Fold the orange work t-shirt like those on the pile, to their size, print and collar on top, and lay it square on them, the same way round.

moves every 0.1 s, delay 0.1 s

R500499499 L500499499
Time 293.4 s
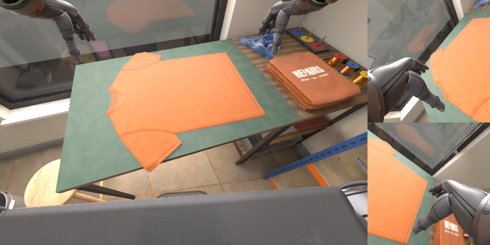C559 R559554352500600500493500600081t513490603i518589604m503590605r489590602l476588586e606501268 L440549333500600500507500400081t513510603i518411604m503410605r489410602l476412586e395496250 E496558

E490497
E465489
E432478
E405469
E395465
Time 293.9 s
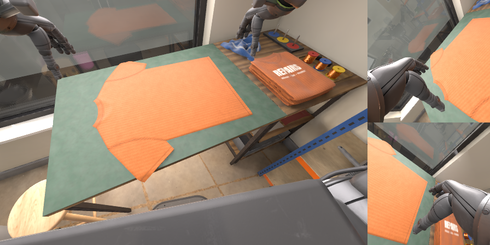C556 R540555359500600500478500597081t513490603i518589604m503590605r489590602l476588586e599502284 L425549321500600500522500403081t513510603i518411604m503410605r489410602l476412586e393497232 E487555

E406469
E436479
hold
hold
hold
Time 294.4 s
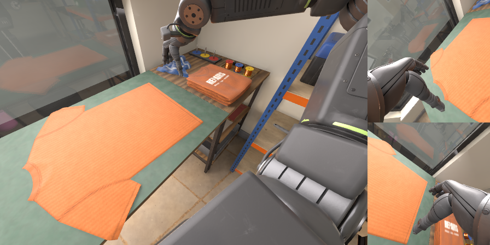C548 R490558363500600500443500582081t513490603i518589604m503590605r489590602l476588586e573505315 L397552285500600500557500418081t513510603i518411604m503410605r489410602l476412586e401499190 E465548

hold
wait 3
R501496499e499497500 L501496499e500497501
R501490499e499490501 L501490499e500490501
R501481499e499481500 L500481499e500481501
R500472499e499475500 L500472498e500475500
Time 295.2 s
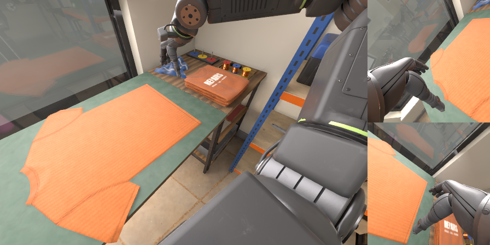C548 R489557363500600500442500582081t513490603i518589604m503590605r489590602l476588586e572505316 L397551284500600500558500419081t513510603i518411604m503410605r489410602l476412586e402500190 E465548

R500466498e499471500 L500466498e501472500
R500466498e499471500 L501467499e500471500
R501468499e499471500 L501469499e500471501
R501470499e499471500 L501470499e500471501
R501471500e499472501 L500471499e500472501
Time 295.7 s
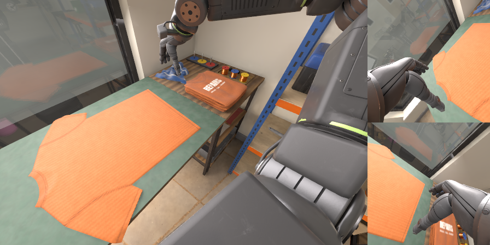C548 R489556363500600500442500582081t513490603i518589604m503590605r489590602l476588586e572505315 L397550284500600500558500419081t513510603i518411604m503410605r489410602l476412586e402500189 E465548

R500471499e499472501 L500471499e500472501
R500472499e499472501 L500472499e500472501
R500472499e499472501 L501472499e500472501
R501474499e499472501 L501474499e499472501
R501478499e499473502 L501479499e498473502
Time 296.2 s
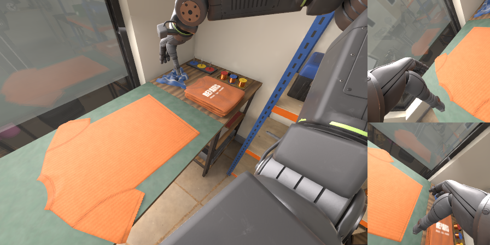C548 R489556363500600500442500582081t513490603i518589604m503590605r489590602l476588586e572505315 L397550284500600500558500419081t513510603i518411604m503410605r489410602l476412586e402500189 E465548

hold
hold
L500498499
hold
hold
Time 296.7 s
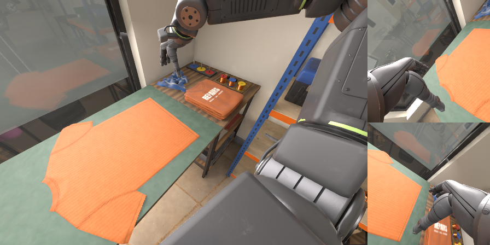C548 R489558363500600500442500582081t513490603i518589604m503590605r489590602l476588586e572505316 L397552284500600500558500419081t513510603i518411604m503410605r489410602l476412586e401499190 E465548

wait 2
B500497502
B501487510
R501499499 B502472523
B503458534
B503449541
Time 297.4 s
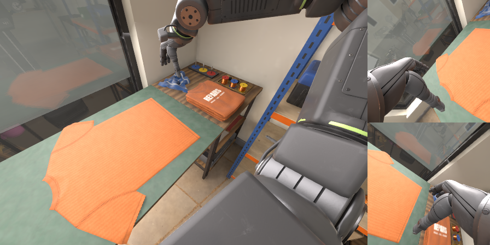C548 R489557363501600500442500582081t513490603i518589604m503590605r489590602l476588586e574505317 L397552284501600500558500419081t513510603i518411604m503410605r489410602l476412586e403500191 E465548

B504445544
B504447543
L498500497 B503455537
B502468526
B501484514
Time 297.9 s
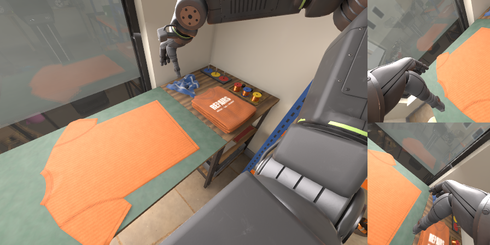C548 R488558363500600499442500582081t513490603i518589604m503590605r489590602l476588586e570505315 L396552284500600500558500419081t513510603i518411604m503410605r489410602l476412586e400499189 E465548

hold
hold
hold
hold
hold
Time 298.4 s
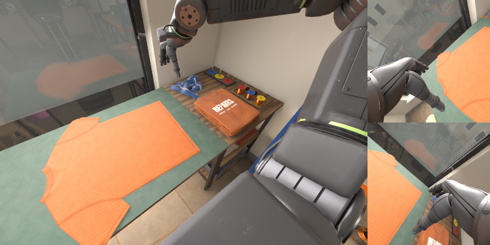C548 R489557363500600500442500581081t513490603i518589604m503590605r489590602l476588586e573504316 L397552284500600500558500419081t513510603i518411604m503410605r489410602l476412586e402500190 E465548

hold
hold
hold
hold
E512504
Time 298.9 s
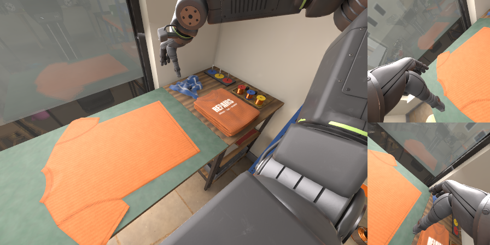C548 R489558363500600500442500582081t513490603i518589604m503590605r489590602l476588586e572505315 L397552284500600500558500419081t513510603i518411604m503410605r489410602l476412586e401499189 E465548

E539513
E572525
E601535
E612539
E604536
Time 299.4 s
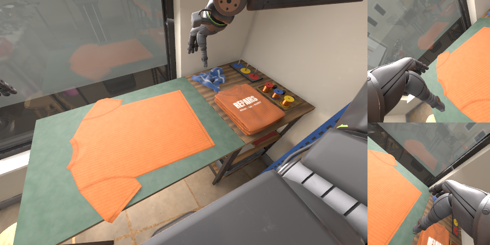C553 R519556363500600500462500592081t513490603i518589604m503590605r489590602l476588586e589503298 L411550307500600500538500408081t513510603i518411604m503410605r489410602l476412586e395498214 E478552

E575526
hold
hold
hold
hold
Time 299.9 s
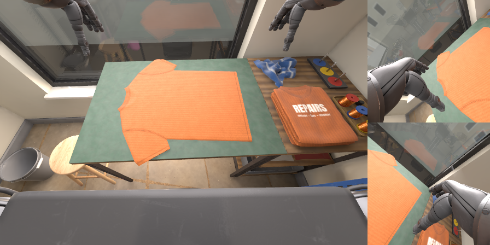C560 R566554349500600500499500600081t513490603i518589604m503590605r489590602l476588586e608501263 L446548336500600500501500400081t513510603i518411604m503410605r489410602l476412586e396496256 E500560

hold
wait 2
L498500499
L493504499500498500500
L482510499499496501500
L468520499498493501500
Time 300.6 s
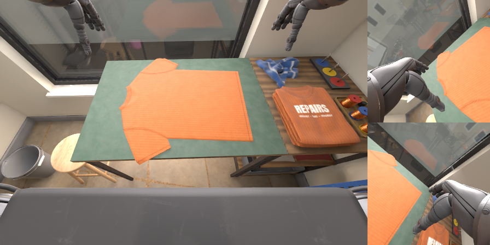C560 R567554349500600500499500600081t513490603i518589604m503590605r489590602l476588586e608501262 L445549337500600500502500400081t513510603i518411604m503410605r489410602l476412586e395496257 E500560

L454530497497490501500e484514491
L441542493495487501500e480519488
L433554486493485502500e477524485
L429567478491484502500e473531484
L431579469490484501500e471537483
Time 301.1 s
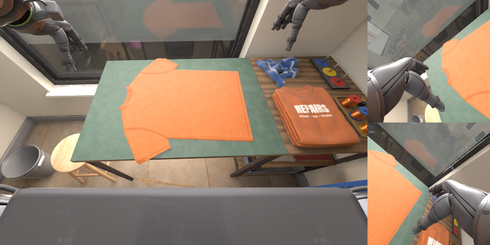C560 R567554349500600500499500600081t513490603i518589604m503590605r489590602l476588586e608501262 L425563335499600494517494402081t513510603i518411604m503410605r489410602l476412586e389502253 E500560

L437589460488484501500e469544481
L447595452488486500500e470552481
L461598447488489500500e472560481
L478597449490493500500e474568482
L498594454e479576487
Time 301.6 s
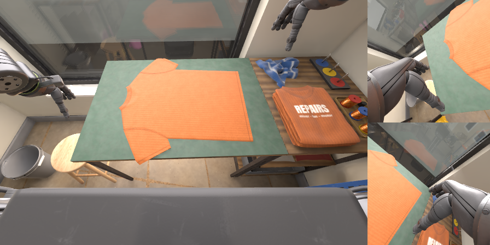C560 R567554349500600500499500600081t513490603i518589604m503590605r489590602l476588586e608501262 L403599318502598479535479409081t513510603i518411604m503410605r489410602l476412586e377520245 E500560

L519588464497502500500e485584495
L540579475501507500500
L558567485504511500500e499582515
L570555492507514500500e506575524
L577541496509517499500e513567530
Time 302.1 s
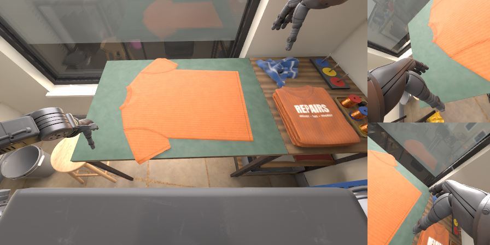C560 R567554349500600500499500600081t513490603i518589604m503590605r489590602l476588586e608501262 L413631306502597477531477408081t513510603i518411604m503410605r489410602l476412586e371550243 E500560

L579529499511518499500e516556535
L575519499512518498500e519546535
L568511499512517498500e519536534
L558505498511516498500e518527531
L547501497510513498500e515519526
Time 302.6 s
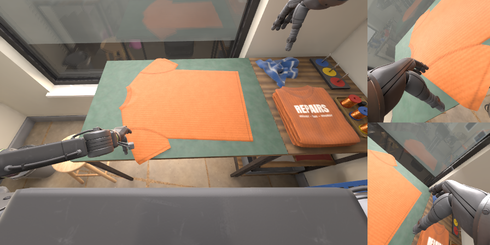C560 R567554349500600500499500600081t513490603i518589604m503590605r489590602l476588586e608501262 L439642307499599489510490401081t513510603i518411604m503410605r489410602l476412586e377573255 E500560

L535499497508510499500e512513520
L522498497505506499500e508507513
L512498498
hold
hold
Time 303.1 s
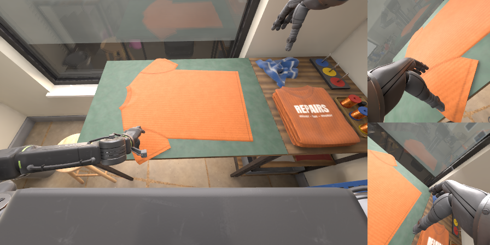C560 R567554349500600500499500600081t513490603i518589604m503590605r489590602l476588586e608501262 L453642306499600500497500400081t513510603i518411604m503410605r489410602l476412586e381579263 E500560

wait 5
L499499498
hold
hold
L500500499
hold
hold
R503501499
R516508498500503499500
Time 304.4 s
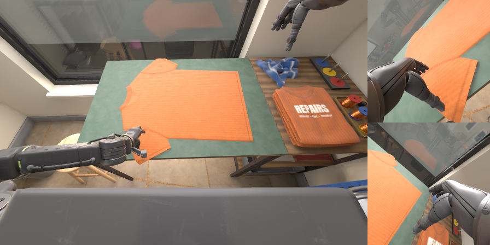C560 R567554349500600500499500600081t513490603i518589604m503590605r489590602l476588586e608501262 L453642306500600500496500400081t513510603i518411604m503410605r489410602l476412586e381579263 E500560

R537520497501507498500
R562538493501511497500e527529485
R581559486500514496500e537545478
R589583476499516495500e543562473
R582606465497514495500
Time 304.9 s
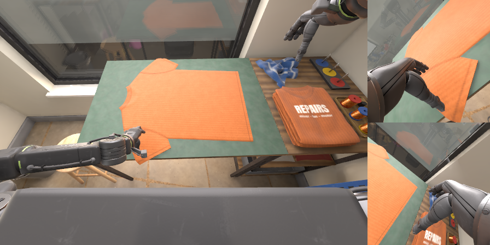C560 R583563348502600500509499600081t513490603i518589604m503590605r489590602l476588586e615508258 L454642306500600500496500400081t513510603i518411604m503410605r489410602l476412586e382579263 E500560

R561624457496510496500e537588471
R528633452496504498500e528598473
R493632452497498500500e517601480
R460620456499492501500
R438600463501488503500e496592491
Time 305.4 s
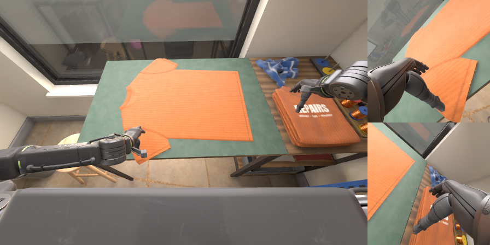C560 R605609333505600496521503598081t513490603i518589604m503590605r489590602l476588586e629541247 L453641306500600500496500400081t513510603i518411604m503410605r489410602l476412586e381579263 E500560

R428577471503487504500e490580496
R434553479504488505500
R450532486503491504500
R471516492502495503500
hold
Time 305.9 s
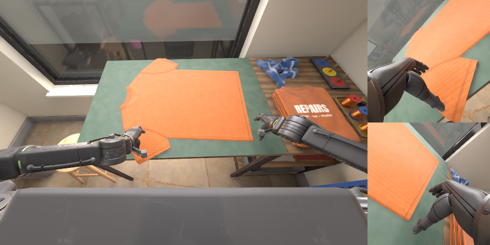C560 R581640322501600499506501600081t513490603i518589604m503590605r489590602l476588586e626571244 L453642306500600500497500400081t513510603i518411604m503410605r489410602l476412586e381579263 E500560

R496501498
hold
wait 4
R500499498
hold
hold
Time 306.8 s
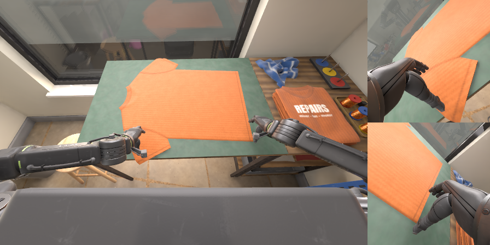C560 R578642321500600500504500600081t513490603i518589604m503590605r489590602l476588586e626574244 L453642306500600500496500400081t513510603i518411604m503410605r489410602l476412586e381579263 E500560

hold
R500500499t500502501i500498501m500498500r500498500l500499501 L500501499t500498501i500502501m500502500r500502500l500501501
R500502499t500507501i500493501m500492500r500492500l500495503 L499502498t500493501i500507501m500508500r500508500l500506503
R499504499t500511501i500488501m500488500r500488500l500491504 L499504497t500489501i500512501m500512500r500512500l500509504
R499505499t500512500i500488500m500488500r500488500l501491504 L499505497t500488500i500512500m500512500r500512500
R499505499t500512500i500489500m500488500r500488500l501492503 L499506497t500488500i500511500m500512500r500512500l500506503
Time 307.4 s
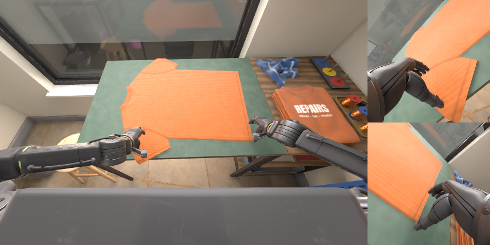C560 R578642321500600500504500600073t513496605i518581606m503582605r490582602l476583588e626574244 L453642306500600500496500400073t513504605i518419606m503418605r490417602l476418588e381579263 E500560

R500506499t500512500i500489500m500488500r500488500l500491502 L499506497t500488500i500511500m500512500r500512500l501508502
R500507499t500507500i500489500m500489500r500489500l500491501 L499507496t500493500i500507500r500508500l501508502
R500508499t500513499i500495499m500498499r500495500l500493500 L499508496t500487499i500506500m500502500r500505500l500509501
R499508499t500501500i500499500m500499500l500499500 L499508496t500499500i500502500m500502500l500502500
R499508499t500501500i500499500m500499500r500498500l500497500 L499508496t500497500i500503500m500504500r500503500l500504500
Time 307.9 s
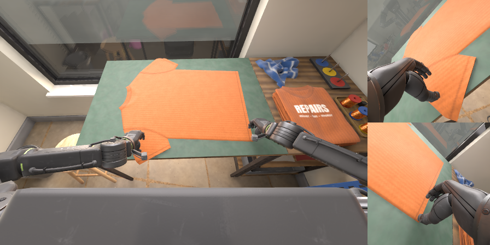C560 R578645321500600500504500600041t513512604i518565605m503566605r490566602l477569592e625576244 L453645305500600500497500400043t513488604i518433605m503433605r490433602l477429592e382580262 E500560

R499508499t501515497i500489498m500493499 L499508496t501486498i500509499m500507499l500503500
R500507499t500501500i500498500m500498500l500498500 L499508495t500499500i500502500m500502500l500501500
R500507500t500508499i500496500m500498500l500499500 L498508496t500491498i500505499m500503499r500501500l500502500
R500507499t499493501i500505501m500501501 L498507496t499507501i500497500m500499500l500501500
R499507499t500495501 L498507497
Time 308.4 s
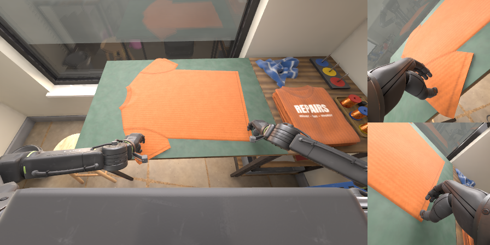C560 R578648321500600500504500600030t513520604i518561605m503564605r490564602l477566592e624578244 L453648304500600500496500400029t513480604i518439605m503437605r490435602l477433592e382581262 E500560

R499506499 L499506497
R499505499 L499506497
R500504499 L500505497
hold
L500501498
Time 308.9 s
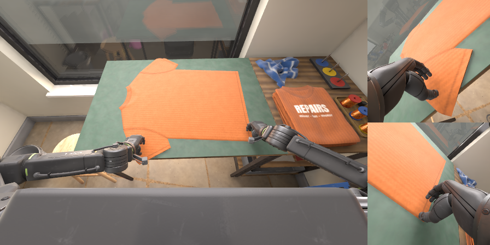C560 R578651321500600500504500600036t513515605i518564605m503564605r490564602l477566592e623580243 L452651303500600500496500400036t512485605i518437605m503437605r490436602l477434592e382582261 E500560

hold
hold
R500501500 L499501499
R500503500 L499503499
R500505500 L499505499
R499506500 L500506500
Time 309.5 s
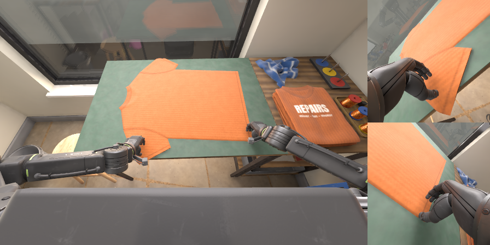C560 R578652321500600500504500600036t513515605i518564605m503564605r490564602l477566592e623581243 L452652303500600500496500400036t512485605i518437605m503437605r490436602l477434592e382582261 E500560

R499507500 L500507500
R500507500 L500507499
R500506500 L500506499
R500505500 L500505499
hold
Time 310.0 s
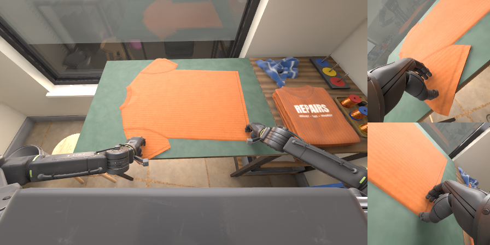C560 R578655321500600500504500600036t513515605i518564605m503564605r490564602l477566592e622583243 L452655303500600500496500400036t512485605i518437605m503437605r490436602l477434592e383583261 E500560

L500502499
hold
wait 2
R500501499 L500501499
R500502499 L500502499
hold
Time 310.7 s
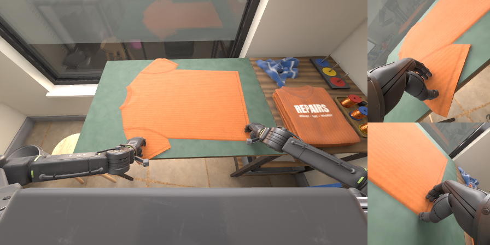C560 R578655321500600500504500600036t513515605i518564605m503564605r490564602l477566592e622584243 L452655303500600500496500400036t512485605i518437605m503437605r490436602l477434592e383584261 E500560

hold
R500501499
Lm500500501
Lt501500500
hold
Rt500506500i500495500m500495500r500495500l500495500 L500501500t500495500i500504500m500505500r500505500l500504500
R500501501 L500501501t500495500
Rm500495500r500495500l500495500 L500501502t500495500i500504500m500505500r500505500l500504500
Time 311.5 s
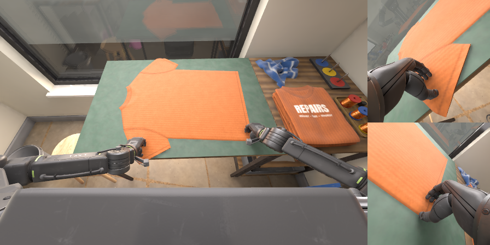C560 R578656322500600500504500600032t513517605i518561605m503562605r490561602l477563592e621584243 L452656303500600500496500400032t512483605i518438605m503439605r490438602l477436592e383584261 E500560

R500501502t500505500i500495500m500495500r500495500l500495500 L500501502t500495500i500504500m500505500r500505500l500504500
R500501502t500505500m500495500r500495500l500495500 L500501502i500504500m500505500r500505500l500504500
R500501502t500505500i500496500m500495500r500495500l500495500 L500501502t500495500i500504500m500505500r500505500l500505500
R500501502t500505500i500495500m500495500r500495500l500495500 L499501502t500495500i500504500m500505500r500505500l500505500
R500501501t500505500m500495500r500494500l500495500 L499501502t500495500i500504500m500505500r500505500l500505500
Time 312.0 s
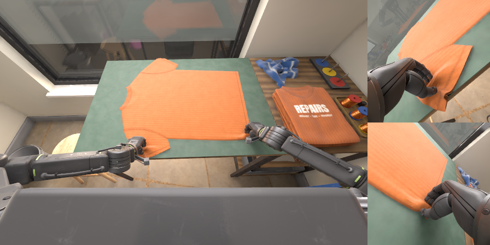C560 R578656323500600500504500600018t513524605i518555605m503555605r490554602l477556592e621585244 L452656304500600500496500400020t512477605i517444605m503445605r490446602l477443592e383584261 E500560

R500501501t499505500i500495500m500495500r500494500l500495500 L499501502t500495500i500504500m500505500r500505500l500506500
R500501501t499506500i500495500m500495500r500494500l500495500 L500501502t500495500i500504500m500505500r500505500l500506500
R500501502t499506499i500495500m500495500r500494500l500495500 L500501502t500495500i500504500m500505500r500505500l500506500
R500501502t500506499i500495500m500495500r500494500l500495500 L500501502t500494500i500504500m500505500r500505500l500506500
R500501502t500506500i500495500m500495500r500494500l500495500 L500501502t500494500i500504501m500506500r500506500l500506500
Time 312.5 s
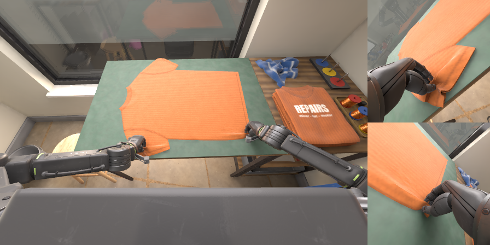C560 R578656324500600500504500600004t512531605i518548605m503548605r490545603l476548592e621585244 L452656305500600500496500400006t512470605i517451605m503452606r490453602l476451592e384584262 E500560

R500501502t500505500i500495500m500495500r500494499l501495500 L500501502t500494499i500504500m500506499r500506500l501506500
Rt500507500i500494500m500495500l501495500 L500501502t500493500i500506500m500506500r500506500l501506500
Rt500504499i500493499m500494500l501496500 Lt500492499i500507499m500506499
Rt500507498i500495499m500497499r500499500l500497500 Lt500497499i500507499
Rt502526491i498487495m501492496 Lt501486496i499509497m500505498
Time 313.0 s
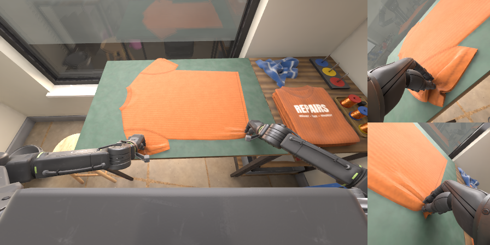C560 R578655325500600500504500600000t512531606i518544606m503543607r489539602l477541592e620586245 L452656307500600500496500400000t512468606i518455606m503458606r489461603l477460592e384584263 E500560

Rt505542479i497479489m501489493 Lt503467486i498517492m501510495
Rt508551467i497473484m501485491 Lt506453473i497524487m502513492
R500502499 Lt508450467i497527484m502515491
Ri497473485 Lt507452468i496528485
Ri496475485
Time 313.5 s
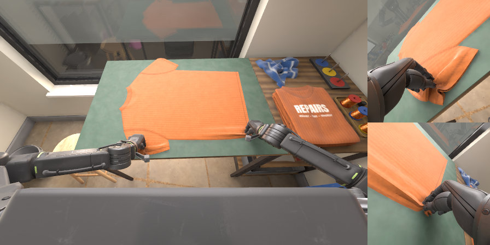C560 R578655325500600500504500600000t510535605i518542605m504543606r489538602l477540592e620586245 L452656307500600500497500400000t513465606i519455606m503459606r490462603l477460592e384584262 E500560

hold
Lt507452468
Ri496476486
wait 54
R500499499 L500497499
R500496499 L500492499
R500494499 L500487500
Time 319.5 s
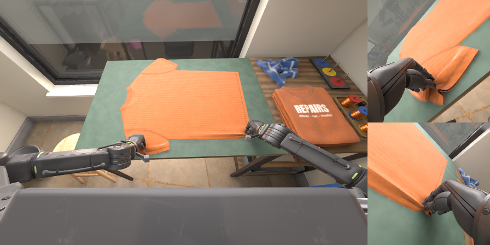C560 R578655325500600500504500600000t510536605i518540605m504544606r489538602l477540592e620586245 L452655306500600500497500400000t513465606i519455606m504459606r490462603l477460592e384584262 E500560

R500491499 L500483501
R500490500 L500480503e496489504
R500488501 L500477505
R500487503 L500475509
R501486505 L501473512
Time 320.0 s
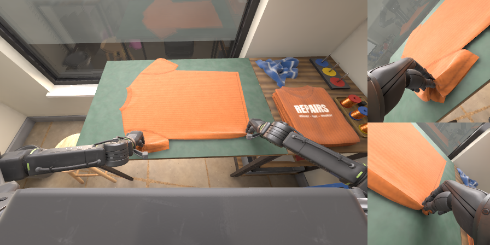C560 R578652325500600500504500600000t510536605i518540605m504544606r489538602l477540592e621584245 L452648308500600500497500400000t513465606i519455606m504459606r490462603l477460592e382581263 E500560

R501486506 L501472515
R501486507 L501472517
R500486508 L500472520
R500485509 L500472524
R500486511 L501472528
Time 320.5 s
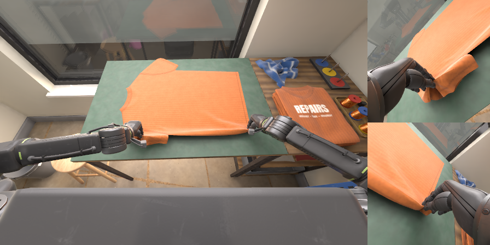C560 R578647328500600500504500600000t510536605i518540605m504544606r489538602l477540592e622582247 L453639313500600500497500400000t513465606i519455606m504459606r490462603l477460592e382577266 E500560

R500486512 L501474530
R500488514 L501475533
R500488514 L502477534e506491519
R501490515 L502480537
R501491515e497501512 L502483538
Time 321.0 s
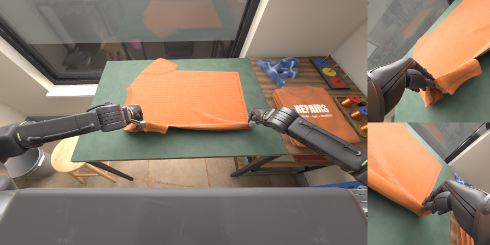C560 R578642333500600500504500600000t510536605i518540605m504544606r489538602l477540592e621583250 L453628327500600499496499400000t513465606i519455606m504459606r490462603l477460592e383574271 E500560

R501493516e497502512 L502486539
R501494516e496504512 L501489540
R500495517 L501492541
R500497517 L502496541
R500499516 L502499540
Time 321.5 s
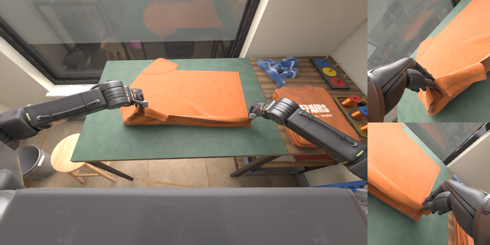C560 R579639340500600500504501600000t510536605i518540605m504544606r489538602l477540592e620583254 L454623343500600499497499400000t513465606i519455606m504459606r490462603l477460592e387572279 E500560

R501500515 L502502538
R500501514 L501505534
R501502512 L501506529
L500505520
hold
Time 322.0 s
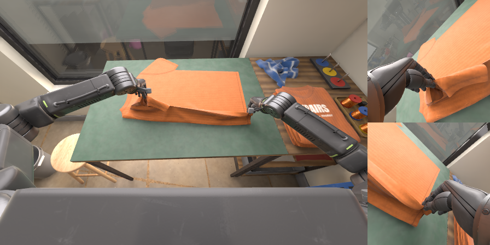C560 R579640346500600500504501600000t510536605i518540605m504544606r489538602l477540592e617587258 L454625357500600499497499400000t513465606i519455606m504459606r490462603l477460592e394574286 E500560

L500500503
hold
L500499499501500500500
hold
hold
hold
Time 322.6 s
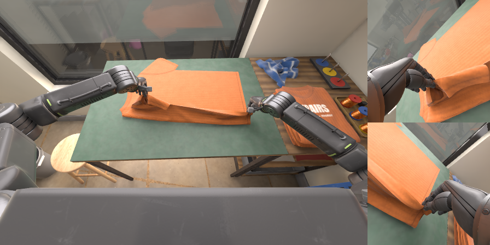C560 R579640347500600500504500600000t510536605i518540605m504544606r489538602l477540592e617587258 L454625359500600500496500400000t513465606i519455606m504459606r490462603l477460592e395574287 E500560

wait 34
R500502504498500500500 L500503508
R500504508495500500500 L500506517e510500510
R500506512492500500500 L501511525e515502513
R500506513491500500500 L501513528e517503514
R500507513491500500500 L501515527e518505513
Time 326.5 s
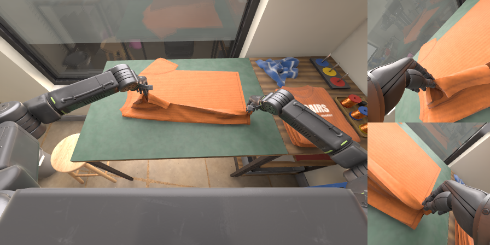C560 R579641348500600497504503600000t510537605i518540605m504544606r489538602l477540592e615588261 L454626362500600500497500400000t513465606i519455606m504459606r490462603l477460592e397574290 E500560

R500507511491500500500 L501516525
R500508510491500501500 L501518523
R500508509491500501500 L500519522
R500508509491500501500t511545469 L500521520
R500509509491500500500 L501521518
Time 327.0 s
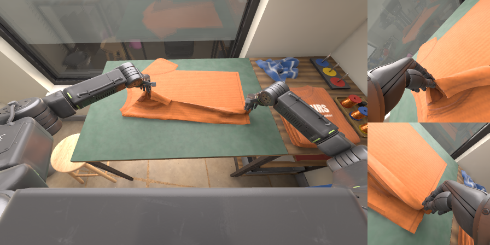C560 R579645353499598483504517598000t510537605i518540605m503545607r489538602l477540592e610591269 L455634374500600500497500400000t513465606i519455606m504459606r490462603l477460592e404577294 E500560

R500509507491500500500 L500522516
R500509506491500500500 L500521514
R500509505491500500500 L500521512
R500509505492500500500 L500520509
R499508504492500500500 L500519507
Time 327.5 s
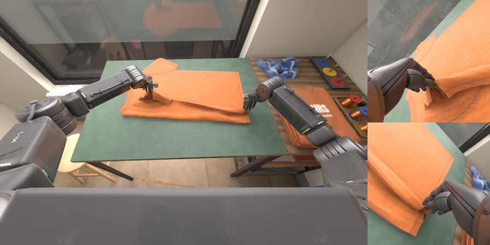C560 R579649356499595470504530595000t509538605i518540605m503545607r489538602l477540592e605592275 L455643380500600500496500400000t513465606i519455606m504459606r490462603l477460592e411581297 E500560

R499507503493500500500 L500517505
R499506501494500500500 L500514503
R500505500495500500500e493497512 L500512501
R500504500496500500500e496494511 L500510500
R500503500496500500500e497493510 L499508499
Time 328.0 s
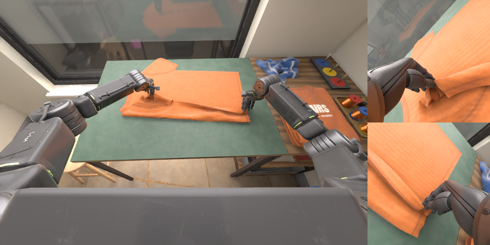C560 R579652357498592462504538592000t509538604i518540605m503546607r489538602l477540592e600592280 L455649383500600500496500400000t513465606i519455606m504459606r490462603l477460592e416584298 E500560

R500502500 L500505499
hold
hold
hold
hold
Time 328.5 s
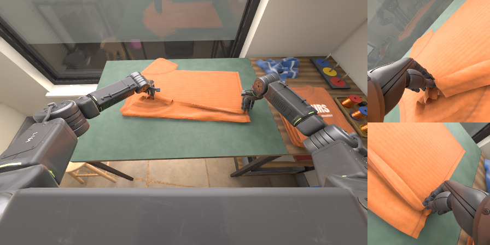C560 R579653357498591458504542591000t508539604i518540605m503547608r489538602l477540592e600590283 L455652383500600500496500400000t513465606i519455606m504459606r490462603l477460592e417584298 E500560

hold
R500499500 L499499497
R500499502 L499500495
R500499503 L499500493
R499499504 L499501491
R499500504 L499500491
R499500504 L499501492
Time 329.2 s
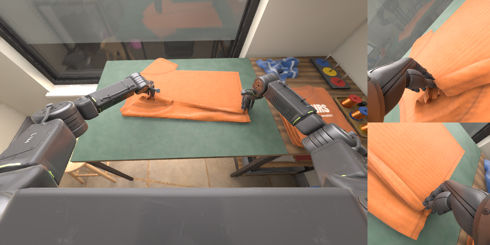C560 R579653358498591458504542591000t508539604i518540605m503547608r489538602l477540592e599590283 L455652382500600500496500400000t513465606i519455606m504459606r490462603l477460592e415585297 E500560

hold
R500499501 L500500496
Rt513538472i497481488
hold
Rm501478488
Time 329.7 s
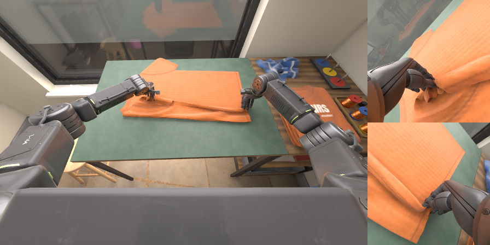C560 R579653359498591458504542590000t507544602i517536603m503549609r489538602l477540592e598590285 L455652380500600500497500400000t513465606i519455606m504459606r490462603l477460592e414585296 E500560

Rt513537473
R500499499
R500498500t511529481i498488493m501483491r500503501l499503501 L500499500t505460476i497522489m501510493r499496500l498497500
R500498501t507506496i500507501m500497495r499513502l498513502 L500499502t501483492i499504497m500495498r499488501l497488501
R500497502t506479502i501523503m501511498r499521502l499522500 L500499503t499512499i499486499m500484500r499478500l498480501
R500497503t507475503i502529503m502510497r500518500l501521499 L500499503t500521499i499483500m500482500r500478501l500480500
R500497503t508465503i500527502m502512497r501511499l502514498 L499499503t500526499i499482498m501483499r501487499l502487499
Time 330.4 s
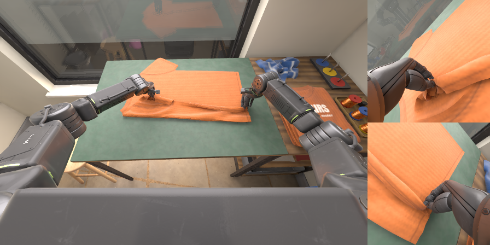C560 R579652360498591458504542591000t507540601i518545604m503556607r488554604l475555593e598590285 L455652381500600500496500400005t513466604i518449606m503449606r488446603l474446593e415585297 E500560

R499497503t504478500i499515499m501507498r501508498 L500499503t500515499i500490499m501490499r501493499l501494499
R499497503t501491500i499503499m500504500 L499499503t500505500i500497500r501498499l501496499
R499497503t499500500i500499500l500501500 L500499503i500501500m500499500
R500497503m500499501 L500499503
R500497503m500499500 L500498504i500501500
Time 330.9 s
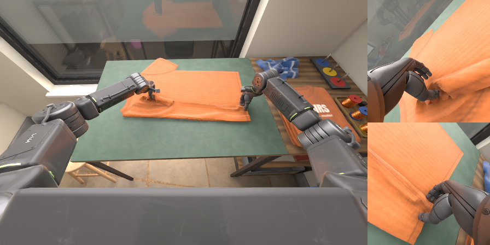C560 R579652362498591458504542591039t513513604i518565605m503565605r489564602l477565592e597589286 L455652382500600500496500400037t513486604i518436605m504436605r490436602l476435592e416585297 E500560

R500497503i500499500 L500498504
R500497503 L500498504
R500497503 L500499503
R500497503 L500499503e506496505
hold
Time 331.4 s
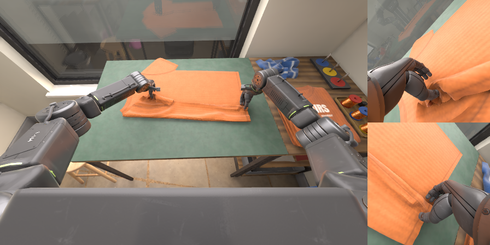C560 R579651363498591458504542591037t513515604i518564605m503564605r489564602l477566592e596589288 L455652384500600500496500400037t513485605i518436605m504436605r490436602l476435592e418585298 E500560

hold
hold
L500499499
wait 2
R500496501503500500500 L500499501
R500493504506500500500 L500498503502500500500
R500489507510500500500 L500498505503500499500
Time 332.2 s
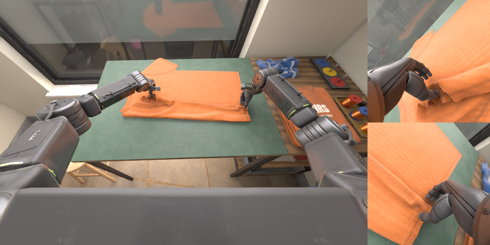C560 R579651364498591458504542591037t513515604i518564605m503564605r489564602l477566592e595589288 L455652385500600500496500400037t513485605i518436605m504436605r490436602l476435592e418584299 E500560

R500487508512500499500 L500498507504500499500
R500485510514500499500 L501498509505500499500
R500484511515500499500 L501498510505500500500
R500483512516500500500 L501498510505500500500
R500484512516500500500 L500498510505500500500
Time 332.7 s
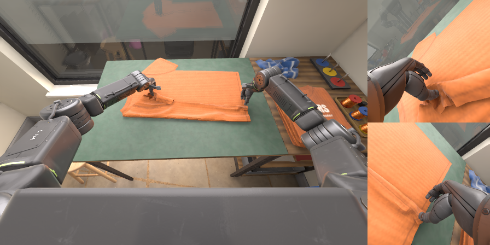C560 R580646368499596473504527596037t513515604i518564605m503564605r489564602l477566592e599589285 L456651388500600505496505400037t513485605i518436605m504436605r490436602l476435592e420584300 E500560

R500484512516500500500 L501498509505500500500
R500485511515500499500 L501498509505500500500
R500487509513500499500 L500498508505500500500
R500489507511500499500 L500498506
R500492505 L500499504503500500500
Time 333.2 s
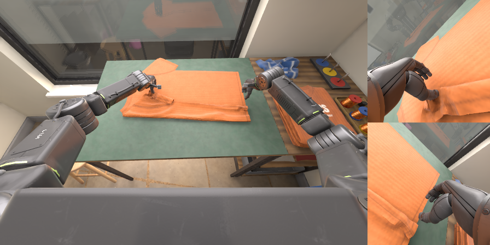C560 R580640374500600493504507600037t513515604i518564605m503564605r489564602l477566592e602589281 L456651393500599511496511401037t513485605i518436605m504436605r490436602l476435592e423585301 E500560

R499495502504500500500 L500499501
hold
hold
hold
hold
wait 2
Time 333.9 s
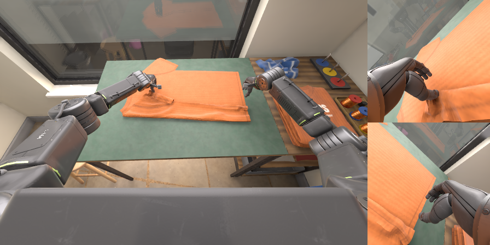C560 R580639376500600500504500600037t513515604i518564605m503564605r489564602l477566592e603589280 L456651394500599514496514401037t513485605i518436605m504436605r490436602l476435592e424585301 E500560

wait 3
B505500500
B513500500
B523499500
B532499500
B540499500
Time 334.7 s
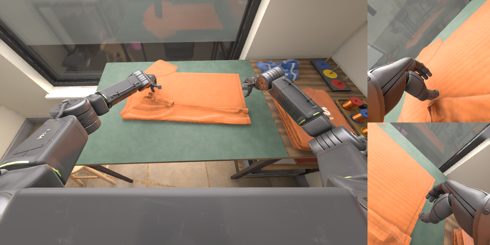C560 R580638377500600500504500600037t513515604i518564605m503564605r489564602l477566592e602589281 L456650395500599514496514401037t513485605i518436605m504436605r490436602l476435592e424585301 E500560

B546499500
B550498500
B553498501
B555498501
B554498500
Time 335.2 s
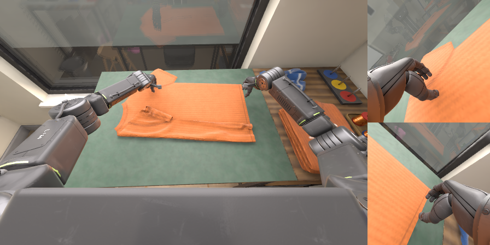C560 R580639376500600500504500600037t513515604i518564605m503564605r489564602l477566592e602589278 L456651394500599514496514401037t513485605i518436605m504436605r490436602l476435592e424585298 E500560

B552498500
B547499500
B542499500
B534499500
B526499500
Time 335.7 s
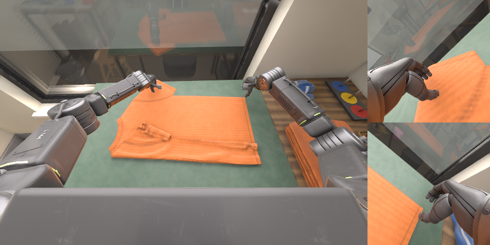C561 R580639375500600499504501600037t513515604i518564605m503564605r489564602l477566592e603589279 L456651394500599514496514401037t513485605i518436605m504436605r490436602l476435592e423585300 E500560

B516499500
hold
hold
hold
hold
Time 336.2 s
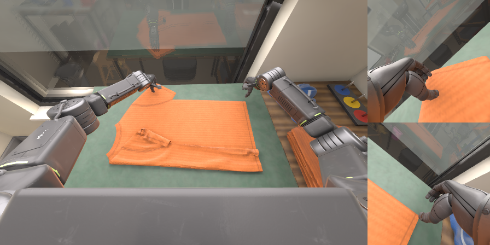C561 R580639375500600500504500600037t513515604i518564605m503564605r489564602l477566592e603589279 L456651394500599514496514401037t513485605i518436605m504436605r490436602l476435592e423585300 E500560

hold
hold
hold
hold
L499498497
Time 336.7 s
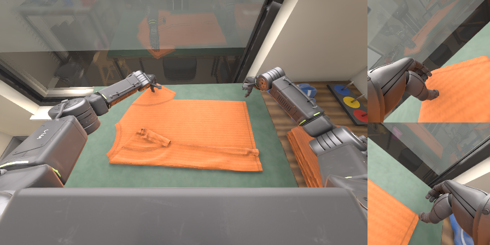C561 R580639375500600500504500600037t513515604i518564605m503564605r489564602l477566592e603589280 L456651394500599514496514401037t513485605i518436605m503436605r490436602l476435592e424585301 E500560

hold
hold
hold
R499503497 L501500500499500500500
R499507494 L502500500498500500500
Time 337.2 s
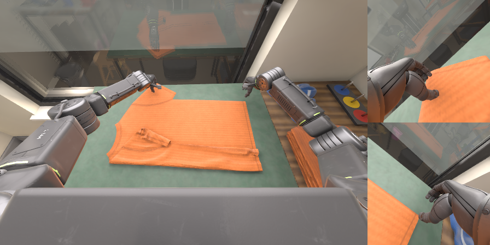C561 R580639376500600500504500600037t513515604i518564605m503564605r489564602l477566592e603589280 L456651394500599514496514401037t513485605i518436605m504436605r490436602l476435592e424585301 E500560

R500512491 L503501502496500500500
R500515490 L504502502495500500500
R499518489 L505503503494500500500
R499520488 L505503503494500500500
R499520488 L505502504494500500500
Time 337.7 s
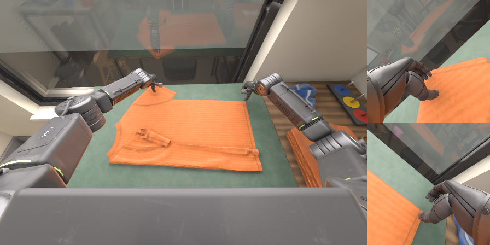C560 R580643373500600500504500600037t513515604i518564605m503564605r489564602l477566592e603591278 L457652395500600509496509400037t513485605i518436605m503436605r490436602l476435592e428584303 E500560

R499519488 L505502503495500500500
R499516490 L505502502495500500500
R499514491 L504502501496500500500
R499511494 L502502500
R499509496 L501503499
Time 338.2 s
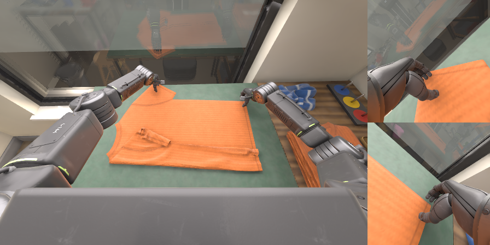C560 R580651369500600500504500600037t513515604i518564605m503564605r489564602l477566592e603594275 L459653397500600501496501400037t513485605i518436605m503436605r490436602l476435592e437583305 E500560

R499508498 L500504498
R499508499 L500505498
R499508499 L499505498
R500507499 L499505498
hold
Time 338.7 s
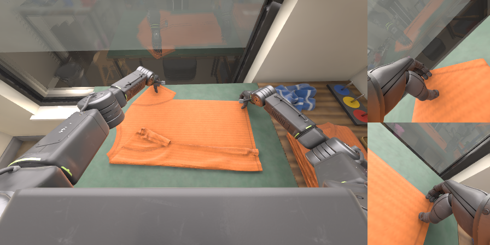C560 R579655368500600500504500600037t513515604i518564605m503564605r489564602l477566592e602595275 L460655397500600500496500400037t513485605i518436605m503436605r490436602l476435592e442583306 E500560

L499501497
hold
Lm500500501
Lt499499500
Rt500501500
R499500498t500505500i500495500m500495500r500495500l500495500 L499500496t500495500i500505500m500505500r500505500l500505500
R499501496 L499500494
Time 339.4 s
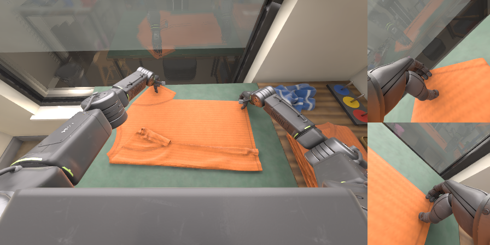C560 R580656369500600500504500600036t513515604i518564605m503563605r489564602l477565592e602595275 L460656398500600500496500400036t513485605i518437605m503436605r490436602l476435592e444583306 E500560

R499501495r500495500l500495500 L499501493t500495500i500505500m500505500r500505500l501505500
R499501494t500504500i500495500m500495500r500495500l500495500 L498501492t500495500i500505500m500505500r500505500l501505500
R499501493t500504500r500495500l500495500 L499501492t500496500i500505500m500505500r500505500l500505500
R499501493i500495500m500496500r500495500l501495500 L499501492t500496500i500506500m500505500r500505500l500505500
R499501493t500503500i500495500m500496500r500495500l501494500 L499501492t500496500i500506500m500505500r500505500l500505500
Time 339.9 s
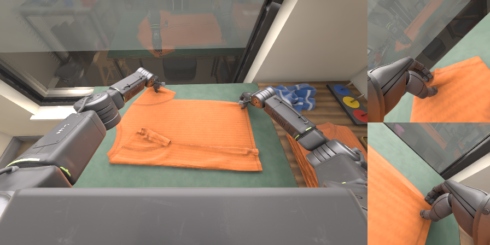C560 R579656367500600500504500600022t513522604i518556605m504556605r489556602l476557592e602595274 L460656396500600500496500400021t513478605i518445606m504445605r490445602l477443592e439584306 E500560

R499501494t500503500i500495500m500496500r500495500l500495500 L498501492t500496500i500506500m500505500r500505500l500505500
R499501494i500495500m500496500r500495500l500495500 L499501492t500496500i500506500m500505500r500505500l500505500
R499501494t500502500i500495500m500496500r500495500l500495500 L499501493t500496500i500506500m500505500r500505500l500505500
R499501494t500502501i500495500m500496501r500495500l500495500 L499501493t500496500i500506500m500505500r500505500l500505500
Rt500502501i500495500m500496501r500495500l500495500 L499501494t500496500i500506499m500505500r500505500l500505500
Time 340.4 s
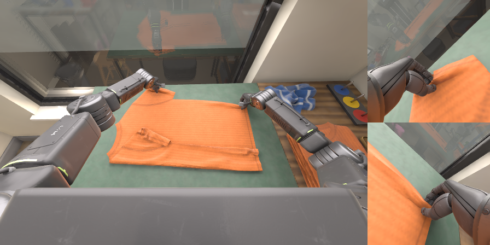C560 R579656365500600500504500600011t513526604i518550605m504550605r489549602l477550592e604595273 L460656394500600500496500400008t513472604i518452606m504452605r490452602l477450592e435585304 E500560

R500501495t500503501i500494500m500495500r500495500l500494500 L499501494t500496500i500507499m500505500r500505500l500505500
Rt500505500i500494500m500494500r500494500l500494500 L499501495t500495500i500506498m500505500r500505500l500505500
R500501496t500506500i500493499m500494500r500494500l500495500 Lt500494500m500505500r500506500l500506500
Rt500506500i500492498m500494500 L499501496t500497499m500506499
Rt500505499i499495498m500496499 Lt502481492i499510496m500506497
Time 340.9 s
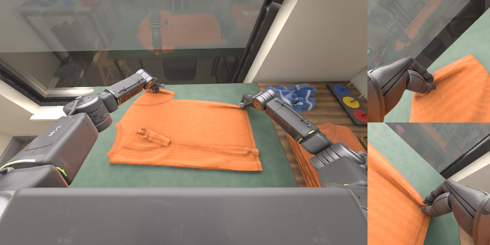C560 R579656364500600500504500600002t512530605i518544606m503543606r489540603l476541592e604595272 L460656393500600500496500400000t512470606i518457605m503458606r490460603l476459592e432585304 E500560

Rt502521492i498487495m500494496 Lt505465481i497519491m501510494
Rt505537480i497480489m501489493 Lt507455470i496525486m502513492
Rt508546469i496474484m502486491r500499500
hold
Li496526485
Lt507457471
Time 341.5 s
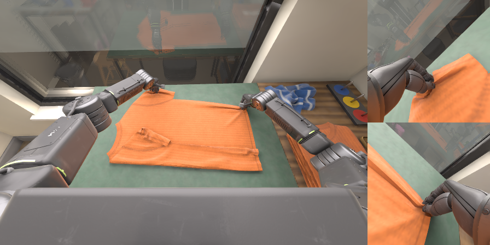C560 R579656364500600500504500600000t511532605i518542605m502542606r489538602l476540592e604595272 L460656392500600500496500400000t512467605i518457606m502459605r490462602l477461592e432585304 E500560

hold
L499500499
R500499498501500500500 L499496498
R500496498502500500500 L499492498501500500500
R500493498503500500500 L499487497502500500500
R499491497503500500500 L499483496503500500500
R499489496504500500500 L500479493504500500500e480492498
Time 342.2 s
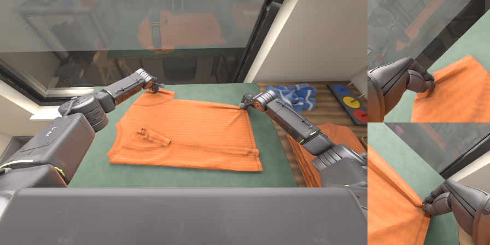C561 R579655363500600502504498600000t511532605i518542605m502542606r489538602l476540592e605595270 L459654392500600501496501400000t512466605i518457606m502459605r490462602l477461592e430585303 E500560

R499488495505500499500 L499477491504500500500
R499487494505500499500 L499475488504500500500
R499487493505500500500 L499474485504500500500
R499486492505500500500 L499473483505500499500
R500486490506500500500 L498473480505500499500
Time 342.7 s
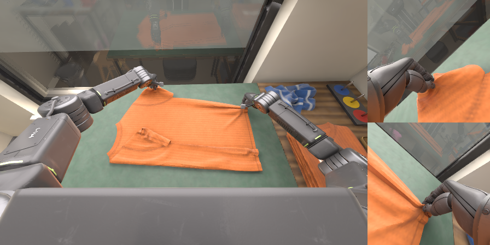C560 R579650362500600508504492600000t511533605i518542605m502542606r489538602l476540592e608594267 L459645388500600507496507400000t512466605i518457606m502459605r490462602l477461592e420582301 E500560

R499486489506500500500 L498473477505500499500
R499486487506500500500 L498473473505500500500
R499486486506500500500 L498474470505500500500
R499487485506500500500 L498475468505501500500
R499488484506500499500 L498476465505501499500
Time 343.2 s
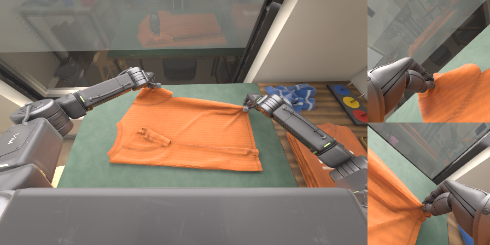C560 R579645358500599516504484599000t511533605i518542605m502542606r489538602l476540592e611593262 L459634379500599514497514401000t512466605i518457606m502459606r490462602l477461592e408580296 E500560

R499489483507500499500 L498478463505500499500e474494483
R499490482507500499500e510493484 L498481461505500500500
R498492481506500500500 L498484460505500500500
R499493480506500500500 L498487459504500500500
R498495480506500500500 L498490458504500499500
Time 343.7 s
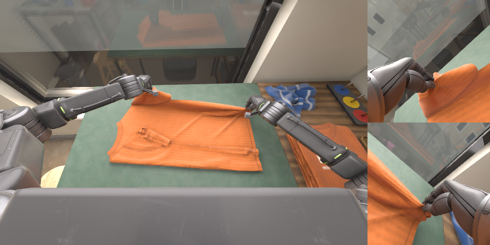C560 R579641352501597524504476597000t511533605i518542605m502542606r489538602l476540592e616591255 L458626365501598522496522402000t512466605i518457606m502459606r490462602l477461592e398578288 E500560

R499496480506500500500 L498493457505500500500
R499498480506500500500 L497496456505500500500
R499500480506500500500 L497500456505500500500
R499501480506500500500 L497503457505500499500
R498503481506500500500 L498506458505500499500
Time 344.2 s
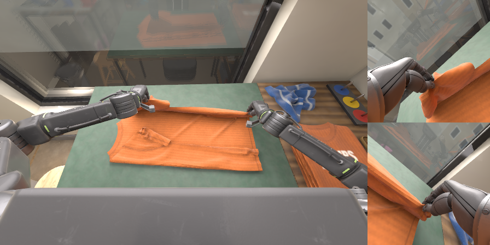C560 R579640345501595531504469595000t511533605i518542605m502542606r489538602l476540592e618589248 L458624351501596528496528404000t512466605i518457606m502459606r490462602l477461592e390579279 E500560

R499504481506500499500 L498508459505500500500e489503480
R499506481507500499500 L498512460505500500500
R499507482507500499500 L498514462505500500500
R499509483506500500500 L499517464505500500500
R499509484506500500500 L498519465505500500500
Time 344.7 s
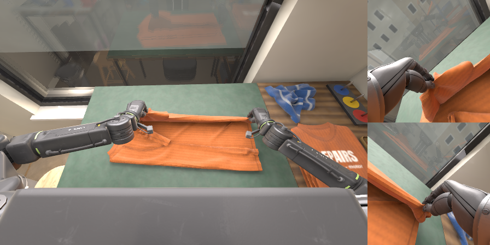C560 R578642338502591540504459591000t511533605i518542605m502542606r489538602l476540592e618590239 L457628334501594535497535406000t512466604i518457606m502459606r490462602l477461592e386581271 E500560

R499510485506500500500 L499520468505500500500
R499510486506500500500 L499521471505500499500
R499510488506500500500 L499520475504500499500
R500510490505500499500 L499520479504500500500
R499511491505500499500e489512485 L499520482504500500500
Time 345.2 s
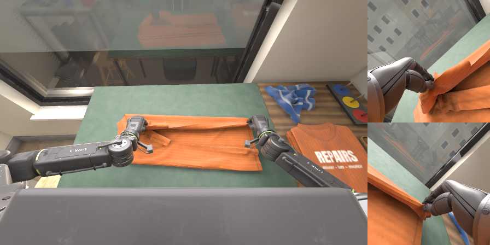C560 R578646333502588548504452588000t511533605i518542605m502542606r489538602l476540592e615595231 L457636323502591541497541409000t512466604i518457606m502459606r490462602l477461592e385585263 E500560

R500510492505500499500 L499520484504500500500
R499510493505500500500 L499520487504500500500
R500509494505500500500 L499519489504500500500e503508496
R500509495505500500500 L500517491504500500500
R500508496504500500500 L500516493503500500500
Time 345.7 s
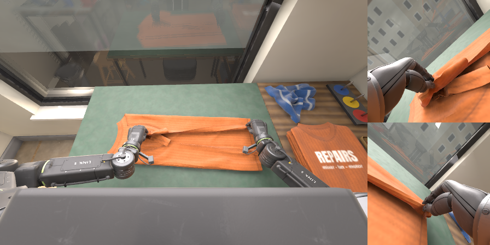C560 R578650331502585553503447585000t511533605i518542605m502542606r489538602l476540592e610599226 L456644318502589546497546411000t512466604i518457606m502459606r490462602l477461592e386589260 E500560

R500507497503500500500 L500513495503500500500
R500506497503500500500 L500511496
R500504498 L500508497502500500500
R500503499502500500500 L500506498m503514492
hold
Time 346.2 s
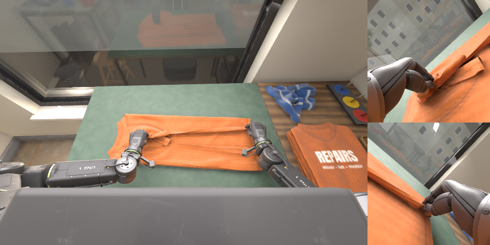C560 R578652330502582557503443582000t511533605i518542605m502542606r489538602l476540592e605603222 L457648316502587549497549413000t512466604i519457606m502459606r490462602l477461592e387592259 E500560

hold
hold
hold
hold
hold
L500500500
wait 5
R500499498496500500500t508539475i496478487m502488493r500503500l500502500 L499499499497500500500t506463475i496524487m502511493r499498500l500498500
R499498497492500500500t504519490i499494496m501501497r499510501l498509501 L499499498494500500500t503482491i499505498m501498498r499490501l498490501
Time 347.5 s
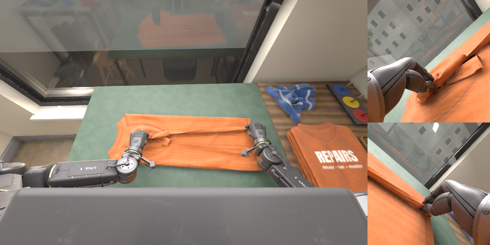C560 R578653330502582557503443582000t511533605i518542605m502542606r489538602l476540592e604604221 L457649316501587550497550413000t512466604i519457606m502459606r490462602l477461592e387592259 E500560

R499498497489500500500t502493499i500514500m501514499r499523502l499521501 L499499497491500500500t501509499i499486500m500484499r498476502l498480501
R500498497487500500500t501482500i499519501m500518500r500520500l500522500 L499499496490500500500t500520500i500482500m500480500r500480500l500477500
R500499496487500501500t501477501i498521499m501517500 L499499496489500500500t500525501i498480499m501481500l502484499
R500498496487500501500t500483501m500511500r501508498l502507499 L499499496489500500500t499517501i499488499m501490500r501493498
R500498496487500501500t500494500i499505499m500504499l501503499 L499499496489500501500t500506500i499496499l501497499
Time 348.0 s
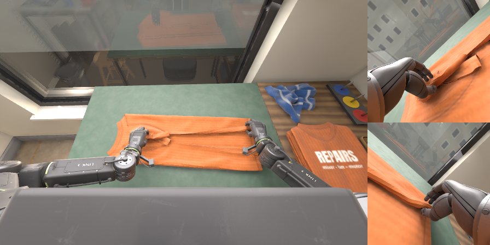C560 R578652329502588548503452588020t512524604i518556606m503557605r489558603l475561593e612597228 L456649315502591541497541409020t513476604i518443606m503442605r488441603l475440593e386590259 E500560

R500498496487500500500t500501500m500501500 L499499496489501501500t500500501
R500498496486500500500t500502500i500498501r500501500 L499499496489501501500t500499500i500501500
R500498496486500500500 L499499496489500500500t500499500
R500498496486500501500 L499499496489500500500
R500498496487500501500 L499499496489500500500
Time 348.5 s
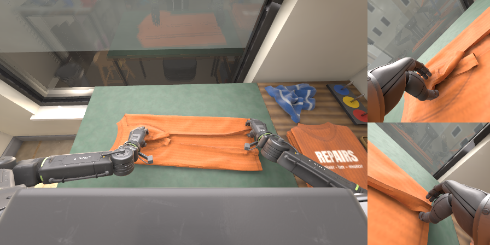C560 R578652327502596529504471596037t513515604i517564606m504564605r489564602l477565592e618590235 L456649314501597526496526403037t513486604i517436605m504436605r489436602l477435592e385588261 E500560

R500499496487500501500 L499499496490500500500
R500498496487500501500 L499499496490500501500
R500498495490499500500 L498499494492500501500
R499498493493499500500 L498499491
R499499491495500500500 L498499488e497495499
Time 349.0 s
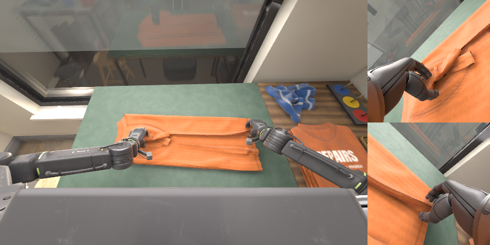C560 R578652325500599512504488599036t513515604i517564606m504564605r489564602l477565592e621585241 L455649312500599512496512401037t513485604i517436605m504436605r489436602l477435592e385586263 E500560

R499498489496500500500 L498499485499500500500
R499499488496500500500 L498499484499500500500
R499499487496500500500 L498500482498500500500
R500499487495500500500 L497500482
R499498487495500500500 L497500483498500500500
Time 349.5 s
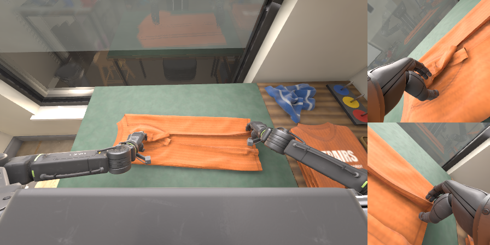C560 R578652322501600506504494600036t513515604i517564606m504564605r489564602l477565592e622583241 L455649306500600509496509400037t513485604i517436605m504436605r489436602l477435592e383584261 E500560

R499498489496500501500 L497500485
R499499490497500500500 L498500487
L499500491
R500499496499500500500
hold
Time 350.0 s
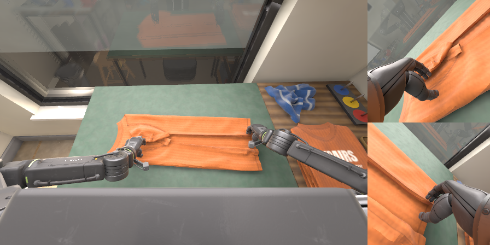C560 R578652317500600501504499600036t513515604i517564606m504564605r489564602l477565592e623580241 L454649301500600507496507400037t513485604i517436605m504436605r489436602l477435592e382584259 E500560

hold
hold
R498494499500497500500 L502493504
R496488499500494500500 L504486510
R494482500500490500500 L506480516
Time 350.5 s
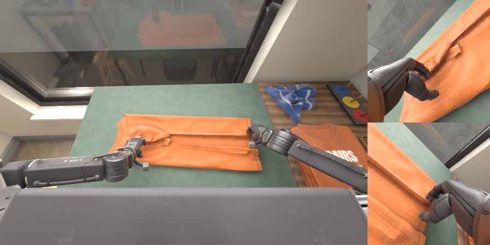C560 R577651317500600500503500600036t513515604i517564606m504564605r489564602l477565592e624579241 L454649301500600507496507400037t513485604i517436605m504436605r489436602l477435592e382584259 E500560

R493479500500489500500 L508478518
R492479500500487500500 L510480520500502500500
R492481499500486500500 L512483521499504500500
R491486499500485500500 L515486522499508500500
R491492499500484500500 L518489522499511500500
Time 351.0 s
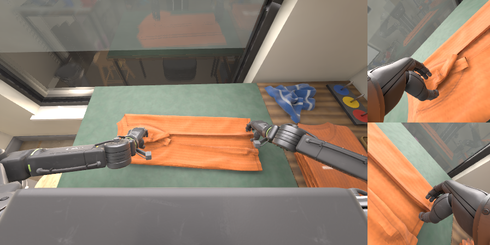C560 R575644317500600500486500599036t513515604i517564606m504564605r489564602l477565592e626572243 L458641309500600507494507400037t513485604i517436605m504436605r489436602l477435592e384583263 E500560

R491495499500483500500 L523490523499514500500e511498524
R490497499500482500500 L527491523499515501500
R489497499500481500500 L532491523499516501500
R489498498500481501500 L536492523499517501500
R488498498500480501500 L540492523498518500500
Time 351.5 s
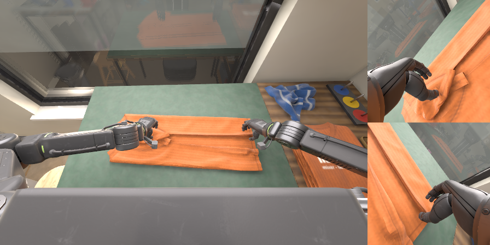C560 R571642317501600500463500593036t513515604i517564606m504564605r489564602l477565592e627569245 L468638318500600504475504403037t513485604i517436605m504436605r489436602l477435592e388583273 E500560

R488498498500479501500 L543493523498519500500
R488498497500478500500 L546494523498519500500e531500536
R488498497500478500500 L547495522498519500500e533498536
R487497497500478500500 L547496522498519500500e534496535
R487498496500478500500 L546496521499520500500
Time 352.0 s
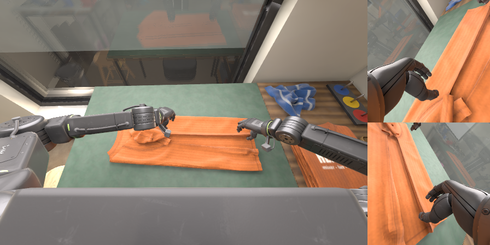C560 R566641316500600500438500579036t513515604i517564606m504564605r489564602l477565592e627569247 L485636327500600501451501413037t513485604i517436605m504436605r489436602l477435592e399584286 E500560

R487498496500477500500 L544498521499520500500
R486498496500477501500 L543498520500520500500
R486498496500477501500 L542499519500519500500
R487498496500477500500 L542500519501519500500
R487499495500478500500 L541501518501519499500
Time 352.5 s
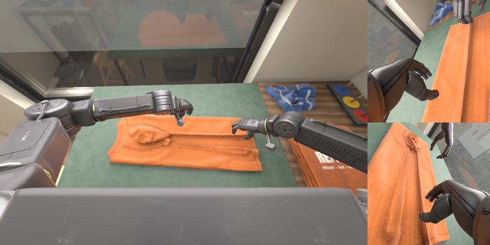C560 R561641315500600500417500556036t513515604i517564606m504564605r489564602l477565592e626571250 L503635336499600499430499429037t513485604i517436605m504436605r489436602l477435592e413582298 E500560

R487499494500478500500 L540502517501519499500
R488499495500479500500 L539502516500519499500
R488499495500479500500 L539502515500518499500e540490516
R488498495500480500500 L537502514501517500500
R488499494500481500500 L536503513501516500500
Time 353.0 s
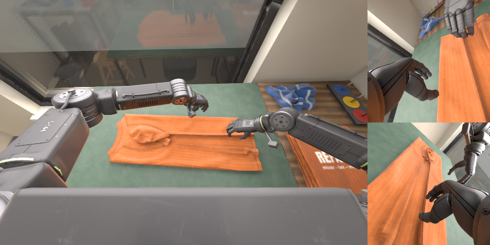C560 R556641313500600500404500529036t513515604i517564606m504564605r489564602l477565592e624575253 L519636343500600499414499450037t513485604i517436605m504436605r489436602l477435592e428580305 E500560

R489499494500482500500 L534504512501516499500
R490499494500482500500 L533504511500515499500
R491499495500483500500 L531504510500515499500
R491499495500484500500 L529504508501514500500
R491499495500486500500 L527504507501513500500
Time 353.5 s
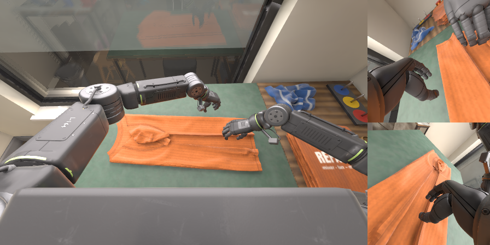C560 R553641312500600500400500507036t513515604i517564606m504564605r489564602l477565592e621579256 L531638347500600499406500467037t513485604i517436605m504436605r489436602l477435592e444578308 E500560

R492499495500487500500 L525504506501511500500
R493499496500488500500 L523504505501510499500
R494499496500490500500 L520504505500509499500
R495499497500493500500 L513503503
hold
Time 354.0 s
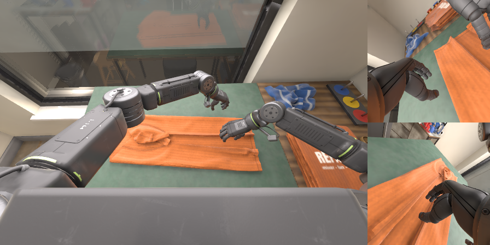C560 R550641310500600500401500488036t513515604i517564606m504564605r489564602l477565592e619582259 L542640351500600500401500484037t513485604i517436605m504436605r489436602l477435592e459580307 E500560

L502500499501501500500
hold
hold
hold
hold
hold
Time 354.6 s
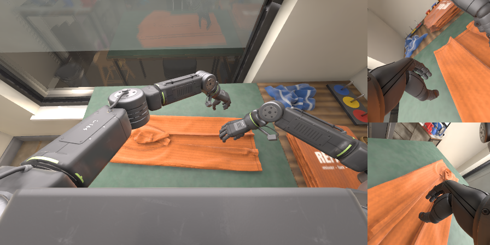C560 R550641310500600500401500486036t513515604i517564606m504564605r489564602l477565592e618583260 L543641351500600500401500486037t513485604i517436605m504436605r489436602l477435592e462580306 E500560

R498500499 L497499498
hold
hold
hold
hold
B500499499
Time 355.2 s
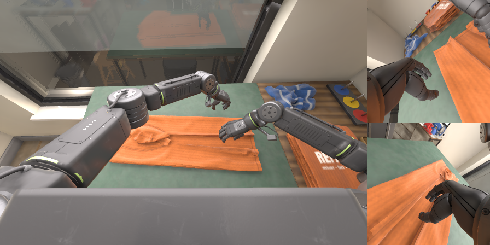C560 R549641310500600500401500486036t513515604i517564606m504564605r489564602l477565592e618583260 L543641351500600500401500485037t513485604i517436605m504436605r489436602l477435592e462580306 E500560

B497495489
B491486472
B485478454
B483474446
B484475449
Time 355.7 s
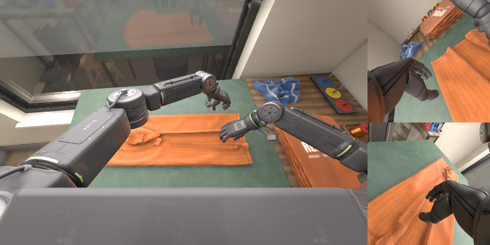C561 R550641309500600500401500486036t513515604i517564606m504564605r489564602l477565592e617582262 L544641350501600500401501486037t513485604i517436605m504436605r489436602l477435592e460580305 E500560

B488481463
B494491482
hold
hold
hold
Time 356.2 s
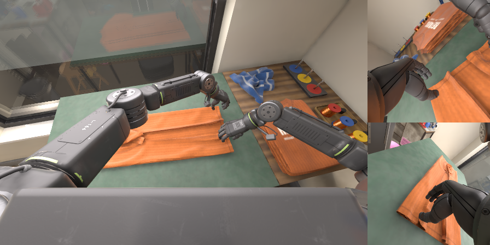C560 R548641310500600500401500486036t513515604i517564606m504564605r489564602l477565592e617583261 L542641352500600500401500485037t513485604i517436605m504436605r489436602l477435592e461580307 E500560

hold
hold
hold
hold
hold
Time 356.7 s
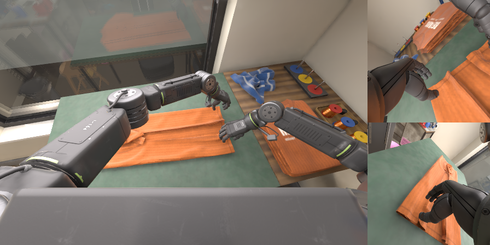C560 R549641310500600500401500486036t513515604i517564606m504564605r489564602l477565592e618583260 L543641351500600500401500486037t513485604i517436605m504436605r489436602l477435592e461580306 E500560

R499504499 L498504499
R500509498 L499509498
R500515497 L499515498
R499518497 L498518499
R498520497 L498520499
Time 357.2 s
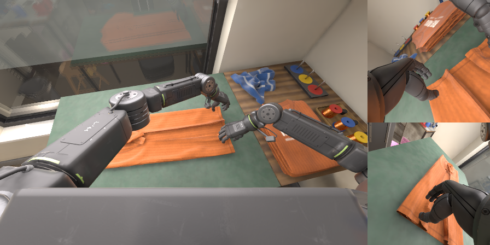C560 R549644310500600500401500486036t513515604i517564606m504564605r489564602l477565592e617584260 L543644351500600500401500486037t513485604i517436605m504436605r489436602l477435592e463581306 E500560

R498520498 L498520499
R498519498 L498519498
R499517498 L498517499
R499515498 L499515498500501500500
R499513499 L499512499
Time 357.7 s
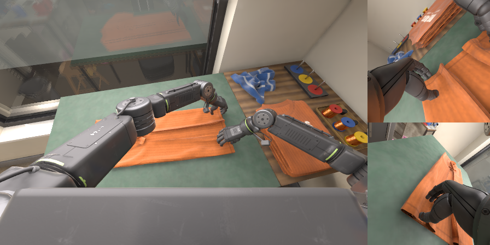C560 R549652309500600500401500486036t513515604i517564606m504564605r489564602l477565592e616587260 L542652351500600500401500486037t513485604i517436605m504436605r489436602l477435592e466585303 E500560

R499511499 L499510499
R499508499 L499508498
R500506499 L499505499
L498503499
R499503499 Lm500501500
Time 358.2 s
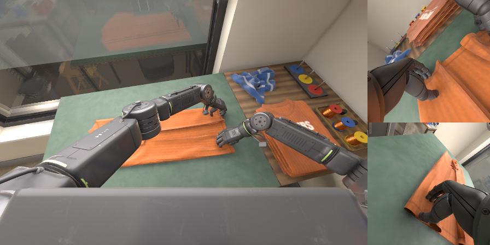C560 R549655309500600500401500486036t513515604i517564606m504564605r489564602l477565592e615589260 L543656351500600500401500486037t513485604i517436605m504436605r489436602l477435592e470586301 E500560

Ri501500499
Li501501500m499501500
hold
Rm499500500
hold
R499502499t500505500i500497500m500495500r500495500l500494500 L498501498t500495500i500505500m500505500r500505500l500506500
R497501499 L496501498
R495501499i500497500r500495500 L494501498i500505500r500505500l500506500
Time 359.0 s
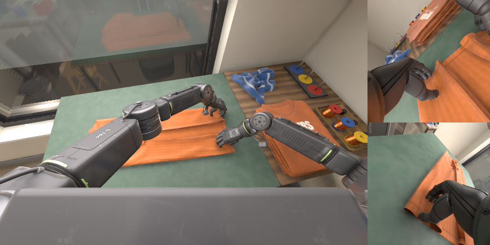C560 R549656309500600500401500486036t512515604i518563605m503563605r489563602l476564592e615589260 L543656352500600500401500486035t513485604i518437605m503437605r489437602l477436592e471586301 E500560

R494501499t500505500i500497501m500496500r500495500l500495500 L493501498t500496500i500505500m500504500r500505500l500505500
R494501499i500497501m500496500r500495500l500495500 L493501498t500496500i500505500m500504500r500505500l500505500
R494501498t500505500i500497500m500496500r500495500l500495500 L493501498t500496500i500505500m500504500r500505500l500505500
R494502498t500505500i500495500m500496500r500495500l501495500 L493501498t500496500i500505500m500504500r500505500l500505500
R494502499t501506500m500496500r500495500l501495500 L493501499t500496500i500506500m500504500r500505500l500505500
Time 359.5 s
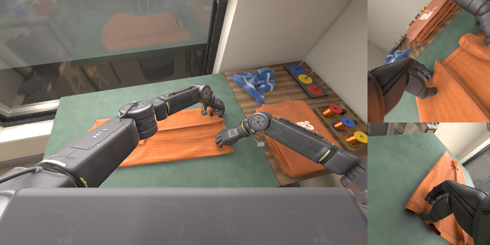C560 R547655309500600500401500486026t512518605i518557605m504556605r489555602l476555592e614590260 L541656351500600500401500486022t512478604i517444606m503444605r489445602l476445592e468587302 E500560

R494502499t501506500i500496501m500496501r500495500l500495500 L493501499t500496500i500506499m500504500r500505500l500505500
R495502499t501507499i500496500m500496500r500495500l500495500 L494501499t500496500i500507499m500504500r500505500l501505500
R495502498t500507499i500495500m500495500r500495500l500495500 L495502498t500496500i500507499m500504500r500505500l501505500
R496502498t500508500i500494500m500495500r500495500l500495500 L495501498t500496500i500505500m500504500r501505500l500505500
R496502498m500496500r500495500l500495500 L495501498t500495500i500506500m500504500r501505500l500505500
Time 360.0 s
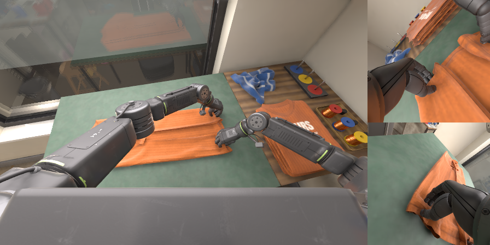C560 R546655309500600500401500486015t512523605i518550605m504550605r489548602l477548592e613591261 L539656351500600500401500486011t512473604i518450605m503449605r489453602l477453592e465587302 E500560

R497502499t501502500i500494500m500495500r500495500l500495500 L495501499t500495500i500506500m500505500r500505500l500505500
R497502499t501502499i500493499m500495500r500494500l500495500 L496502499t500494500i500505499m500505500r500505500l500505500
Ri500493499m500495500r500495500 Lt501493500i500502499m500505500r500505500
Ri500494498m500495500 Lt501492499m500505500
Rm500495500 Lt501497499m500506500
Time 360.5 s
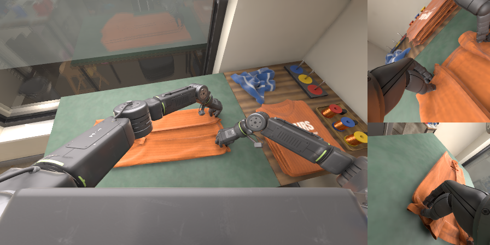C560 R545655309500600500401500486008t512522605i518543606m504543605r489540603l476540592e613591261 L538655351500600500401500486005t512471606i518452607m503455606r489459603l476460592e464588302 E500560

Rt501512497m500498499 Lm500507499
Rt504529489i498489495m500495496 Lt501485495i499509497m501504497
Rt506542478i497481490m501491494 Lt504467486i499517493m501507495r500501499
Rt507544473i496478487m501489493 L498502499t507455473i498524488m501511492
R500502499t507544473m502488493 Lt507453469i497524487m501513492
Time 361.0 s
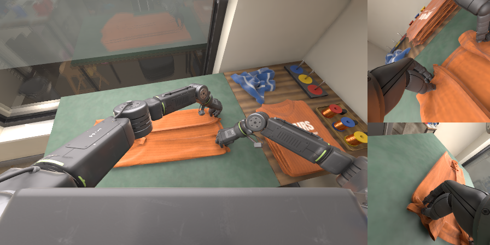C560 R545655309500600500401500486002t513526604i520540605m503542605r489539603l476540592e613591261 L538656351500600500401500486002t512470606i519454606m503456606r489461603l477461592e464588302 E500560

Rt507544473i496476486m502487493 Li495521488
Lt507457470
Rm501486492 Li497523487m500515491
Rt507544472i496475485m502485492
R499501499 L499501499
R498496499 L498495499
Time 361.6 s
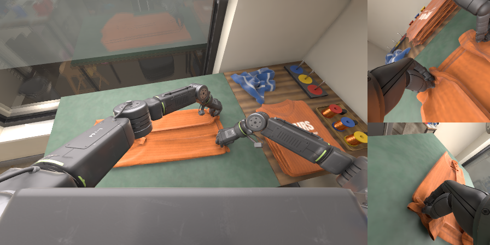C560 R545655309500600500401500486001t512528604i518541605m503542606r489539603l476540592e613591261 L538655351500600500401500486000t513465605i518456605m504455606r489461603l477461592e464588303 E500560

R496489499m502484492 L496488499
R494481499 L494481498
R491475498 L492474498e479488511
R488470497t507544472m502483490 L490470496e476485511
R486468497 L488467497500500499500
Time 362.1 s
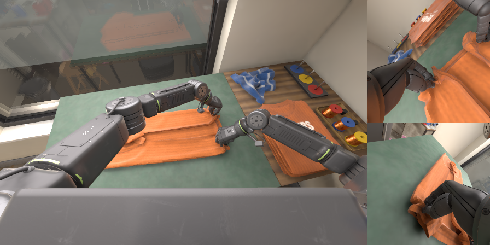C560 R543650308500600500401500486001t512528604i518541605m503543607r489539603l476540592e614590261 L536650350500600500401500486000t513465605i518456605m504455606r489461602l477461592e458586304 E500560

R484466497500500499500 L484466496500500498500
R482465497 L481464497
R478463496500500499500 L478462496500500498500
R476462496500500499500 L475461496500500498500
R474461495 L473461495500500497500
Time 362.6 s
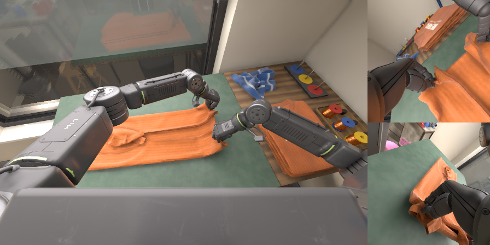C560 R536636307501600500401501486001t512528604i518541605m503543607r489539603l476540592e614588264 L530636349502600501401502486000t513465605i518456605m504455606r489461602l477461592e446580308 E500560

R473461495500500498500e491495524 L472461495500500497500e463483502
R471461495e491489530 L470462495500500496500
R469462495500500498500e490483535 L469462495500500496500
R468464495500500498500e488480538 L467464495500500496500
R467466494500500498500e485478539 L467466494500500496500
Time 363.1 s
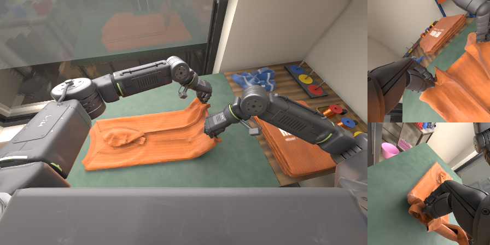C560 R526621306503600500401503486001t512528604i518541605m503543607r489539603l476540592e611585274 L520621348507600501401507486000t512465605i518456605m504456606r489461602l477461592e431574308 E500560

R467470494500500498500e482479538 L466470494500500496500
R467473494500500498500e479480537 L466473494500500496500
R467476494501500498500e477481535 L467476495500500495500
R468479495501500498500e476480534 L468479495500500496500
R469482495e476479531 L469482495500500496500
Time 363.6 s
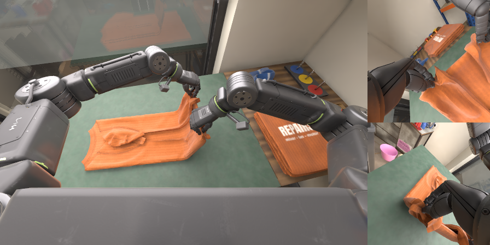C560 R513610304507600501401507486001t512528605i518541605m503543607r489539603l476540592e604577288 L507610346513599502402513486000t512465605i518456605m504456606r489461602l477461592e417570305 E500560

R471485495500500498500e475483528 L471485495500500497500
R474487495e476483524 L473488495500501497500
R477490496e479484520 L477490496500501497500
R484493497e485486514 L484493497
Re493492507 L491496498
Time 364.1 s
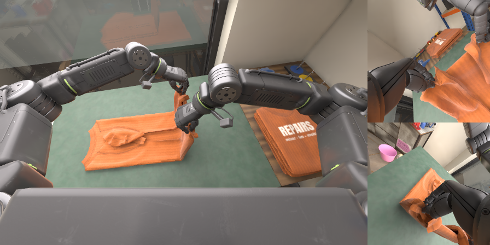C560 R502604302509600501401509486001t512528605i518541605m503543607r489539603l476540592e595569299 L497604344517598502402517486000t512465605i518456605m504455606r489461602l477461592e407568299 E500560

L497498498500500500500
hold
hold
hold
L500500499
hold
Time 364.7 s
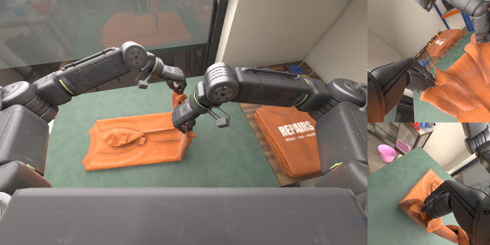C560 R501604302509600501401509486001t512528605i518541605m503543607r489539603l476540592e593567301 L495604344517598502402518486000t512465605i518456605m504455606r489461602l477461592e405568298 E500560

L501501499
R501500498
hold
L501499499
hold
R500499499
hold
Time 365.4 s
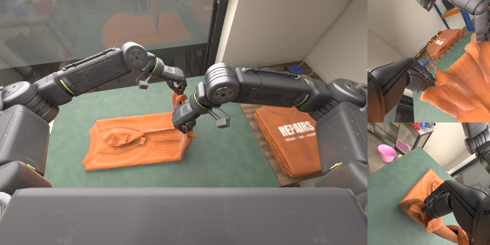C560 R501604302509600501401509486001t512528604i518541605m503543607r489539603l476540592e593568301 L495604344517598502402518486000t512465605i518456605m504455606r489461602l477461592e405568298 E500560

hold
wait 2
B499506500
B498517500
B496531500
B494543500
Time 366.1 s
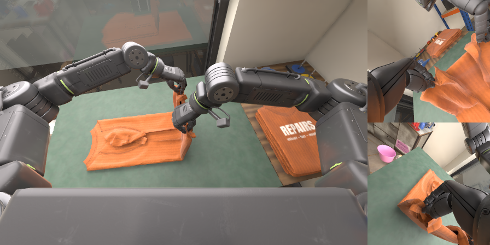C561 R500604302508600501401508486001t512528604i518541605m503543607r489539603l476540592e592567301 L495604344517599502402517486000t512465605i518456605m504455606r489461602l477461592e405568298 E500560

B492553501
B492560501
B491563501
B492563500
B492559500
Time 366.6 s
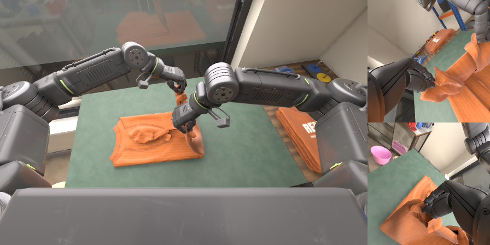C560 R501604302509600501401509486001t512528604i518541605m503543607r489539603l476540592e597567301 L495604344517598502403518486000t512465605i518456605m504455606r489461602l477461592e409568299 E500560

B493552500
B494542501
B496531501
B498517500
hold
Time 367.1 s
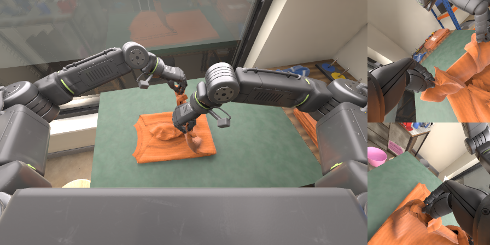C560 R502604302509600501401509486001t512528604i518541605m503543607r489539603l476540592e596568301 L496604344518598502403518486000t512465605i518456605m504455606r489461602l477461592e408568299 E500560

hold
hold
hold
hold
hold
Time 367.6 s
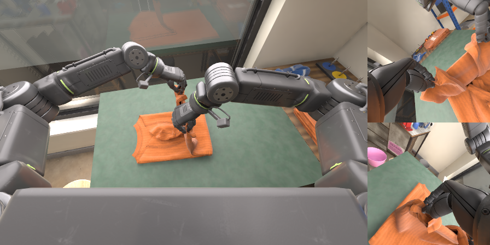C560 R501604302508600501401508486001t512528604i518541605m503543607r489539603l476540592e593568301 L495604344517598502402517486000t512465605i518456605m504455606r489461602l477461592e405568298 E500560

hold
L501500499
hold
hold
hold
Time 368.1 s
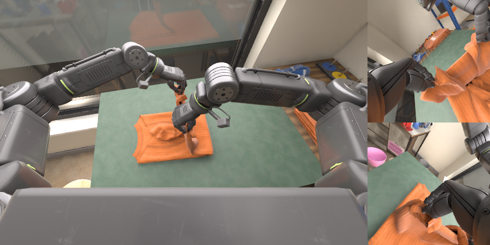C560 R501604302509600501401509486001t512528604i518541605m503543607r489539603l476540592e593568301 L495604344517598502402518486000t512465605i518456605m504455606r489461602l477461592e405568298 E500560

hold
hold
hold
R494500498500500499500 L494499498
R487500498500500498500 L487499498500500499500
R480500497501500497500 L480500497500500498500
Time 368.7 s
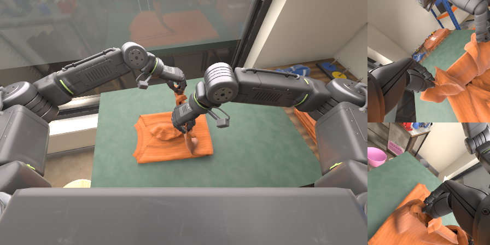C560 R501604302509600501401509486001t512528604i518541605m503543607r489539603l476540592e593568301 L495604344517598502402518486000t512465605i518456605m504455606r489461602l477461592e405569298 E500560

R475500497501500496500e472492517 L476501497501500497500
R473501496501500496500e469487518 L473501497501500497500
R472501496501500495500e466484519 L472501497501500497500
R471503496501500495500e464488517 L471502496
R471504496501500495500e463486516 L471503497500500497500
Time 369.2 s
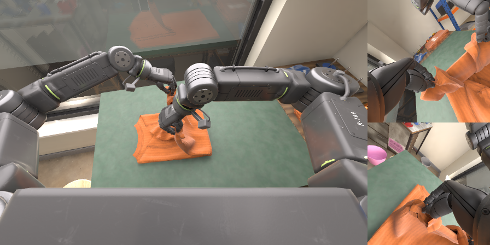C560 R492605301514599502402514486001t512528604i518541605m503543607r489539603l476540592e582565307 L486605343521598503403521487000t512465605i518456605m504455606r489461602l477461592e399570293 E500560

R470506496501500495500e462485514 L471505496500500497500
R471508496502500495500e463487512 L471508496501500496500
R471513495501500495500 L472513496501500496500
R473520495501500496500 L472520496501500495500
R474527495501500496500 L474527496500500495500
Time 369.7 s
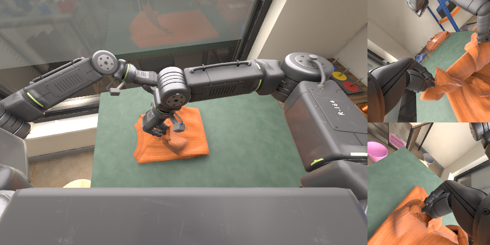C560 R480608300522597503403522486001t512528604i518541605m503543607r489539603l476540592e567559313 L474608342526597504404526487000t512465605i518456605m504455606r489461602l477461592e392571285 E500560

R475532496501500496500 L475532496501500495500
R477534496501500496500 L477534495501500495500
R479534496501500496500 L479535496501500494500
R481534496501500495500 L481534496501500494500e499514487
R483534496501500495500 L483534497501500494500e501515489
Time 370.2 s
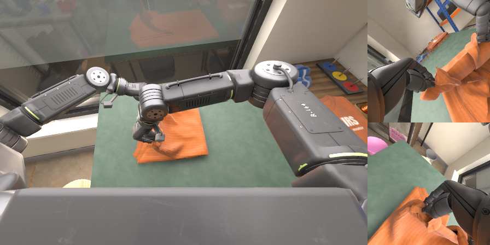C560 R470620299528596503405528487001t512528604i518541605m503543607r489539603l476540592e554565313 L464620341533594505407534487000t512465605i518456605m504455606r489461602l477461592e389576277 E500560

R485534496502500495500 L484534497501500494500e503515491
R487534496502500496500e477522492 L486535497501500494500
R489532497501500496500e480528489 L488533497501500495500
R490531498501500496500e483533486 L490532497501499495500
R492530498501500496500e485533485 L492530497501500495500
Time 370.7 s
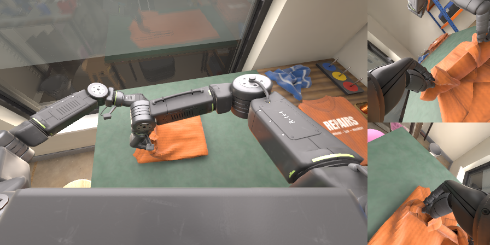C560 R464634298535594505407535487001t512528605i518541605m503543607r489539603l476540592e544572311 L458634340541591506410541488000t512465605i518456605m504455606r489461602l477461592e390583273 E500560

R493529498501500496500e486532484 L494528498501500495500
R495527498501500496500e488530484 L495526498501500495500
R496524498501500496500e489523486 L496524499501500496500
R498521498501500497500 L497522498500500496500
R499519498501500497500 L498519498500500497500
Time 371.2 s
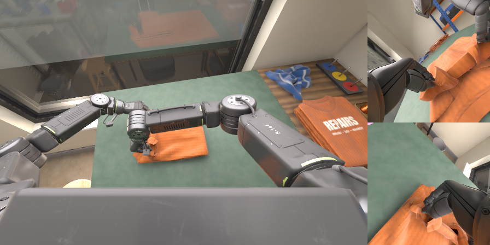C560 R462645298540591505409540487001t512528605i518541605m503542607r489539603l476540592e539585305 L456645340547588507413548488000t512465605i518456605m504455606r489462602l477461592e393590272 E500560

R499513499 L499513498
R500507499
hold
hold
L501500499
hold
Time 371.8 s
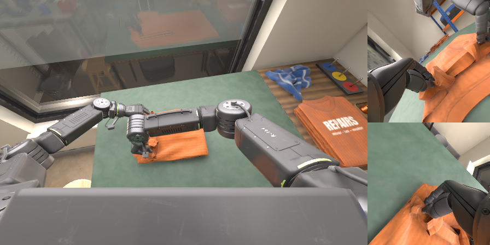C560 R461650298542591506410542488001t512528605i518541605m503543607r489539603l476540592e537587303 L455650340549587506414550488000t512464605i518456605m504455606r489462602l477461592e396593272 E500560

hold
hold
L502499500
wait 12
L500499499
R501499499500500503500t506540477i497480488m502487491r500502500l499503500 L500499499500500503500t506464476i498518490m500511493r500497501l499497501
R500499499499500505500t503520492i499500499m500503498r499510501l498511501e508509496 L498498499500500506500t502486492i499502497m499498497r499490501l498489502
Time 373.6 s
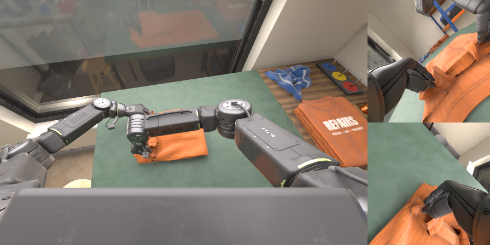C560 R461650298542591506410542488001t512528605i518541605m503543607r489539603l476540592e537587303 L456649340549587506414550488000t512464605i518456605m504455606r489462602l476461592e396593272 E500560

R499499499499500507500t501495499i500518501m501514499r499523502l499521501 L498498499499500509500t501512499i499485500m499488499r498476502l499479501
R499499499499500508500t501485500i500519500m501516499r500522500l501521500e512515493 L497498499499499510500t501521500i500481500m499486499r499479500l501479500
R498499498499500509500t501480501i499520498m501515498r501516499 L498499498499500511500t501525501i500480501m499482500r501485499
R498499499499500509500t500486501i500511499m500511499r501507498l501507499 L498499498499500511500t500515501i500490501m500490501r502494498l502494499
R498500499499500509500t500496501i500504500m500505500l501504499 L497499498499500511500t500505500i500498500l501496499
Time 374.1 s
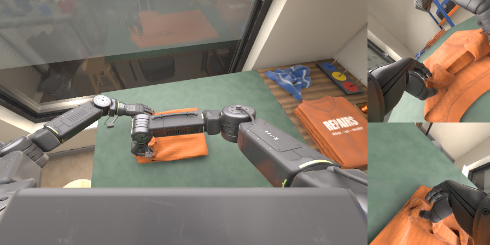C560 R460649298533594505407533487033t513516604i518563605m503560605r489563603l476563592e541591301 L454650340538592505409539488034t513484604i518436605m503438605r489438603l476437593e394590273 E500560

R498500499499500509500 L498499499499500511500
R499500499499500509500t500501500i500498500 L498499499499500511500t500499500m500501500
R499499499499500509500 L498499499498500511500
R499499499499500509500 L498498499498500511500
R498500498499500508500 L498499498498500511500
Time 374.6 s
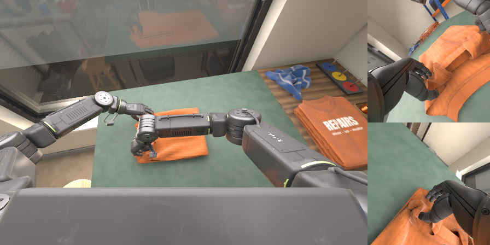C560 R459650298521598503403522487037t513515605i518564605m503564605r489564602l477566591e545594300 L452650339524597503404525487037t513485604i518436605m503436606r490436602l477434592e392586274 E500560

R498500498499500508500 L498498498499500511500
R498500499499501508500 L497499498499500510500
R496500499499500507500 L495499499499500508500e499491506
R493500498 L494499498
R490500497500500503500 L491500498500500504500
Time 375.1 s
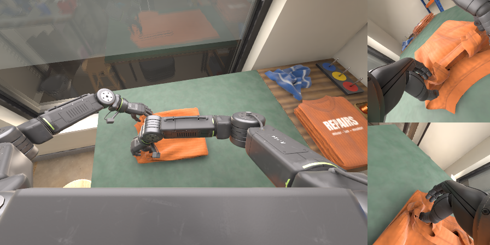C560 R457650297511599502402511487037t513515605i518563605m503564605r489564602l477566591e549596299 L450650339511599502402511486037t513485604i518436605m503436606r490436602l477434592e391583276 E500560

R488500497500500502500 L488500498
R486500497500500502500 L486500497500500503500
R485501497500500503500 L485500497
R483501497500500503500 L485500497499500503500
R483501497500500503500 L485501497
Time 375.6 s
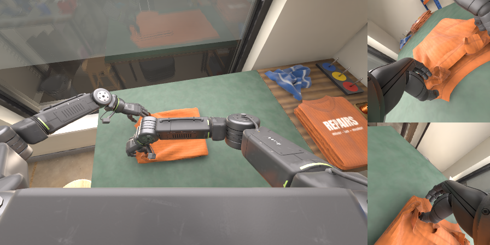C560 R452650296508600501401508486037t513515605i518563605m503564605r489564602l477566591e545597298 L445650338508600501401508487037t513485604i518436605m503436606r490436602l477434592e390581276 E500560

R484500497500500503500 L485501497500500503500
R485500496 L486501497
R487500497500500502500 L488500497500500502500
R489500497500500502500 L491500498500500502500
L494499498
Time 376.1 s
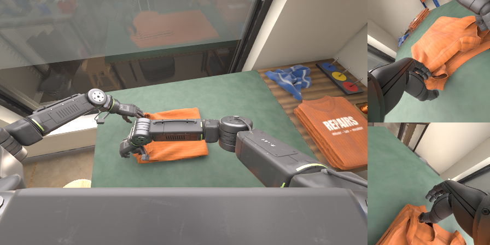C560 R445651296505600501401505486037t513515605i518563605m503564605r489564602l477566591e540598296 L439651338505600501401505486037t513485604i518436605m503436606r490436602l477434592e388580274 E500560

hold
hold
R500499499
hold
hold
hold
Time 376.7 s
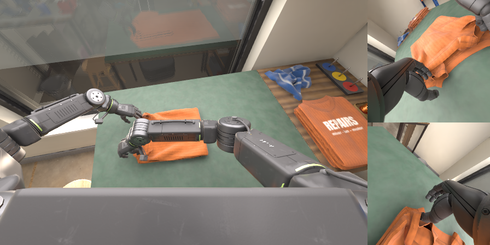C560 R444651295504600501401504486037t513515605i518563605m503564605r489564602l477566591e538598295 L438651337504600501401504486037t513485604i518436605m503436606r490436602l477434592e387579273 E500560

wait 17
R498499499500500501500 L498499499
R494499498 L496499499500500501500
R491498498 L494498499
R491497498500500502500 L493498499
R492496498 L493497499500500502500
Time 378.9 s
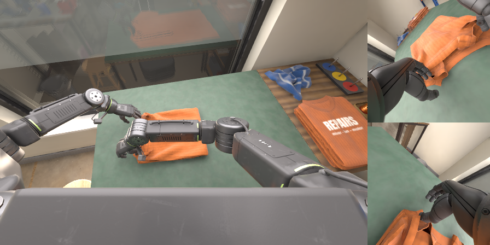C560 R442651295503600501401503486037t513515605i518563605m503564605r489564602l477566591e537598295 L436651337503600501401503486037t513485604i518436605m503436606r490436602l477434592e387579273 E500560

R493495498500500502500 L494496498
R495494498500500502500 L495495498
R497493498500501502500 L496494498499500502500
R500490498500502502500 L498493497
R503487498500504501500 L500490497
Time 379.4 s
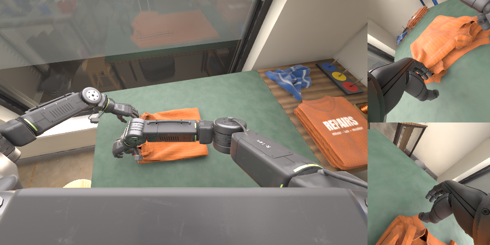C560 R439649295501600500401501487037t513515605i518563605m503564605r489564602l477566591e535598295 L434649337501600500401501486037t513485604i518436605m503436606r490436602l477434592e386578273 E500560

R506482498500505500500 L502486496
R508478498500506500500 L504482496
R510477498500506500500 L506480495
R512478498500507500500 L508480494
R517483499500510500500 L510484493
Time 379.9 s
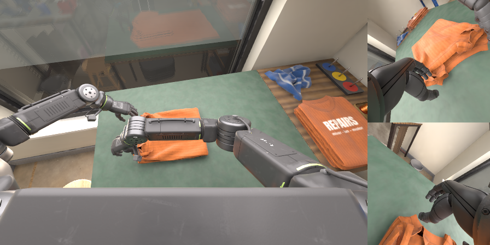C560 R441642294500600500400500494037t513515605i518563605m503564605r489564602l477566591e538597296 L435643336500600500401500486037t513485604i518436605m503436606r490436602l477434592e385575272 E500560

R523488500500513500500 L511488492
R532492504500516500500e531505501 L512493490
R541493506500518500500e539506500 L514495489e498495499
R552494510500520500500 L517497488
R560495512500520500500 L519497487
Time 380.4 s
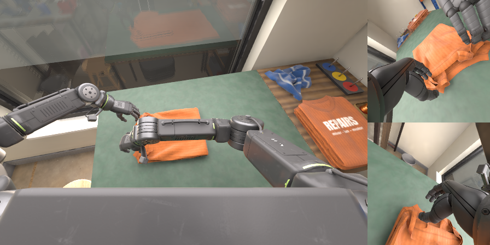C560 R452637296500600500401500513037t513515605i518563605m503564605r489564602l477566591e548598297 L439640333500600500401500486037t513485604i518436605m503436606r490436602l477434592e383573270 E500560

R567496514500520500500 L520497486
R572496515500520500500 L520497485
R574497517500520499500 L520498485
R575498518500520499500 L519499486
R573498518500520499500e564488478 L517499487
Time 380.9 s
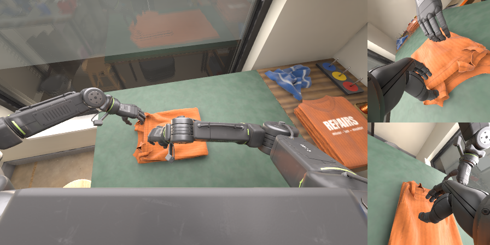C560 R478635302499600500408499540037t513515605i518563605m503564605r489564602l477566591e572600293 L446639328500600500401500486037t513485604i518436605m503436606r490436602l477434592e382572270 E500560

R571499518500520499500 L515499488
R568499518500520499500 L514499489
R565500519500520500500 L513500490
R563500520500520500500 L512502491
R561500521500520500500 L511503491
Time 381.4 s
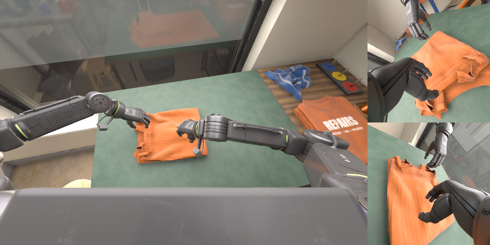C560 R505635310500600500423499563037t513515605i518563605m503564605r489564602l477566591e596595283 L452639324500600500401500486037t513485604i518436605m503436606r490436602l477434592e382573270 E500560

R560500521500520499500 L510503491
R559500522500520499500 L509503492
R558501522500520499500 L509504492
R556501522500519500500e527476480 L508504493
R555501522500518500500 L507505493
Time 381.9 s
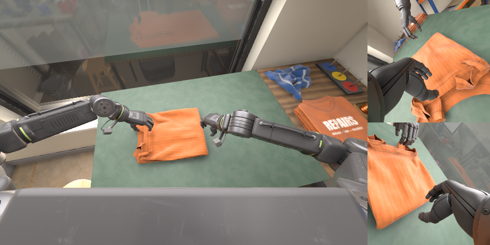C560 R528635319500600500443500582037t513515605i518563605m503564605r489564602l477566591e610588272 L455641321500600500401500486037t513485604i518436605m503436606r490436602l477434592e383574270 E500560

R553500522500517500500 L506504494
R551500522500517499500 L505504495
R550501522500516499500 L505504495
R548501522501516499500 L504504495
R544502520501514500500 L504503496
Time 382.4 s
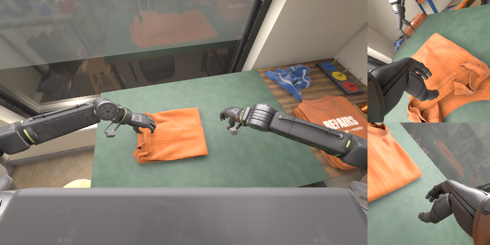C560 R548636328500600500463500593037t513515605i518563605m503564605r489564602l477566591e619579265 L457642319500600500401500486037t513485604i518436605m503436606r490436602l477434592e383575270 E500560

R531501514501510500500 L503502497
R518500507
hold
hold
hold
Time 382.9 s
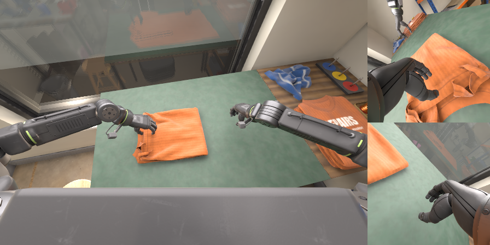C560 R558636333500600500473500596037t513515605i518563605m503564605r489564602l477566591e621576262 L458643318500600500401500486037t513485604i518436605m503436606r490436602l477434592e383576270 E500560

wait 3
R498500499 L499500499
hold
hold
L499499499
R500499499
hold
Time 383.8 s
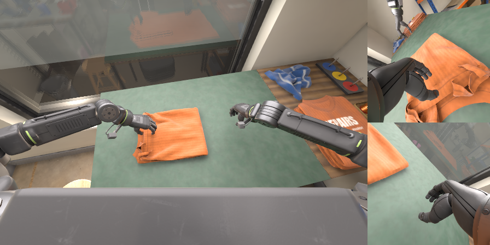C560 R558636333500600500473500596037t513515605i518563605m503564605r489564602l477566591e621576263 L458643318500600500401500486037t513485604i518436605m503436606r490436602l477434592e383576270 E500560

hold
L498503498500500503500
L496507498500500505500
L495510497500500507500
L494511497499500508500
L494511497499500509500
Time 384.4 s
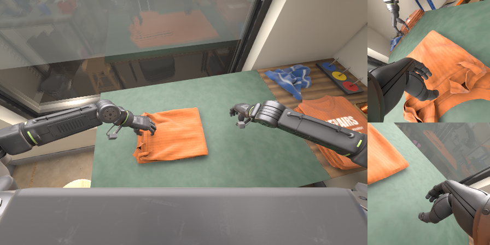C560 R558636333500600500473500596037t513515605i518563605m503564605r489564602l477566591e621576263 L457645318495600499401495486037t513485604i518436605m503436606r490436602l477434592e384576270 E500560

L494511498499500509500
L495511498499500508500
L495511498499500507500
L495510498
L495510498
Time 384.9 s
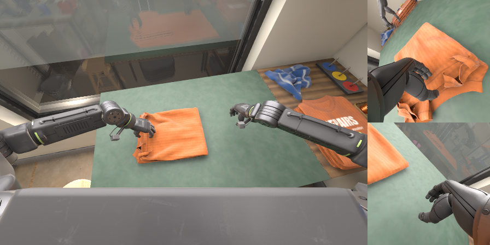C560 R558636333500600500473500596037t513515605i518563605m503564605r489564602l477566591e621576263 L454650317484599498402484487037t513485604i518436605m503436606r490436602l477434592e385577272 E500560

L495508498
L494505498
L491503498
L488501498
L486501497
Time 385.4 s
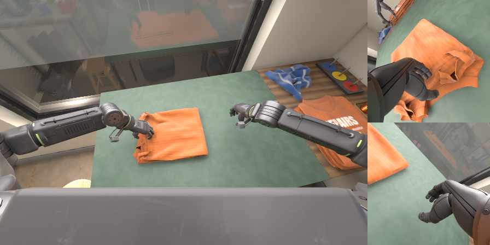C560 R558636333500600500473500596037t513515605i518563605m503564605r489564602l477566591e621576263 L452653317483599497402483487037t513485604i518436605m503436606r490436602l477434592e385578272 E500560

L484501497
L483500497
L483500497
L483500497
L483500497
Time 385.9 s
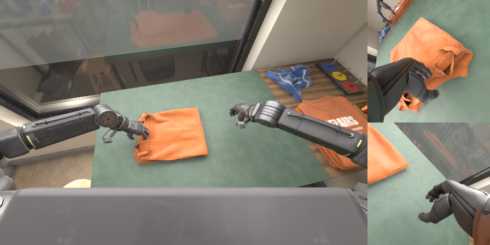C560 R558636333500600500473500596037t513515605i518563605m503564605r489564602l477566591e621576263 L445653316483599497402483487037t513485604i518436605m503436606r490436602l477434592e383576269 E500560

L484500497
L484499498
L486499498
L487499498
L488499497
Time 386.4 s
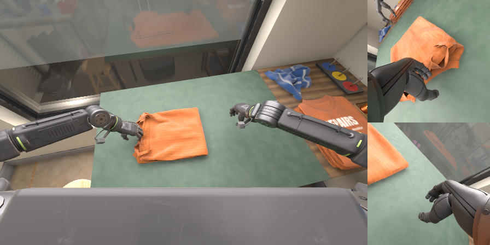C560 R558636333500600500473500596037t513515605i518563605m503564605r489564602l477566591e621576263 L439653315483599498402483487037t513485604i518436605m503436606r490436602l477434592e380574266 E500560

L489499497
L490498497
L491497498
L492497498
L493497498
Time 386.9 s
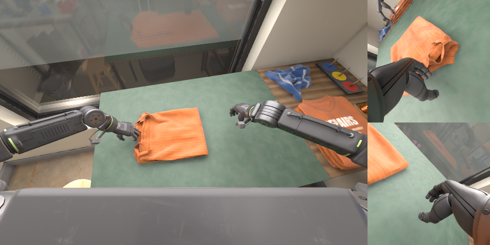C560 R558636333500600500473500596037t513515605i518563605m503564605r489564602l477566591e621576263 L435652315483599498402483487037t513485604i518436605m503436606r490436602l477434592e379572263 E500560

L495497498
L497498499
hold
hold
hold
R494499496 L500496499
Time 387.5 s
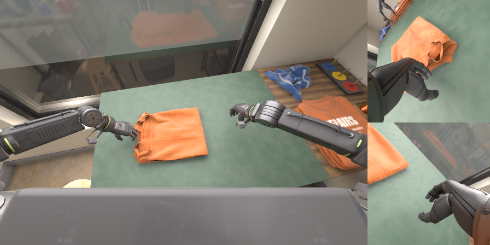C560 R558636333500600500473500596037t513515605i518563605m503564605r489564602l477566591e621576263 L433652314483599497402483487037t513485604i518436605m503436606r490436602l477434592e378571262 E500560

R487500492 L500492499501500499500
R480500488 L500489500501500498500
R477500486500499500500 L500487501501500497500e498492500
R474500485 L500486502500500497500
R472500484 L500485503500500497500
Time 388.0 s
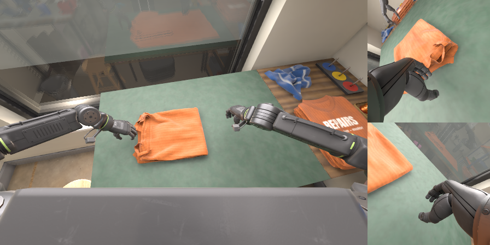C560 R552636330500600501473500596037t513515605i518563605m503564605r489564602l477566591e620578264 L434649315485599498402485487037t513485604i518436605m503436606r490436602l477434592e378570262 E500560

R469500482500499500500 L500485504500500496500
R467500481 L501485506501500496500
R466501481500498500500 L505484510501501495500
R464501480e482520513 L511484514501503494500
R463501480 L520483521501504494500
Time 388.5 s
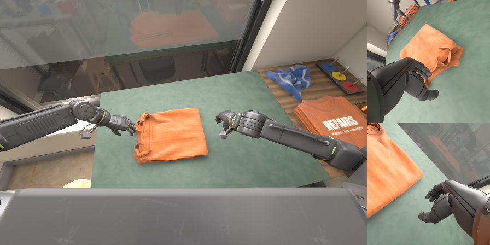C560 R540637323500600500471500596037t513515605i518563605m503564605r489564602l477566591e615585266 L434643317490600499401490487037t513485604i518436605m503436606r490436602l477434592e377567261 E500560

R461502480500498500500 L529484526500505493500
R460502479 L535487529500505494500
R459503479 L539491530501505494500
R458503479e470522517 L540496527501505496500
R456503479500499501500e470497541 L541500525501505498500
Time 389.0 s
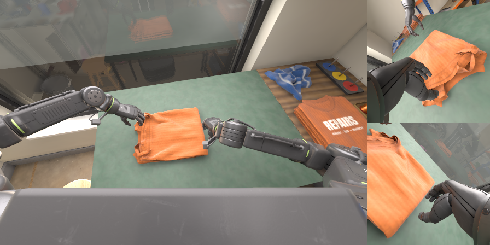C560 R524638315500600500470500595037t513515605i518563605m503564605r489564602l477566591e606594271 L446638328499600500400499493037t513485604i518436605m503436606r490436602l477434592e382571270 E500560

R454504479e465462574 L542504524500506499500
R453507478499498501500e449432598 L546507525500506500500
R459511480499499499500e435424595 L546510525501507500500
R468513484e432436572 L543512521501507500500
R477514488500500498500e443459544 L534513516501506500500
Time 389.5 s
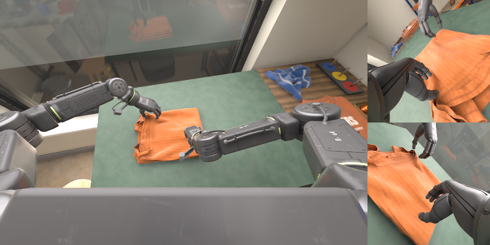C560 R505641306499600500468500595037t513515605i518563605m503564605r489565602l477566591e589583297 L463641338500600499400500502037t513485604i518436605m503436606r490436602l477434592e394578284 E500560

R486514492e463481522 L522514508501505500500
R493516495e480497508 L512516503
R498519497 L505518500
R499520498 L502519500
R500519499 L500519500
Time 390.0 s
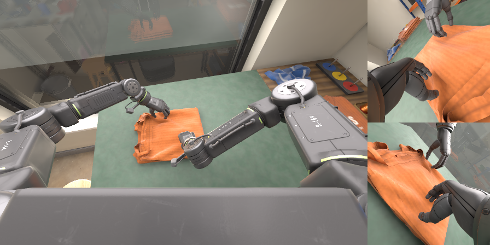C560 R500647304500600500468500595037t513515605i518563605m503564605r489565602l477566591e574574308 L470647342500600500400500507037t513485604i518436605m503436606r490436602l477434592e403582290 E500560

R500516499 L500517499
R500513499 L500513499
R501510499 L501509499
R501508499 L501507499
R501506499 L501506499
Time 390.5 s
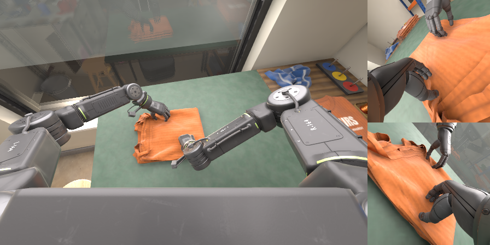C560 R500653304500600500468500595037t513515605i518563605m503564605r489565602l477566591e573578306 L470653342500600500400500507037t513485604i518436605m503436605r490436602l477434592e406585290 E500560

R501505499 L500505499
R500504499 L500503499
Rt500501500 L500502499
hold
hold
hold
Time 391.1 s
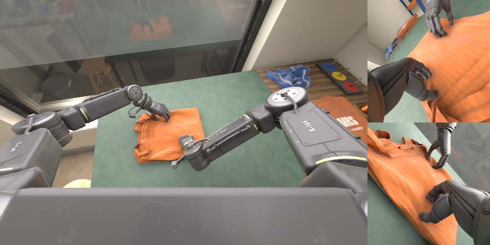C560 R500654304500600500468500595036t512515604i518563605m503564605r489565602l477566591e573579306 L470654342500600500400500507036t512485604i518436605m503437605r490436602l477434592e406586290 E500560

Ri500501501 Li500500501
hold
Lt500499501
hold
R501501500500499500500i500501500 L500501499500499500500
R502501501500497500500 L499500498500498500500
R504501503500495500500e504492502 L497500497500495500500
R506501504500492500500 L495500496500492500500t501500499i500500499
R508501506500490500500m500501500 L493500494500489500500t501500499
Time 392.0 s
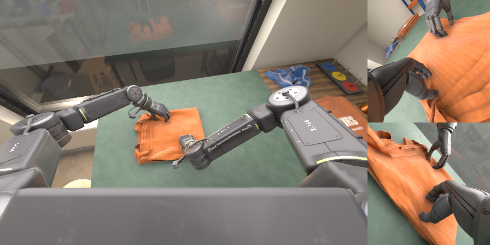C560 R501654305500600500465500594036t513515604i518563606m503563605r489564602l477566591e573579306 L470654342500600500400500504036t512484605i518436606m503436605r490436602l477434592e406586290 E500560

R509501508500488500500 L492500493500487500500e486495491
R509501510500486500500 L492500492500486500500
R509500511500485500500e520490496 L491500491500485500500t501501500m500500499
R510501512500484500500i500501499e524494493 L491500490500484500500
R510501512500483500500t499501500e525498490 L491500489500483500500
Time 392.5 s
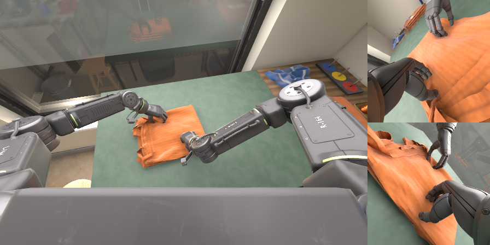C560 R504655308500600500449500586036t513515604i518563606m503564605r489564602l477566591e578573307 L467655339500600501401500487036t512484604i518436605m503436605r490436602l477434592e400585286 E500560

R509501513500482500500e521494493 L492500488499483500500
R508500514500482500500 L492500488499483500500t502501500
R508500514500483500500 L493500488500483500500
R507500514500483500500t498500500 L493500488500483500500m500501501
R506501514500484500500i500501501e507490499 L494500488500484500500t501501501i499501501
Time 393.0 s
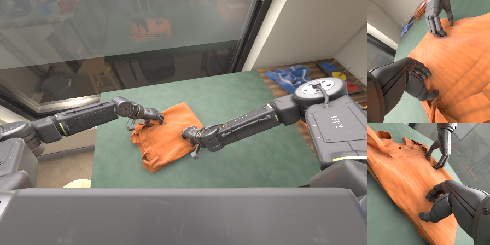C560 R506654313500600500430500572036t513516604i518564605m503564605r489564602l477566591e586570305 L464654335500600500407500464036t513485604i518436605m503436604r490436602l477434592e394583281 E500560

R505500513500485500500t498499500e506492499 L495500488500485499500t500498500i500501500m500500501r500503500l500502500
R504500510500489500500i499500501e504493500 L497500491500489500500t500492499i500504499m500501499r500505500l500505500
Lt500488498i500506499m500503499r500505500l500506500
L499501498500497500500t500493499i500503500m500502500
R501501501500499500500 L500500499t500498500r500502500l500503500
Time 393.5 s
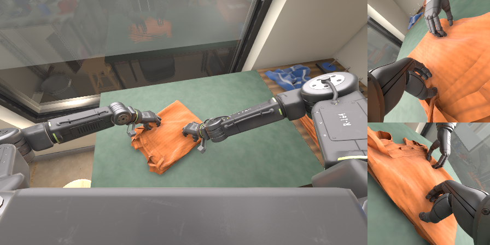C560 R508654318500600500420500560036t512515604i517564606m503564605r489565602l477566591e588566305 L462654332500600500414500449026t513477603i517440605m503437605r490441602l477439592e390582276 E500560

Li500501500m500502500r500503500l500503500
Lt500502501
Ri501500500m500499500 Li500501500
Lr500501500l500501500
Rt500499500 Lr500501500l500501500
hold
Ri500500499 Lt500501500r500501500l500501500
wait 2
R501500500500498500500i500501500m500501500 L500500498500499500500
R501500502500496500500 L499500497500497500500t500501500
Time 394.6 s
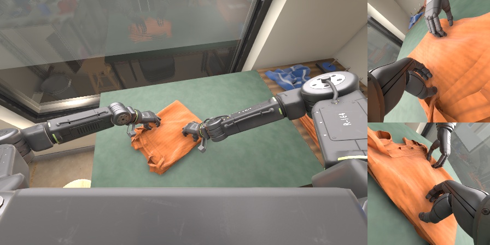C560 R508654318500600500419500559036t513515604i518563605m503563605r489564602l477566591e588566305 L462654332500600500414500449026t513478604i517441605m503439605r490445602l477444592e390582275 E500560

R502500504500493500500 L498500494500494500500
R502500508500491500500 L498500492500491500500
R502500510501488500500t499500500i500500501m500500501 L497500490500488500500
R501500512500486500500 L497500489500486500500
R501500514500484500500 L497500487500484500500
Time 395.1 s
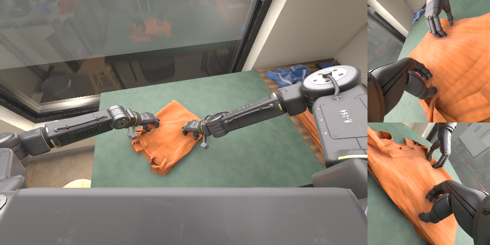C560 R508654320500600500413500550037t513515604i518564605m503564605r489565602l477566591e586563306 L461654329500600500420500440026t513478604i517441605m503439605r490445602l477444592e389583273 E500560

R501501515500483500500 L498500485500482500500
R500501516500482500500 L498500485500481500500
R499500517500481500500i499500500m500501500 L499500485500481500500
R498500517500481500500 L500500485500481500500
R498500517500481500500 L501500484500481500500
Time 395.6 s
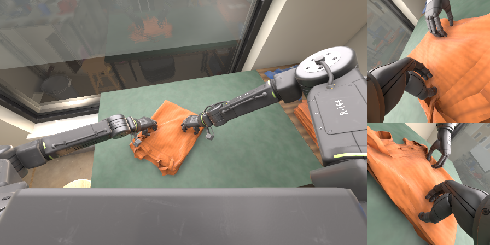C560 R508654326500600500404500528036t513515604i517563606m503563605r489565602l477566591e579555310 L460654324500600500437500423026t513478604i517441605m503439605r490445602l477444592e387586266 E500560

R497500517501481500500t498500500i500501500 L501500484500481500500e502510487
R496500517501481500500m500501500e473495507 L502500484500481500500e503511489
R495500516500481499500e476500505 L503500485500481500500e502507494
R494501515500481499500e478504504 L504500485500481500500e506514490
R494500515500481499500t499501500e481507503 L505500485500481500500
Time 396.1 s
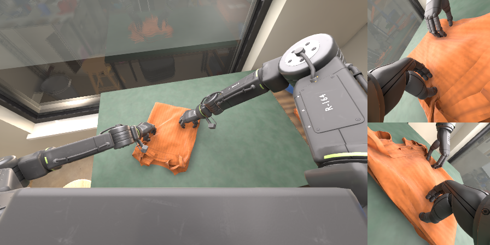C560 R506654333499600500400499505037t512515604i517564606m503564605r489565602l477566591e569551314 L460654319500600500456500410026t513478604i517441605m503439605r490445602l477444592e387591261 E500560

R493500514500481500500e481511503 L505500484500481500500
R492500513500481500500e483514502 L506500485500481501500
R491501512500482500500e486516500 L506500486500482501500
R491501511500484500500t500499500i501500499e486517500 L506500488500484500500
R492500510500486500500e486516500 L506500490500486500500
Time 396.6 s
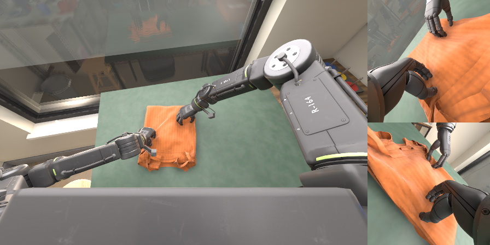C560 R503654339500600500403500477036t512516604i517564606m503564605r489565602l477566591e562554314 L463654313500600500483500401026t513478604i517441605m503439605r490445602l477444592e391597257 E500560

R493500508501487500500e489514499 L506501491500488500500
R494500506501489500500e490512499 L505500492500489500500
R495500504501492500500e491511500 L504500493500492500500
Ri500500501
hold
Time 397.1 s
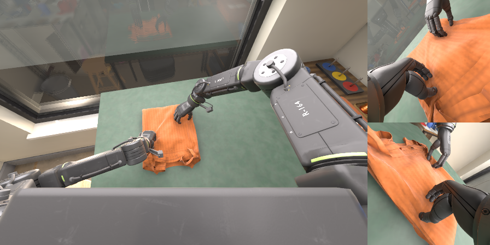C560 R500654342500600500407500462037t513515604i518564605m504564605r489565602l477566591e558559314 L464654310500600500498500400026t513478604i517441605m503439605r490445602l477444592e395602255 E500560

Ri499500501
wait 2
Rm499500500
hold
Rt500501500
hold
B496496500
Rm501500500 B489488500
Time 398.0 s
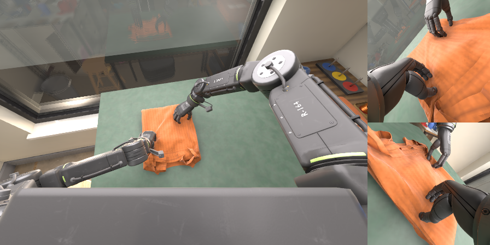C560 R500654342500600500408501461036t513515605i517563606m503564605r489565602l477566591e557560314 L464654309500600500499500400026t513478604i517441605m503439605r490445602l477444592e395602255 E500560

Ri501501499 B480478500
B471469500
R505500496500500501500t500499500 B464461500
Rm500499500 B459455501
Ri500499500 B456452501
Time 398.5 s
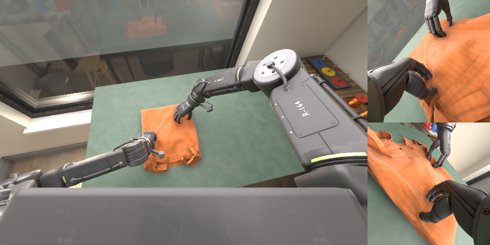C560 R501654342500600500408500461036t512516604i518564605m504564605r489565602l477566591e556559316 L465654309500600500499500400026t513478604i517441605m503439605r490445602l477444592e394603256 E500560

Rt501499500 B454451500
Ri500499501 B454451500
B456453500
B461458501
B467464500
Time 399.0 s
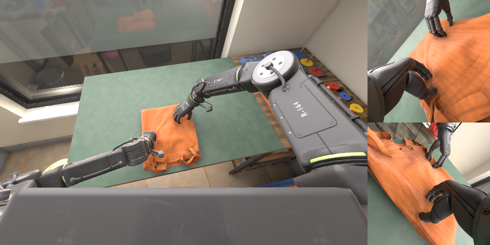C560 R500654342500600500408500461036t512515604i518564605m503564605r489565602l477566591e557560314 L464654310500600500499500400026t513478604i517441605m503439605r490445602l477444592e395602255 E500560

B474472500
B483481500
B492491500
hold
Ri499500500
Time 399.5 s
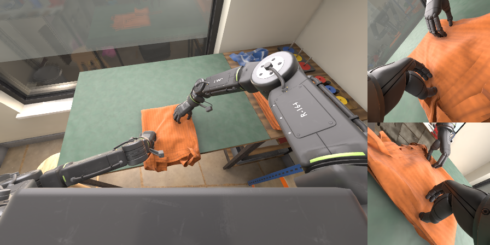C560 R500654343500600500408500461036t512515604i518563606m503564605r489565602l477566591e556560315 L464654310500600500499500400026t513478604i517441605m503439605r490445602l477444592e394602256 E500560

hold
Rm500500501
hold
hold
hold
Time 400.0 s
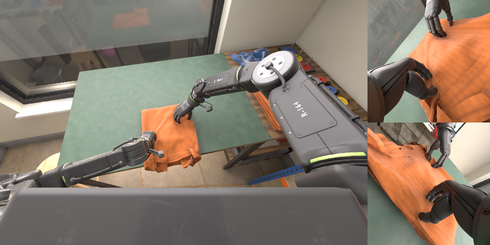C560 R500654342500600500408500461036t513515604i517563606m503563606r489564602l477566591e557560314 L464654309500600500499500400026t513479604i518441605m503439605r490445602l477444592e395602255 E500560

R500499499i501501500
hold
Ri501501499
R501500499m499500499
hold
Rt500501500
R501497499 L501497499
R501490499t500501501i500500501m500501500e499492500 L501490499e500491501
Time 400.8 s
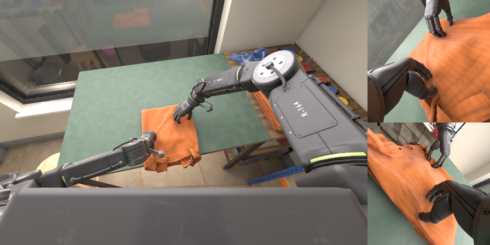C560 R500654342500600500408500461036t513515604i518564605m503563605r489565602l477566591e557560314 L464654309500600500499500400026t513479604i518441605m503439605r490445602l477444592e395602254 E500560

R500481499m501501500e499483500 L500480499e500482501
R500472499e500474500 L500471499e500474501
R500468499t500500499m501500500e500471500 L500468499t500506500i500496500m500498500r500492500l500492500e500471501
R501467499e500470500 L501468499i500495500m500497500r500491500l500491500e500471501
R501471499e499473500 L501472499e501472501
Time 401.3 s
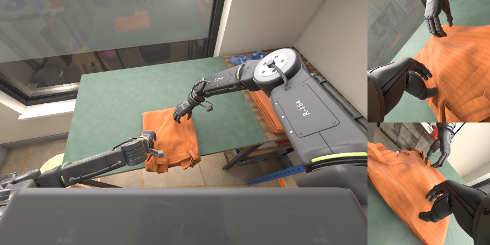C560 R500653342500600500408500461036t513516605i518564606m504564605r489565602l477566591e557560314 L464653309500600500499500400030t513481604i518439605m503439605r490441602l477440592e395603254 E500560

R501479499e497481499 L501480499e502476500
hold
hold
R500499499
hold
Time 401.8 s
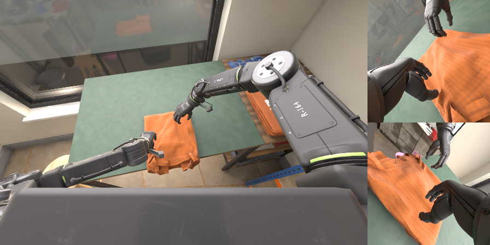C560 R500655342500600500408500461036t513515604i518564606m504564605r489564602l477566591e557560314 L465655309500600500499500400036t513485604i518436605m503437605r490436602l477435592e395602254 E500560

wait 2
R502499495500504500500t500494501i500506500m500506501r500506500l500505500 Lt500507500i500494500m500494500r500494500l500494500
R503499491500509501500t500488501i500511500m500511501r500511500l501508500e516499499 L501499497t500512500i500489500m500488500r500488500l501491500
R504499488500513501500t500483500i500516500m500516500r500516500l500512499e523498498 L501499496501500500500t500517500i500484500m500484500r500484500l501487498
R505499486501515501500t500482499i500514500m500517499r500516500l500512497e527498497 L501499494t500518500i500486500m500482500r500482500l500487496
R505499485501516501500t500485498i500512499m500515499r501513500l500511496e524496497 L501499494t500515499i500486499m500485500r500485500l500488494
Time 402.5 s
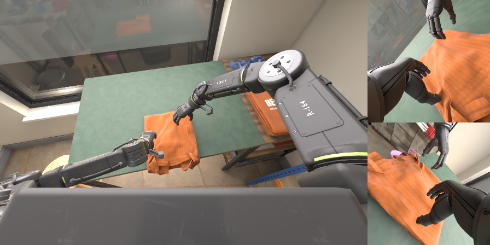C560 R501655340500600500405500470063t512502605i518578606m504577606r489578602l477577591e561559314 L465654309500600501499501400063t513498604i518423605m503423605r490423602l477423591e395602254 E500560

R505499484501517502500i500509499l500509496e520495498 L500499493501501500500l499491495
R504499484500518502500r500505500 L500500493502501500500t500504499i500495499r500496500
R505499483500518502500 L500500493
R505499482500519502500t500499500 L500500492i500499500
R505499481500520502500 L500500492502500500500
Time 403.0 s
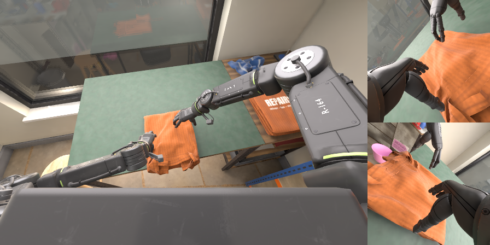C560 R502654334498600501400498493081t512490603i518587605m504589605r489590602l477587586e569556313 L464654306501600502498502400081t513511603i518411604m503411605r490410602l477415587e394602252 E500560

R505499481500520501500 L501500491
R506499481500521501500 L501501491502501500500
R506500480500521501500 L500501490
R506500479501521502500 L500501490502501500500
R505500479501521502500 L500501490
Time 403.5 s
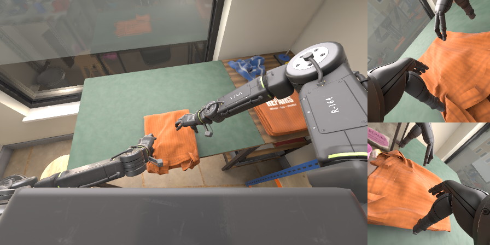C560 R504654327496600502402496521081t512489603i518587605m504589605r489590602l477588586e574554312 L464655303501600504498504400081t513511603i518411604m503411605r490410602l477414587e394602250 E500560

R505500478501522502500e516510494 L501501490502501500500
R505500478500522501500e518516492 L501501490
R505500478500522501500e522522489 L501502489502501500500
R505500479500521501500e523528486 L501502489
R505500479500521502500e524532483 L501502489502500500500
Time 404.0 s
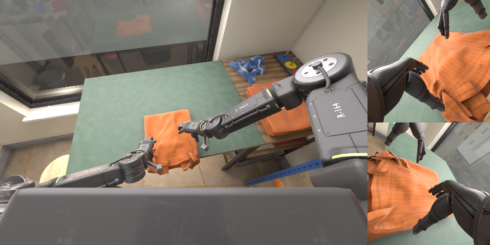C560 R506654320495600504412494547081t512489603i518587605m504589605r489590602l477588586e581558309 L465655300501600507497507400081t513511603i518411604m503411605r490410602l477414587e393602248 E500560

R505500479501521502500e522533482 L501502490
R506500479501521502500e520533481 L501503490501500501500
R506500480501520501500e515532482 L501504491
R505501481500519501500e510529484 L501506491
R504503481500519501500e504527487 L501507491
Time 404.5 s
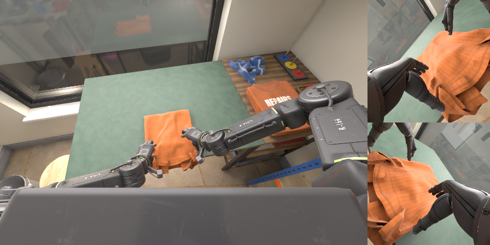C560 R508655311494600506431492572081t512489603i518587605m504589605r489590602l477588586e589571303 L465657296500600509496509400081t513511603i518411604m503411605r490410602l477414587e393602245 E500560

R504506481500518501500 L502508491
R503510482500517500500 L502508492
R503514483500516500500 L502508493
R503516484500516500500 L502508493
R503516485501514500500 L501507494
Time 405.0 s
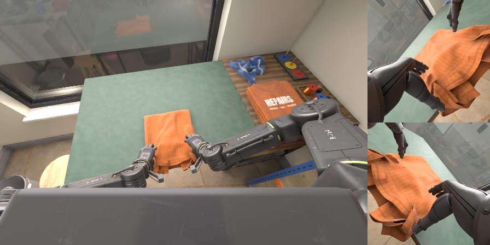C560 R509657305495600507448492585081t512489603i518587605m504589605r489590602l477588586e589581298 L465660294500600509496509400081t513511603i518411604m503411605r490410602l477413586e393603244 E500560

R502512488501510500500 L501505495
Re498513492
hold
R501500499500501500500
hold
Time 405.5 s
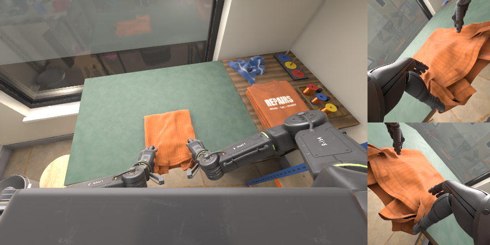C560 R510662301496600508460491591081t512489603i518587605m504589605r489590602l477588586e588589294 L466662292500600508496508400081t513511603i518411604m503411605r490410602l476413586e394604243 E500560

hold
R500504499 L500503499
R500508499 L500507499
R500512498 L501512498
R501513497 L501514497
R501514496 L501514496
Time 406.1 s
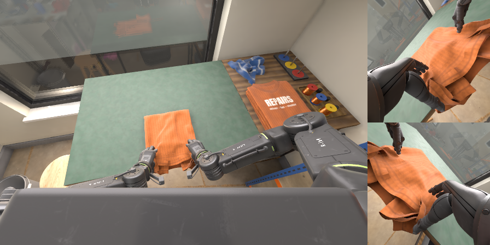C560 R510664301496600508460491591081t512489603i518587605m504589605r489590602l477588586e588590294 L466664292500600508496508400081t513511603i518411604m503411605r490410602l476413586e394604242 E500560

R501513494e500510492 L501513494
R502511492501500501500e503513487 L502511492502500499500
R502508489503500501500e506515484 L502509489504500499500
R504506484505500502500e509517478 L503506484505500500500
R504505480506500502500e511519473 L504505480506500500500
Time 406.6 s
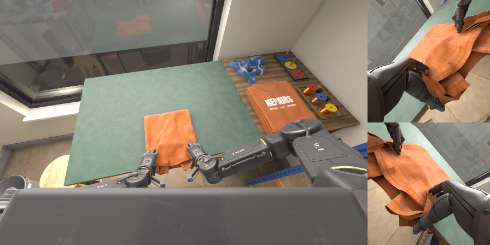C560 R510669299496600509460490591081t512489603i518587605m504589605r489590602l477588586e588594290 L466669290500600510496510401081t513511603i518411604m503411605r490410602l476413586e396606240 E500560

R505505478506500503500e511518471 L504504478507500500500
R505504479507500503500e510516473 L504504479507500500500
R504504482507500503500e508514476 L504504482508500500500
R503504484507500503500e507513477 L504504484507500499500
R503504486507500503500e506512478 L503504486507500499500
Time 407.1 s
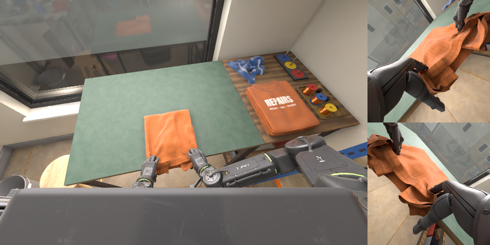C560 R512671292492598517460481590081t512489603i518587605m504589605r489590602l477588586e592601280 L467671283500598519496519402081t513511603i518411604m503411605r490410602l476413586e397607235 E500560

R503504487506500503500e506510479 L503503487507500499500
R503504488506500503500e505509480 L502503489507500500500
R502503490506500503500e504508481 L502503489506500500500
R502502492506500502500e504507483 L502503491506500500500e504502488
R501502493505500502500e503507484 L502503493505500500500e505502486
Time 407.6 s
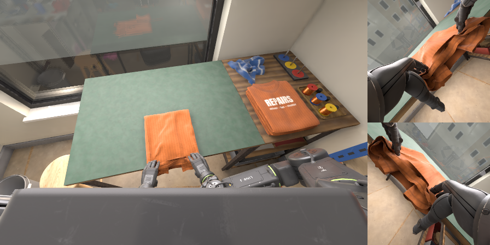C560 R513672288489596525461473588081t512489603i518587605m504589605r489590602l477588586e594605272 L468672279501596527496527404081t513511603i518411604m503411605r490410602l476413586e398608231 E500560

R501502494504500502500e503506485 L501502495505500500500
R501502495503500502500e503505486 L501501496504500500500
hold
hold
R500500500501500500500 L500500499
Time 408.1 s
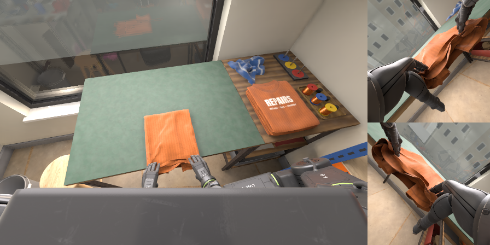C560 R513673286486594531462466586081t512489603i518587605m504589605r489590602l477588586e595607266 L469673277501594534496534406081t513511603i518411604m503411605r490410602l476413586e400608227 E500560

hold
hold
R500500499
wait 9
R500501497502501501500 L501501498502500500500
R500503495504502502500e499506488 L501503495505499500500e506503489
R500505493506503503500e498509481 L502505493507498500500e510504484
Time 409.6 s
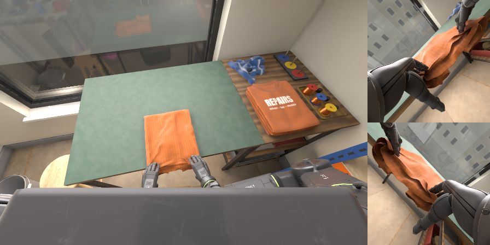C560 R513673286486594532462465586081t512489603i518587605m504589605r489590602l477588586e595608266 L469673277501594534496534406081t513511603i518411604m503411605r490410602l476413586e400608227 E500560

R501506491508503503500e497511477 L503507491509498500500e513505480
R501507489510504504500e495512474 L503508489511498500500e515506479
R501509489511504504500e493513471 L503509489512498500500e518506477
R500510489512504504500e492513469 L503511489513498500500e520506477
R500512489512503505500e491513469 L503512490513499499500e521507478
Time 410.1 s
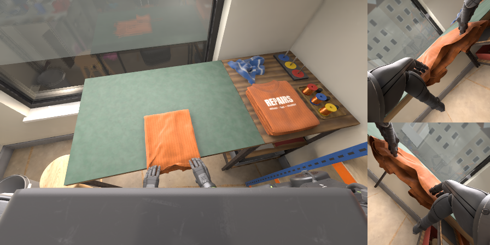C560 R513675283484589542468455583081t512489603i518587605m504590605r489590602l477588586e594612257 L470675274500589546499546411081t513511603i518411604m503411605r490410602l476413586e405610220 E500560

R501514489513502505500e490512470 L503514490514499499500e523507480
R502515489513501505500e488511472 L503514490514500500500e524508482
R502514490513500504500e487510474 L502514490514500500500e525507484
R502513489513500504500e487509476 L502513490513500500500e524507486
R502511490512500504500e486508479 L502511490512500500500e523507489
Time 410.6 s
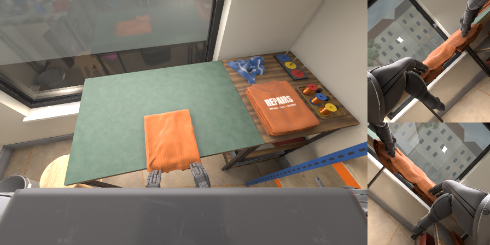C560 R513680280480579558474439575081t512489603i518587605m504590605r489590602l477588586e590617246 L471680271500579562500562421081t513511603i518411604m503411605r490410602l476413586e414613212 E500560

R502509489511500504500e487507482 L502509490511500500500e521506492
R501507490509500503500e488506485 L503507491510500500500e519505494
R501506492508500503500e489505487 L502506492508500500500e516505496
R501504495 L502503494e511503497
R501502497
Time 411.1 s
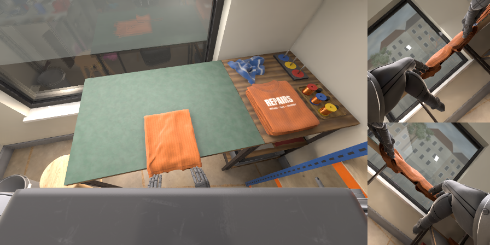C560 R514684276476569568477427565081t512489603i518587605m504590605r489590602l477588586e584619239 L472684268500568573500573432081t513511603i518411604m503411605r490410602l476413586e422616209 E500560

hold
hold
L500500500500500500500
hold
hold
L500500501
R500500501
L500501501
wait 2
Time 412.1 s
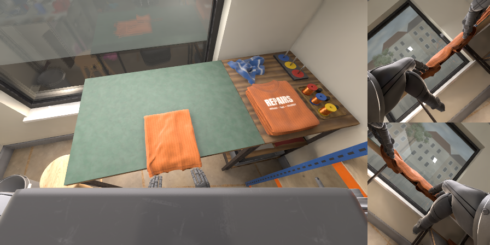C560 R514684276475567570478426563081t512489603i518587605m504590605r489590602l477588586e583620237 L472684267500567574500574433081t513511603i518411604m503411605r490410602l476413586e423616209 E500560

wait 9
R500499500501501500500 L500498500501500499500
R500497500502502500500e498501493 L499496500503499498500e502499495
R501495500504504500500e496501489 L499493499504499498500e504498493
R501494499504505500500e495501486 L499492498505499497500e505498492
R501493499505506499500e494501486 L499492498506499497500e505498493
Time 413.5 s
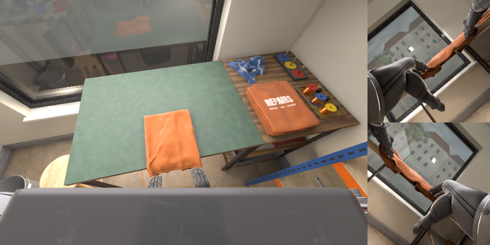C560 R514683276476566572479425562081t512489603i518587605m504590605r489590602l477588586e583620236 L472683267501565576501576435081t513511603i518411604m503411605r490410602l476413586e424616208 E500560

R501493499505506499500e493502486 L499492499506499497500e506499494
R500492499506507499500e491502484 L499492499507499496500e506499494
R500493499506507500500e489502480 L499491499507498496500e507500494
R499492499507508500500e486502477 L498492499508498495500e510500493
R500493499507508500500e484501474 L497492500508498496500e512499491
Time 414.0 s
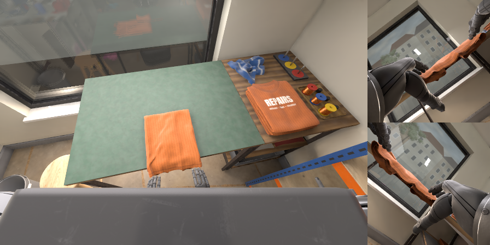C560 R514680276483560578483420558081t512489603i518587605m504590605r489590602l477588586e580621230 L472680267502559581506581441081t513511603i518411604m503411605r490410602l476413586e426615205 E500560

R499492499507508500500e481501473 L496493503507499496500e510499492
R500493501507508499500e481500473 L495493507505499498500e507499494
R499493508e484500480 L493493516504499499500e503499498
R498494517504503500500e488500488 L491494524503499500500e499501502
R498494527503501500500e490501496 L490496529503500500500e497503507
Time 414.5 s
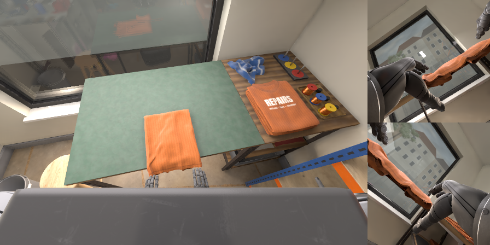C560 R514677277492553584489415552081t512489603i518587605m504590605r489590602l477588586e574621220 L470676269503551586510585449081t513511603i518411604m503411605r490410602l476413586e429615203 E500560

R496495533503501501500e490503501 L491497530
R496497534e489504503 L492498529
R496498532e490504506 L493499527
R496499528501500500500 L494500525
R496500526 L495500523
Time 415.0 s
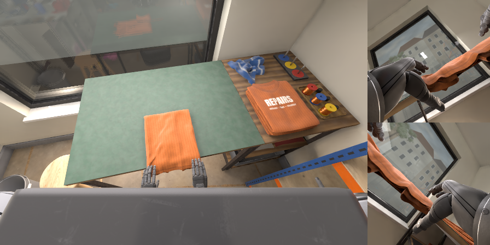C560 R513675287493550586490414549081t512489603i518587605m504589605r489590602l477588586e569622220 L467675279503549587510587451081t513511603i518411604m503411605r490410602l476413586e428616206 E500560

R496500524 L496500521
R495500522 L496499519
R496500519 L497499517
R496500517 L498499515
L499500510
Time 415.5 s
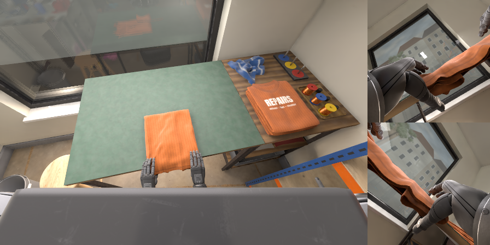C560 R511675297493549587490413549081t512489603i518587605m504589605r489590602l477588586e567624224 L465675288503549587510587451081t513511603i518411604m503411605r490410602l476413586e427618210 E500560

R499499506
hold
hold
R500500500
hold
hold
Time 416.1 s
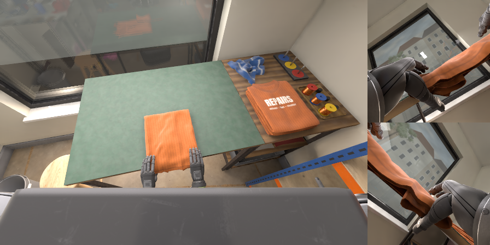C560 R511675300493549587490413549081t512489603i518587605m504589605r489590602l477588586e566624226 L464675291503549587510587451081t513511603i518411604m503411605r490410602l476413586e427618211 E500560

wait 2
R500499499t500502501i500498501m500496501r500497500l500499501 L500499499t500492501i500503501m500504500r500503500l500503501
R501499497t500505501i500495500m500494500r500495500l500497502 L501499498t500490501i500505501m500506500r500505500l500504502
R501498497t500504501 L501498497m500506500l500504502
R501498497t500505501i500496500m500495500r500496500l500497502 L501498497t500493500i500506500m500506500r500504500l500505502
R501498497t500506500i500495500m500495500r500496500l500496502 L501498497t500493500i500505500m500506500r500504500l500505502
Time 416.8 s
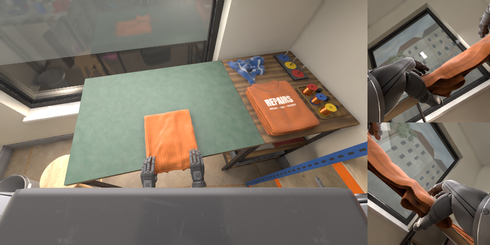C560 R511675299493549587490413549077t513494604i518582605m504584605r489585603l477585587e567624226 L465675290503549587510587451072t513501604i518416605m503417605r490415602l477419589e427618211 E500560

Ri500495500m500495500r500496500 L500498497t500493500i500505500m500506500r500504500l500506502
R501498498t500504500i500496500m500495500r500496500l500497502 Lt500493500i500505500m500506500r500504500l500505501
R500498498t500505500i500495500m500495500r500496500l500497501 L500498497t500493500i500505500m500505500r500504500l499504500
R500498498t500505500i500495500m500495500r500496500l500496502 Lt500494500i500505500m500505500r500504500l499501499
R501498497t500505500i500495500m500495500r500496500l500495502 L501498497t500495500i500505500m500505500r500504500l499498499
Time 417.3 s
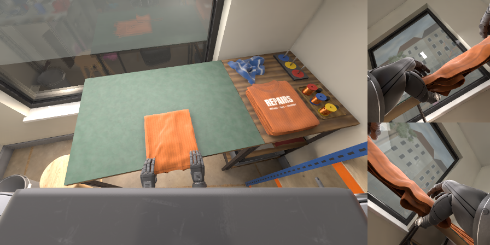C560 R511674299493549587490413549061t513501605i518575605m504576605r489579602l477578591e567624225 L465674289503549587510587451053t513491604i518424605m503425605r490421602l478432593e426618210 E500560

Rt500505500i500495500m500495500r500496500l500495501 Lt500496500i500505500m500505500r500504500l499497498
R501499497t500505500i500495500m500495500r500496500l500495501 L501498497t500496500i500505500m500505500r500505500l499497498
R501499498t500505500i500495500m500495500r500496500l500496500 L501498498i500505500m500505500r500505500l499496498
R500498497t500504500i500495500m500495500r500496500l500496500 L501498498t500497500i500505500m500505500r500505500l499493498
Rt500504500i500495500m499495500r500495500 L501498498t500497500i500505500m500505500r500505500
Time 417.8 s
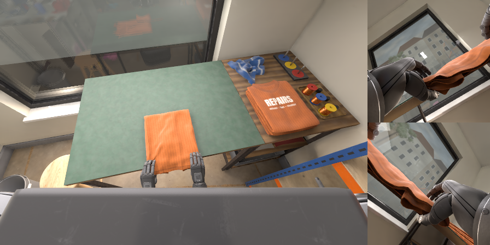C560 R511674298493549587490413549047t513509605i518567605m504569605r489573602l477571592e568623224 L465674288503549587510587451040t513485604i517432605m503433605r490428602l477432593e426617209 E500560

R500498498t500504500i500495500m499495500r500495500l500496500 L501498498t500497500i500505500m500505500r500505500
R501498498t500504500i500495500m500495500r500495500 L501498497t500497500i500505500m500505500r500505500
R501498498t500504500i500495500m500495500r500495500l500497500 Lt500497500i500505500m500505500r500505500
R501498497t500504500i500495500m500495500r500495500l500497500 L500498497t500497500i500505500m500504500r500505500
Rt500504500i500494500m500495500r500495500l500496500 Lt500497500i500505500m500504500r500505500
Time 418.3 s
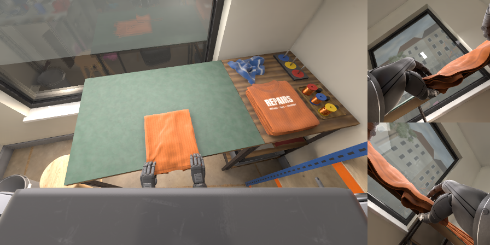C560 R511673297493549587490413549034t513514605i518559605m503561605r490565602l477566592e569623223 L465673287503549587510587451029t513481604i517440605m504440605r490435602l477428593e426617208 E500560

R500498498t500504500i500494500m500495500r500494500 L500498498t500497500i500505500m500504500r500505500
R500498498t500505500i500494500m500495500r500494500l500496500 L501498498t500497500i500505500m500505500r500505500
R501498498t500505500i500494500m500495500r500494500l500496500 L501498497t500497500i500505500m500505500r500505500
R501498497t500505500i500494500m500495500r500494500l500496500 Lt500497500i500505500m500505500r500506500
Rt500505500i500493500m500495500r500494500l500495500 L501498497t500497500i500505500m500505500r500506500
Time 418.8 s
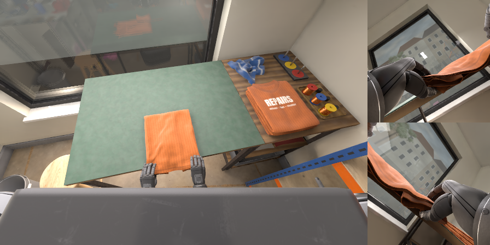C560 R511672296493549587490413549020t513520605i518551606m503553605r490557603l477560592e569623223 L465672286503549587510587451018t513478604i517447605m504447605r490443602l477428592e426616208 E500560

R501498497t500505500i500493499m500495500r500494500l500495500 Lt500497500i500505500m500505500r500506500
Rt500505500i500492499m500495500r500494500l500494500 L501498498t499497500i500506500m500505500r500506500
R501498497t500505500i500492499m500495500r500494500l500494500 L500498498t499497500i500506500m500506500r500506500
Rt500506500i500493498m500494500r500494499l500494500 L500498498t500496500i500506500m500506500r500506500
Rt500507500i499493498m500494500r500494499l500494500 Lt500495500i500507499m500507499r500506499
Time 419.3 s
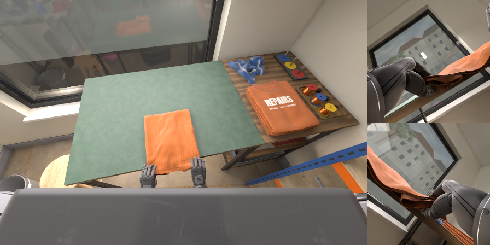C560 R512672295493549587490413549008t513525605i519545606m503547606r489547603l476551592e570622222 L466672285503549587510587451009t513475605i518454606m503453606r490452603l477427592e425616207 E500560

R500499499t500503499i499496499m500493499r500494500l500494500 Lt500494500i500507498m500507499r500506499
Rt500506499i499496499r500495500l501493500 Lt500493500m500508499r500506499
Rt502523492i498487494m501493496r500495500l501493499 Lt501487496i499507497m500506497r500507500
Rt504538481i497479489m501490493 Lt503469487i498516492m501511494l500499500
Rt507546471i497472484m502486491 Lt506456474i496524486m502516490
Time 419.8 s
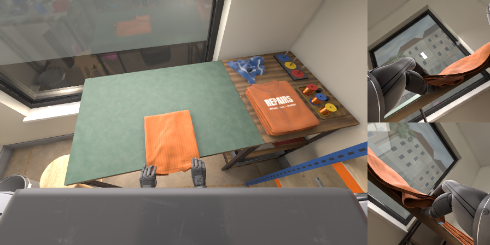C560 R512671294493549587490413549004t512527605i516543606m503543606r489540603l477541592e570622221 L465671285503549587510587451005t512474606i518458605m503456607r489457604l476427592e425616207 E500560

Rl500499500 Lt507454471i496527484m502517490r502509495l501500500
Rm504486492 Lr502510495
hold
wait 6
R500495501499500500500 L500496500
R500490502498500500500 L500490501498500499500
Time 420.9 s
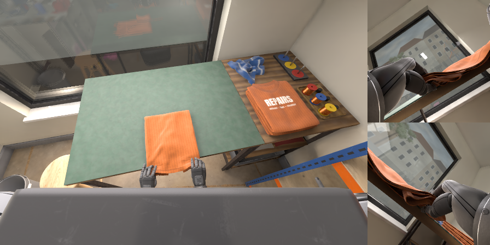C560 R512671295493549587490413548002t513529605i518544606m502544606r489540603l477540592e570622222 L465671285503548588510587452002t513472605i518458606m504457607r488458604l476427592e425616207 E500560

R500485504496500499500 L500485503496500499500
R499482506495500499500 L499483505495500499500
R498480509493500499500 L498481509493500499500
R497480513492500499500 L497481513492500498500
R497480518491500498500e502496489 L497480517491500498500e493490489
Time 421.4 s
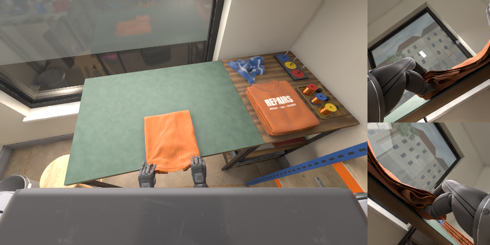C560 R512666296493554584489416553002t513529605i518544606m502544606r489540603l477540592e574621219 L465666286503553585511584447001t513471605i518458606m504457607r489464601l477427592e421613204 E500560

R496479521490500498500 L496479521490500498500
R496478523489500498500 L496477522489500498500
R495476523489500498500 L495475524489500497500
R495474524488500498500 L495474524488500497500
R495472525488500498500 L495473526488500497500
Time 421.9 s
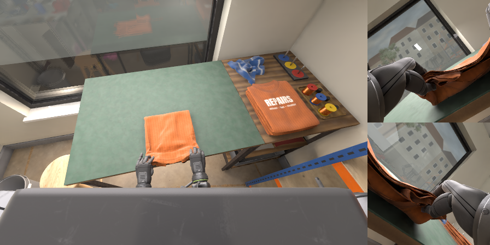C560 R510658304495565576487425564002t513529605i518543606m502543606r489540603l477540592e573620215 L464658294505564577513576436001t513471605i518458606m504458607r490465601l477427592e419609200 E500560

R495471527488500498500 L495472526487500498500
R495470528488500497500e482506507 L495470527488500498500
R495471529488500497500e491509522 L494470528488500497500
R495472529487499497500e496511533 L495470529488500497500
R494474528486499497500t506544471e496511539 L495472529488500497500
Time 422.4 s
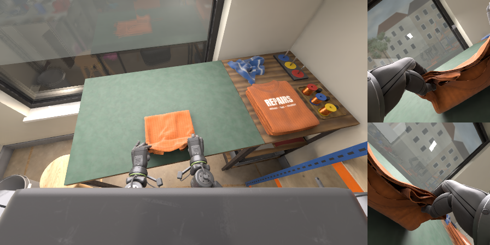C560 R508647314498577564485437576002t513529605i518543606m502543606r489540603l477540592e566621215 L461648304507576564516563424001t513471605i518458606m504458607r490465601l477427592e424609197 E500560

R493475528486499498500e497511546 L496474528487501497500
R493476527487499498500e499509552 L496476527487501497500
R494477526487499498500e500506556 L496477526487501497500
R495478525488499497500e496503553 L497479525487501498500
R495479524488499497500 L497480524488501498500
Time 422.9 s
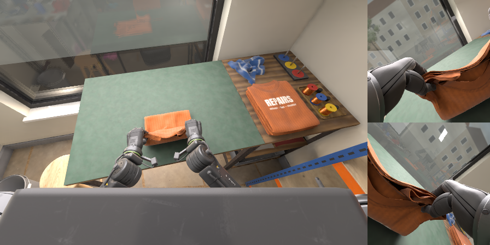C560 R506639323500586551483450585002t513529605i518543606m502543606r489539603l477540592e565625232 L459638314510585552518550415001t513471605i518458605m504458607r490465601l477427592e415613211 E500560

R495480523489500498500 L497481522489501498500
R496481521490500498500 L496482521490500498500
R496483519491500498500 L496483519490500498500
R497485518492500498500 L497484517491500498500
R497486516493500499500 L498486516492500499500
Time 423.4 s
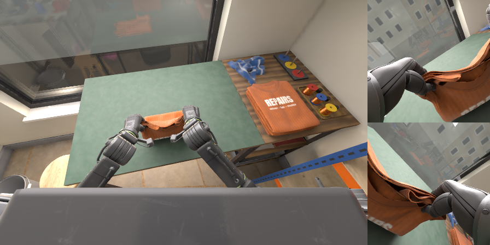C560 R504631333503593535481466592002t513529605i518543606m502543606r489539603l477540592e559625248 L458631323513592537519534408001t513471605i518458605m504458607r490465601l477427592e410615228 E500560

R497488514494500499500 L498488514494500499500
R498491509 L499492509496500499500r501502499
R500495505497500500500 L499495504
hold
R501499499
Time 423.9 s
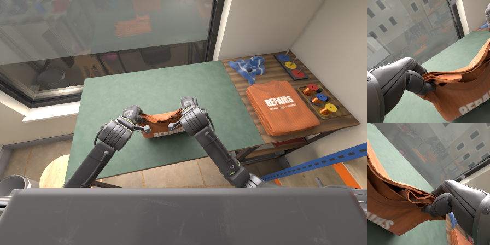C560 R503627338505596528480473594001t513529605i518543606m502543606r489539603l477540592e554624256 L457627328515594529520526406001t512471605i518458605m504458607r490465601l477427592e409616237 E500560

R501499499500500500500 L501499499
hold
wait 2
R501499498 L502499498
hold
hold
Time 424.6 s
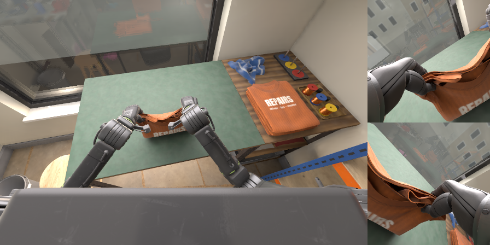C560 R503627338505596527481474595001t513529605i518543606m502543606r489539603l477540592e554624257 L457626328515594529520526406001t512471605i518458605m504458607r490465601l477427592e409616237 E500560

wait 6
R501499499 L500498499
R501495499e502495502 L500495499e500495502
R501487499e502488502 L501487499e500488502
R501478499e501479502 L501478499e500480502
R501469499e499474502 L501469499e500474503
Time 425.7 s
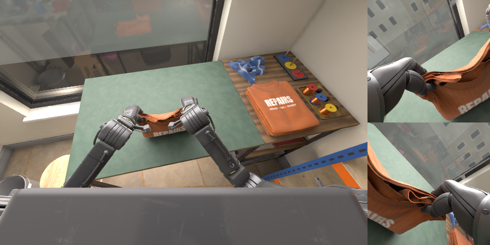C560 R503626338505596527480474595001t513529605i518543606m502543606r489539603l477540592e555624257 L457626328515594529520526406001t512471605i518458605m504458607r490465601l477427592e409616237 E500560

R501466498e499471502 L501466499e500472503
R501466498e499471502 L501466499e500471503
R501470499e500471501 L501470499e500472501
R501471499e500472500 L501471499e500472501
R501472499e500472500 L501472498e500472500
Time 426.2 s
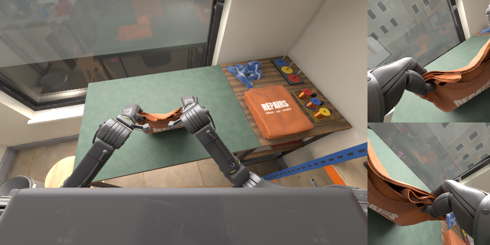C560 R503625338505596527481474595001t513529605i518543606m502543606r489539603l477540592e554624258 L457625328515594529520526406001t512471605i518458605m504458607r490465601l477427592e409616238 E500560

R501472499e500472500 L501472498e500472500
R501476499e501472499 L500475498e500472498
R501483499e502477498 L500483499e501477498
hold
L501496499
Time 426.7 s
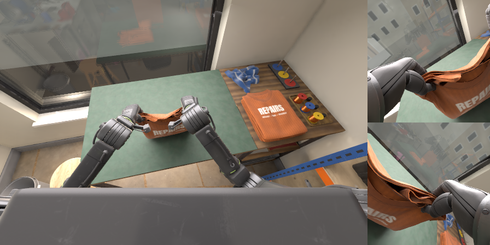C560 R503626338505596527480474595001t513529605i518543606m502543606r489539603l477540592e555624257 L457626328515594529520526406001t512471605i518458605m504458607r490465601l477427592e409616238 E500560

hold
hold
hold
R500496506 L501496506499500500500
R501493514499499500500 L500493514498500500500
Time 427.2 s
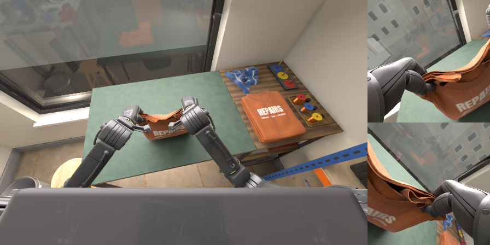C560 R503627338505596527480474595001t513529605i518543606m502543606r489539603l477540592e555624257 L457626328515594529520526406001t512471605i518458605m504458607r490465601l477427592e409616237 E500560

R501491522499499499500 L500491522497499499500
R502490527 L500490527497499499500
R502489530499499499500 L501489530496499499500
R502487531498499499500 L501487531496499498500
R502486532 L501486531496499498500
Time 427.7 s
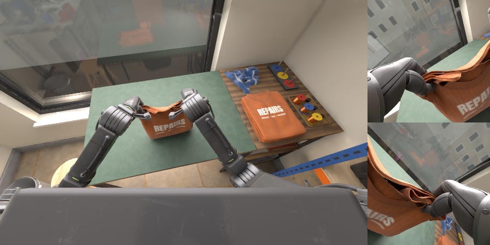C560 R503623347506596526479476595001t514529605i518543606m502543606r489539603l477540592e553622264 L457623338516595525521522405001t512471605i518458605m504458607r490465601l477427592e412616247 E500560

R502486533498499499500 L502486531496499498500i495526484e505492540
R501486534 L502486530496499498500e486476546
R502486535498498499500 L503485529495499498500e473463550
R504485535498496498500e501479534 L504485528494497497500t507456471e466451553
R509485534497495496500e513474539 L507485526494495495500e470447552
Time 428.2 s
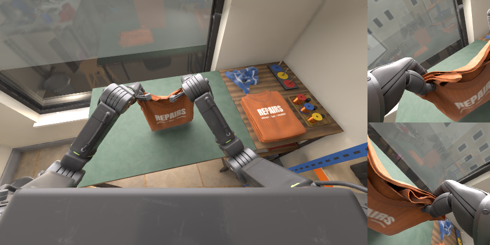C560 R503619361507597523477479595001t514529605i518543606m502543606r489539603l477540592e550616276 L457618350519596520523515404001t512471605i519459605m504458607r490465601l477427592e410611263 E500560

R517484534497494495500e526469542 L515484525493493494500e479444554
R525484534497493494500e535464542 L524484524493492493500e490443554
R535483534497493494500e541461538 L534483523493492493500e502443556
R542483533496493494500e542459533 L542484522493492493500e514445554
R547484532496492494500e537463526 L548484519492491493500e524449552
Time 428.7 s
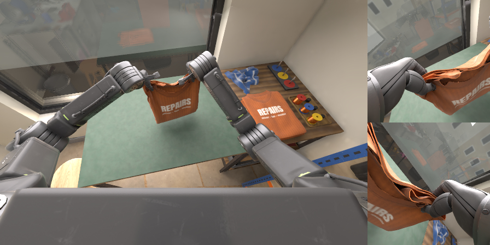C560 R511613374513597520467485593001t514529605i518543606m502543606r489539603l477540592e559604291 L466613360525596513532504406001t512471605i519459605m504458607r490465601l477427592e403590284 E500560

R550484530496492494500e531467520 L553484517492491493500e533453548
R551485527496492494500 L555485513492491493500e539458543
R551486525496492494500 L556486510493492493500e543464537
R548489522496491493500 L555488506492491492500e543469530
R545491519496489492500 L553490502492489491500e544474525
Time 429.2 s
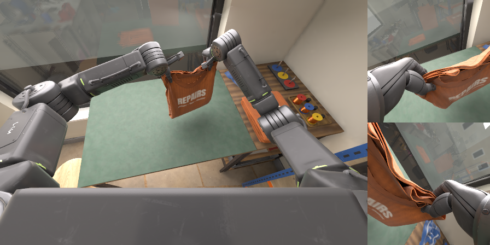C561 R528608385518597516458493590001t514529605i518543606m502543606r489539603l477540592e571591299 L484608366532594507542492410001t512471605i519459605m504458607r490465601l477427592e415572302 E500560

R541492517495487492500 L551492499491487489500e542477520
R539493515495486491500 L550493497490485488500e543479517
R537493514494485491500 L550494496490484488500e544481514
R536493513494485491500 L550494495490484488500e545480512
R535494511494485491500 L549495494490485488500e542478509
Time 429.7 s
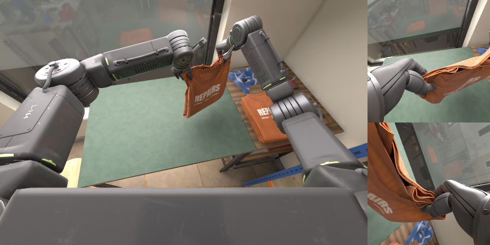C561 R547605393527595513441506580001t515529605i518543606m502542605r489539603l477540592e576582303 L507605366546589502556472422000t512471605i519459605m504458607r490465601l477427592e431563311 E500560

R533495510495485491500t505544471 L548495493490485488500e543478507
R531496508495486491500 L547496492491486489500e542480504
R529496507495487491500 L545496491492486490500e542480502
R528496505495487492500 L543497490492487490500e540481500
R526496504495488493500 L541497489493488491500e538486498
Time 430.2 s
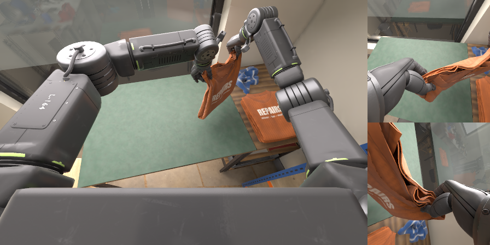C561 R560604398536593512428520567001t515529605i518543606m502542605r489539602l477540592e576573307 L527604364559581501565454439000t512471605i519459605m504458607r490465601l477427592e448554313 E500560

R524497502496489493500 L538498489493489491500e536494497
R523497501496490493500 L536498489493490492500e534501495
R520498501497491494500 L533498489494491492500e530501495
R517498500497492495500 L529498489495492493500e528500495
R511499498 L519499491497494495500e518501496
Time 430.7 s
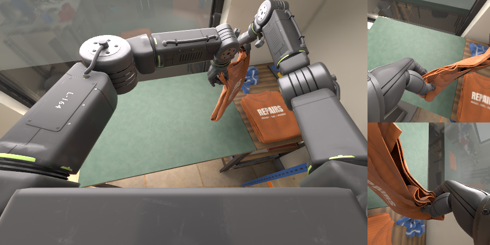C561 R570603400542590512421530554001t515529605i518543606m502542605r489538602l477540592e573564310 L542603361567574503567442454000t512471605i519459605m504458607r490464601l477427592e461551312 E500560

R506497497499497497500
hold
L499499498
hold
R498499497
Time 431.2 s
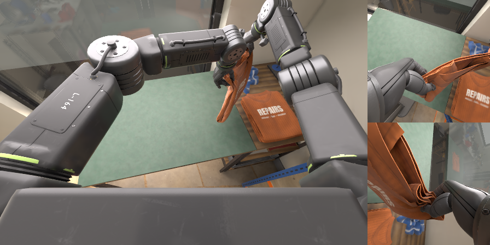C561 R572603400544589512420533551001t515529605i518543606m502542605r489538602l477540592e571561311 L546603359569572505567439458000t512471605i519459605m504458607r490464601l477427592e465551311 E500560

hold
hold
hold
hold
hold
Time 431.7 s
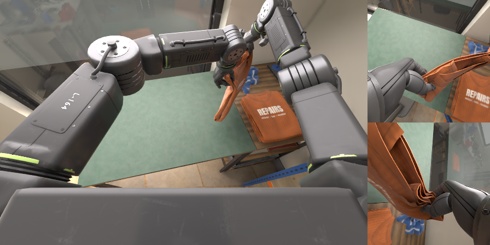C561 R572603400544589512420533551001t515529605i518543606m502542605r489538602l477540592e571560311 L547603359569572505567439458000t512471605i519459605m504458607r490464601l477427592e465551311 E500560

L497498497
L496498497
L496498497
hold
hold
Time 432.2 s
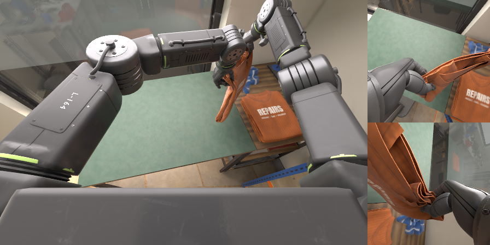C561 R572603400544589512420533551001t515529605i518543606m502542605r489538602l477540592e571560311 L546603359569572505567439458000t512471605i519459605m504458607r490464601l477427592e465551312 E500560

hold
hold
hold
hold
hold
hold
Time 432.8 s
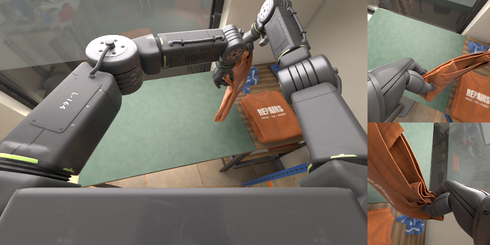C561 R572603400544589512420533551001t515529605i518543606m502542605r489538602l477540592e571560311 L546603359569572505567439458000t512471605i519459605m504458607r490464601l477427592e465551312 E500560

hold
hold
B502501496
B505503488
B509506476
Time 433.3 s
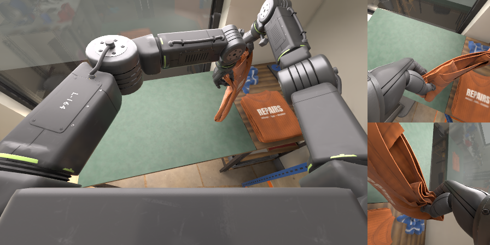C560 R572603400544589512420533551001t515529605i518543606m502542605r489538602l477540592e571560312 L546603359569572505567439458000t512471605i519459605m504458607r490464601l477427592e464551312 E500560

B514509464
B518511452
B522513442
B525514434
B529516428
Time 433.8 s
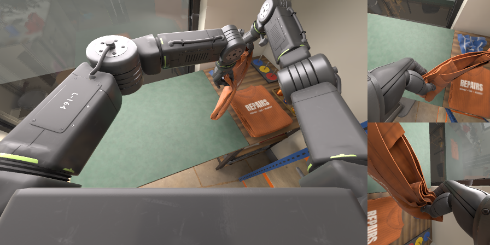C560 R572603401544589512420533551001t515529605i518543606m502542605r489538602l477540592e569560312 L546603359569572505567439458000t512471605i519459605m504458607r490464601l477427592e464551310 E500560

B531517423
B532518418
B532518416
B532518417
B532517419
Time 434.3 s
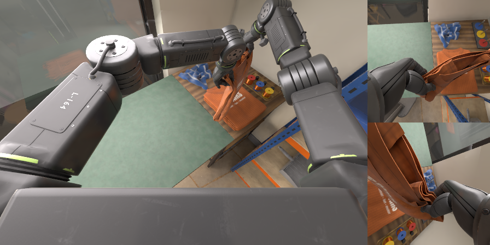C561 R573603400544589512420533551001t515529605i518543606m502542605r489538602l477540592e570560311 L546603359569572505567439458000t512471605i519459605m504458607r490465601l477427592e463551309 E500560

B530516422
B528515428
B525514435
B522513443
B518511453
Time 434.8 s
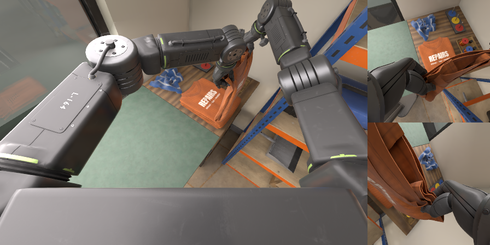C561 R573603400544589512420533551001t514529605i518542606m502542605r489538602l477540592e570560311 L546603359569572505567439458000t512471605i519459605m504458607r490465601l477427592e463550309 E500560

B514509464
B509506476
B504503488
hold
hold
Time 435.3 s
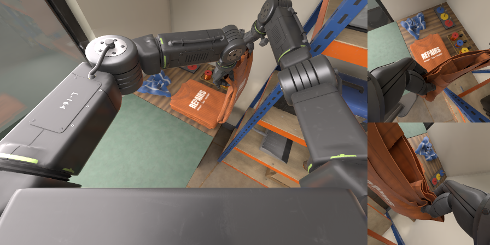C561 R573603400544589512420533550001t514529605i518542606m502542605r489538602l477540592e571560310 L546603359569572505567439458000t512471605i519459605m504458607r490465601l477427592e465550311 E500560

hold
hold
hold
hold
hold
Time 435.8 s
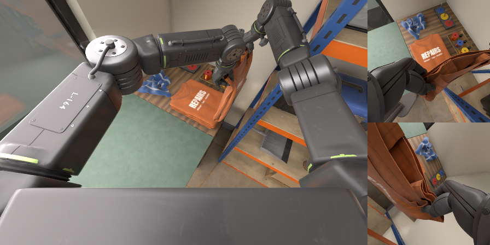C561 R572603400544589512420533551001t514529605i518542606m502542605r489538602l477540592e571560311 L546603359569572505567439458000t512471605i519459605m504458607r490465601l477427592e465551312 E500560

hold
hold
hold
hold
hold
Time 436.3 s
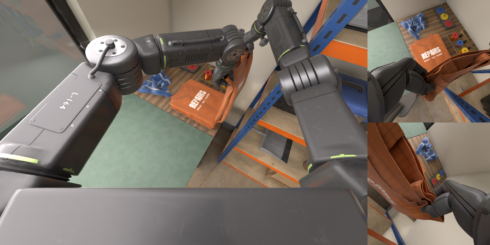C561 R572603400544589512420533551001t514529605i518542606m502542605r489538602l477540592e571560311 L546603359569572505567439458000t512471605i519459605m504458607r490465601l477427592e465551312 E500560

hold
hold
hold
hold
hold
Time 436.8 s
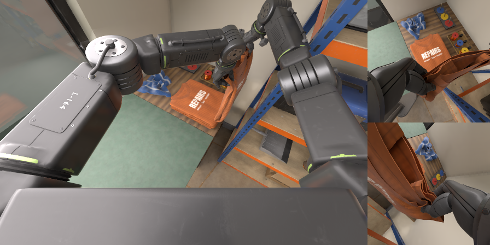C561 R572603400544589512420533551001t514529605i518542606m502542605r489538602l477540592e571560311 L546603359569572505567439458000t512471605i519459605m504458607r490465601l477427592e465551312 E500560

hold
hold
hold
R495501497502500501500 L496502499
R493505497503500502500 L494506500501500501500
R490508497504499503500 L491509501
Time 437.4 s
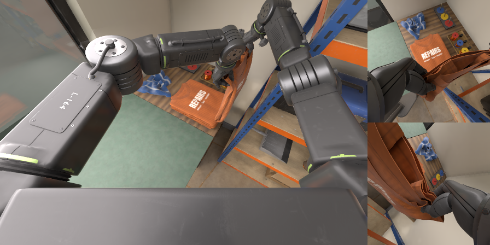C561 R572603400544589513420532551001t514529605i518542606m502542605r489539602l477540592e571561311 L546603359569572505567439458000t512471605i519459605m504458607r490465601l477427592e464551312 E500560

R489511498505499503500 L490511502501500502500
R488512499506499504500 L489513503501500502500
R487514500506499504500 L489515504501500502500
R487516502506499504500 L488516505502500503500
R487517503506499504500 L487517505502500504500
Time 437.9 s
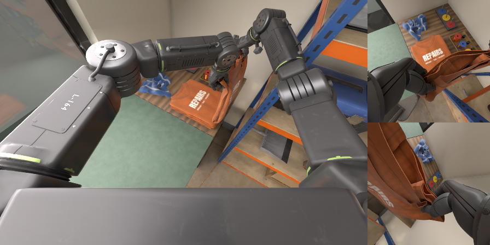C561 R568608401540590519418525552001t514529605i518542606m502542605r489539602l477540592e574568309 L542608361567574506568441457000t512471605i519459605m504458607r490465601l477427592e463553312 E500560

R486519504507499504500 L486518506502501505500
R486518505508499504500 L485519507502501505500e502516499
R485519506509500504500 L484519508502501505500
R484519506510500504500 L483518508502501505500
R483519507510500504500 L483518508502500505500
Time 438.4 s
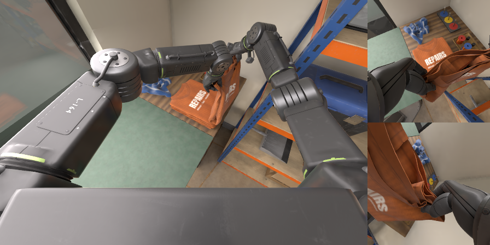C561 R563616404534590529416515553001t514529605i518543606m502542605r489539602l477540592e573573307 L537616364562578507572447455000t512471605i519459605m504458607r490465601l477427592e462557312 E500560

R482518507511499503500 L482517509502500505500
R482517507511499504500 L482517509503500505500
R482517507512500504500 L482517509503501505500e500516498
R483517506512500504500 L483516509503501506500
R483516506512500504500 L483516508503500506500
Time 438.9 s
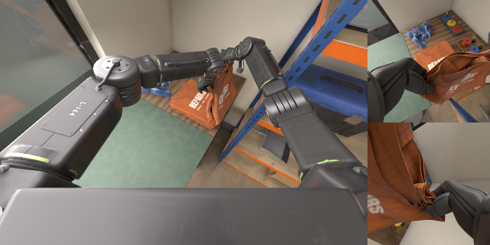C561 R556623409529586541416503554001t514529605i518543606m502542606r489539603l477540592e570579306 L530624369556582509575453453000t512471605i519459605m504458607r490465601l477427592e462561311 E500560

R484515505512500504500 L484514507503500506500
R485514505512501504500 L485513506503500506500
R486512505511501504500 L486511506503500505500
R487511504510500504500 L487510506503500505500
R488509504509500503500 L488509505503501504500e503511498
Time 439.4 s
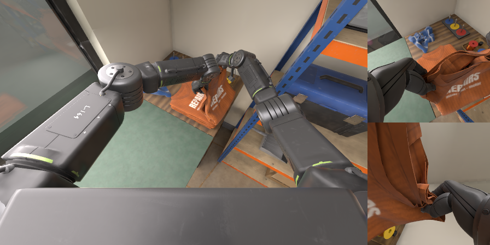C561 R550630412524581554416490553001t514529605i518543606m502543606r489539603l477540592e567585304 L525630372550586512578461451000t512471605i519459605m504458607r490465601l477427592e462565311 E500560

R490507503508500502500 L489508504502501504500e503512497
R492504501 L492505502
hold
hold
R499498496501500500500
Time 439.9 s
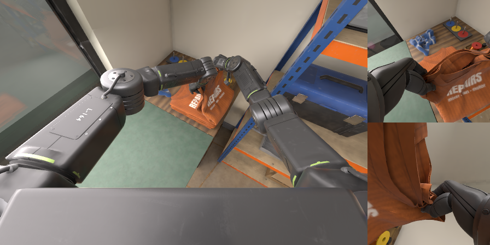C561 R547633414522577560416483552001t514529605i518543606m502543606r489539603l477540592e563586304 L522632374546588513579465450000t512471605i519459605m504458607r490465601l477427592e462568310 E500560

R499498496
hold
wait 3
R500498496 L500499498
R502498494501501500500 L501499496 B501499502
R506498492 L504499494501501500500 B503499505
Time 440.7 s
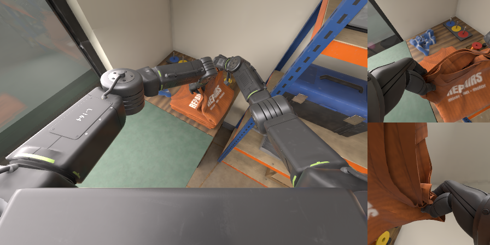C561 R547633414522576560416483552001t514529605i518543606m502543606r489539603l477540592e563586304 L522632374546588513579466450000t512471605i519459605m504458607r490465601l477427592e462568310 E500560

R510498489500502500500 L507499492 B505498509
R514498487500503500500 L510499490500503500500 B506498511
R517499484500504500500 L512499488500503500500 B507497514
R520499481501504500500 L515499485500504500500 B508497516
R522498477501504500500 L517499482500505500500 B510497518
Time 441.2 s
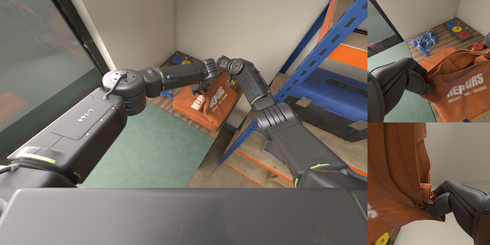C561 R552633411524576560418483555001t514529605i518543606m502543606r489539603l477540592e569591300 L525632372546588512578466448000t512471605i519459605m504458607r490465601l477427592e463568309 E500560

R525498475500505500500 L519499480500505500500 B511497520
R527498473500505500500 L520499479500506499500 B511496522
R529499472500506500500 L521499478500506499500 B512496523
R530499470500506500500 L522499476500506500500 B512496523
R531499468500506500500 L523498474500506500500 B513496524
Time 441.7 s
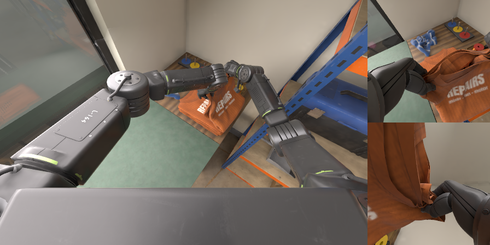C561 R562632402528576558422483560001t514529605i518543606m502543606r489539603l477540592e579599290 L533633365547588509575466443000t512471605i519459605m504458607r490465601l477427592e466569309 E500560

R530499467500506500500 L522499474500506500500 B513495525
R530499466500506500500 L522498474500507500500e512498497 B513495525
R529499467501506500500 L521499474500507500500 B513495524
R528499468501506500500 L520499474500506500500 B512496523
R526499469500506500500 L518499474500506499500 B512496522
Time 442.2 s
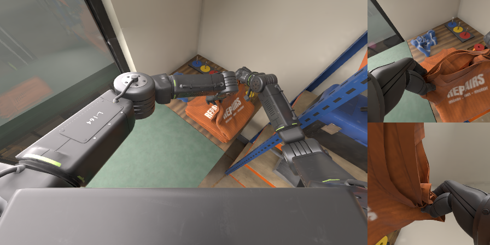C561 R573632391532577556426483565001t514529605i518543606m502543606r489539603l477540592e589604279 L541632356547588506570466437000t512471605i519459605m504458607r490465601l477427592e469569308 E500560

R524499470500506500500 L517499476500505499500 B511496520
R521499471500505499500 L515498477500505500500 B510496519
R519499474500505499500 L514499480500504500500 B508497517
R517499477500504499500 L512499481500504500500 B507498515
R514498480500504500500 L509499483500504500500 B507498512
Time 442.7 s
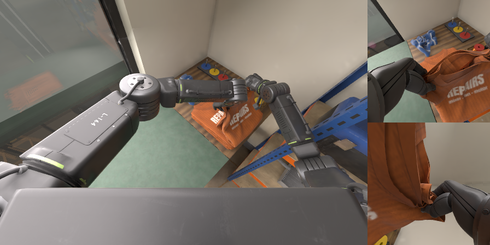C561 R583632379536576554432483571001t514529605i518543606m502543606r489539603l477540592e596606267 L549632347548588502565466432000t512471605i519459605m504458607r490465601l477427592e473570307 E500560

R510498484 L506499487 B505498509
R507499489 L504499491500502500500 B504498507
R505500492 L503499493
hold
hold
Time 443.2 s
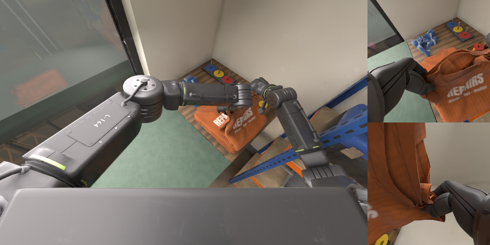C560 R588632373538577552435483574001t514529605i518543606m502543606r489539603l477540592e599606260 L552633342548588500563466430000t512471605i519459605m504458607r490465601l477427592e475570306 E500560

hold
hold
hold
hold
hold
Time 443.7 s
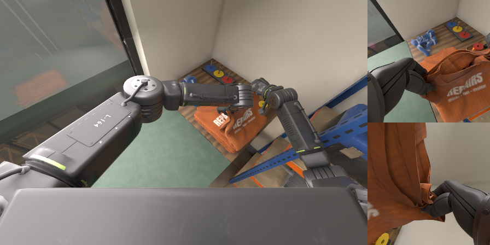C560 R589632372538577552435483574001t514529605i518543606m502543606r489539603l477540592e600606260 L553632342548588500562466430000t512471605i519459605m504458607r490465601l477427592e475570306 E500560

hold
hold
hold
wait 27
R496501503499500499500 L496501502
R493504507498500499500 L492504506e496508499
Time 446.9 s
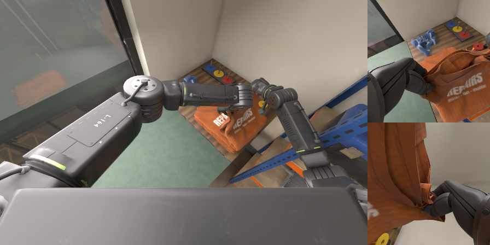C560 R589633372538577552435483574001t514529605i518543606m502543606r489539603l477540592e599606260 L553632341548588500562466430000t512471605i519459605m504458607r490465601l477427592e475570306 E500560

R489507511496500499500 L489507511e494512498
R486508514495500499500 L486510514e492513498
R484510516494500499500 L484512516
R483512518493500498500 L483513517500501500500
R482514519493500498500 L482515518
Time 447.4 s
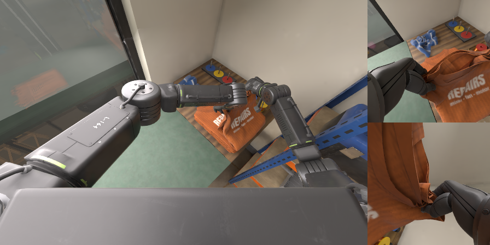C560 R586635376539578548434487574001t514529605i518543606m502543606r489539603l477540592e596606266 L550635345548588500562466430000t512471605i519459605m504458607r490465601l477427592e472574306 E500560

R482515520493500499500 L481516519
R481517520495500500500 L481517519501500499500
R481517520496500500500 L481518519e494515496
R482518518497500501500 L482519518502500499500
R483517517498500501500 L482519516
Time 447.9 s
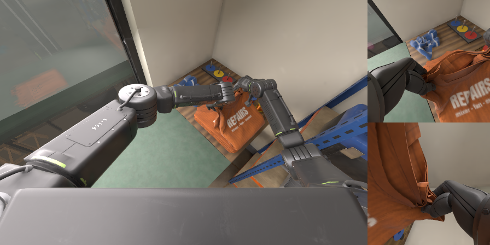C560 R579642384540582541434494575001t514529605i518543606m502543606r489539603l477540592e588605277 L543642353548588499562466429000t512471605i519459605m504458607r490465601l477427592e469577305 E500560

R484516515498500501500 L484517515502500500500
R486515514 L485516513
R488513512499500501500 L487514511e503510495
R489511509499500501500 L489512509501500500500e503511494
R492507506 L492507506
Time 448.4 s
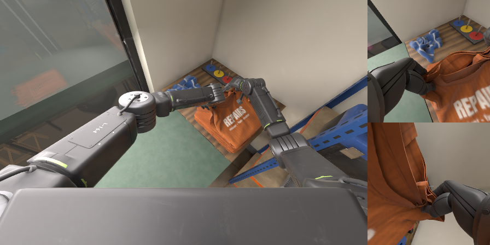C560 R573650391539584538434496575001t514529605i518543606m502543606r489539603l477540592e580604284 L537650360548588501562467429000t512471605i519459605m504458607r490465601l477427592e468582303 E500560

hold
hold
hold
hold
hold
hold
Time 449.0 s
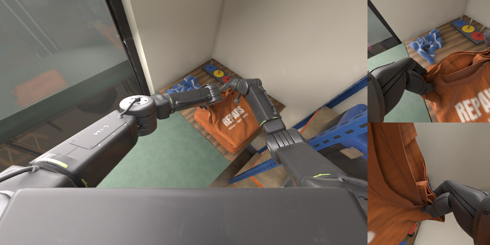C560 R571652393538585537434496575001t514529605i518543606m502543606r489539603l477540592e577603287 L535652362548588501562467428000t512471605i519459605m504458607r490465601l477427592e468584302 E500560

R498498498 L499499499
R497498498
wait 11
Re499501502 Le501502500
R499498498e500504502 Le500504501
Ri496473484e502508502 L499498498e498506503
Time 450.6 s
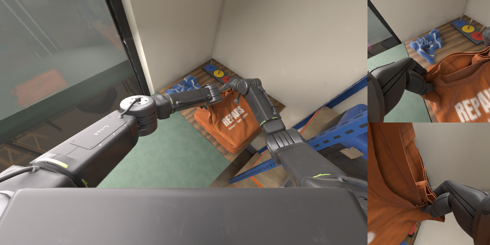C560 R571651393538585537434496575001t514529605i518543606m502543606r489539603l477540592e577603287 L535652362548588501562467428000t512471605i519459605m504458607r490465601l477427592e469584302 E500560

Re503511502 Le496508504
R499498499500500500500e504514502 Le495510505
Rm502486492e504517502 Le494512506
Re505519502 Le494513507
Rm502486492e505521502 Le494514507
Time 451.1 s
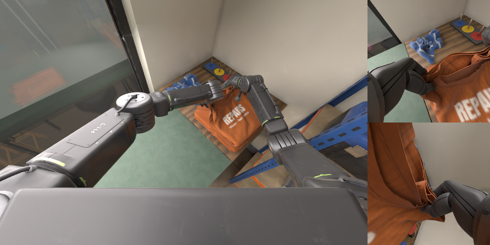C560 R571646393538585537434496575001t514529605i518543606m503543606r489539603l477540592e579602286 L535646362548588501562467428000t512471605i519459605m504458607r490465601l477427592e467582304 E500560

Re505521503 Le494515507
Re505521504 L499498499e495516506
Re505521504 Le495515506
R499498499e504521504 Le496515506
Re504521505 Le496515506
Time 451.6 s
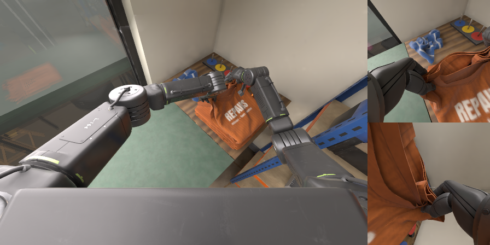C560 R571636393538585537434496575001t514529605i518543606m503543606r489539603l477540592e582601286 L535636362548588501562467429000t512471605i519459605m504458607r490465601l477427592e464577307 E500560

Re503521505 Le496516505
Re503520506 Le497516505
Re503520506 L498499499e497515505
Re503520506 Le498515505
Re503519507 Le498515504
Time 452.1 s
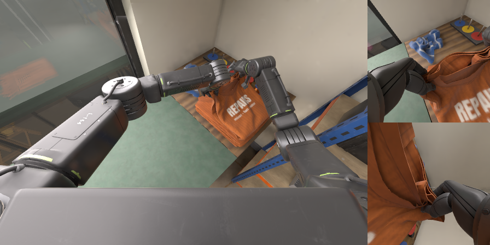C560 R571625393538585537434496575001t514529605i518543606m503543606r489539603l477540592e583599288 L536625362548588501562467429000t512471605i519459605m504458607r490465601l477427592e461572309 E500560

R499499499e502516506 L499500498e499513503
Re501513506 Le500510503
hold
R499500498e500507504 Le501504502
Re499505503
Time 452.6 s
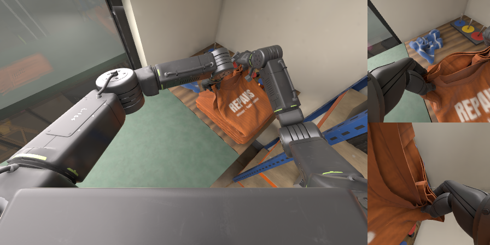C561 R571616393538585537434496575001t514529605i518543606m503543606r489539603l477540592e585596289 L535616362548588501562467429000t512471605i519459605m504458607r490465601l477427592e460568310 E500560

hold
hold
hold
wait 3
R498502501499500500500 L497503500
R497506503498500500500 L496507502499500500500e501499500
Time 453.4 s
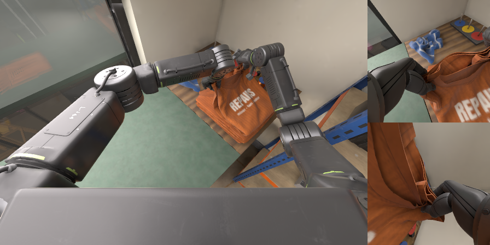C560 R571614393538585537434496575001t514529605i518543606m503543606r489539603l477540592e585596290 L535614362548588501562467429000t512471605i519459605m504458607r490465601l477427592e460567311 E500560

R495510505497500500500 L494511504e500498500
R494513506496500499500 L493513505498500500500e500497500
R494515507495500499500 L492515506498500500500e500497500
R493516507494500499500 L491517507497500499500e502497501
R492518508494500500500 L491518507497500499500e502500500
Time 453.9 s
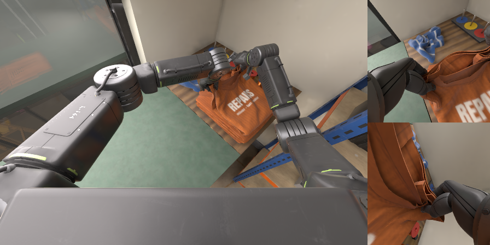C560 R569619395538586533434501575001t514529605i518543606m503543606r489539603l477540592e582594292 L534619364548588499562466429000t512471605i519459605m504458607r490465601l477427592e460566311 E500560

R492520508494500500500 L490520508497501499500
R492520509494500499500 L490521508496501499500
R492521508494500499500 L490522508496501500500
R491521508495501498500 L491522508496501499500
R492521507495501498500 L492522507496501500500
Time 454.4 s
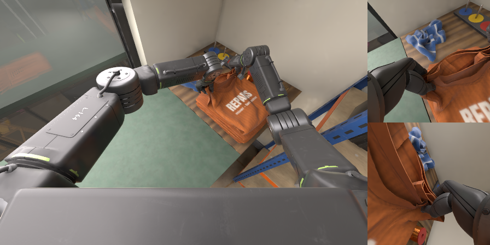C561 R567627399539589525434508575001t514529605i518543606m503543606r489539603l477540592e576591297 L530627367549587494561461431000t512471605i519459605m504458607r490465601l477427592e461567310 E500560

R492521506495500498500 L493521507497501499500
R493519506496500499500 L493520506497501500500
R493519505496500499500 L493519505
R494517504 L494517504498501500500
R495515503498500499500 L495515503
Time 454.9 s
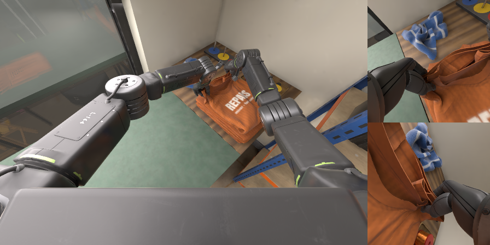C561 R564636402541589519435514575001t514529605i518543606m503543606r489539603l477540592e569587303 L528636370549586490560458432000t512471605i519459605m504458607r490465601l477427592e464572309 E500560

R496512501498500499500 L495513502
R497508500 L497508501499500500500
L498505499
hold
hold
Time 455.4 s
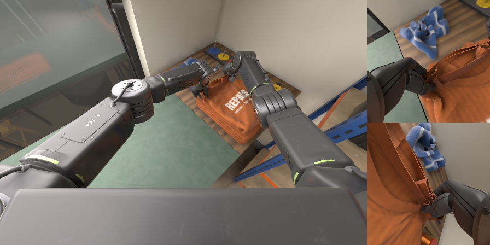C560 R563639403541589517435516574002t514529605i518543606m503543606r489539603l477540592e563581307 L527640372550586488559456432000t512471605i519459605m504458607r490465601l477427592e467574308 E500560

hold
hold
Li495526484
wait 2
R501501497499500500500 L500500498
R502501496498500500500 L501501497
R503501495497501500500 L502501496499500500500
R504502494496501500500 L503502495
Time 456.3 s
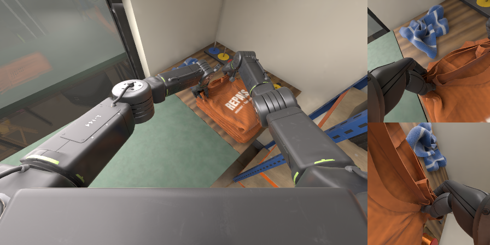C560 R564640403542590516435517574002t514529605i518543606m503543606r489539603l477540592e563581308 L527640371550586488559456432000t512471605i518459605m504458607r490465601l477427592e468574307 E500560

R505502493496501499500 L504502494
R506503492495501499500 L504502493499501499500
R506503492495501499500 L505502492498501499500
R506503491495500499500e485470513 L505502492
R505503490495500499500 L505502493
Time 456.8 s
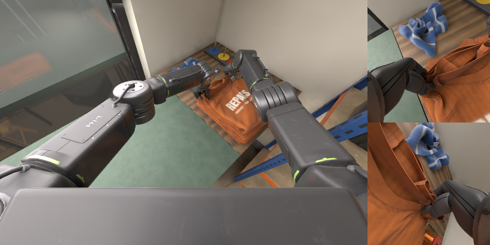C560 R565640401542590510436522574002t514529605i518543606m503543606r489539603l477540592e562577309 L529641369550585486559455433000t512471605i518459605m504458607r490465601l478426592e468574307 E500560

R505502490495500499500 L504502493499500500500
Re500500499
R503501493
hold
hold
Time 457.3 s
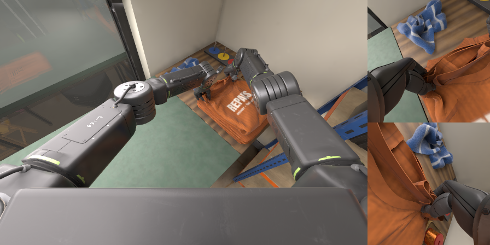C560 R566640400543590505437526573002t514529605i518543606m503543606r489539603l477540592e559571311 L530641368550585485559454433000t512471605i518459605m504458607r490465601l477426592e469575307 E500560

hold
hold
hold
hold
L501500498
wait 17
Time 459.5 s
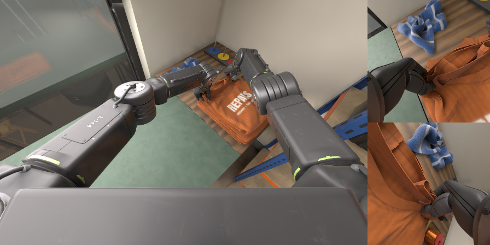C560 R566640399543590505437526573002t514529605i518543606m503543606r489539603l477540592e559571311 L530641368550585485559454433000t512471605i518459605m504458607r490465601l477426592e469575307 E500560

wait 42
L500501498
Li495526484
hold
hold
hold
hold
hold
hold
hold
hold
hold
hold
hold
hold
hold
hold
hold
hold
hold
hold
hold
hold
hold
hold
hold
hold
hold
hold
hold
R500500498502500500500e504509498
R501500499503500501500e509516493
R502498500506500501500e516528489
R502497499507500501500
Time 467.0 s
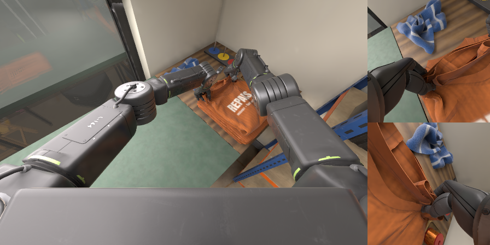C560 R566641400543590506437526573002t514529605i518543606m503543606r489539603l477540592e560573311 L530641368550585485559454433000t512471605i519459605m504458607r490465601l477426592e469575306 E500560

R501495497508499500500
R500496495507499500500
R499496495506499500500
hold
hold
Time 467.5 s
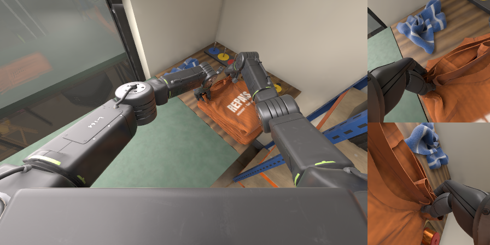C560 R566640400543589514436519574002t514529605i518543606m503543606r489539603l477540592e567586304 L530641368550585485559454433000t512471605i519459605m504458607r490465601l477426592e469575306 E500560

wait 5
R500500498
hold
hold
hold
hold
R500499497 L500500498
R501499496 L500499497
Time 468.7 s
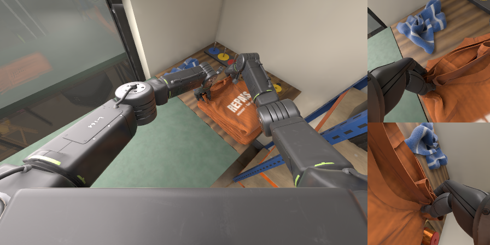C560 R567640399542589516436518575002t514529605i518543606m503543606r489539603l477540592e568587303 L530641368550585485559454433000t512471605i519459605m504458607r490465601l477426592e469575306 E500560

R502499495 L501498496
R503500495 L502497495
R503500495 L503496494
R503499495 L503496494
R503499494 L502496495
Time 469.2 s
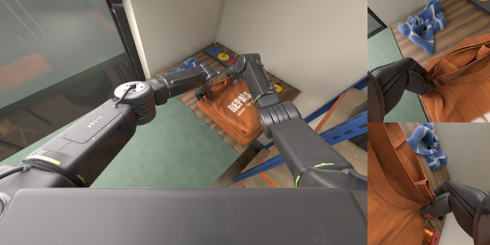C561 R567640398542589516436518575002t514529605i518543606m503543606r489539603l477540592e569589301 L531641367550585485559454433000t512471605i519459605m504457607r490465601l477426592e469575306 E500560

L502496495
R502500496
hold
hold
hold
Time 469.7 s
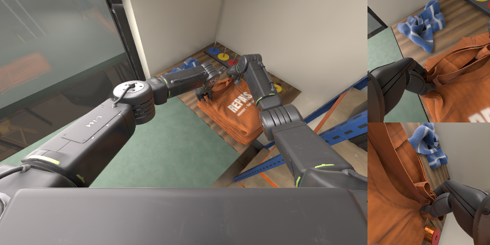C561 R568640397542589516436518575002t514529605i518543606m503543606r489539603l477540592e571590300 L532640366550585485559454433000t512471605i519459605m504457607r490465601l477426592e468574307 E500560

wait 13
R498499499t506543472i496473484 Lt507457473i495525485
R498499500501499501500t503533482i498483491m501494495r500506501l498506501 L498499500501500501500t504468484i497515492m500507495r499495501l500501500
R497499501t500508496i500506500m500510499r499515501l497515502 L497499501t501494497i499493501m499489500r498481502l500505500
R497499501t499487500i500518501m500517500r500524500l500524501 L496498501502500502500t500513500i499481501m500480499r499471503
R496498501502500500500t499482500i500520499m500519499r500517499 L496498501t500518500i499479500m501482499r499478501l499503500
R496498501t499479501i499519498m500515499r501508499l502511499 L496498501503500502500t500520500i499480497m501486498r501486500l499500500
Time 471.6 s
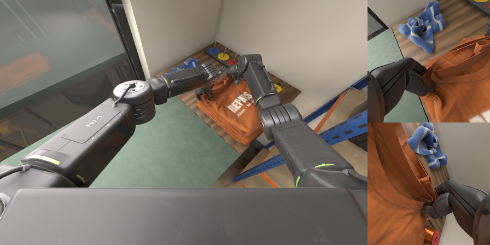C561 R568640398541589517435516574016t513526604i518554607m503555606r489557603l475558593e570590301 L531640366549586486559455433016t513474604i518447607m503444606r489443604l477431592e468574307 E500560

R496498501502500500500t500490500i500508498m500507499r501505499l501506498 L496498501t500509500i500491498m500494499r501495498l500502499
R496498501t500498500i500501500m500501500l501503499 L496498501503500502500t500502500i500498500m500498500
R496498502502500501500 L496498502
R496498502t500502500 L496499502502500502500
R496498502 L496499502502500502500t500499500i500501500
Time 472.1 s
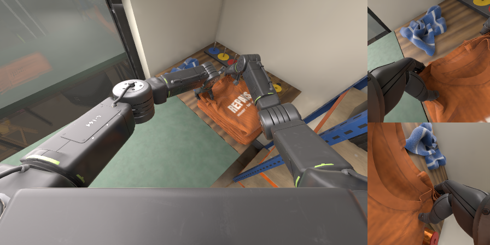C561 R567639399541589519435514575039t513513604i518565605m503565605r490565602l477567592e569590301 L530639368547588489560459432039t513487604i518435606m503435605r490435602l476433591e468574307 E500560

R496498501501500501500 L496498501
R496498501 L496498501502500501500
R496497501502500500500 L496498501502500501500
L497499500502500501500
R498498499501500500500
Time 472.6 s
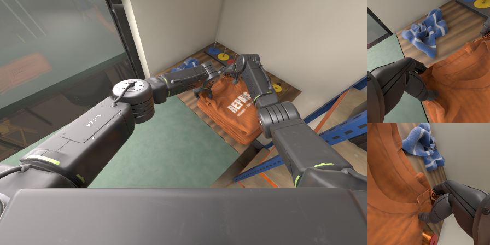C561 R565639400540589520435513575038t513514604i518565605m503565605r490565602l477567592e568589302 L529639369545589491561462431038t513486604i518435605m503435605r490435602l476433591e468574307 E500560

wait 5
R498498498 L498498499
hold
hold
R499498498
hold
hold
hold
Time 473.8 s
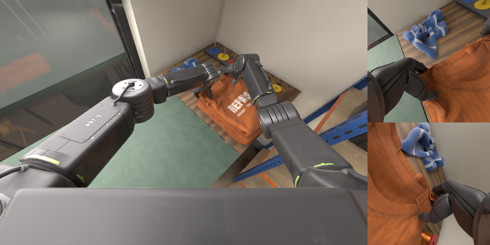C561 R565639400540589520435512575038t513514604i518565605m503565605r490565602l477567592e568589301 L529639369544589491561463430038t513486604i518435605m503435605r490435602l476433591e468573307 E500560

hold
R497498500502500500500t500497500i500503500m500503500r500504500l500503500 L497499500501500501500t500503500i500497500m500497500r500496500l501497500
R496498501503500500500t500493500i500507500m500507500r500507500l500507500 L496499502502500501500t500507500i500493500m500493500r500493500l501493500
R494499503504500501500l500506500 L494499503503500502500
R494499503504500501500r500504500l500504500 L494499504504500502500
R493499504505500501500 L493499505505500503500l500499500
R493499505505500501500 L493498505505500503500
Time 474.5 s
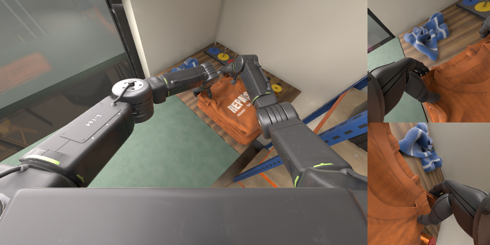C561 R564639402539589524435509575051t513508604i518571605m503571605r490572602l477574592e568589301 L527639371543590494562466429051t513493604i518429605m503428605r490428602l477426591e467573307 E500560

R493499505506500501500 L492498506505500503500
R493499506506500501500 L492499506505500503500
R492499505506500501500 L492499506505499503500
R492499505506500502500 L492499506505499503500
R492499505505499502500 L493499505505499502500
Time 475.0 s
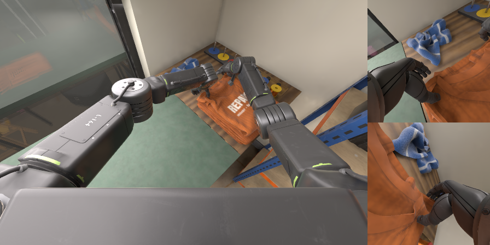C561 R561639405538587530435502576052t513507604i518571605m503571605r490572602l477574592e566590302 L525639374539592500563474427052t513493604i518429605m503428605r490428602l477426591e467573307 E500560

R493499505505499501500 L493499505505500502500
R493498504505500501500 L493499504505500502500
R494498503505500501500 L494499504504500502500
L495498502
R497499500
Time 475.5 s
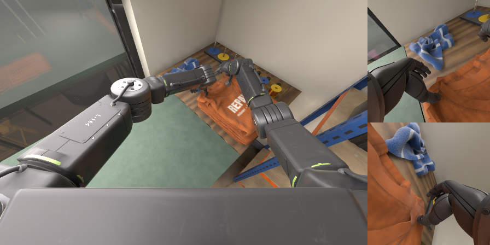C561 R559639408536586536434496575052t513507604i518571605m503571605r490572602l477574592e564590302 L523639376536593506564480426052t513493604i518429605m503428605r490428602l477426591e466573307 E500560

hold
hold
hold
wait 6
R499492498t500497500i500503500m500503500r500503500l500502499 L499493498t500503500i500497500m500497500r500497500l500498500
R499485497t500492500i500509500m500509500r500509500l500507497 L498486498t500509500i500491500m500491500r500491500l500493498
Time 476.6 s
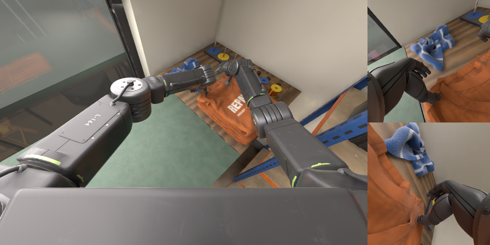C561 R558639408536586537434495575052t513507604i518571605m503571605r490572602l477574592e564590302 L522639377535593507565481426052t513493604i518428605m503428605r490428602l477426591e466573308 E500560

R499478497t500486500i500514500m500514500r500514500l500510496 L498478498t500514500i500486500m500486500r500489500l500490496
R499473496t500485499i500514499m500515500r500514500l500512495 L497473497t500515499i500486499m500485500r500485500l500489495
R499469496r500510500 L495470496501501501500l499492496
R498465495501500500500 L493467495501502502500r500494500
R498462494502500500500e513500498 L488466493502504503500
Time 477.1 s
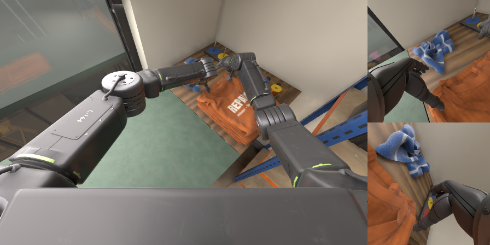C561 R558630408536586537434495575081t513490604i518588605m503589605r489590602l477586587e566591301 L521630376535593507564482426081t513510603i518412605m503411606r489411602l476413586e462570309 E500560

R499460493503500500500 L484464491502505504500e475473510
R499458491504500500500 L479464489503507505500e470463510
R499457490504500501500 L475465486503507505500e469455509
R499456490505501501500 L471469485503508506500e468457506
R499455490505501501500e506500498 L469473484502508506500e469458502
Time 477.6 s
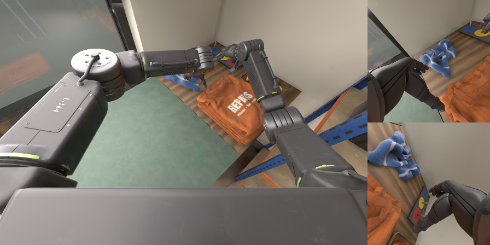C561 R558616405535584541434492575081t513490603i518588605m503589605r489590602l477587586e572591299 L516618373531595508560488421081t513511603i518411604m503410605r489410602l476412586e452558313 E500560

R498455491505501501500e507496500 L468477484502508507500e471461500
R498456491504500501500 L467481485502508507500e470466497
R499459492504500501500 L467484485502508507500e474469496
R499461492504500501500 L468487486502507506500e474471494
R499466493 L471489487502507505500e477476494
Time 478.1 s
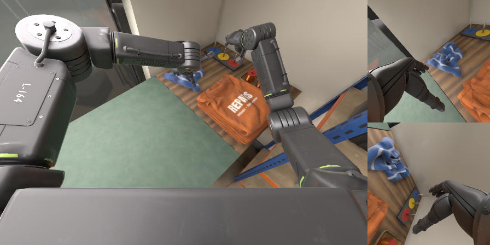C561 R558597402534582546435485575081t513490603i518588605m503589605r489590602l477587586e576590298 L502608367523597509551496414081t513511603i518411604m503410605r489410602l476412586e439543313 E500560

R499470493503500500500 L474492488502505504500e479483494
R500479495 L482495491501504503500
hold
hold
hold
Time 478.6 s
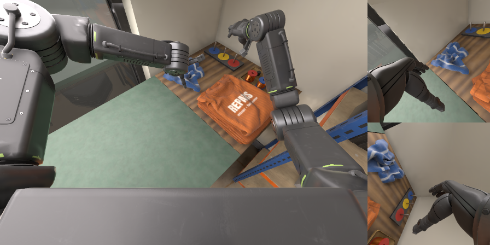C560 R558588401534581548435483574081t513490603i518588605m503589605r489590602l477587586e578588299 L495605364519598510546500411081t513511603i518411604m503410605r489410602l476412586e432536311 E500560

L499499499
L499499499
hold
Li500499500
R499499499 Lt514496501i500494498m500498500r500499500
Lt539469498i502483491m500488497r499493498l499499499
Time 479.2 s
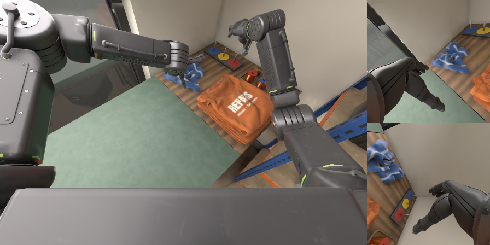C560 R558588401534581548435483574081t513490603i518588605m503589605r489590602l477587586e578588299 L495605364519598510546500411081t513511603i518411604m503410605r489410602l476412586e431536311 E500560

Lt550443484i503477486m500478493r498487495l497497498
Lt534424467i504474480m501470486r497476486l494491493
Lt500429461i503481483m501475485r497478485l492486487
Lt484454473i502492491m500484488r498484487l493488489
Lt483478488i501497497m500492493r499492492
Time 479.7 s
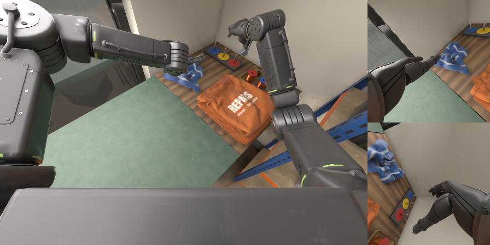C561 R558588401534581548435483574081t513490603i518588605m503589605r489590602l477587586e577588299 L495605364519598510546500411043t566436576i522382585m504379593r487387590l471406581e431536311 E500560

Lt491492495r499496495
L500500498t494497499i500499499l499498497
L505500496500503501500m500499498l500499499
L511501493499506501500t498499500i500500499r500499500
L517502489499510502500
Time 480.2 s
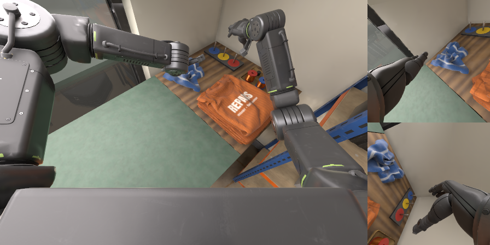C561 R558588401534581548435483574081t513490603i518588605m503589605r489590602l477587586e578588299 L495606363518598510544500410025t546413563i522380582m504371586r485379582l467400575e431536311 E500560

L521504487498512502500m500499498
L524505486498514502500
L525505485498516502500
L527506484498517503500i500500501m500498497e514500502
L527507484498518503500
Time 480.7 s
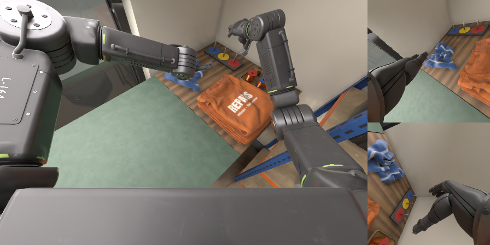C561 R558588401534581548435483574081t513490603i518588605m503589605r489590602l477587586e577588299 L504607359517599504528499404024t547413563i522379581m504373588r485378582l467399574e435537312 E500560

L527508484497519503500
L527509485497520503500
L526510486497521503500i500500499
L525512487497522503500
L523512489497523503500i500500499
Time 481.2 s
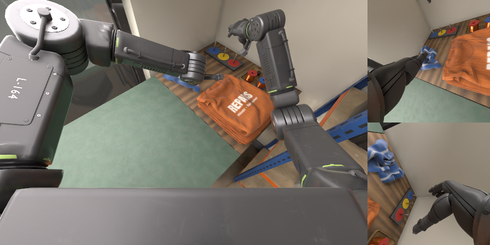C560 R558588401534581548435483574081t513490603i518588605m503589605r489590602l477587586e577588299 L515611353512599496502496400024t547413563i522380582m504373589r485378582l467399574e441538313 E500560

L521513490497523503500e514508502
L518513493497523504500e512506501
L515513494498523504500e512506501
L513513496498523504500
L512513497499522504500
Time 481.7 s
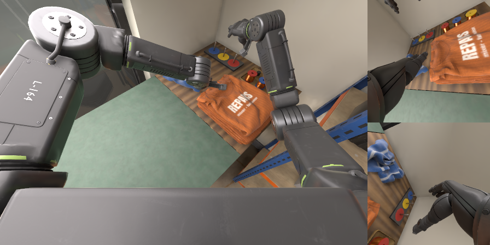C560 R558588401534581548435483574081t513490603i518588605m503589605r489590602l477587586e577588299 L522617350504599489471491405024t547413563i522380581m504373589r485378582l467399574e446540313 E500560

L511514497499522504500
L510515497499521505500
L508517498499520505500
L507518498499519504500
L505520498499518504500
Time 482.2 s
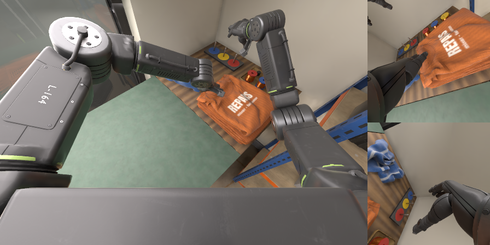C561 R558588401534581548435483574081t513490603i518588605m503589605r489590602l477587586e577588299 L527623349494599487445486418024t546413563i522380581m504373589r485378582l467399574e450544314 E500560

L504521497499517503500
L502525497499512502500
L501529497500507501500
L500533498e503530497
L499533498501502500500
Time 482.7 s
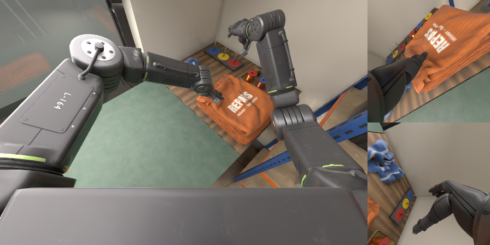C561 R558588401534581548435483574081t513490603i518588605m503589605r489590602l477587586e577588299 L528633349488598488432483429024t546413563i522380581m504373589r485378582l467399574e453552314 E500560

L499524498
hold
hold
L499501498500500500500
hold
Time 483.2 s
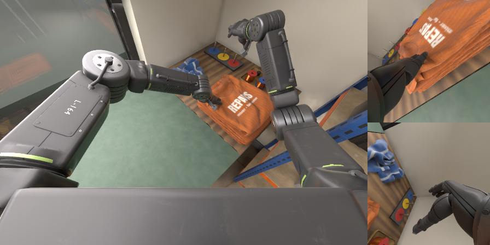C561 R558588401534581548435483574081t513490603i518588605m503589605r489590602l477587586e577588299 L528641349488599488431483430024t546413563i522380581m504373589r485378582l467399574e454560313 E500560

hold
L496500497501500499500
L494501495502500498500
L491502493503500497500
L490503491503500496500e482506500
L489504490503500496500e479510499
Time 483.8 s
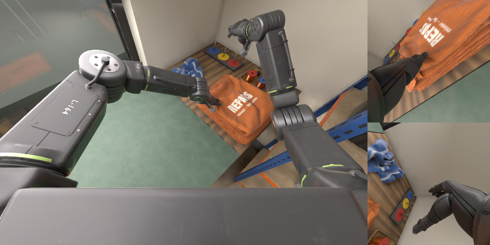C561 R558588401534581548435483574081t513490603i518588605m503589605r489590602l477587586e577588299 L527641347489599490430486430024t546413563i522380581m504373588r485378582l467399574e452560313 E500560

L488505489504500496500e480513499
L488505490504500496500e480512498
L488506489505500495500
L487507489505500495500m500497496
L487509488505500494500
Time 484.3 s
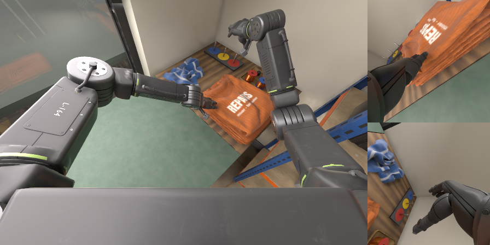C561 R558588401534581548435483574081t513490603i518588605m503589605r489590602l477587586e577588299 L523643344495600496430494429024t546413563i522380581m504373588r485378582l467399574e444563313 E500560

L486510488506500494500m500497495
L486509488506500494500m500497495
L486506488505500495500m500497495
L485503488504500496500m500497495
L485500488m500497494
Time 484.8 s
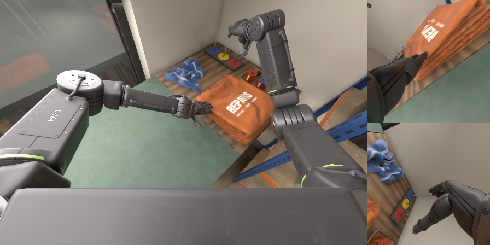C560 R558588401534581548435483574081t513490603i518588605m503589605r489590602l477587586e577588299 L518647340503600504430505429025t546413563i522380581m504371586r485378582l467399574e434570310 E500560

L484497487m500497493e482499496
L484494488m500498497
L485491488m500501501
L486488489498499501500m500503504
L487483489498498502500
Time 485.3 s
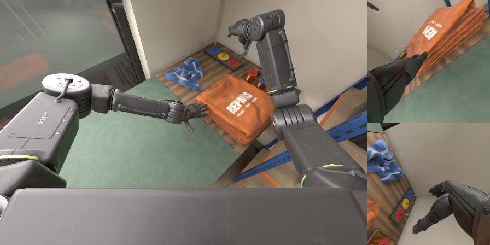C560 R558588401534581548435483574081t513490603i518588605m503589605r489590602l477587586e577588299 L512645336504600505430507429026t546413563i522380581m504369582r485378582l467399574e427571308 E500560

L488479490497498503500
L489475491497498503500
L490473492497498503500
L492473492e495475503
L494480494498499502500e496481502
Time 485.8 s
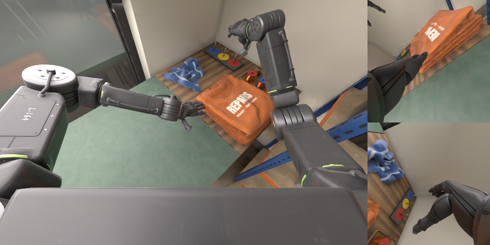C560 R558588401534581548435483574081t513490603i518588605m503589605r489590602l477587586e577588299 L508637332501600502432502427025t546413563i522380581m504371585r485378582l467399574e422564308 E500560

L497488496
hold
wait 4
L500500499
L501500500
hold
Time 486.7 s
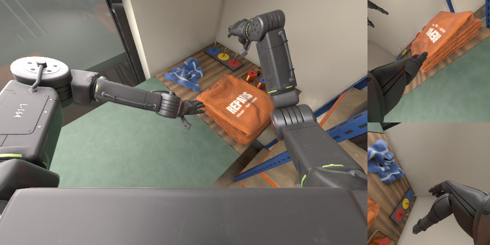C560 R558588401534581548435483574081t513490603i518588605m503589605r489590602l477587586e577588299 L507633331500600500432500427025t546413563i522380581m504371585r485378582l467399574e421560308 E500560

hold
hold
hold
L496492499500498500500
L492484499500495500500
L488476499500493500500
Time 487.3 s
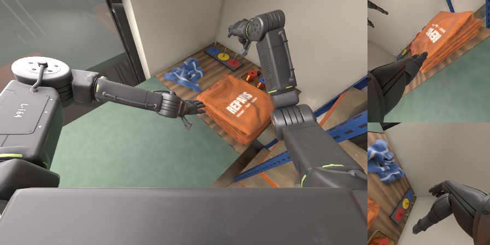C560 R558588401534581548435483574081t513490603i518588605m503589605r489590602l477587586e577588299 L507633331500600500432500426025t546413563i522380581m504371585r485378582l467399574e421560308 E500560

L485471500500491500500
L483468500500490500500
L482466502500488500500e484480495
L481465503500487500500e486477495
L480466504500485500500
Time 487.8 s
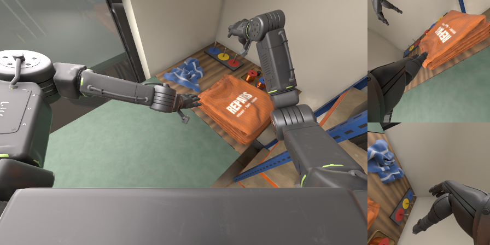C560 R558588401534581548435483574081t513490603i518588605m503589605r489590602l477587586e578588299 L501622332500600500442500419025t546413563i522380581m504371585r485378582l467399574e416554307 E500560

L480468505500485500500
L481471506500485500500
L482474507500486500500
L484478507500487501500
L486481506500488501500
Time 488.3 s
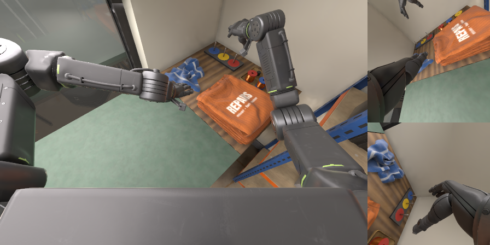C560 R558588401534581548435483574081t513490603i518588605m503589605r489590602l477587586e578588299 L494610334500600500459500409025t546413563i522380581m504371585r485378582l467399574e411547304 E500560

L489485505500490501500
L492490503500493500500
hold
hold
hold
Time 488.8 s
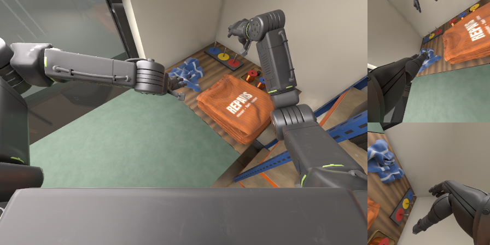C560 R558588401534581548435483574081t513490603i518588605m503589605r489590602l477587586e578588299 L489604336500600500471500404025t546413563i522380581m504371585r485378582l467399574e409544303 E500560

hold
hold
hold
hold
hold
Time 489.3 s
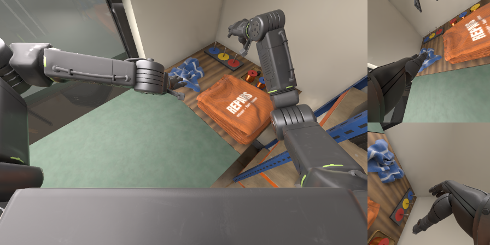C560 R558588401534581548435483574081t513490603i518588605m503589605r489590602l477587586e578588299 L489604336500600500471500404025t546413563i522380581m504371585r485378582l467399574e409544303 E500560

hold
hold
hold
hold
hold
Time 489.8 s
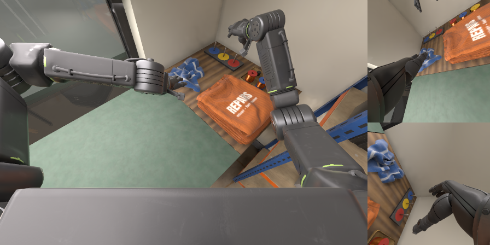C560 R558588401534581548435483574081t513490603i518588605m503589605r489590602l477587586e578588299 L489604336500600500471500404025t546413563i522380581m504371585r485378582l467399574e409544303 E500560

done
